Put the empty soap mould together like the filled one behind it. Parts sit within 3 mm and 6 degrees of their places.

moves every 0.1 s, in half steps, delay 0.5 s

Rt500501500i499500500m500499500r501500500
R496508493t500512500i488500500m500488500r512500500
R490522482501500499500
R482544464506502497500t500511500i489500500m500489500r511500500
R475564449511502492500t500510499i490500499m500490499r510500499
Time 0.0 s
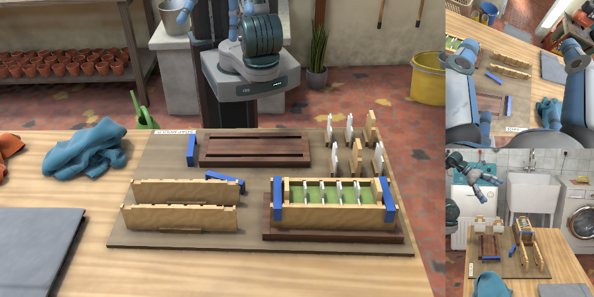C538 R489585486474560425414520546160t500407658i593500658m500593658r407500658e510582593

R470576437520504486500t500511500i489500500m500489500r511500500
R465580433528508483500t500511500i489500500m500489500r511500500
R465582430534510481500t500512500i489500500m500489500r511500500
R468582430537510478500t500511500i489500500m500489500r511500500
R465584430540510478500t500511500i489500500m500489500r511500500
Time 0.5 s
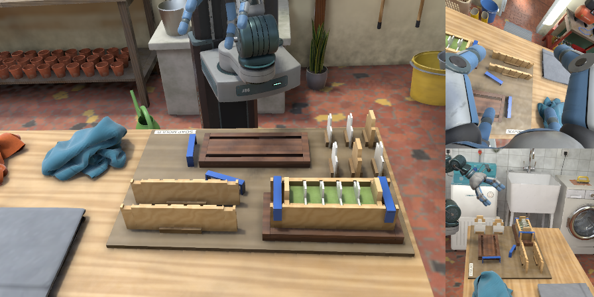C538 R486594479475564428415521548139t500421658i580500658m500580658r420500658e501580589

R465584430540510478500t500512500i489500500m500489500r511500500
R467586429538512479500t500512500i489500500m500489500r511500500
R464586429538514479500t500512500i488500500m500489500r511500500
R465588430538514482500t500512500i488500500m500488500r512500500
R465588433536512485500t500505500i488500500m500488500r512500500
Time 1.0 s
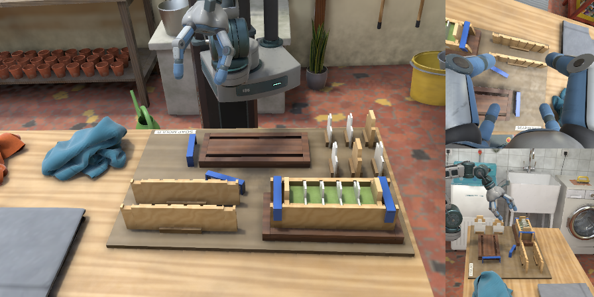C538 R477616462483587454423518562105t500439658i563500658m500563658r437500658e490562563

R467590437530510488500t500506500i494500500m500489500r511500500
R469590443520506492500i494500500m500494500r506500500
R479580459510504496500t500505499i494500498m500494498r506500498
R492560477t500512497i482500495m500484495r516500495
R497534491500500500500t500501500i498500500m500499500r501500500
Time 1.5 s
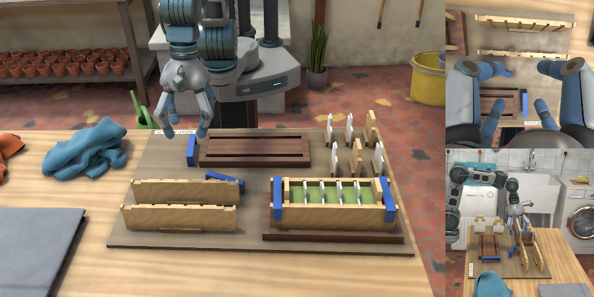C538 R469639445496599489434505575072t500456658i547500658m500547658r453500658e484561522

R499514499t500498501
hold
hold
R501500499t500502500i499500500m500499500r501500500
R501512499t500506500i495500500m500495500r505500500
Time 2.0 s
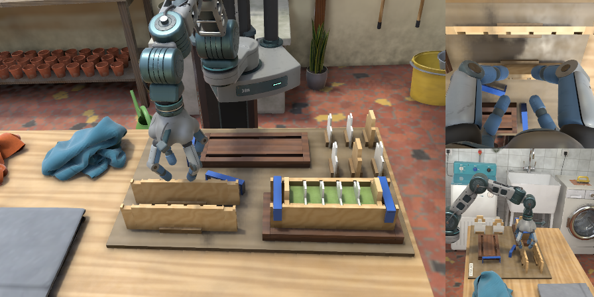C538 R464657436500600501436500577048t500466656i533500655m500533655r467500655e479571503

R500524500
R500536500t500506500i495500500m500495500r505500500
R500540500t500506500i495500500m500495500r505500500
R500534500t500506500i495500500m500495500r505500500
R500524500t500506500i495500500m500495500r505500500
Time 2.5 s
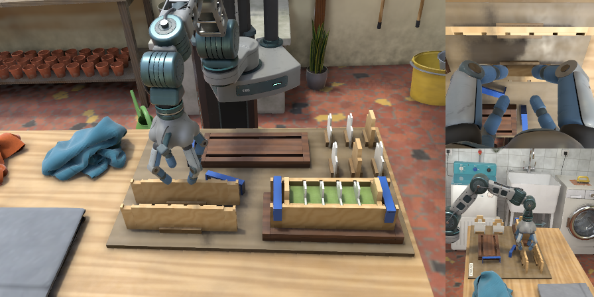C538 R464659436500600500436500577056t500463658i538500658m500538658r462500658e479571503

R500512500t500506500i495500500m500495500r505500500
Rt500506500i495500500m500495500r505500500
Rt500506500i495500500m500495500r505500500
Rt500506500i495500500m500495500r505500500
Rt500506500i495500500m500495500r505500500
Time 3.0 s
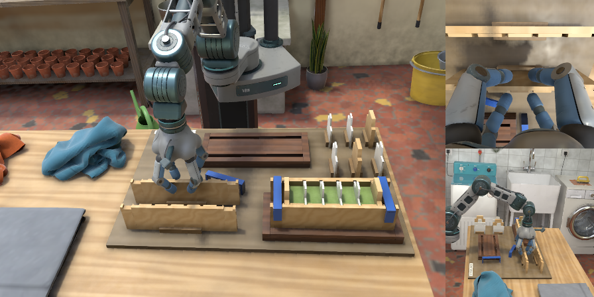C538 R464667436500600500436500577039t500472658i531500658m500531657r470500657e478573500

Rt500506500i495500500m500495500r505500500
Rt500501500i495500500m500495500r505500500
Ri495500500m500500499r500500499
Rt500500499i495500500m500500499r499500499
Rt500503499i499500500m500498499r503500499
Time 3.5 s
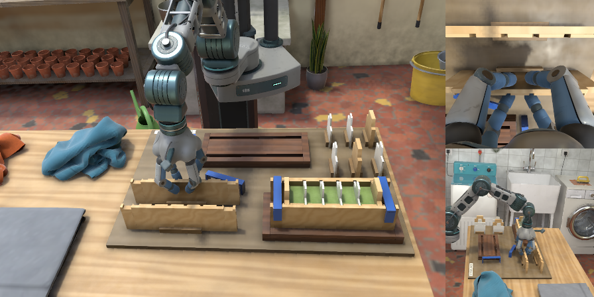C538 R464668436500600500436500577023t500481658i524500658m500524658r476500658e478573500

Rt500511495i488500493m500484493r517500493
Rt500519490i476500485m500471485r529500485
R500496500t500524485i467500477m500464477r536500477
R500480500m500467479r534500478
R501460501499498499500i469500479
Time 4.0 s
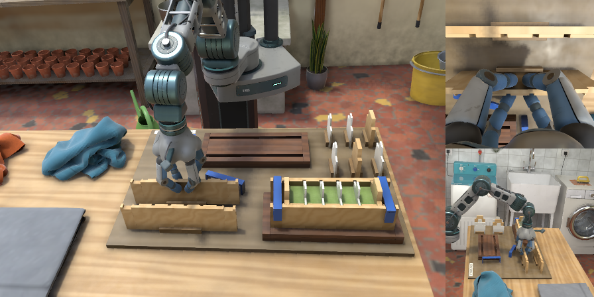C538 R464668436500600500436500577021t500482658i518500658m500522657r477500657e478573500

R504432504497492500500
R507412513497480500500
R518412524496460501500
R526424536496442501500
R532444544494434503500e504470564
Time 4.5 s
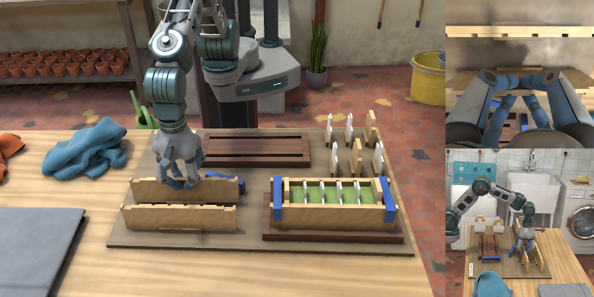C538 R464664436500600500436500577015t500485657i516500656m500518657r481500657e479572502

R533462546494430503500
R532478547494428503500
R533486546494428506500
R533490546494428506500
R533492546494428506500
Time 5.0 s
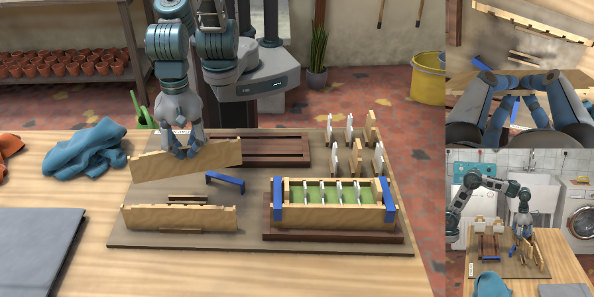C538 R469644443500600495411502546015t500485657i516500656m500518657r481500657e481564516

R532498547494428508500
R533500546493428510500
R535502547493428510500
R535504547496428510500
R532506547496428513500
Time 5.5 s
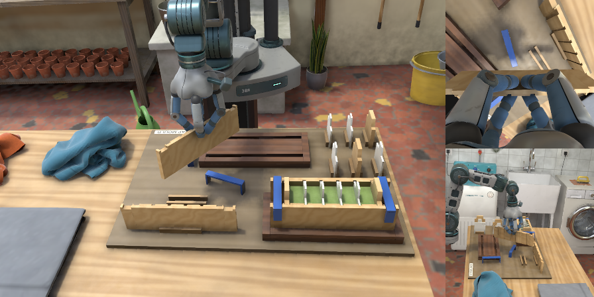C538 R478640455500599489402498482015t500485657i516500656m500518657r481500657e482559533

R533506546493430513500e482502551
R532508547494430514500
R532508547494430514500
R533510546496430516500
R533510546494430517500
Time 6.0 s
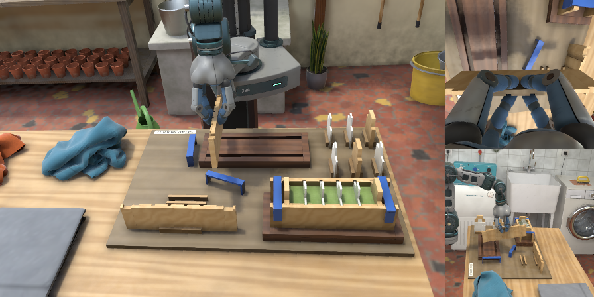C538 R487641467499598482435486425015t500485657i516500656m500518657r481500657e482558548

R535512547494430517500
R535514547494430517500e456512524
R538520553496432518500t500522487m499468479e442508506
R539526557496434518500m499468479e439504489
R543536558496446516500m499468479e452494471
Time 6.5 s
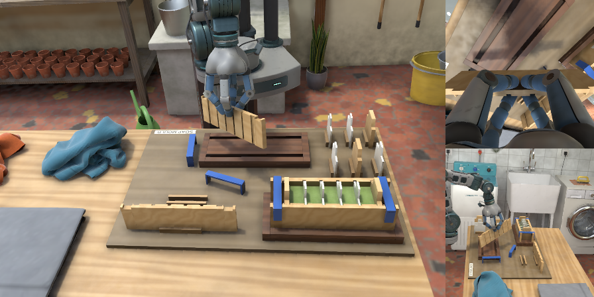C538 R497644480499597475502475403015t500485657i516500656m500518657r481500657e476560561

R543546556496460513500m499468479e478484460
R529548539499478507500m499468479e505482470
R514542520501490501500m498468479e521486485
R504524507m498468479
R501508501m498468479
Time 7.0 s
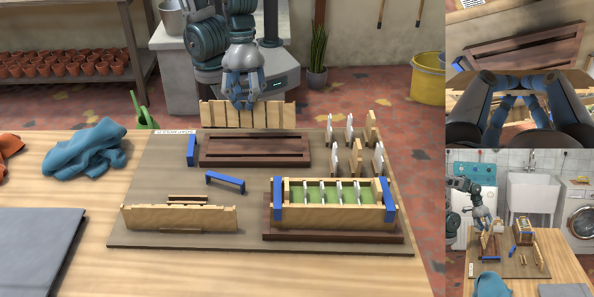C538 R507650493499595470554475420015t500485657i516500656m500518657r481500657e462561561

Rm498468479
Rm498468479
Rm498468479
Rm498468479r534500478
R500500500497500500500m498468479
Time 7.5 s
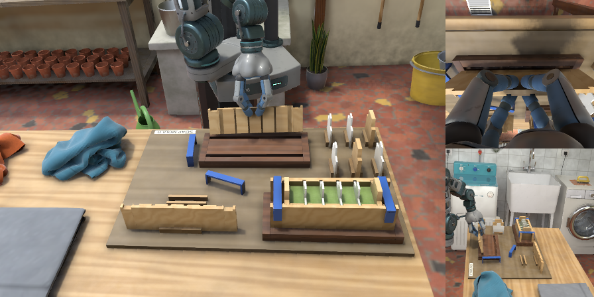C538 R510659498499595469563477426015t500485657i516500656m500518657r481500657e465558557

R499502499494502500500m498468479
R499506499493504499500m498468479
R499510499m498468479
R500512500m498468479
R500512500m498468479
R497508500m498468479
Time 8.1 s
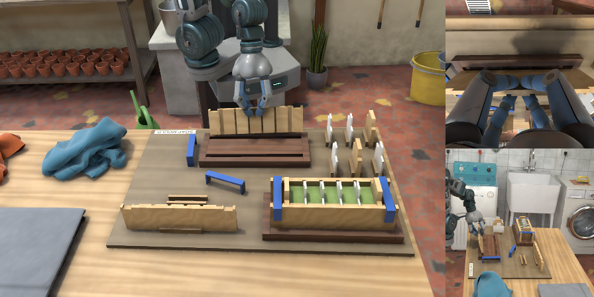C538 R510659498500595468563475426015t500485657i516500656m500518657r481500657e465558557

R493502501m498468479
R493502501501500501500m498468479e506498509
R499504501501500504500m498468479e516498502
R501504501501500504500m498468479e516500496
R503502503503500503500m498468479e507500499
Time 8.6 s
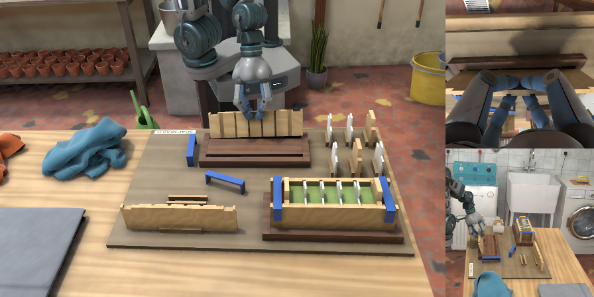C538 R510662498500594466562474426015t500485657i516500656m500518657r481500657e466558556

R501500501506500500500t499521487m498468479e507500499
R501500496513500499500t499521487m498468479e511502494
R500502489521500499500t499521487m498468479
R499504482528500497500t499521487m498468479
R497504477531500498500t499521487m498468479
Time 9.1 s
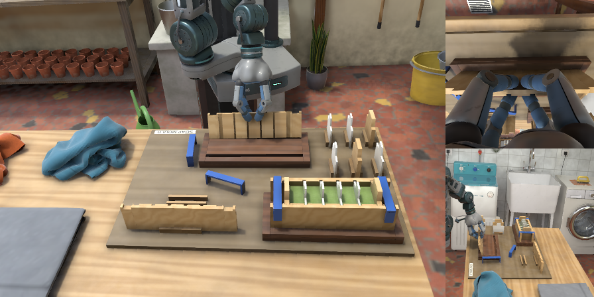C538 R510663498497595467562476426015t500485657i516500656m500518656r481500657e469558556

R499506476531500498500t499521487m498468479
R499506482523500497500t499521487m497468479
R499502490511500497500t499521487m497468479r533500477
Rt499521487m497468479
Rt499521487m497468479
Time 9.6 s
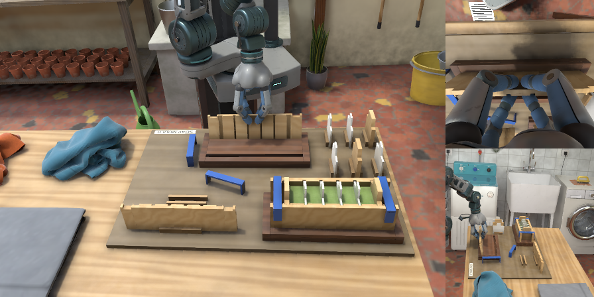C538 R509664495499599486562490422015t500485657i516500656m500518656r481500657e474558550

Rt499521487m497468479
Rt500512494i482500490m498481490r520500489
Rt500501499i498500499m500498499r502500499
Rt500498500i502500500m500502500r498500500
R500500500t500496500i504500500m500504500r496500500
Rt500490500i509500500m500509500r491500500
Rt500486500i513500500m500513500r488500500
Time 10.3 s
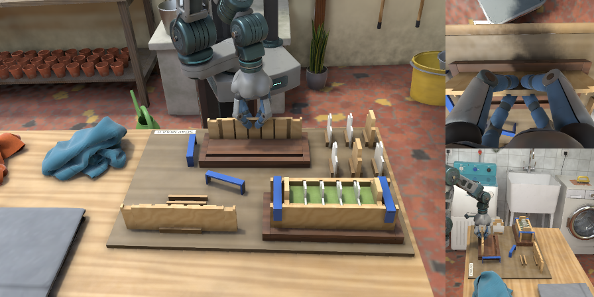C538 R509665493500600497562497422016t500484657i517500656m500519657r481500657e476559545

Rm500511500
Rt500495500i506500500m500504500r497500500
R500492500t500496500i505500500m500503500r497500500
R500476500
R494464491
R482462470
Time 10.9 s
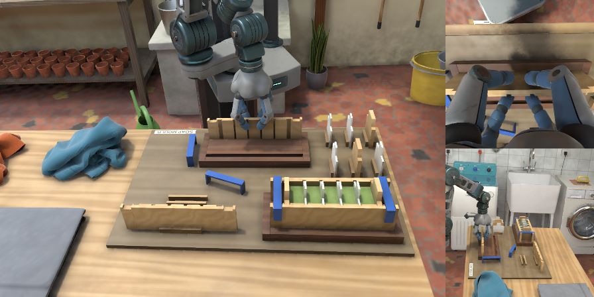C538 R509665493500600497562497422042t500470657i529500657m500531657r469500657e476559545

R468468444
R453476420499500501500
R444482406496500501500
R442488403493500501500
R440492402491500503500
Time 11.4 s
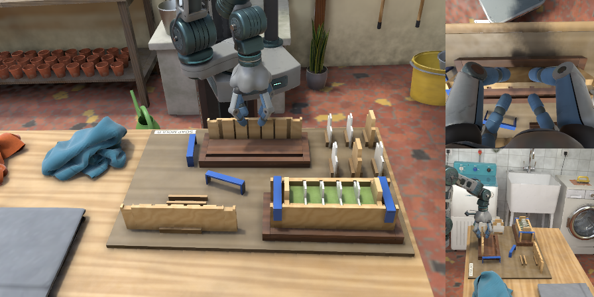C538 R508658490501600497562497422049t500466657i534500657m500534657r466500657e474559547

R440494402491498503500
R442496400493498501500
R442496400492500500500
R442498400490500501500
R440500402491500503500e488538436
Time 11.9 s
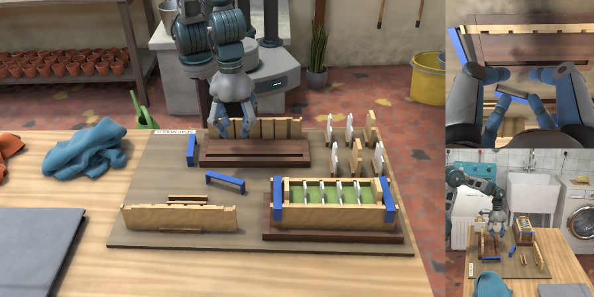C538 R493654467500600494562495422049t500466657i534500657m500534657r466500657e475562535

R442504400491500503500
R439506400490500501500
R444510403
R450518412
R461526432496500501500
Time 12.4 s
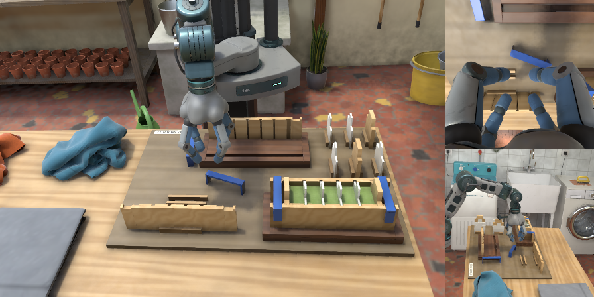C538 R477653441499599488563491423049t500466657i534500657m500534657r466500657e473569518

R478532460
R492526483
R500514494
hold
hold
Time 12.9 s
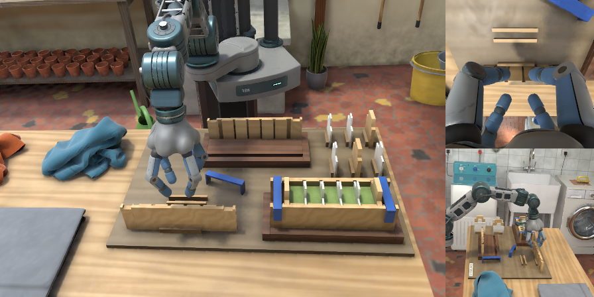C538 R463656418499599484564489424049t500466657i534500657m500534657r466500657e470582499

hold
R501512499t500504500i497500500m500496500r505500500
R500522500
R500532500t500504500m500496500
R501534501t500504500i497500500m500496500r505500500
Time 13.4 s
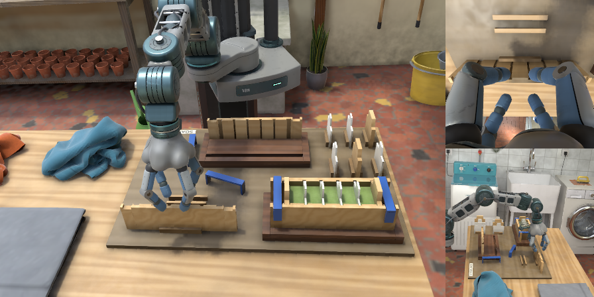C538 R462660416498599483564488424049t500466657i534500657m500534657r466500657e469584498

R501528501t500504500i497500500m500496500r505500500
R500520500t500504500i497500500m500496500
Rt500504500i497500500m500496500r505500500
R500504500t500504500i497500500m500496500r505500500
Rt500504500i497500500m500496500r505500500
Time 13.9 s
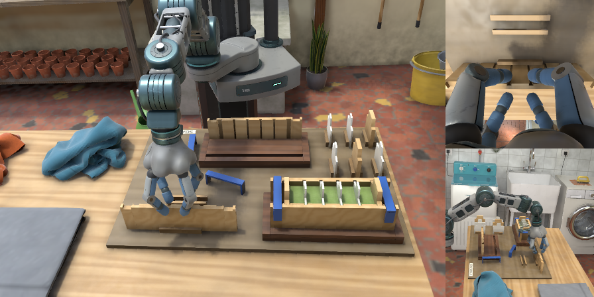C538 R462666415498599483564488424040t500471657i531500657m500530657r471500657e469586497

Rt500504500i502500501m500496500r505500500
Rt500504500m500496500r505500500
Rt500504500m500496500r505500500
Rt500499500m500496500r499500500
Rm500496500
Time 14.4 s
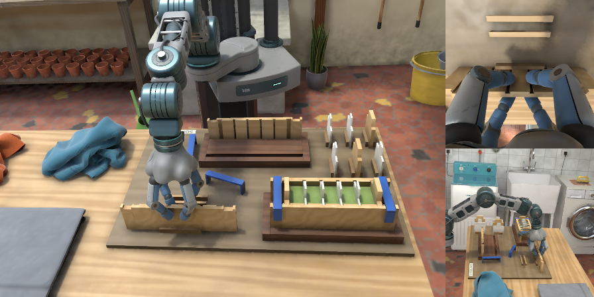C538 R462669415498599483564488424028t500477657i526500657m500524657r478500657e469587496

Rt500505498i492500497m500494497r509500496
Rt500516493i479500490m500482490r523500488
R500498500t500523487i468500482m500472481r533500479
R500482500t500524486i472500483m500471480r533500478
R501464501i476500486
R508454509t500522488i477500487
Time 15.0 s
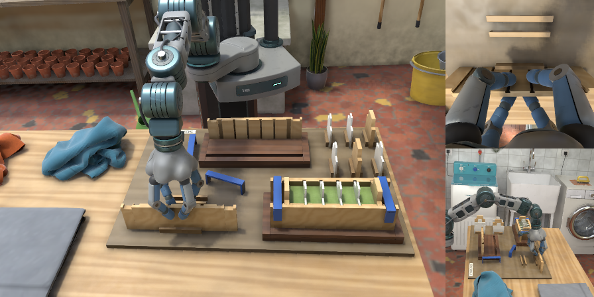C538 R462669415498599483564488424022t500478657i529500658m500519658r479500658e469587496

R520452520
R538458544506500500500e511468537
R554466564510500499500
R567476577516500496500
R571482579520500497500
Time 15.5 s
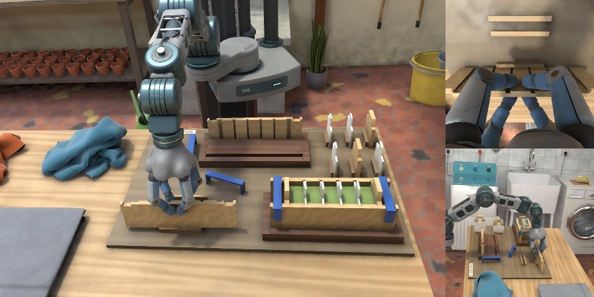C538 R462663416498598483564488424015t500482656i519500654m500516655r484500656e469584498

R571488581523500497500
R571490581524500496500
R571492581523498495500t500522487i477499487m499472482r532499478
R573496580521498496500i477499487m499472482r532498478
R571498581521500496500i477498487m499472482r532498478
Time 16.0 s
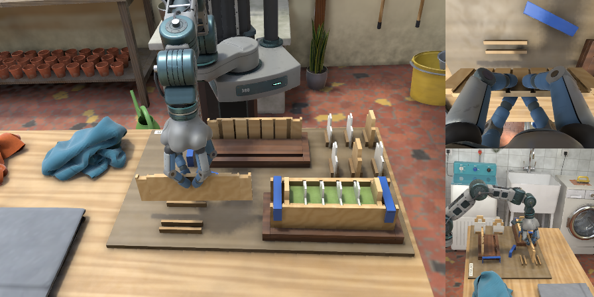C538 R475655430500600490563493423015t500481656i519500654m500516655r484500656e474575508

R570502580521500496500i477498487m499473482r532498478
R564512574516500496500i477498487m499473482r532498478
R554520561510500499500i477498487m499473482r532498478
R535528539i478498487m499473482r532498478
R515530519i478498487m498473482r532498478
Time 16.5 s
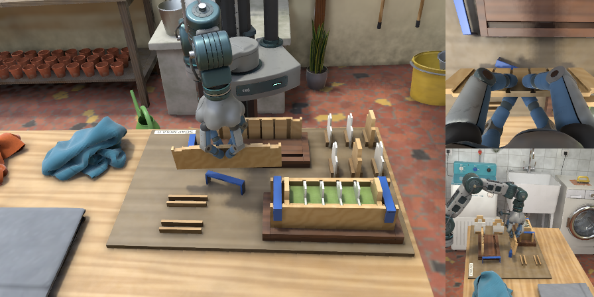C538 R494653452502600509564505423015t500481656i519500654m500516655r484500656e479569515

R503520506i478498487m498473482r532498478
R500506500501500499500i478498487m498473482r532498478
Ri478497487m498473482r532497478
Ri478497487m498473482r532497478
R500500500i478497487m498473482r532497478e494506500
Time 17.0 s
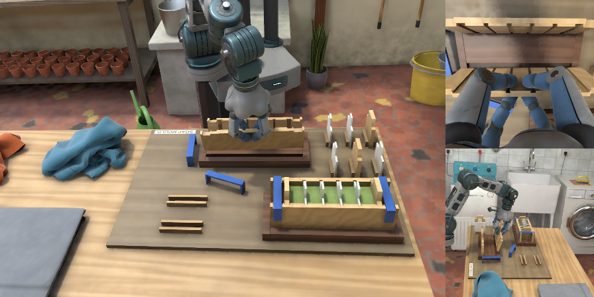C538 R507658467504598518564512424015t500482656i519500654m500516655r484500656e483567518

R499508501503502500500i478497487m498473482r532497477
R497516500506502500500i478497487m498473482r532497477
R499516499503502500500i478497487m498473482r533497477
R500512500i478497487m498473482r532497477
R496504501i478497487m498473482r533497477
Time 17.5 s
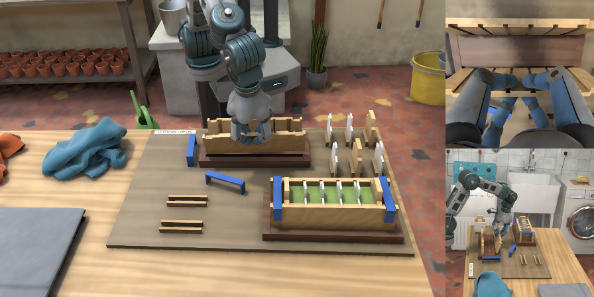C538 R508660467504598519564512424015t500482656i519500654m500516655r484500656e483568517

R492502500i478497487m498473482r533497477
R494502500501500504500i478497488m498473483r533497477
R500504500500500506500i478497488m498474483r533497477
R503504497499500504500i478497488m498474483r533497477
R500500497496500501500i478496488m497474483r533497477
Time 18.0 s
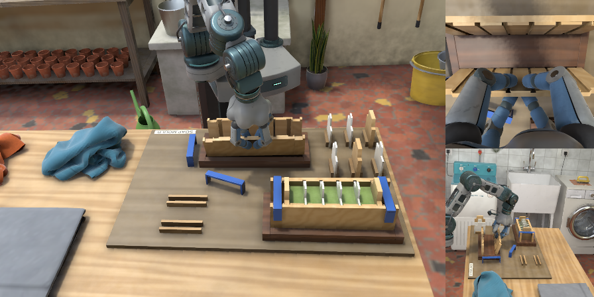C538 R507663467504598521563513423015t500481656i519500654m500516655r484500656e483569515

R501500501490500501500i478496488m497474483r533497477
R503502509483500503500t499522487i478496488m497474483r533496477
R504502516475500503500t499522487i479496488m497474483r533496477
R503502520469500502500t499522487i479496488m497474483r533496477
R503504523469500502500t499522487i479496488m497474484r533496477
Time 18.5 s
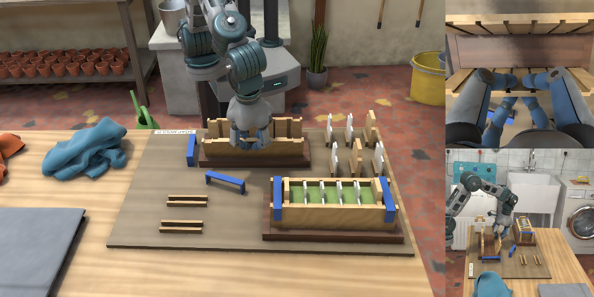C538 R507664467502598520562515423015t500481656i519500654m500516655r484500656e484569515

R503506520472500503500t499522487i479496488m497474484r533496477
R501504513483500503500t499522487i479496488m497474484r533496477
R500502506493500501500t499522487i479496488m497474484r533496477
Rt499522487i479496488m497475484r533496477
Rt499522487i479496489m497475484r533496477
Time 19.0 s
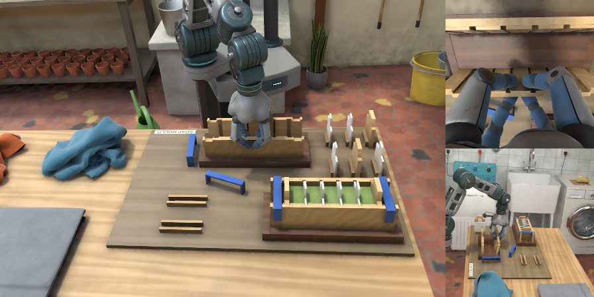C538 R507665470500600501562501422015t500482656i519500654m500516655r484500656e482564529

R500502500t499517491i484497492m498480489r526497484
Rt500506497i494499497m499493496r509499495
R500500500t500499500i501500500m500501500r499500500
Rt500497500i503500500m500503500r497500500
Rt500495500i505500500m500505500r495500500
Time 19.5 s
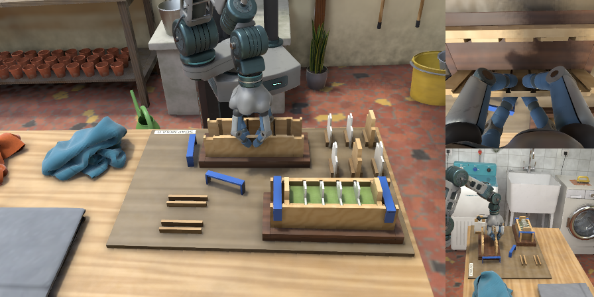C538 R507666472499599490562493422015t500481656i519500654m500516655r484500656e481562533

Rt500490500i512500501m500512500r487500500
Rt500489501i515500503m500514501r486500500
Rt500494500i509500502m500509501r490500500
R500496500t500497501i503500502m500505501
R500484500i498500501
R497466500r500500501
R483444503
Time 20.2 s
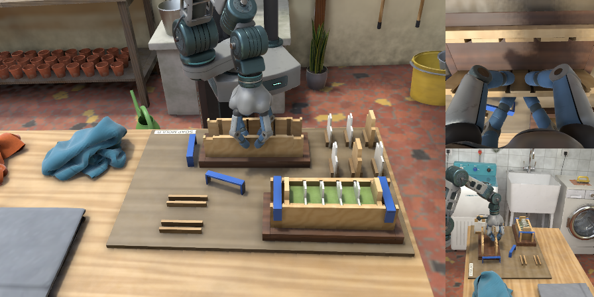C538 R507666472498599490562493422037t500471657i530500655m500527656r472500657e481562533

R463430505503498500500
R436432512
R418442513506496500500
R405454515507494499500
R401464516507494499500
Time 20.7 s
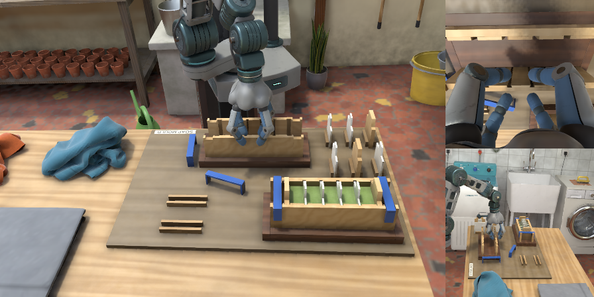C538 R506659472499599490562493422044t500468658i532500657m500532657r468500657e479561537

R399484517507496501500
R402506517507496501500
R418540513506494500500
R436568509506494500500
R460586505504496501500
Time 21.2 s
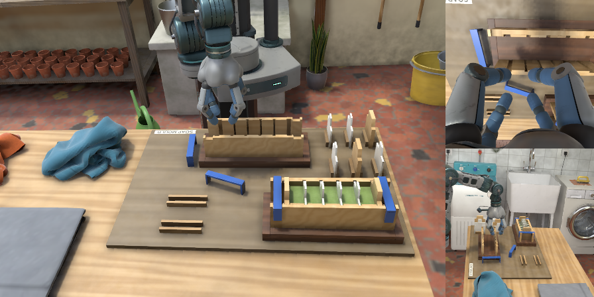C538 R485644476500600494565495425045t500468658i532500657m500532657r468500658e470559547

R480590503503498500500e489518463
R491574503
R496550501
R501524499
R503508500
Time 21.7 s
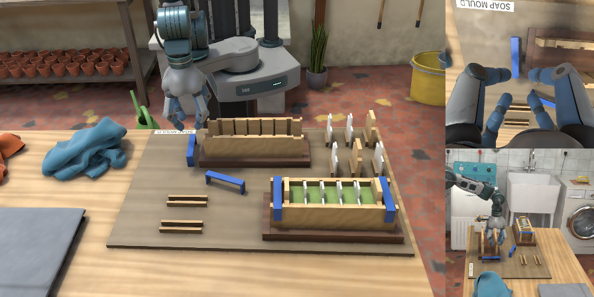C538 R465656480500600500569500427045t500468658i532500657m500532657r468500658e465560545

hold
hold
R500508500
R500518500
R500528500
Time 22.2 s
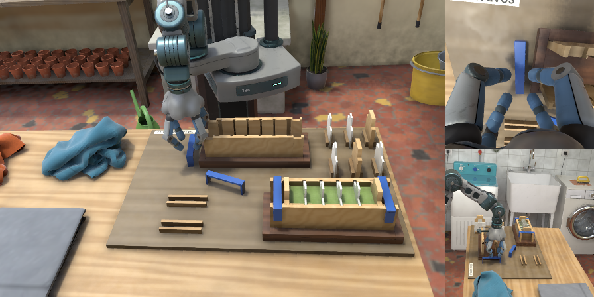C538 R464668480500600500569500428045t500468658i532500657m500532657r468500658e464563540

R500530500
R500524500
R500518500
hold
hold
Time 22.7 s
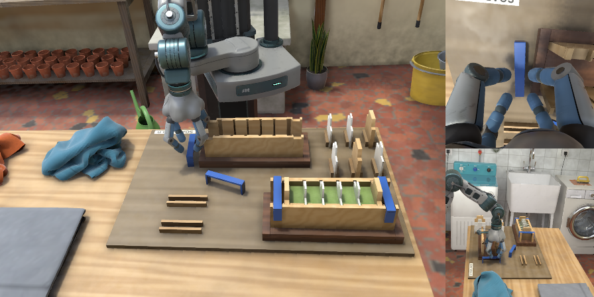C538 R464672480500600500569500428045t500468658i532500657m500532657r468500658e464564538

hold
R500502500t500506500i495500500m500496501r506500500
hold
R500502500501500501500t500506500i495500500r506500500
Rt500506500i495500500m500495500r506500500
Rt500506500i495500500m500494500r506500500
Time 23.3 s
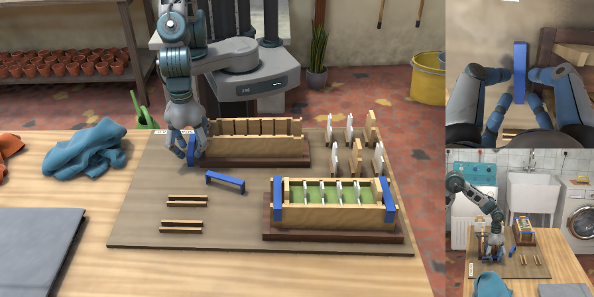C538 R464675480501600500569499428044t500468658i532500657m500531657r468500658e464564536

Rt500506500i495500500r506500500
Rt500500499i500500499m500494500r506500500
Rt500505497i493500497m500494497r506500497
Rt500511494i484500492m500485492r515500492
Rt500517492i475500488m500477488r523500487
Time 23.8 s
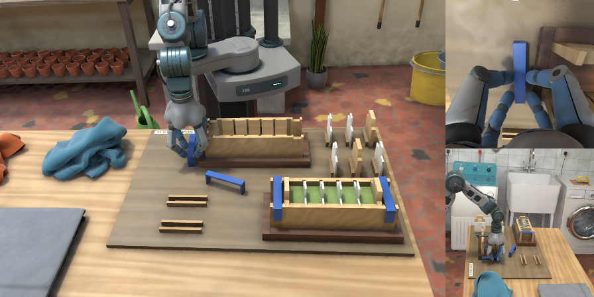C538 R464675480500600500569499428032t500476658i525500658m500527658r476500658e464564536

R500500500t500516492i475500487m500476487r524500486
Rm500477488r523500487
Ri477500488
Rt500515493
hold
hold
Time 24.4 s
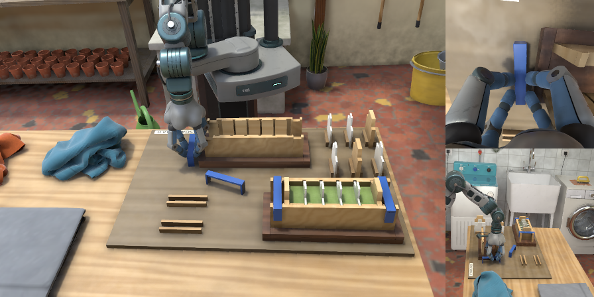C538 R464676480500600500569500428025t500479657i523500657m500524657r480500657e464565536

R496484501
R489468503
R472468508
R459480509
R467502507
R484520504
R497518500
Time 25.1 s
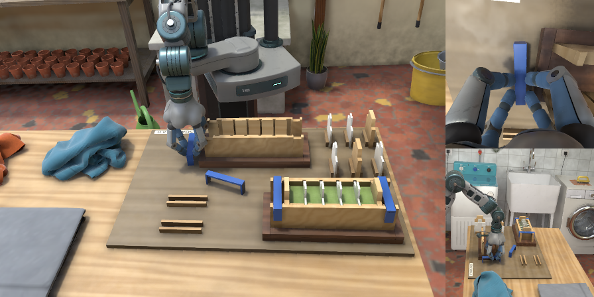C538 R462671480500600500569500428025t500480657i523500657m500524657r480500657e463564538

R500506500
R500500500
hold
hold
R500506500
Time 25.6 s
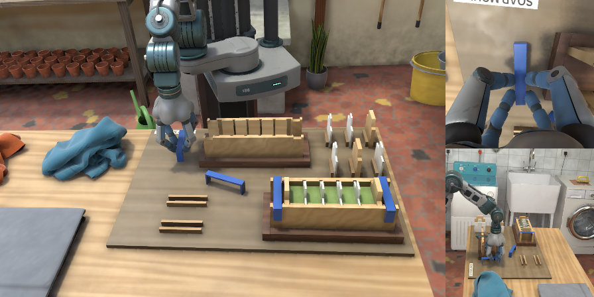C538 R457673482500600500569500428025t500480657i523500657m500524657r480500657e461564539

R500512500
R500512500t500514493m501477488
R501508501m501477488
Rm501477488
Rm501477488
Rm502477488
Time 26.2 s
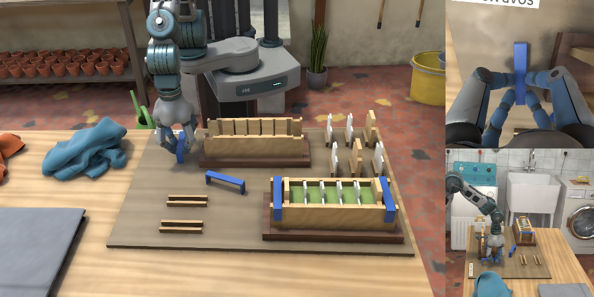C538 R457674482500600500569500428025t500480657i523500657m500524657r480500657e461564538

Rm502477488
R500500500t500511495i482500491m501483491r517500491
Rt500504499i494500498m500494498r506500498
R500498500t500499500i501500500m500501500r499500500
Rt500497500i503500500m500503500r497500500
Rt500495499i505500499m500505499r495500499
Rt500490500i509500500m500509500r489500500
Rt500489500i509500500m500509500r488500499
Rt500494500i504500500m500503500r493500500
R500498500t500494500i505500500m500504500r493500500
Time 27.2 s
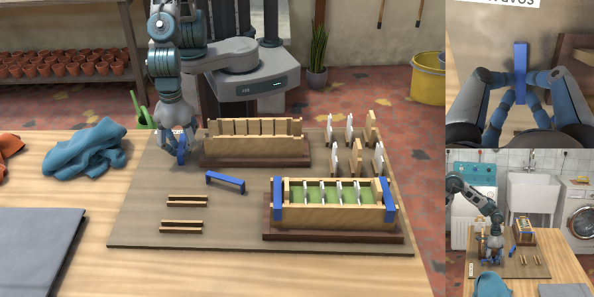C538 R457675482500600500569500428029t500477657i525500657m500526657r478500658e461564537

R500486500m500503500
R500472500
R500456508
R501450516
R501464521
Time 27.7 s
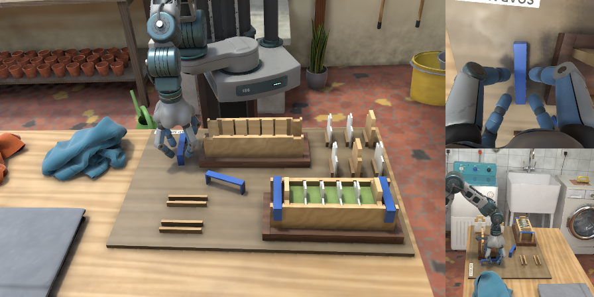C538 R457675482500600500569500428048t500466657i534500657m500534657r466500657e461564537

R501486521
R500508514
R500520506
R500516500
hold
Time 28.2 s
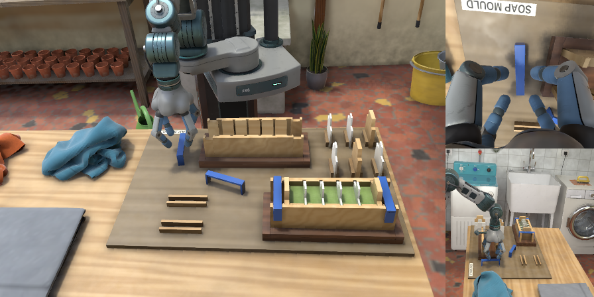C538 R457665484500600500569500428055t500463657i537500657m500537657r463500657e462561545

hold
R500510500t500504500i496500500m500496500r505500500
R500520500500498500500
R500528500i496500500m500496500
R500528503t500504500i496500500m500496500r505500500
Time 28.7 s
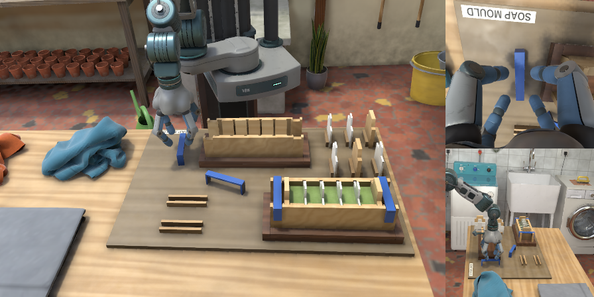C538 R457668486500600500569500428055t500463657i537500657m500537657r463500657e461561545

R500524500t500504500i496500500m500496500r505500500
R500518500i496500500m500496500r505500500
Rt500504500i496500500m500496500r505500500
Rt500504500i496500500m500496500r505500500
R500500500i496500500m500496500r505500500
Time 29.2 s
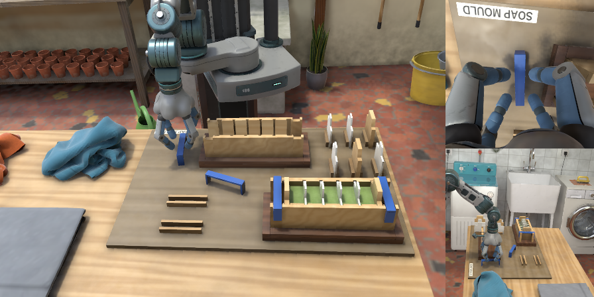C538 R457673486500600500570500428046t500467657i533500657m500533657r468500657e461562542

Rt500504500i496500500m500496500r505500500
Rt500504500i496500500m500496500r505500500
Rt500504500i496500500m500496500r499500500
Rt500499500i499500500m500499500r502500499
Rt500505498i491500496m500490496r511500495
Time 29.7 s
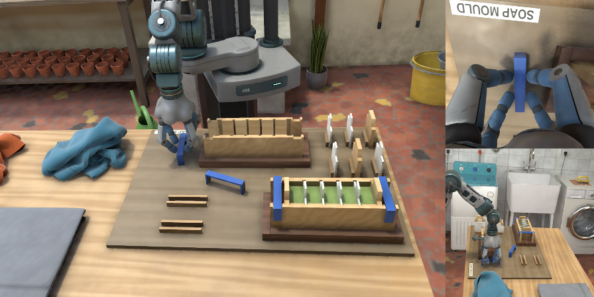C538 R457676486500600500570500428032t500475657i526500657m500526657r476500658e461563541

R500498500t500510494i483500491m500482491r520500490
R500484500t500511495i483500492m500483492r519500491
R500464500499500499500t500509496i485500493r517500492
R506440500496502493500
R511420500494504486500t500509496i485500493m500484492r518500492
R527410502493506482500t500511495i482500491m500481490r520500490
R544414502492506477500t500512494i480500490m500479489r522500488e492492555
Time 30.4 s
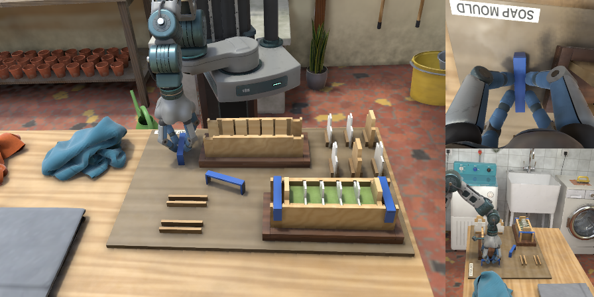C538 R457674486500600500570500428026t500478656i523500656m500523657r478500657e461563542

R564430502492506474500t500513494i479500489m500478488r523500487
R576452504493506476500
R576474501495504483500
R562490501497502489500
R537508500
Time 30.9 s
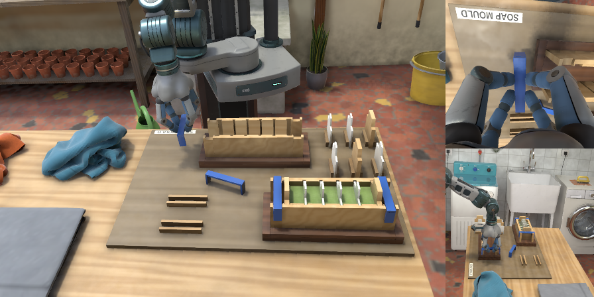C538 R463655486512599494566487426025t500478656i522500656m500523657r479500657e460559555

R514520500
hold
R501504501
hold
hold
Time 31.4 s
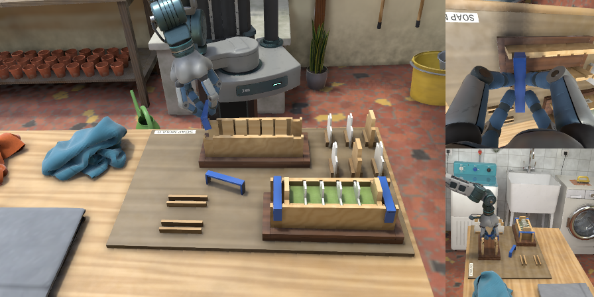C538 R479649487525596489561476425025t500478656i522500656m500523656r479500657e462558559

R499506499499502499500
R499512499
R499516499
R501514499
R500508497
R500504494503500500500
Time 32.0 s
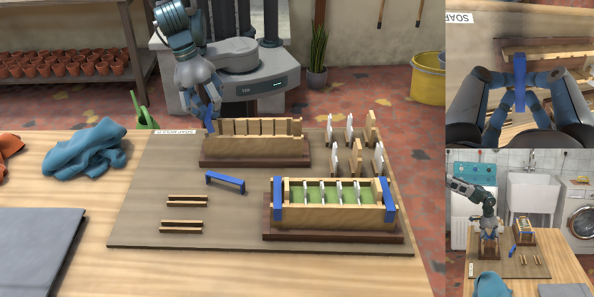C538 R480651487525596489561476425025t500478656i522500656m500523656r479500657e462559558

R499508493506500500500
R500516494510500499500
R500522497510500499500
R500528497508500500500
R499526499506500500500
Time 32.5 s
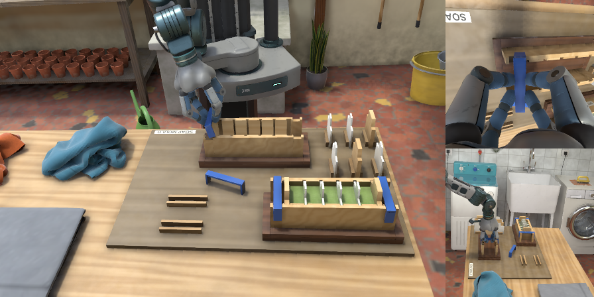C538 R480654486525596489560475424025t500478656i522500656m500523656r479500657e462559556

R500518500
R499510501501500507500
R499504501500500517500
R503504500501500527500
R506504500502500531500
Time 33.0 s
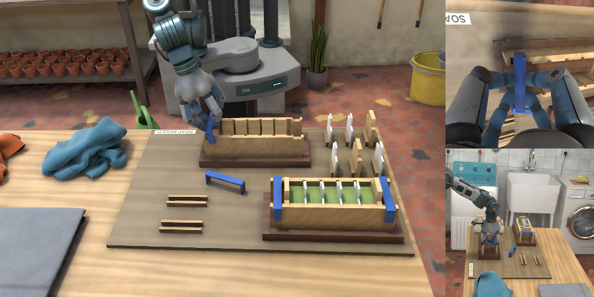C538 R480660485526596496560481423025t500478656i522500656m500523656r479500657e461560548

R506504500503500528500
R504504499503500520500
R503502500501500510500
hold
hold
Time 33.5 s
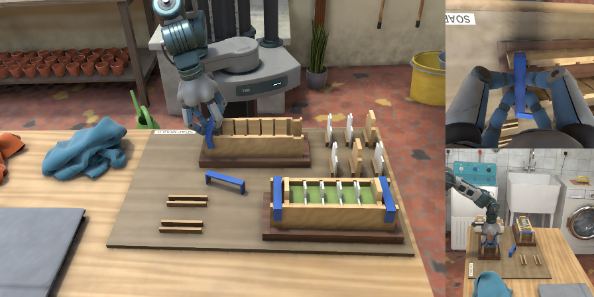C538 R479662485513599498562490422025t500479656i522500656m500523656r479500657e466560547

Rt500509496i484500492m499483491r517500491
R500498500t500503499i495500498m500494498r506500498
Rt500499500i501500500m500501500r499500500
Rt500497500i503500500m500503500r497500500
Rt500496500i504500500m500504500r496500500
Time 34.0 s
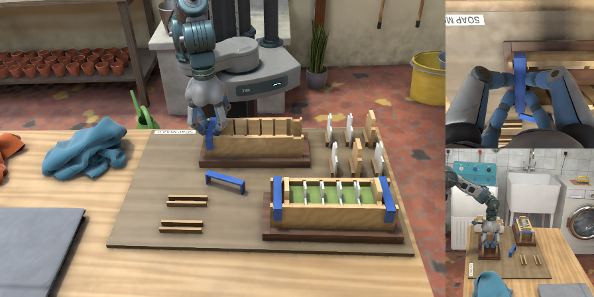C538 R480663485501600499563499422026t500478656i523500656m500523657r479500657e468560546

hold
Rt500498500
R500498500t500495500i505500500m500505500r493500500
R500486500t500491501i509500500m500509500r489500500
R501470499t500491501
R503456489500494500500t500493501i506500501m500506500r493500500
R506452475500484500500
R510466456501466501500
R513486442501448501500i501500500m500501500
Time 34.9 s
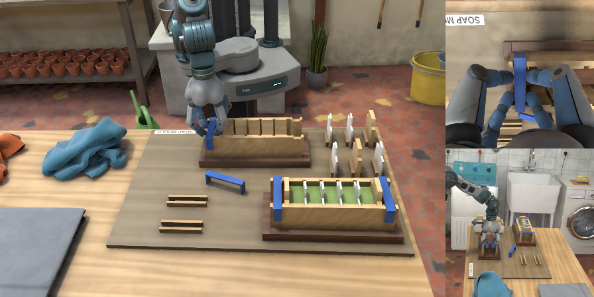C538 R480662485501600499563499422039t500471656i529500657m500529657r472500657e468559547

R516502434501438501500
R516510434499432501500
R516516434499432501500
R515520435499432501500e513528439
R516524437499430501500
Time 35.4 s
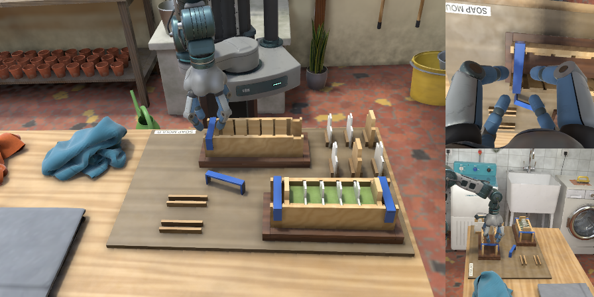C538 R481652477501600500579499439055t500463657i537500658m500537657r463500657e470560542

R513528439500432500500
R515536441500444500500
R513544445497458500500
R509542466497476500500
R503536486
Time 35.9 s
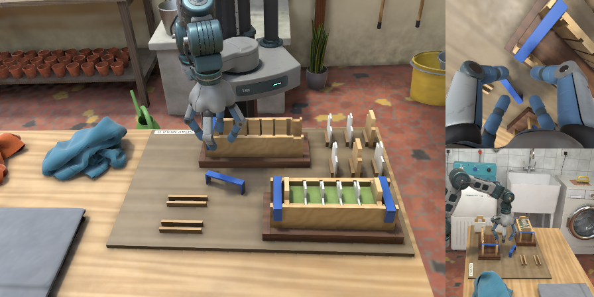C538 R485656461500600501600500491055t500463657i537500657m500537657r463500657e474566525

R500522497
hold
R499500501500500500500
hold
hold
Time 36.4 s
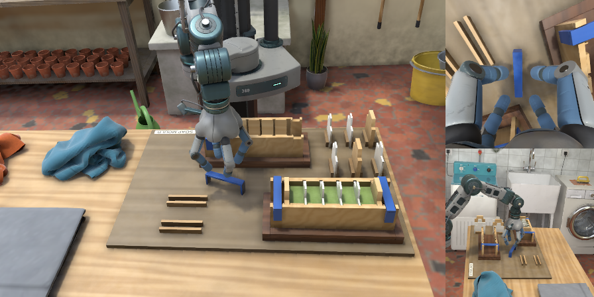C538 R488666448500600501595500530055t500463657i537500657m500537657r463500657e477573513

R500508500t500505500i495500500m500496500r505500500
R500518500
R500528500m500496500
R499530499t500505500i495500500m500496500r505500500
R500524500t500505500i495500500m500496500r505500500
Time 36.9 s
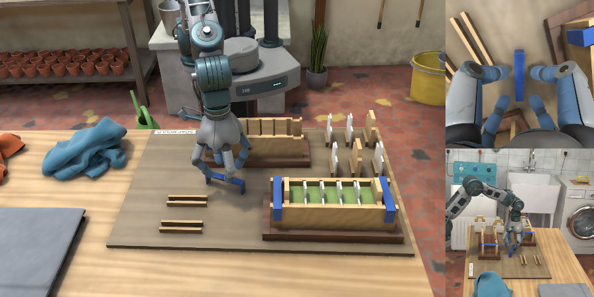C538 R488668448500600501595500530055t500463657i537500657m500537657r463500657e477573513

R500516500m500496500
R501510501t500505500i495500500m500496500r505500500
R500504500t500505500i495500500m500496500r505500500
Rm500496500r505500500
Rt500505500i495500500m500496500r505500500
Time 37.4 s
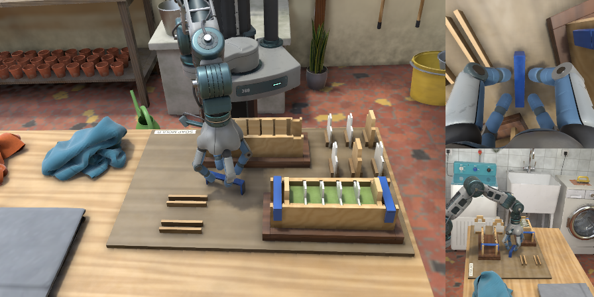C538 R488674448500600501595500530042t500470657i530500657m500532657r469500657e477575510

Rt500499500i501500500m500496500r505500500
Rt500499500i501500500m500496500r501500500
Rt500506497i491500496m500492497r508500496
Rt500513494i481500491m500484492r517500491
R500498500t500517492i474500487m500477487r524500487
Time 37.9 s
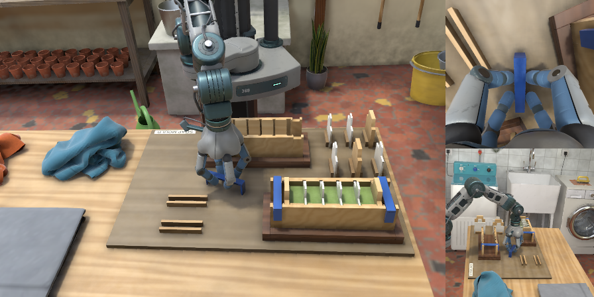C538 R488675448500600501595500530032t500476658i525500658m500527657r475500657e477576510

R500482500i476500488
R501462501499502501500
R508438506499510499500m500479489
R517420511499520496500
R529414522497536491500
R545418532497548489500
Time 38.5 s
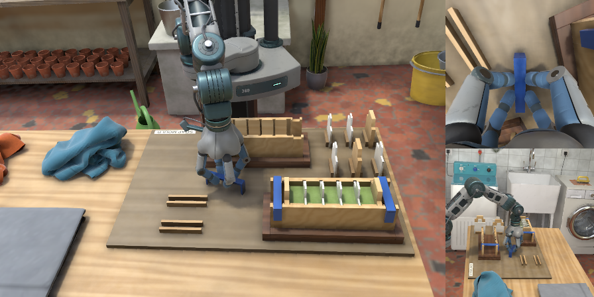C538 R488675448500600501595500530025t500479656i522500657m500523656r479500656e477575511

R560432542500556486500
R573450549502560484500
R580468556503562483500
R584480560502562482500e498484549
R587490560504562482500
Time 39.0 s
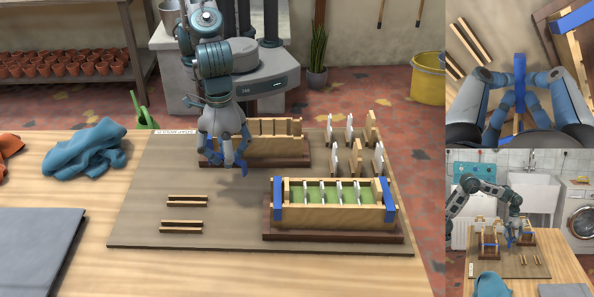C538 R492657451504600498599497510025t500479656i522500657m500523656r479500656e477567521

R586496562506560480500
R588500559507552482500
R584502557507544485500
R572506550506530489500
R559510540504516493500
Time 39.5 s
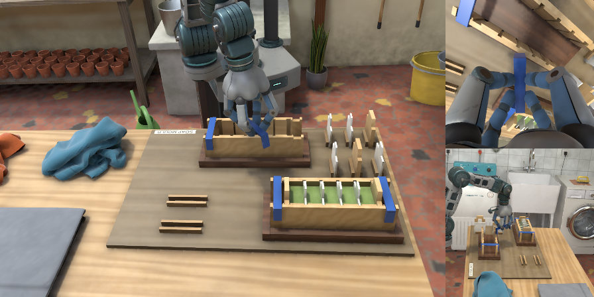C538 R515646466516598492586482452025t500479656i522500657m500523656r479500656e477561534

R535516524501506496500
R514520511
R503514503
hold
hold
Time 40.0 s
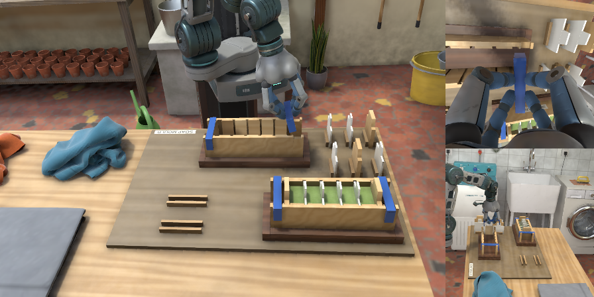C538 R534647479524596489562476426025t500479656i522500657m500523656r479500656e480559540

Ri477501488m499479489r522501488
R499500499i477501488m499479489r522501488
R499506499503500500500i477501488m499479489r522501488
R499510499506500497500i477501488m499479489r522501488
R499514499i477501488m499479489r522501488
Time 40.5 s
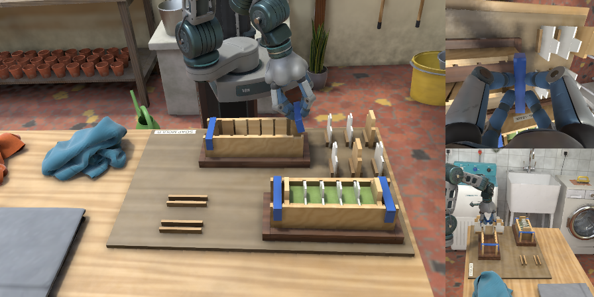C538 R538651481525596489561476425025t500479656i522500657m500523656r479500656e481559540

R499512499i477501488m498480489r522501488
R499510496501500501500i477501488m498480489r522501488
R499506493503500500500i477502488m498480489r522502488
R499508493506500500500i477502488m498480489r521502488
R499514496510500499500i477502488m498480490r521502489
R500524497510500499500i477502488m498480490r522502489
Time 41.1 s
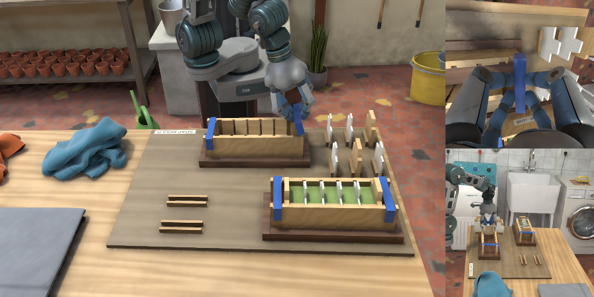C538 R537653481526596492561477424025t500479656i522500657m500523656r479500656e481560538

R500528497510500499500i477502488m498480490r521502489
R500524500i477502488m498480490r521502489
R500518500501500501500i477502488m498479490r521502489
R499512501500500508500i477502488m498479490r521502489
R499506501501500516500i477502488m498479490r521502489
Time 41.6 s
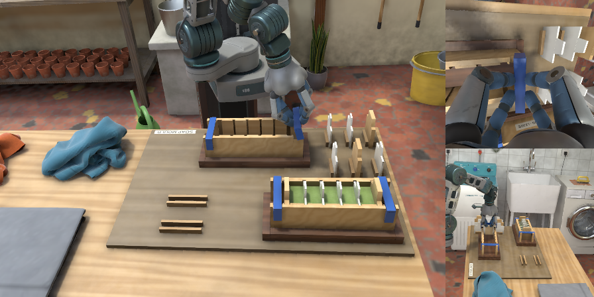C538 R537656479526596497561481423025t500479656i522500657m500523656r479500656e483561533

R501504499503500525500i477502488m498479489r521502489
R504504499502500531500i477502488m498479489r521502489
R504504499503500528500i477502488m498479489r521502489
R504504501501500518500i477502488m498479489r521502489
R503502500501500510500i477502488m498479489r521502489
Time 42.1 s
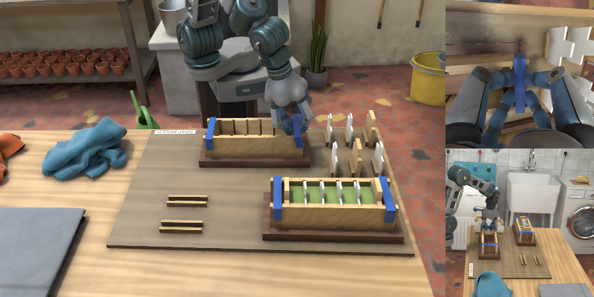C538 R537662479523597500561486422025t500479656i522500657m500523656r479500656e487562529

Ri477502488m498479489r521502489
R500500500i477502488m498479489r521502489
Ri477502488m497479489r521502489
Rt500510495i482502491m498484492r516502492
Rt500504499i494501498m499495498r506501498
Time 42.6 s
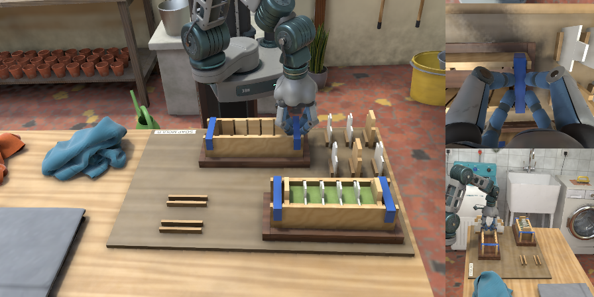C538 R537663479502600503563501422025t500479656i522500657m500523656r479500656e495563526

Rt500499500i501500500m500501500r499500500
R500498500t500497500i503500500m500503500r497500500
Rt500495500i505500500m500505500r495500500
R500498500t500493500i506500500m500506500r493500500
R500496500t500493500i506500500m500507500r492500500
R500488500t500496500i503500500m500503500r495500500
R500480500r498500500
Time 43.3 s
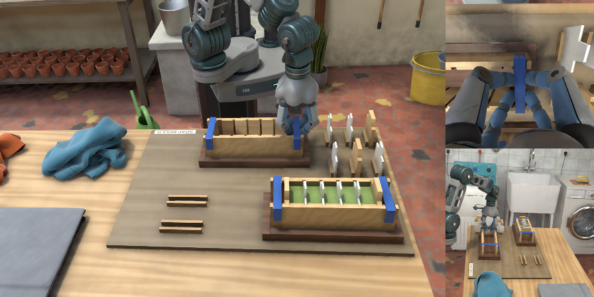C538 R537663479501600503563502422029t500477657i525500657m500525657r477500657e495563526

R500470500
R500464500t500501501m500499501
R500466500
R500474500
hold
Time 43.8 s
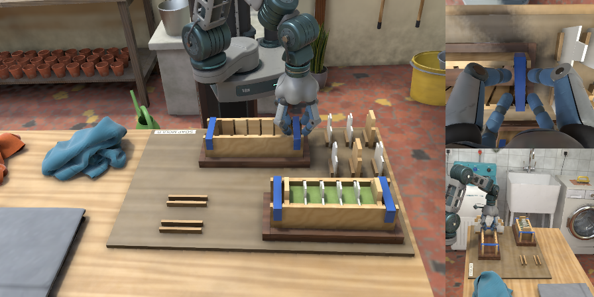C538 R537660479501600503563502422043t500469657i531500657m500532657r469500657e495563527

R500496500
hold
hold
Rt500496501i505500502m500503501r495500502
Rt500481505i524500505m500518505r478500506
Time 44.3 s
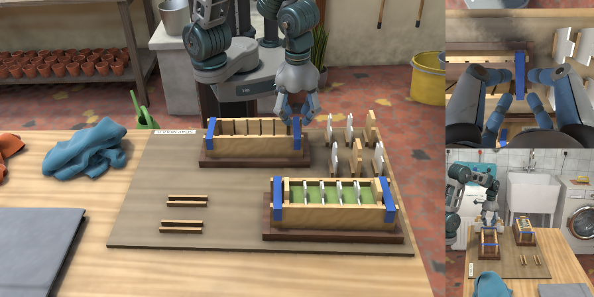C538 R537653479501600503563502422042t500470658i531500657m500531658r469500657e493562529

Rt500461505i557500502m500541505r446500503
Rt500448500i579500486m500554500r425500489
Rt500455495i564500482m500548495r434500481
Rr459500482
Ri515500490r481500488
Ri510500492r490500492
Rr492500494
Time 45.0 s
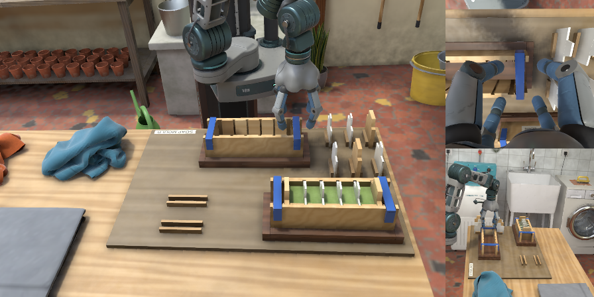C538 R537653479501600503563502422111t500434663i578500662m500564664r425500662e493562529

R507498504499506501500t500512500i508500494m500488500r493500494
R518498510496514501500m500488500r495500496
R528496514492528500500t500511500m500489500
R530496516486548500500t500510499m500490499
R528494514484562498500t500511500m500489500
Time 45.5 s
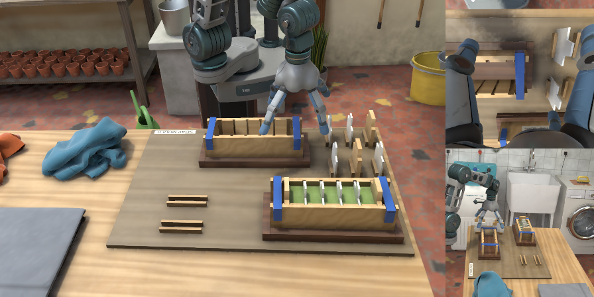C538 R537653479501600503563502422160t500407658i619500642m500593658r381500642e493562529

R525496514483566497500t500511500m500489500
R521496513482568496500t500512500m500489500
R521496513480568491500t500511500m500489500
R521496513480568488500t500511500m500489500
R521496513480568488500t500511500m500489500
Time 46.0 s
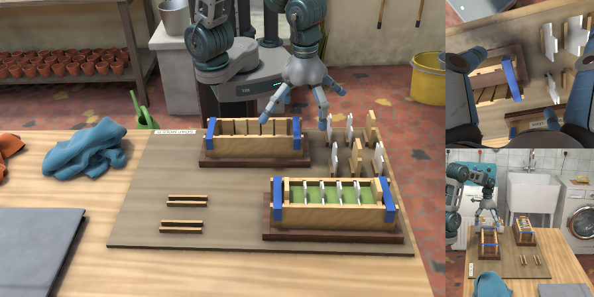C538 R543652482500600494533494406132t500426658i624500638m500576658r376500638e495560533

R521498513480568486500t500512500m500489500
R521498513480566483500t500512500m500488500
R521498513480564480500t500512500m500488500
R523498512479564479500t500513500m500488500e515508510
R521500513480564477500t500513500m500487500
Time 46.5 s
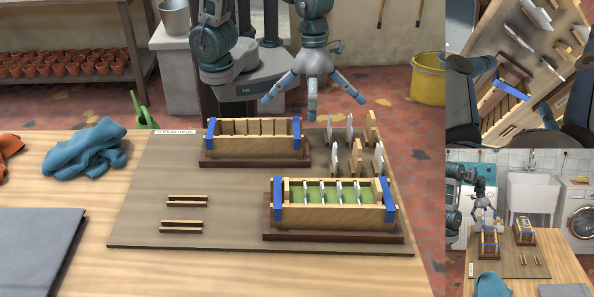C538 R549651485499597477471477407099t500442658i624500638m500561658r376500638e496559537

R520500514479564473500t500513500m500487500
R524502513478562471500t500513500m500487500
R524504513479560470500t500512500m500487500
R522510514481558469500t500506500m500487500
R525518514482552470500t500503499m500496499
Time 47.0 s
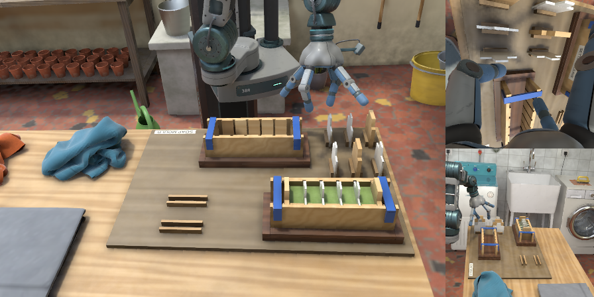C538 R555650488497592460420474446063t500462658i624500638m500544658r376500638e500560539

R521526513486538477500t500508496i498500502m500489495r503500503
R513530507490522487500t500503499i499500500m500496498r500500501
R501526501t500507497i498500502m500488495r504500503
R501514501t500510496i495500505m500483493r507500506
Rt500512494i493500506m500480491
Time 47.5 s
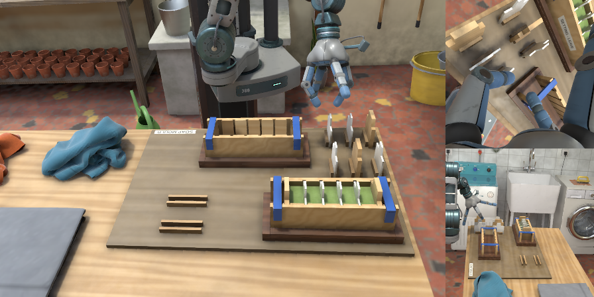C538 R561652491495584446400494500031t500476658i624500638m500526658r376500638e509562542

R500500500501500499500t500493503i502500498m500507504r496500497
hold
Rm500515508
R499504499t500501502m500502504
R499512499
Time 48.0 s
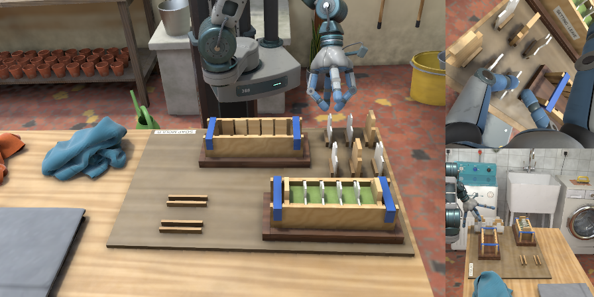C538 R563657492494582442400500510001t500489652i620500642m500509650r382500643e514564543

R500522500m500496500
R500530500t500505500m500494500
R501528499t500505500m500494500
R500520500t500505500
R500514500t500505500m500494500
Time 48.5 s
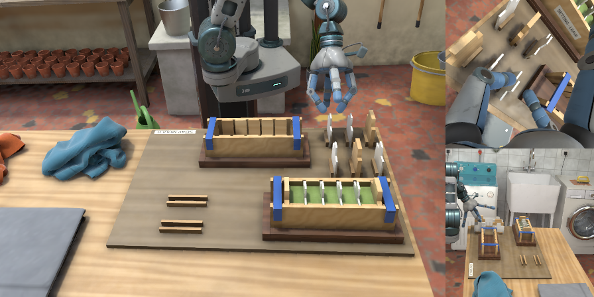C538 R562659492495582443401500510018t500482658i624500638m500519658r376500638e514564542

Rt500505500m500494500
Rt500506500m500494500
Rt500501499m500498499
Rt500505497i498500502m500491495r501500501
Rt500509494i493500506m500484490r504500504
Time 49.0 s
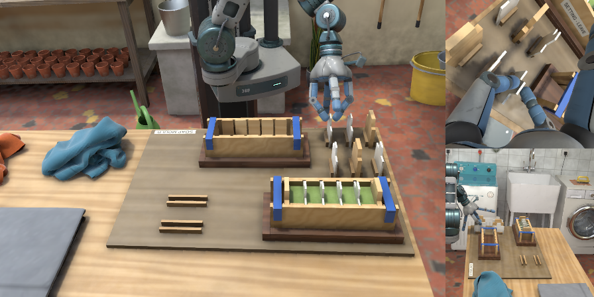C538 R563665492495582443400500510004t500488658i624500638m500511658r376500638e517565542

Rt500512493m500481488r507500506
R500490500i493500505r507500506
R500472500i493500505r507500506
R496446501t500512494i493500505r507500505
R486420500i493500505r507500505
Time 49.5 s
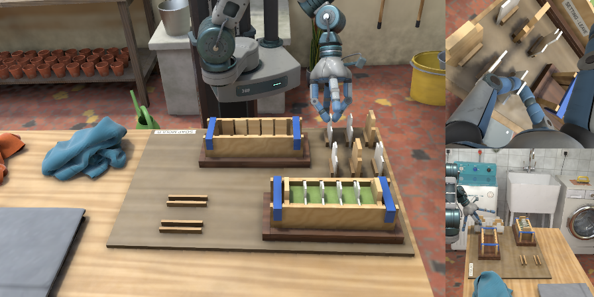C538 R562665492495582443400500510000t500490657i622500640m500509658r377500639e517566542

R466410497i493500505r506500504
R439416492i493500505r507500505
R415434488i493500504r507500504
R401454488i493500504r505500503
R393470488r501500500
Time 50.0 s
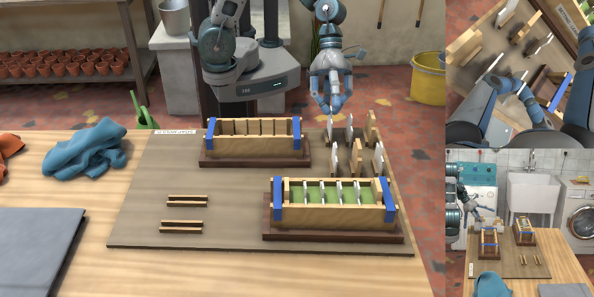C538 R561654492495582443400500510000t500491657i612500648m500508657r388500648e510562542

R390482488i495500503r503500501e399496526
R388490486
R390494488i497500501r505500503
R390496488i499500500r506500503
R388498486
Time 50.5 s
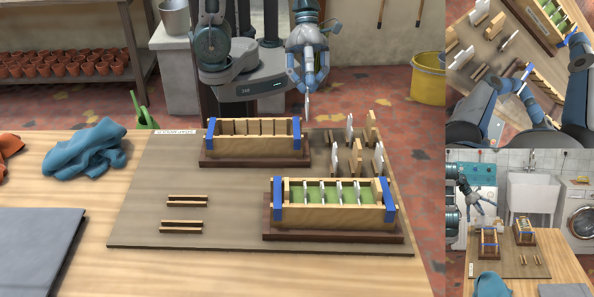C538 R536638489495582443400501509000t500491657i602500654m500508657r395500652e484558545

R395502488i499500500r502500501e438506571
R410506491e465500579
R432512494e488498562
R463520497e502498531
R489520497e507498510
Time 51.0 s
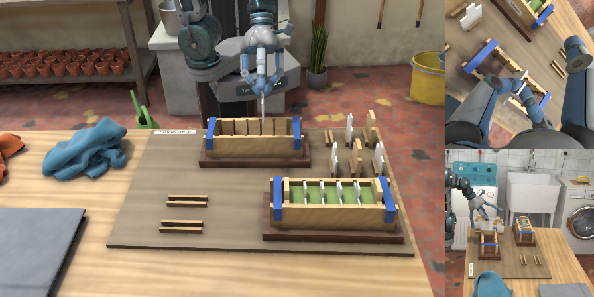C538 R510636486495582443400501510000t500491657i598500655m500508657r401500655e459559556

R499510499
hold
hold
hold
R500504500
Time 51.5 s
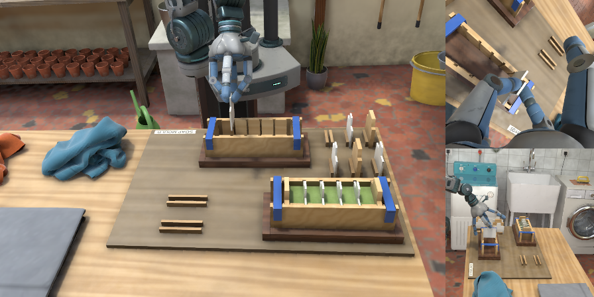C538 R495640485495582443400500510000t500491657i597500656m500509657r401500656e455559569

R500510500499502501500
R500514500e516494496
R501518499e520494500
R500526500e521496499
R500536500e524498496
R501546501e528498492
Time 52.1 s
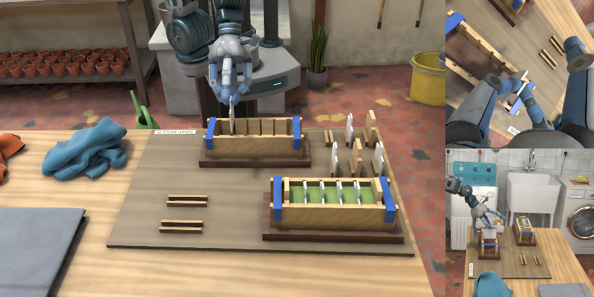C538 R495641485494582443401500510000t500491657i597500656m500509657r401500656e456559568

R501548501e531500489
R500546500e528502486
R500538500e524502488
R500526500e517502492
R500516500e511502497
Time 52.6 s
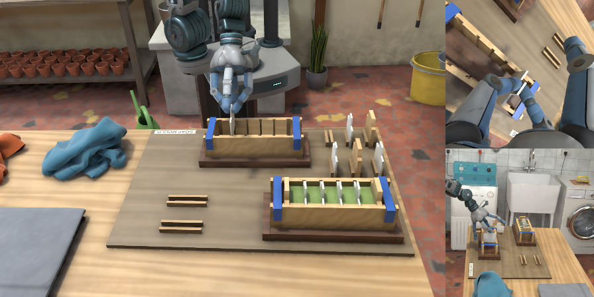C538 R495650484493582443401499511000t500491657i597500656m500509657r401500656e462558567

hold
hold
hold
Rt500509495m500486492r501500500
R500498500t500503498m500495497
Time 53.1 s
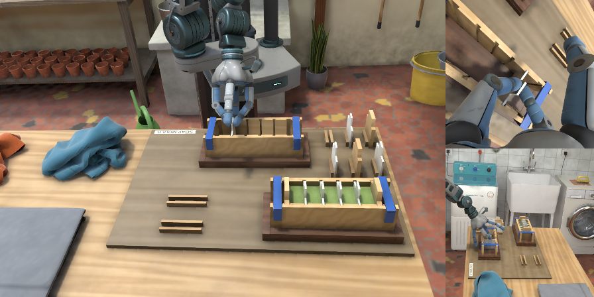C538 R495659484493582443401500511000t500491657i597500656m500509657r401500656e468558564

Rt500499500m500501500r499500500
Rt500497500m500503500r499500500
Rt500495500m500505500
Rt500493500i512500493m500507499r488500493
Rt500495500i518500490m500505500r486500491
Rt500499500m500501500r485500491
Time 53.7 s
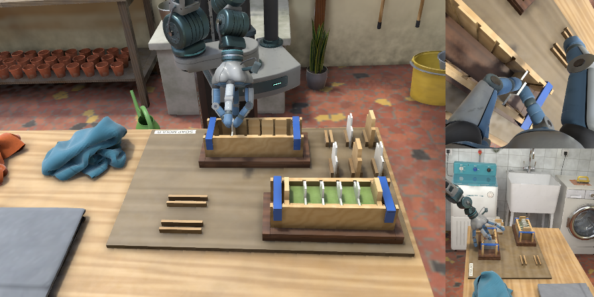C538 R495659484494582443401500511000t500490657i597500656m500510658r402500656e468558565

R500490500t500494500i517500489m500507500r486500490
R500476500i511500491r488500490
R511466503i508500493
R530464505r495500495
R559468503i502500498
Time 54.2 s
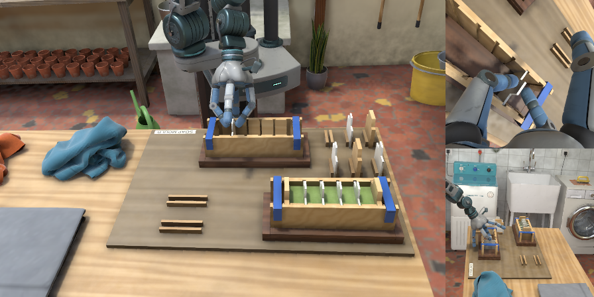C538 R495659484494582443401500511014t500484657i612500648m500516658r389500648e468558565

R583478505
R600486508i501500499r499500499e542502445
R606492508e550500431
R607496507e563502436
R606498508e574504447
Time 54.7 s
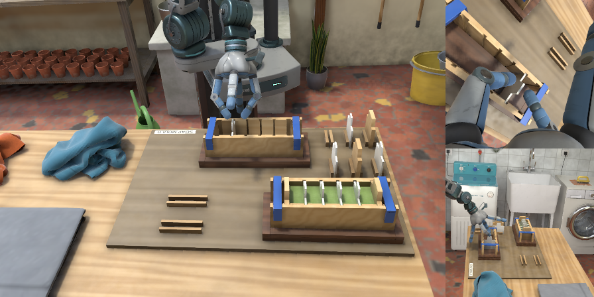C538 R501651485494582442401500511025t500478657i623500639m500523657r377500639e467558566

R606500511e582506458
R607502510500498500500
R606504508
R605504510
R606506508
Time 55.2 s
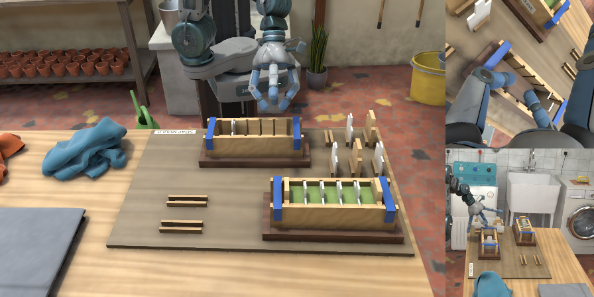C538 R529648487494582443401500511026t500478657i624500638m500523657r376500638e481559551

R606510508
R599516510
R586522508
R561528505
R530532502
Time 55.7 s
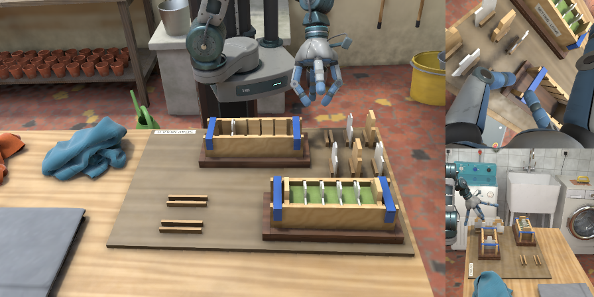C538 R557649489494582443401500510026t500478657i624500638m500523657r376500638e505563544

R508524500
hold
hold
hold
R500508500t500505500m500495500
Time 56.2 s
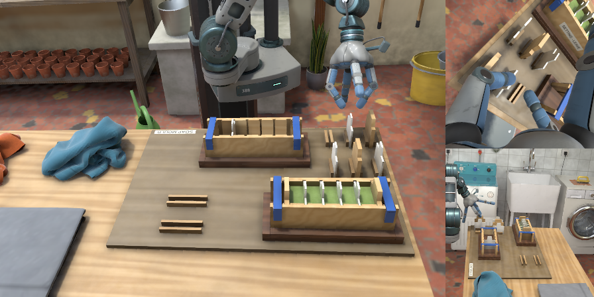C538 R576656490494582443401499510026t500478657i624500638m500523657r376500638e524569542

R501520499
R501528499t500505500m500495500
R500530500t500505500m500495500
R499524501t500505500m500495500
R499516501t500505500m500495500
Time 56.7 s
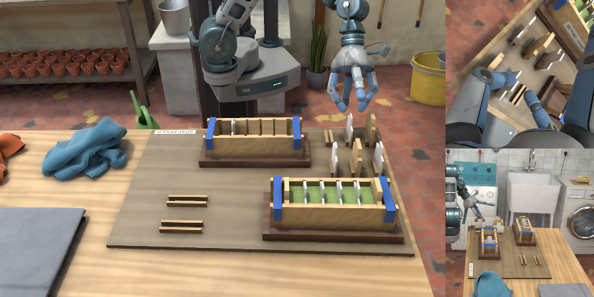C538 R576658490494582443400500510024t500479657i624500638m500522657r376500638e524569542

R500510500t500505500m500495500
Rt500505500m500495500
Rt500505500m500495500
Rt500505500m500495500
Rt500503498m500495497
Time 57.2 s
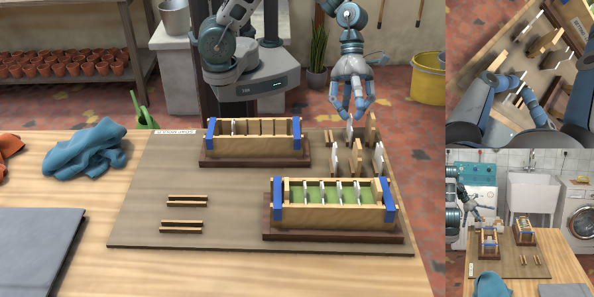C538 R576664490494582443401500510008t500487658i624500638m500514658r376500638e527571542

Rt500507495i496500503m500488492r503500502
R499498499t500511492i493500506m500481488r506500506
R499482499r507500506
R497464500t500511493i493500505r507500505
R494438500t500511494i493500505r507500505
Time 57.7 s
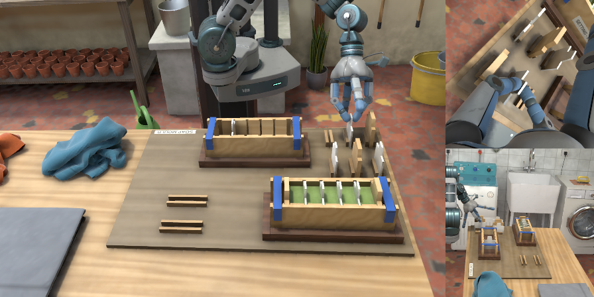C538 R576664490494582443400500510000t500491659i624500638m500511659r376500638e527572542

R484420498i493500505r507500505
R462416495i493500505r507500505
R438424494i493500505r507500505
R419438492i493500504r507500505
R410454491i493500504r507500504
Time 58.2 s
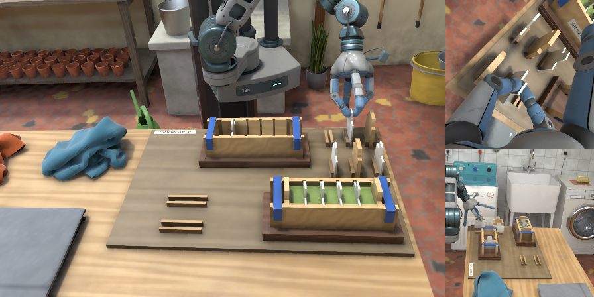C538 R575655490494582443400500510000t500492657i614500646m500510657r386500646e524569542

R403468489i494500504
R398476490i493500503r502500501
R397482489i496500502r503500501
R397488489
R397494489i498500501r503500501e411496532
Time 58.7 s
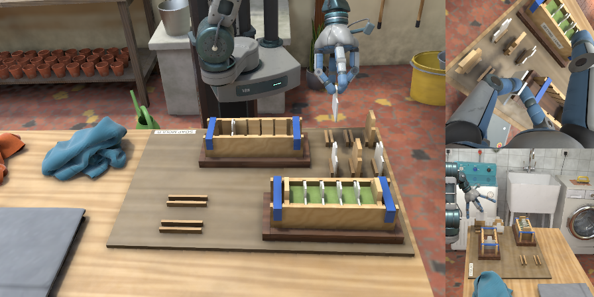C538 R559639489495582443400500510000t500492657i605500652m500509657r395500652e504561543

R397496489r504500502e413498540
R395498490
R398502490
R408510489
R425518492
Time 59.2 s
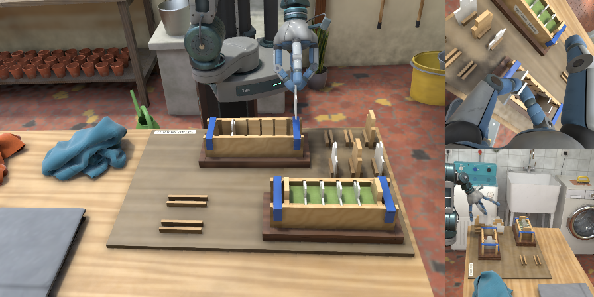C538 R532635486495582442400500510000t500492657i599500655m500509657r400500654e478558549

R455526497
R482528498
R496518499
hold
R500500500
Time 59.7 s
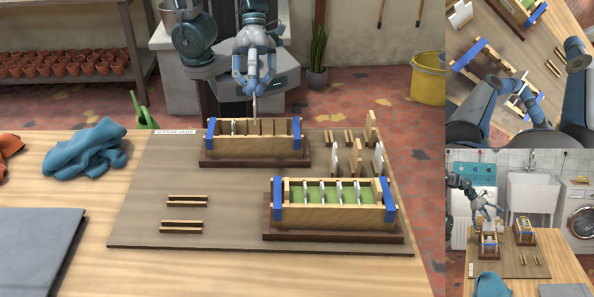C538 R507637484494582442400500510000t500492657i598500656m500509657r403500656e460559560

hold
hold
R500506500501502501500
R500512500500502503500
R501516499
R501518501
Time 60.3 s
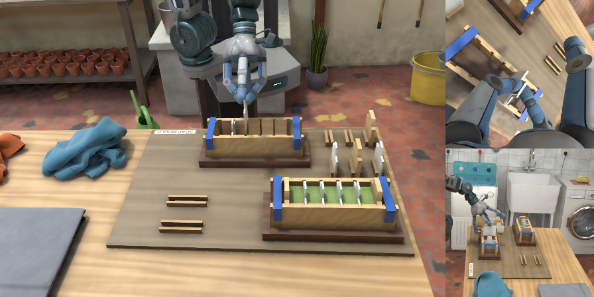C538 R504640484494582443400500510000t500492657i598500656m500509657r403500656e460559561

R500526500e520496503
R500536500e525496500
R499544501e530498496
R500548500e531502495
R500546500e531504495
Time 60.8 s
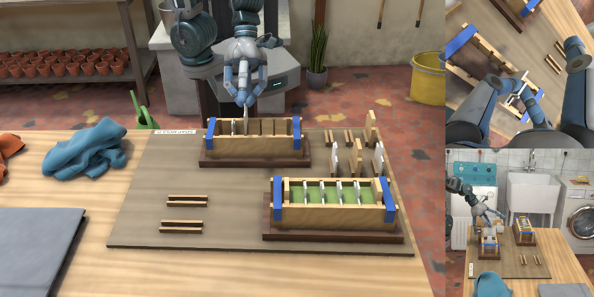C538 R504644484493582443401499511000t500492657i598500656m500509657r403500656e462558560

R501538501e527504493
R500526500e518504496
R499516501
hold
R500502500
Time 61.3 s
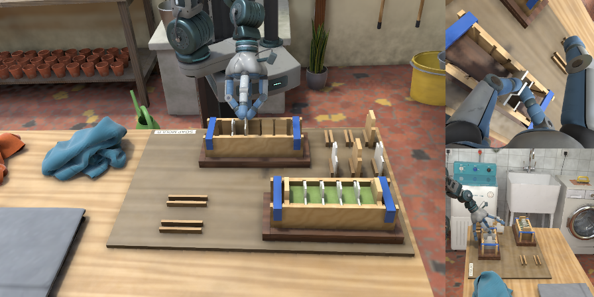C538 R504656484492582443401498511000t500492657i598500656m500509657r403500656e470558559

hold
hold
Rt500505497m500491495
R500498500t500501500m500499500
Rt500498500m500502500
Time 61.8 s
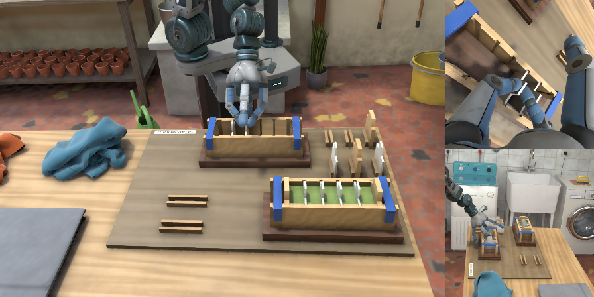C538 R504659484493582443401499511000t500492657i598500656m500509657r403500656e473559558

Rt500496500m500504500
Rt500494499i508500496m500506499r492500496
Rt500494500i515500491r485500491
Ri518500488m500503500r485500491
Ri517500488r486500491
R500496500t500492500m500509501r488500491
R500482500t500491500i507500495m500513501r489500492
R506470500i505500496m500513500r492500493
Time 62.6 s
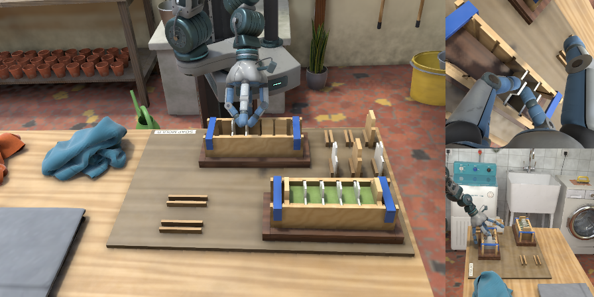C538 R504659484493582443401499511008t500487657i601500655m500514657r400500655e473559558

R524464502i504500496m500505500
R548466503
R578472505m500498500r499500499
R599480507
R609490508i500500501e567504451
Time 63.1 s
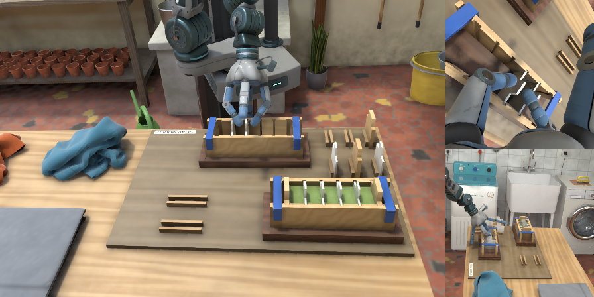C538 R504656484493582443401499511028t500477657i620500641m500524658r380500641e471558559

R609494508500500500500i501500500e576504448
R610496507
R612498508
R610500510
R610500507499498499500
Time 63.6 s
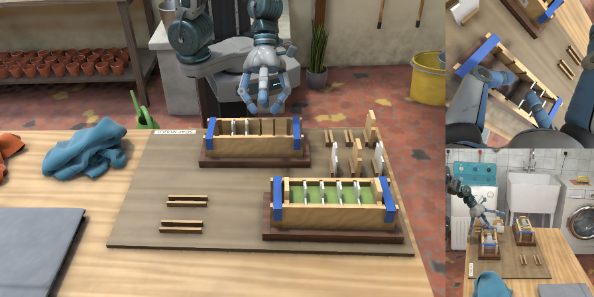C538 R522649485493582443401499511032t500475657i623500638m500526657r376500638e480559552

R610502507500498497500
R610504510
R609506508
R607510510
R597518508499498499500
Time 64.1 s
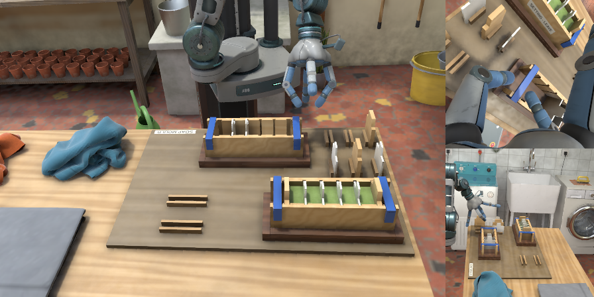C538 R552648487493582443401499511032t500475657i624500638m500526657r376500638e504562544

R582524507e572538502
R549530502
R520530500
R504518499
hold
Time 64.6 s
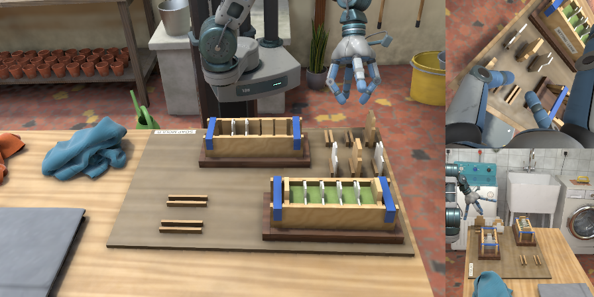C538 R581650489494582443401499510032t500475657i624500638m500526657r376500638e529570541

hold
hold
R499510499t500504500m500495500
R499520499
R500526500t500504500
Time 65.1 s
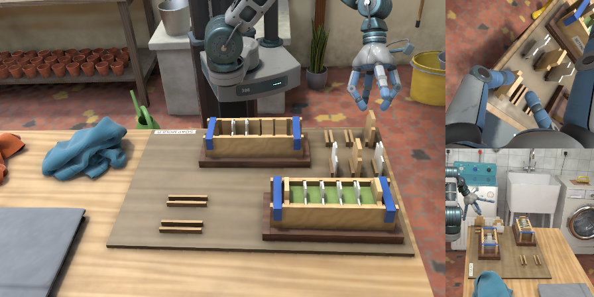C538 R590656489494582443400500510032t500475657i624500638m500526657r376500638e536575541

R500530500t500504500m500495500
R500526500t500504500m500495500
R499518501t500504500m500495500
R499508501t500505500m500495500
R500502500t500505500m500495500
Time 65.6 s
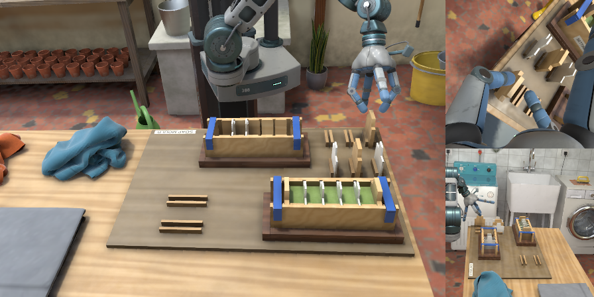C538 R590659489494582443400500510025t500478657i624500638m500522657r376500638e536576541

Rt500505500m500495500
Rt500505500m500495500
Rt500501500m500499500
Rt500504497i498500501m500492495r501500501
R500498500t500508494i495500504m500485491r504500504
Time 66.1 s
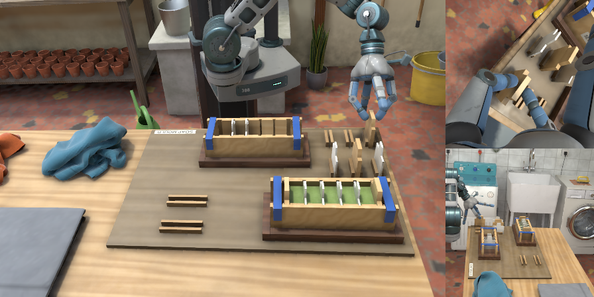C538 R590664489494582443400500510012t500484657i624500638m500516657r376500638e537577541

R500482500t500511493i493500506m500481489r507500506
R500462500i493500505m500483490r507500506
R494436500i493500505r507500506
R483414500i493500505r507500505
R462408498i493500505r507500505
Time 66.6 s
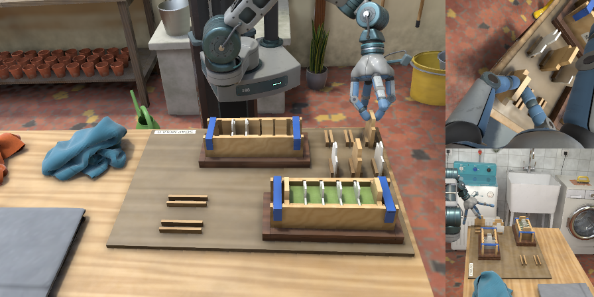C538 R590664489495582443400500510005t500488657i622500639m500512657r377500639e537577541

R443414497i493500505
R424428496i493500505r507500504
R412442496i493500504r506500504
R402454495i493500504r506500503
R400464495i492500504r505500503
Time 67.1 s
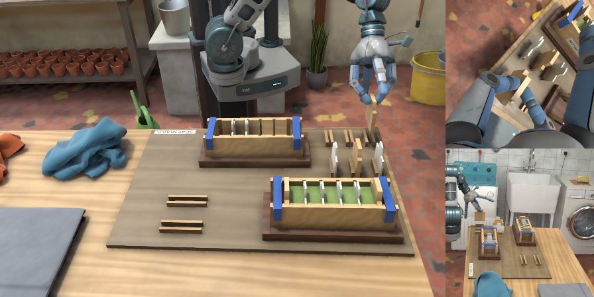C538 R586646489495582443400501509004t500488656i612500647m500512657r388500648e530570541

R395472496
R394478495t500510495i495500503r504500502
R394482495
R394486495
R394490495r502500501
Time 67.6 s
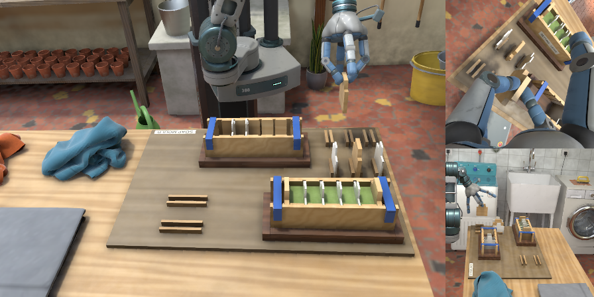C538 R563631488495582443400501509004t500488656i602500653m500512657r396500653e506561543

R393492496
R393494496
R393496496
R394500495e419510554
R393506493
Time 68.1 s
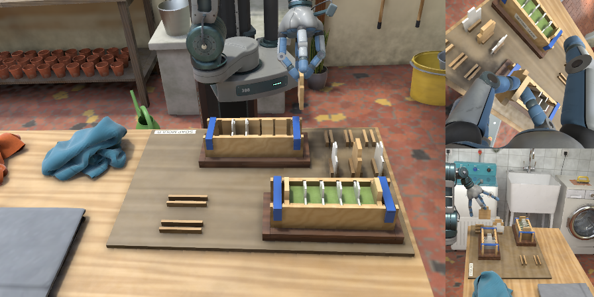C538 R532627487495582442400501509004t500488656i598500656m500512657r400500655e479558547

R393512496
R397520495
R411536498e482504582
R431548498e512492572
R458550500e525488540
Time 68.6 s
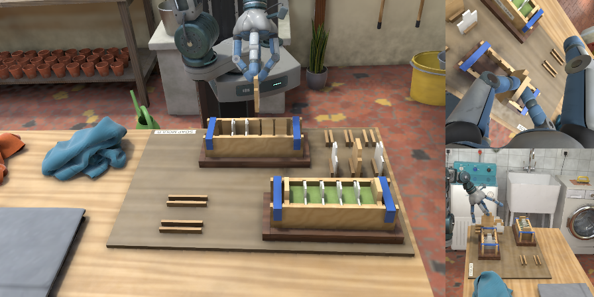C538 R506627486495582443400500509004t500488656i597500656m500512657r401500655e456560560

R483542500e522490514
R499524499
R501508501
hold
hold
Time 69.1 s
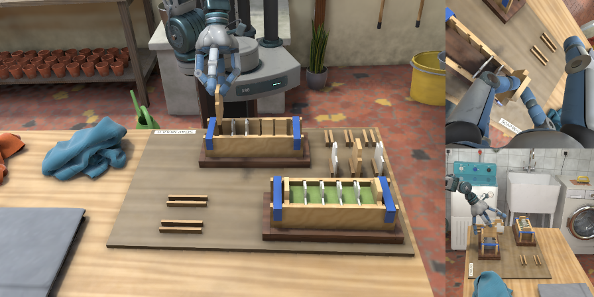C538 R485636486494582443400500510004t500488656i597500656m500512657r401500656e452560578

R500506500499502501500
R500512500500502503500
R501514499e514494494
R501516499e517494497
R499526501e518496496
R500536500e521496490
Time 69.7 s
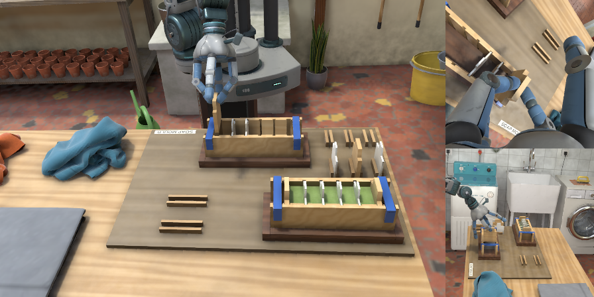C538 R485640486494582443400500510004t500488656i597500656m500512657r401500656e454559578

R501546501e526496486
R500548500e530498482
R500546500e528500483
R500538500e524502485
R501526501e516504490
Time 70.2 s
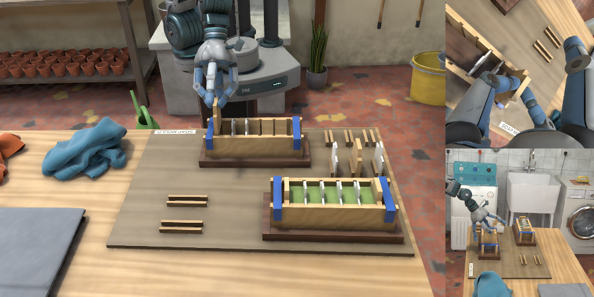C538 R485646485493582443401499511004t500488656i597500656m500512657r401500656e458558575

R500516500
hold
hold
hold
Rt500505497m500491495
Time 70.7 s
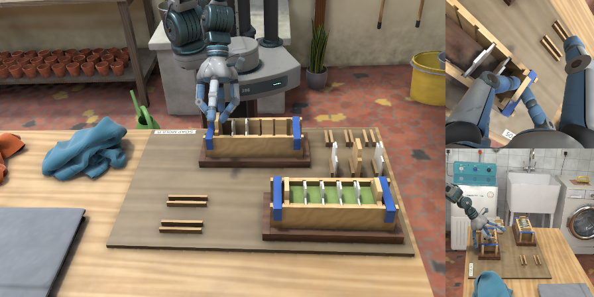C538 R485657485493582443401499511004t500488656i597500656m500512657r401500656e465558571

R500498500t500501500m500501500
Rt500498500m500502500
Rt500496500m500504500
R500500500t500495500
Rm500503500
R500498500t500495500i512500493m500506500r489500493
R500484500t500495500i518500489m500506500r485500491
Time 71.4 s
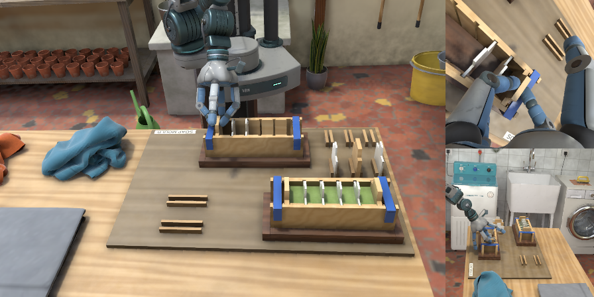C538 R485658485493582443401499511007t500487657i597500656m500513657r401500656e465558571

R503466500i519500488r483500489
R514448497t500498501i514500490r484500489
R531438489i511500491r489500491
R560444478r492500493
R582458470503500500500i505500496
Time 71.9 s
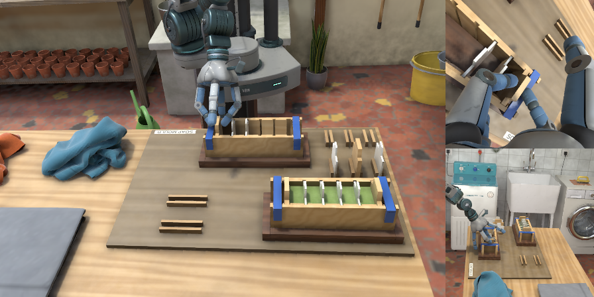C538 R485657485493582443401499511018t500481657i602500654m500518657r397500653e464558572

R595474466506500500500i503500498m500501500
R601486466504500499500
R601496466504500499500
R601502466504500499500
R601506466504500499500
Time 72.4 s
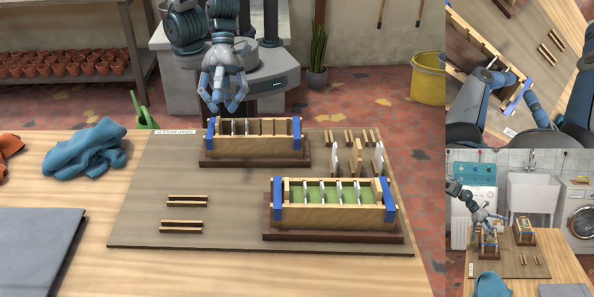C538 R496643481493582443401499510025t500478658i623500639m500522657r377500639e464558570

R601508466
R601512466503498500500
R601516466504498499500
R598520466504500499500
R594524467
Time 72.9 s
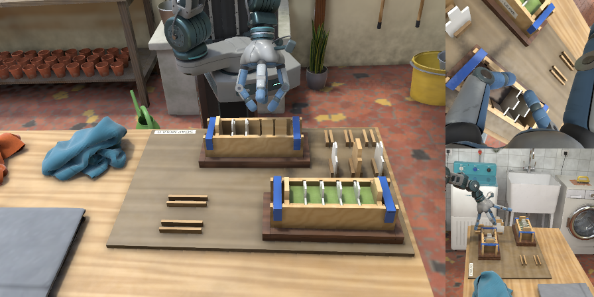C538 R520642473494585447401500511026t500478658i624500638m500523657r376500639e481561551

R587536471501498499500
R571546475
R543546483
R518538493
R503522500
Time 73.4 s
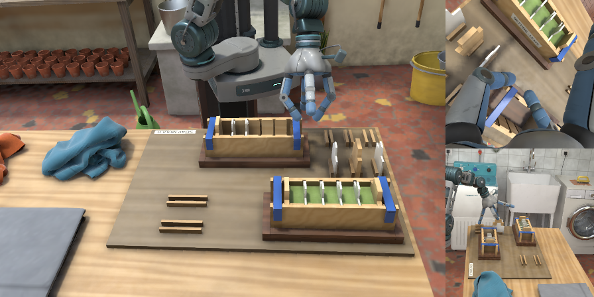C538 R546646464494587451401500511026t500478658i624500638m500523657r376500639e502567536

R499508501
hold
hold
R500510500t500505500m500496500
R500520500
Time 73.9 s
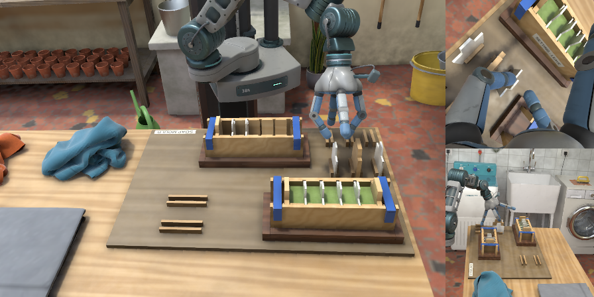C538 R559656459495587452400500510026t500478658i624500638m500523657r376500639e512573530

R499526499t500505500
R499528499t500506500m500496500
R500526500t500505500m500496500
R501518501t500506500m500496501
Rt500506499m500496500
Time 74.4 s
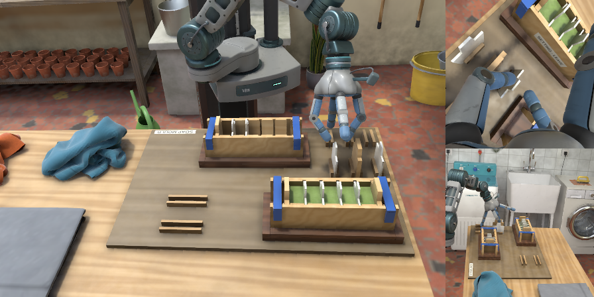C538 R559658459495587451400500510022t500480658i624500638m500521657r376500639e512574530

R499502501t500506500m500495500
Rt500505500m500494500
Rm500495500
Rt500502498m500496498
Rt500507495i497500502m500490493r502500502
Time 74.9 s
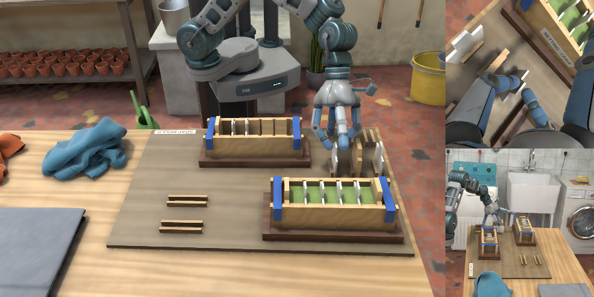C538 R559664459495587451400500510007t500489658i624500638m500515658r376500639e514575529

R500498500t500511492i494500505m500484489r506500505
R500484500t500512493i493500506m500483489r507500506
R500464500i493500505r507500506
R496436501t500510494i493500505r507500505
R486414506i493500505r507500505
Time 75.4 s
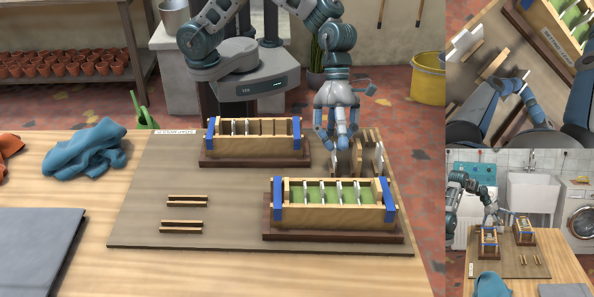C538 R559664459495587451400500510001t500492658i624500638m500512658r376500639e513575529

R464408515i493500505r507500505
R445418526501502501500i493500505r507500505
R426438536i493500504r507500505
R413458543i493500504r505500503
R406476547500500500500i492500504r501500501
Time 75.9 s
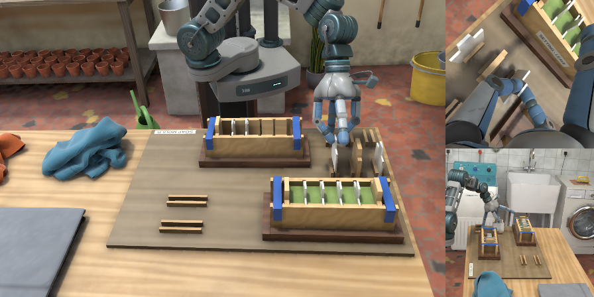C538 R559654460496587451400500509000t500494656i614500646m500511657r386500646e509571531

R403488547i493500504r498500499
R403496547i494500503r499500499
R406500547r498500499
R416504543
R430508535r501500500
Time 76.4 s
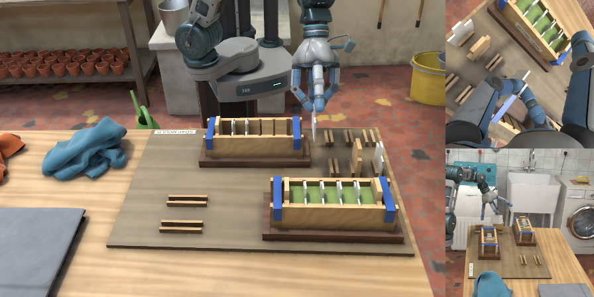C538 R541637468495587451400500510000t500494656i604500652m500511657r395500653e490562543

R459518521r500500499
R482522510
R496516501r504500502
Rr508500504
hold
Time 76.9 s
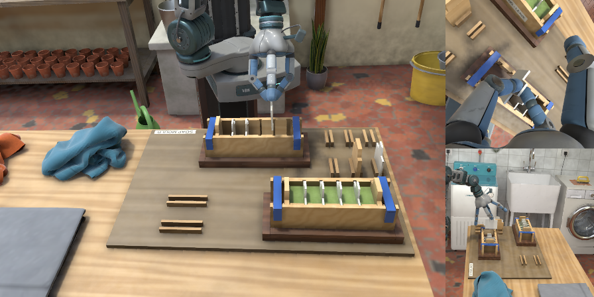C538 R516637481496587451400501510000t500494656i598500656m500511657r392500651e470558558

Rr506500503
hold
R503502500500502503500
R504506499500502506500
R504508499500502506500
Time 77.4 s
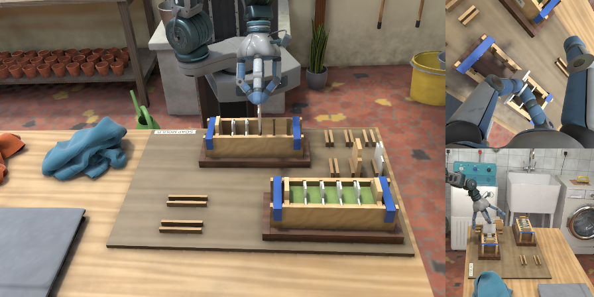C538 R513640483495587452400500510000t500494656i598500656m500511657r398500653e469558559

R501508499
R500512500
R500518500
R500526500
R500536500
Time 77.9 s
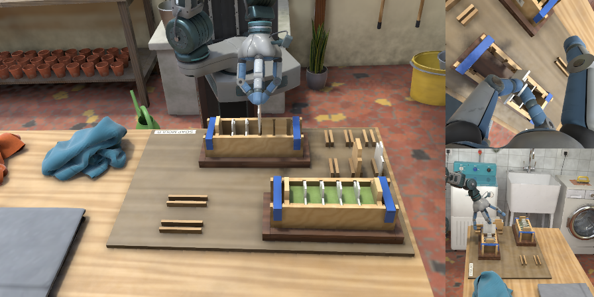C538 R514641482493587452401498511000t500494656i598500656m500511657r402500655e472558557

R500546500
R500550500
R499546501
R499538501
R500526500
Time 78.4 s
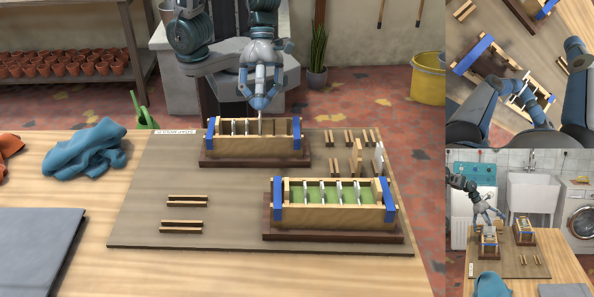C538 R514646482492587452401497511000t500494656i598500656m500511657r402500655e474559556

R500514500
R500506500
hold
hold
Rt500505497m500491495
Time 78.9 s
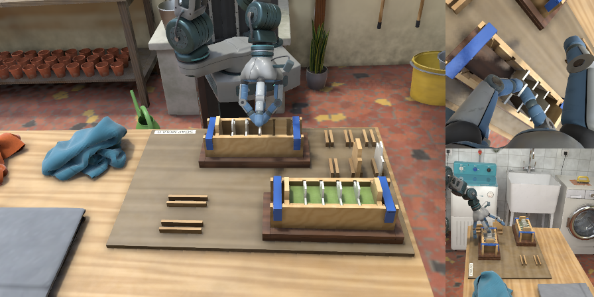C538 R514658482492587452401497511000t500494656i598500656m500511657r402500655e478560553

R500500500t500500501m500501500
Rt500498500m500502500
Rt500496500m500504500
Rt500496499
hold
R500496500t500492500i512500494m500505500r488500494
R500482500t500486501i515500491m500509500r483500490
R503468500i515500491r483500489
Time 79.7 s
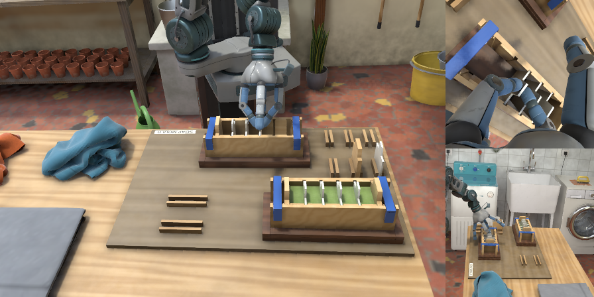C538 R514659482492587452401497511004t500491656i598500656m500514657r402500655e478560553

R521462493i514500490m500507501r488500491
R544462482i513500490r489500491
R572472468500500500500t500499500
R594480461499498499500i506500495r494500495
R604488460
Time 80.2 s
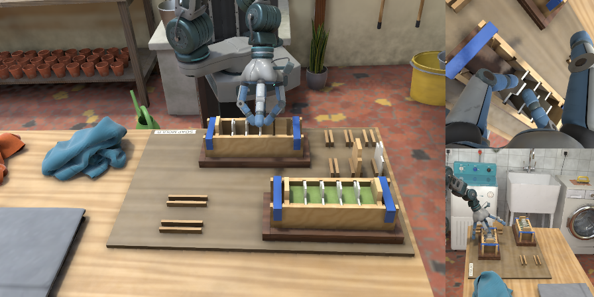C538 R514655482492587452401497511025t500478657i610500649m500522657r388500648e477559554

R605494459499500499500
R605498459497500497500i501500499
R605500459
R605504459
R602510459
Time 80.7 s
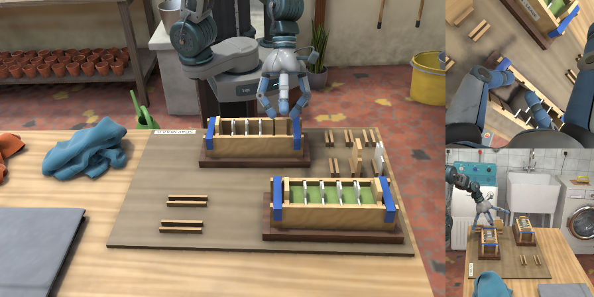C538 R536648473493587452401498511031t500475657i623500639m500525658r376500638e489561545

R594518461497498497500
R581524468
R550530479
R521532490
R503520497
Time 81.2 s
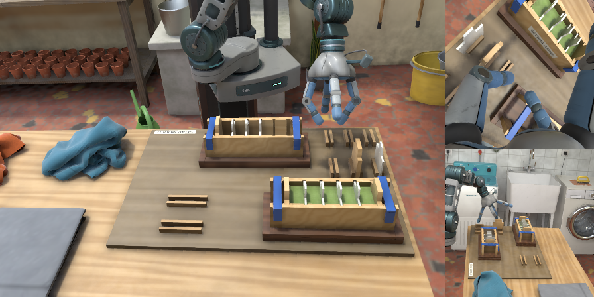C538 R561649463494587451401499511031t500475657i624500638m500525658r376500638e512569532

R500508500
hold
hold
R499508501t500504501m500495500
R500518500
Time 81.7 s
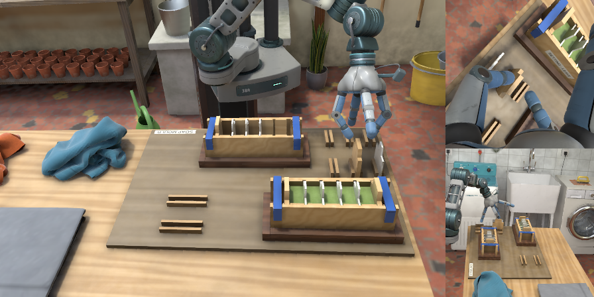C538 R573656458495587450401500510031t500475657i624500638m500525658r376500638e523574527

R499528499t500505500m500494500
R499530499t500506500m500494500
R499526501t500506500m500495500e504516499
R501518501t500505500m500494500
R500510500t500506500m500494500
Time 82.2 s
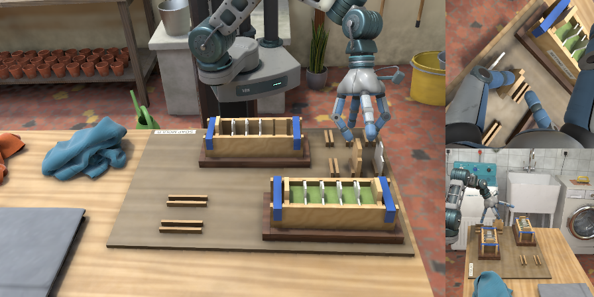C538 R573658458495586450400500510026t500478658i624500638m500523658r376500638e524575526

Rt500506500m500494500
Rt500506500m500494500
Rt500503498m500496497
Rt500506495i496500504m500488493r504500504
Rt500511493i493500506m500482489r507500506
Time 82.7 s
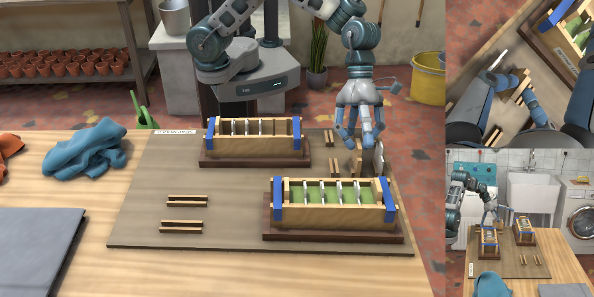C538 R573664458495586450400500510010t500485658i624500638m500515658r376500638e525578526

R500496500t500512493m500481489
R500482500i493500505r507500505
R500464500i493500505r507500505
R497440503i493500505r507500505
R490420507i493500505r507500505
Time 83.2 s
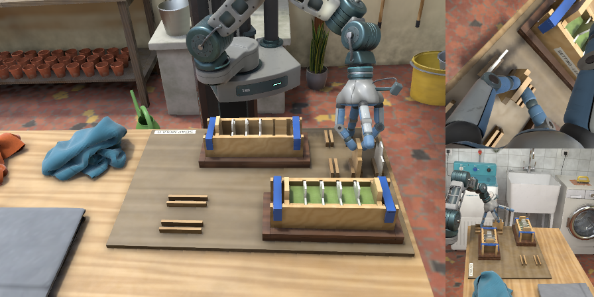C538 R573664458495586450400500510005t500488657i621500641m500512657r379500641e525578526

R474412514i493500505r507500505
R456418524i493500504r507500504
R436434535t500511494i493500504r507500504
R422454543i493500504r507500504
R413472546i493500504r507500504
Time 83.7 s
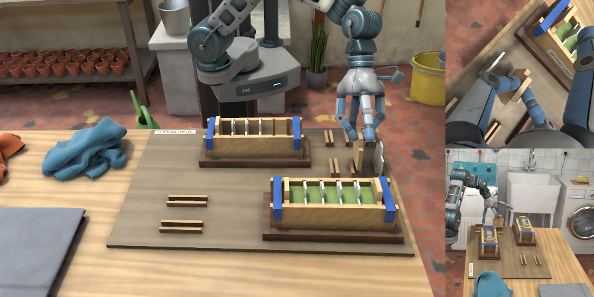C538 R572649459496586450400501510004t500489657i610500649m500512657r390500649e521573528

R410486549
R410494549
R412498547
R423504542
R439510535
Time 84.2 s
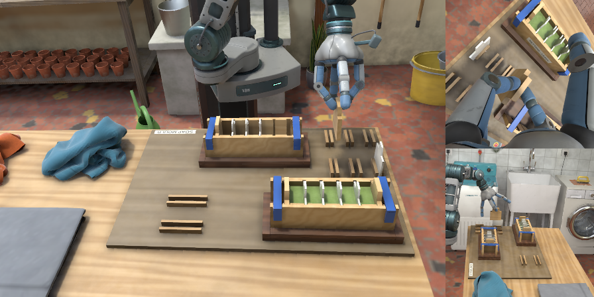C538 R555636468496586450400501510004t500489657i601500654m500512657r399500654e503563537

R464518521
R486522508
R499516501
R500506500
hold
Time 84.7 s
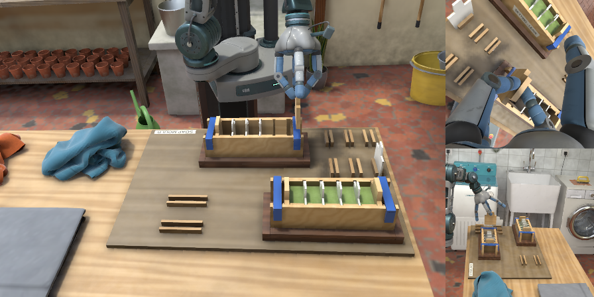C538 R534636480496586449400501510004t500489657i598500656m500512657r402500656e483559548

hold
R501506499501502501500
R503512497501502504500
R503516497
R501518499
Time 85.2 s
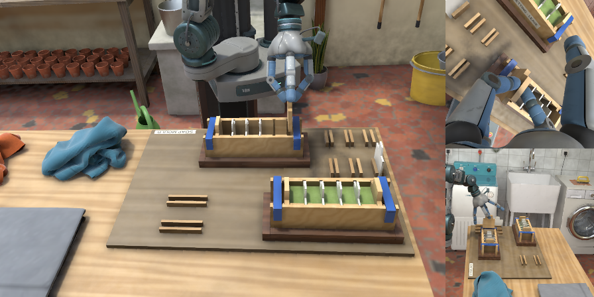C538 R532640481495586450400500510004t500489657i598500656m500512657r402500656e482559549

R497528500
R499536501
R501544501
R500548500
R500548500
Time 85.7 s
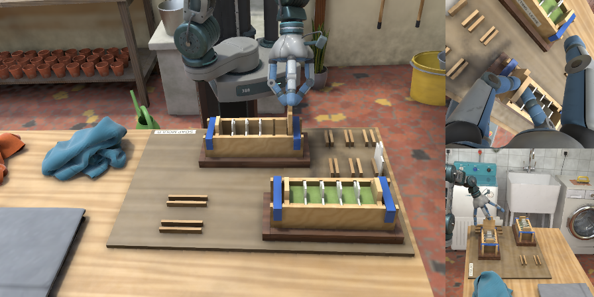C538 R533643480493587451401498511004t500489657i598500656m500512657r402500656e485559548

R500540500
R499526501
R499514501e507508504
R500506500
hold
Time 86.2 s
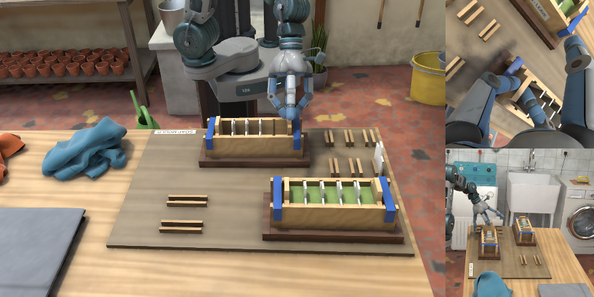C538 R533654480493587451401498511004t500489657i598500656m500512657r402500656e489561546

hold
hold
R500500500t500508496m500486492
Rt500503499m500495498
Rt500499500m500501500
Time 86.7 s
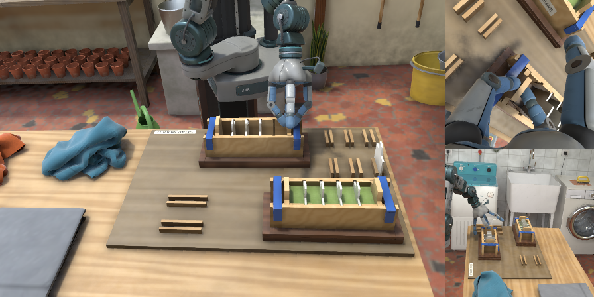C538 R533658481493587450401498511004t500489657i598500656m500512657r402500656e490562546

Rt500497500m500503500
Rt500495500m500505500
Rt500493500i513500493m500506500r487500493
Rt500495500i515500491m500505500r482500489
R500498500i515500491m500502500r482500488
R500492500t500496500i510500493m500504500
R500480500i508500494r494500495
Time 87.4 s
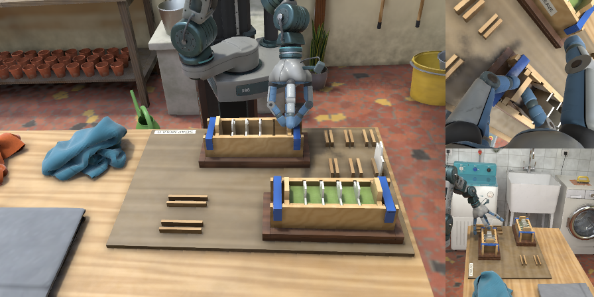C538 R533658481493587451401498511010t500486657i598500656m500515658r402500656e490562546

R506468497i506500495r494500495
R521462490i506500495r495500495
R544464479i506500495r495500495
R572474468i505500495
R591484461
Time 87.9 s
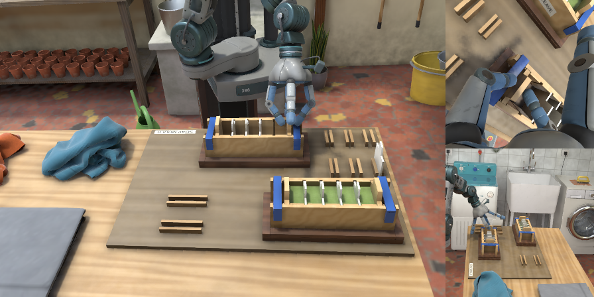C538 R533656480493587451401498511024t500478657i616500645m500521658r382500644e490562546

R599492459501500499500
R598498457
R597502459
R599504459499498499500
R599506459
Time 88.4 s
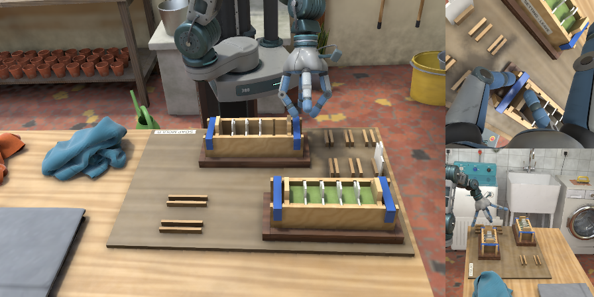C538 R547648474493587451401498511026t500477657i623500639m500523658r377500639e499563540

R592514460
R584522463
R565530472500500497500
R536534485
R511528494
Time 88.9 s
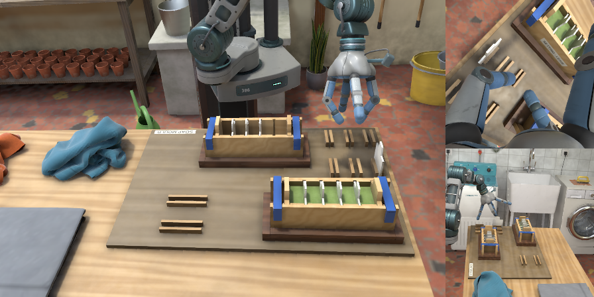C538 R573649463494588452401499510026t500477657i624500638m500523658r376500638e522571529

R501514499499498499500
hold
hold
hold
R499510501t500505500m500494500
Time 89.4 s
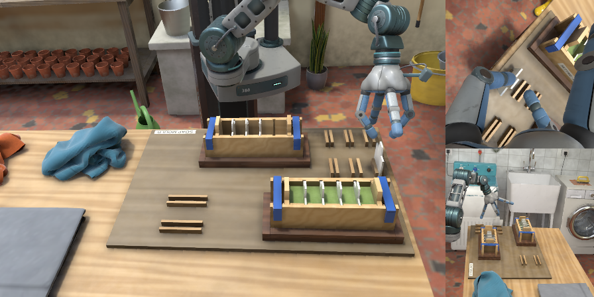C538 R587656457495588452401500511026t500477657i624500638m500523658r376500638e536579523

R497520500
R499528499m500494500
R500530500t500505500m500494499
R500526500t500505500m500494499
R500518500t500505500m500494500
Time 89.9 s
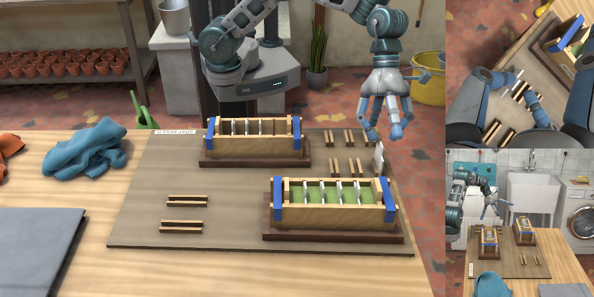C538 R587657457495588452401500510025t500478657i624500638m500522658r376500638e535579523

R499510499t500505500
Rt500505500m500496500
Rt500505500m500495500
Rm500497500
Rt500504498i499500501m500493496
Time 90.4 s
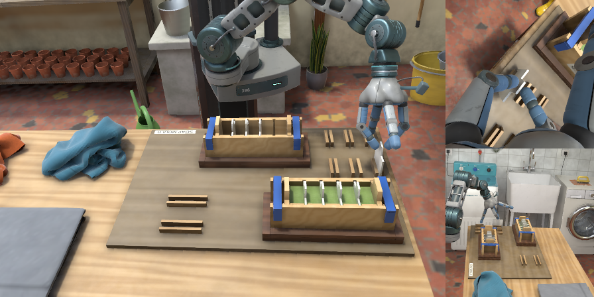C538 R587664457495588452401500510007t500486657i624500638m500513657r376500638e536581522

Rt500508494i496500504m500486491r504500503
R500498500t500511492i493500506m500481487r507500506
R500482500i493500506m500482489
R499462501t500511494i493500506r507500505
R494436503i493500505r507500505
R486416506i493500505r507500505
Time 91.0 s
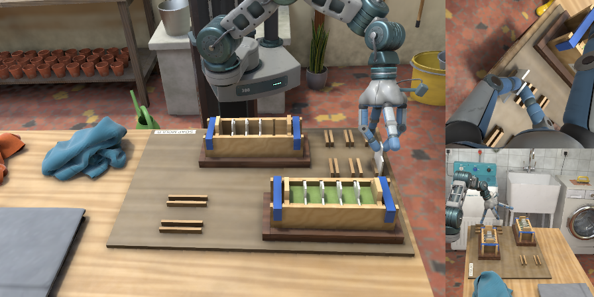C538 R586665456495588452400500510000t500490658i624500638m500510658r376500638e536581522

R466412514i494500504r507500505e460468519
R445418521i493500505r507500505
R428428526i493500504r507500504
R418440530r507500504
R411456534i499500500
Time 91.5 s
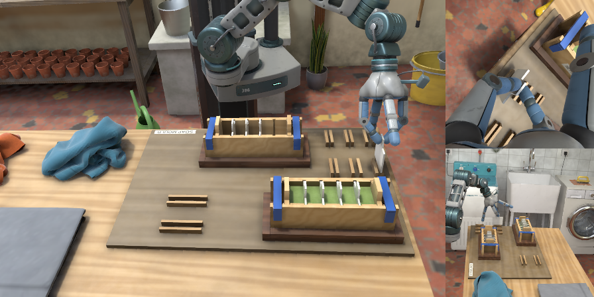C538 R586655457496588452400500510000t500491657i614500647m500508657r386500646e533576524

R405464537i497500502r506500503
R405470537i495500502
R402476537
R401484539i498500501r503500501
R401490539i497500501
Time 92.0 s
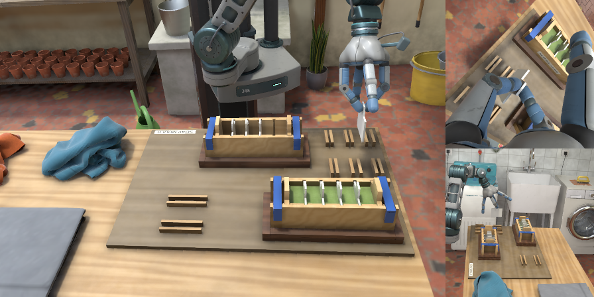C538 R569635463496587452400501510000t500491657i604500653m500508657r396500653e514566532

R402498537
R403510536
R420532530
R442548523
R470550512
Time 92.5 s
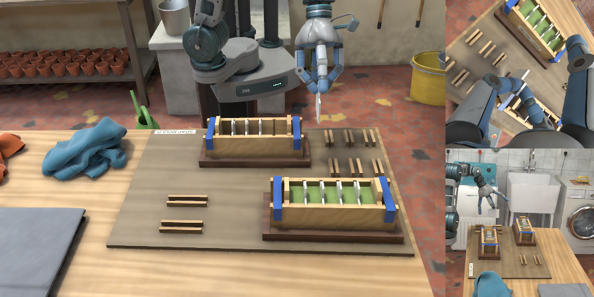C538 R543629474496587451400501510000t500491657i600500655m500508657r402500655e489559543

R490542504
R497526500
hold
hold
hold
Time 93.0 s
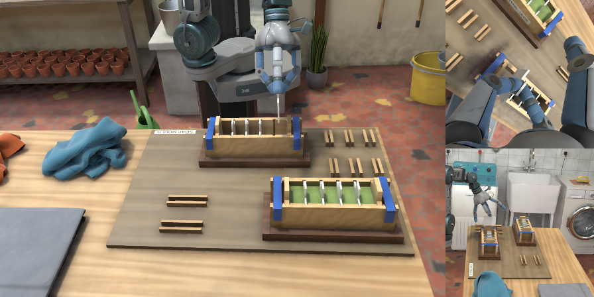C538 R523636482495587452400500510000t500491657i597500656m500508657r403500656e473558552

hold
hold
R501506499500500503500
R501512496500502503500
R501516496500502503500
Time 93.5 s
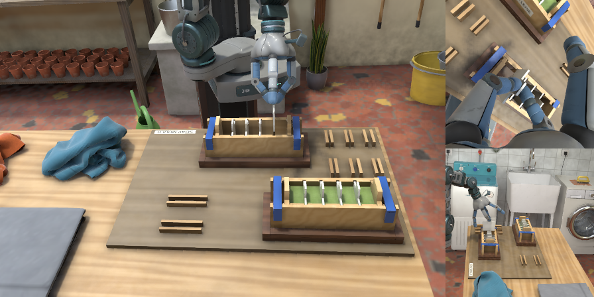C538 R522640482495588452400500510000t500491657i597500656m500508657r403500656e474558552

R500518500
R500526500
R500536500
R500546500
R500550500
R500546500
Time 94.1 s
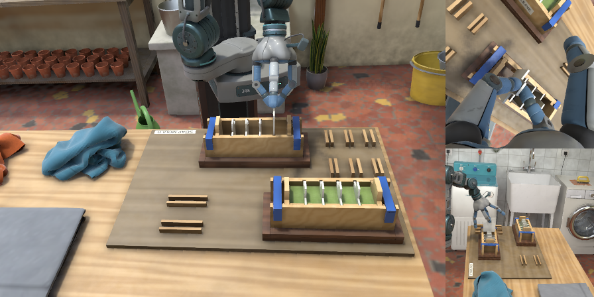C538 R522644481493588452401498511000t500491657i597500656m500508657r403500656e476558551

R500538500
R499526501
R499516501
hold
hold
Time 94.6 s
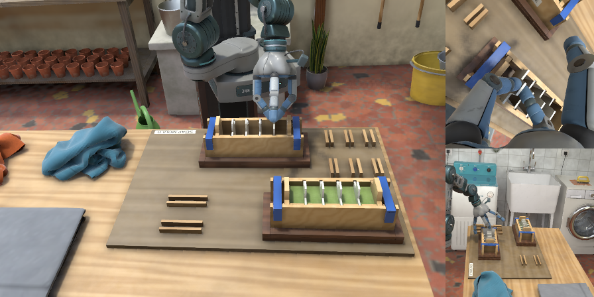C538 R523655481493587452401498511000t500491657i597500656m500508657r403500656e481559548

hold
Rt500508496m500487493
R500498500t500503499m500495498
Rt500499500m500501500
Rt500497500m500503500
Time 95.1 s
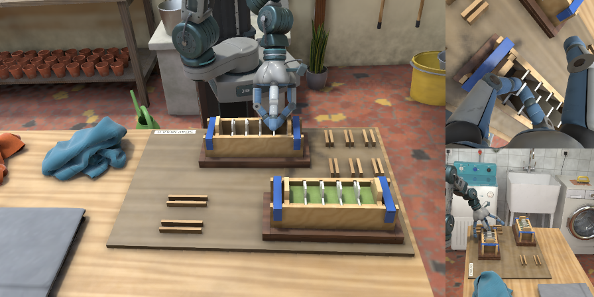C538 R522659481493587452401498511000t500491657i597500656m500508657r403500656e483560547

R501498499t500495499m500505499
R501496499
R501488501t500496500
R501482501
R500470500t500499501i508500496m500502501r492500496
R499464499i514500492r486500492
R500466500i515500491r485500491
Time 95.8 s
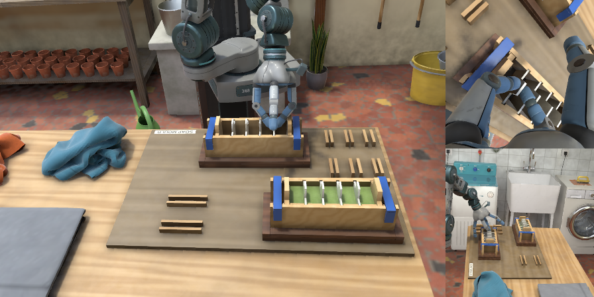C538 R522658481493588452401498511007t500487656i597500656m500513657r403500656e483560548

R500474500i517500488m500501500r483500488
R500486500t500499500i514500490m500501500r486500490
Ri511500492r489500492
Rr493500495
Ri503500497
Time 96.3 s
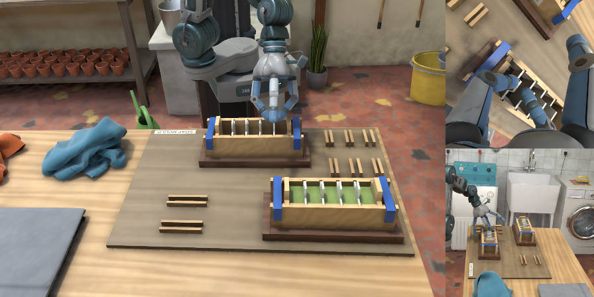C538 R522652481494588452401499511011t500484657i606500651m500515657r394500651e479559549

R500498500t500494500m500507500
R494488506t500482500i501500499m500519500e493498513
R489474511t500474500m500530500
R477454522t500467501m500537500
R471436528t500462500m500539500
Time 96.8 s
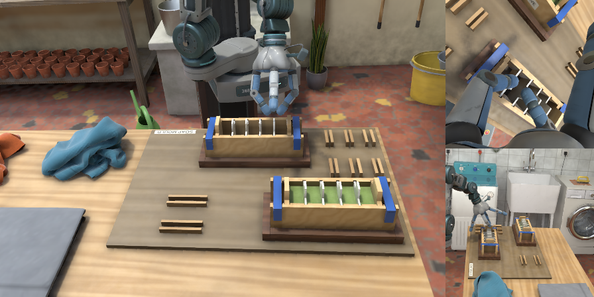C538 R522649481493588452401498511013t500484657i623500639m500516657r377500639e478559550

R466426534t500460500m500540500
R463422536t500460499m500535500
R464424535m500527499
R467430532m500517499
R474446525
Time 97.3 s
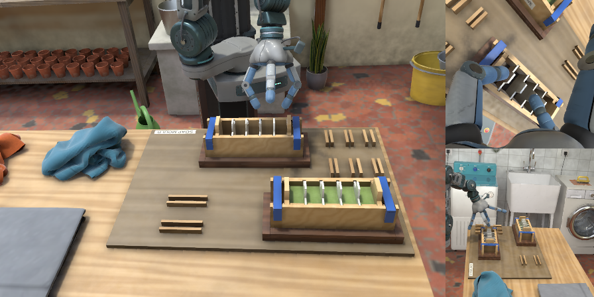C538 R519642485494587452401498511076t500453658i624500638m500548658r376500638e471558555

R483464517
R493482507
hold
R500500500
hold
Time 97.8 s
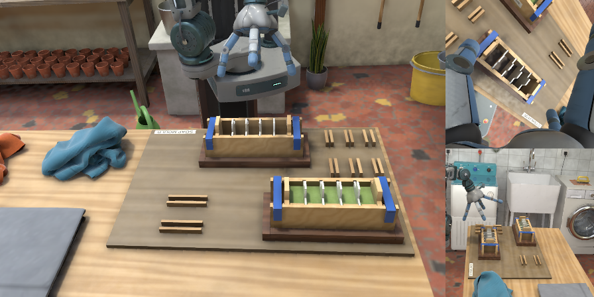C538 R510622494494587452401499510160t500407657i624500638m500592658r376500638e458559560

hold
hold
hold
hold
hold
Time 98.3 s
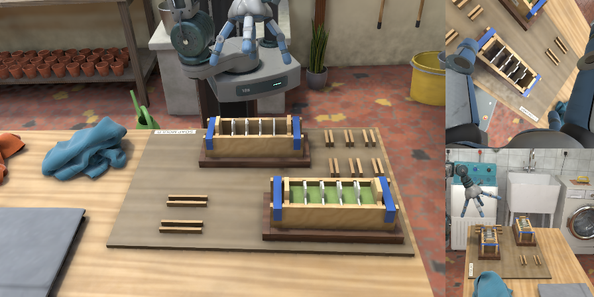C538 R509619495493588452401498511160t500406657i624500638m500594658r376500638e458559560

hold
hold
hold
hold
hold
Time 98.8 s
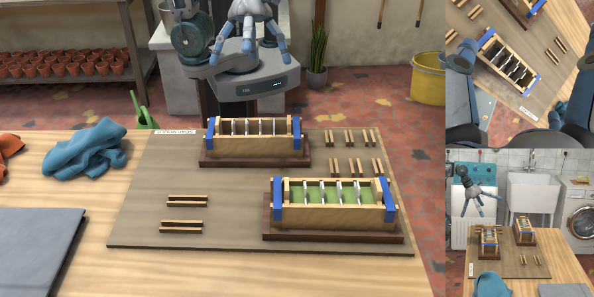C538 R509619495493588452401498511160t500406657i624500638m500594658r376500638e458559560

hold
hold
hold
hold
hold
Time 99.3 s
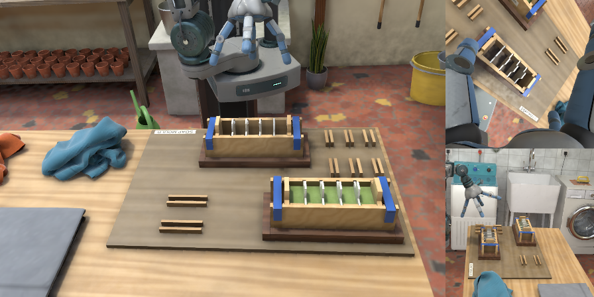C538 R509619495493588452401498511160t500406657i624500638m500594658r376500638e458559560

done
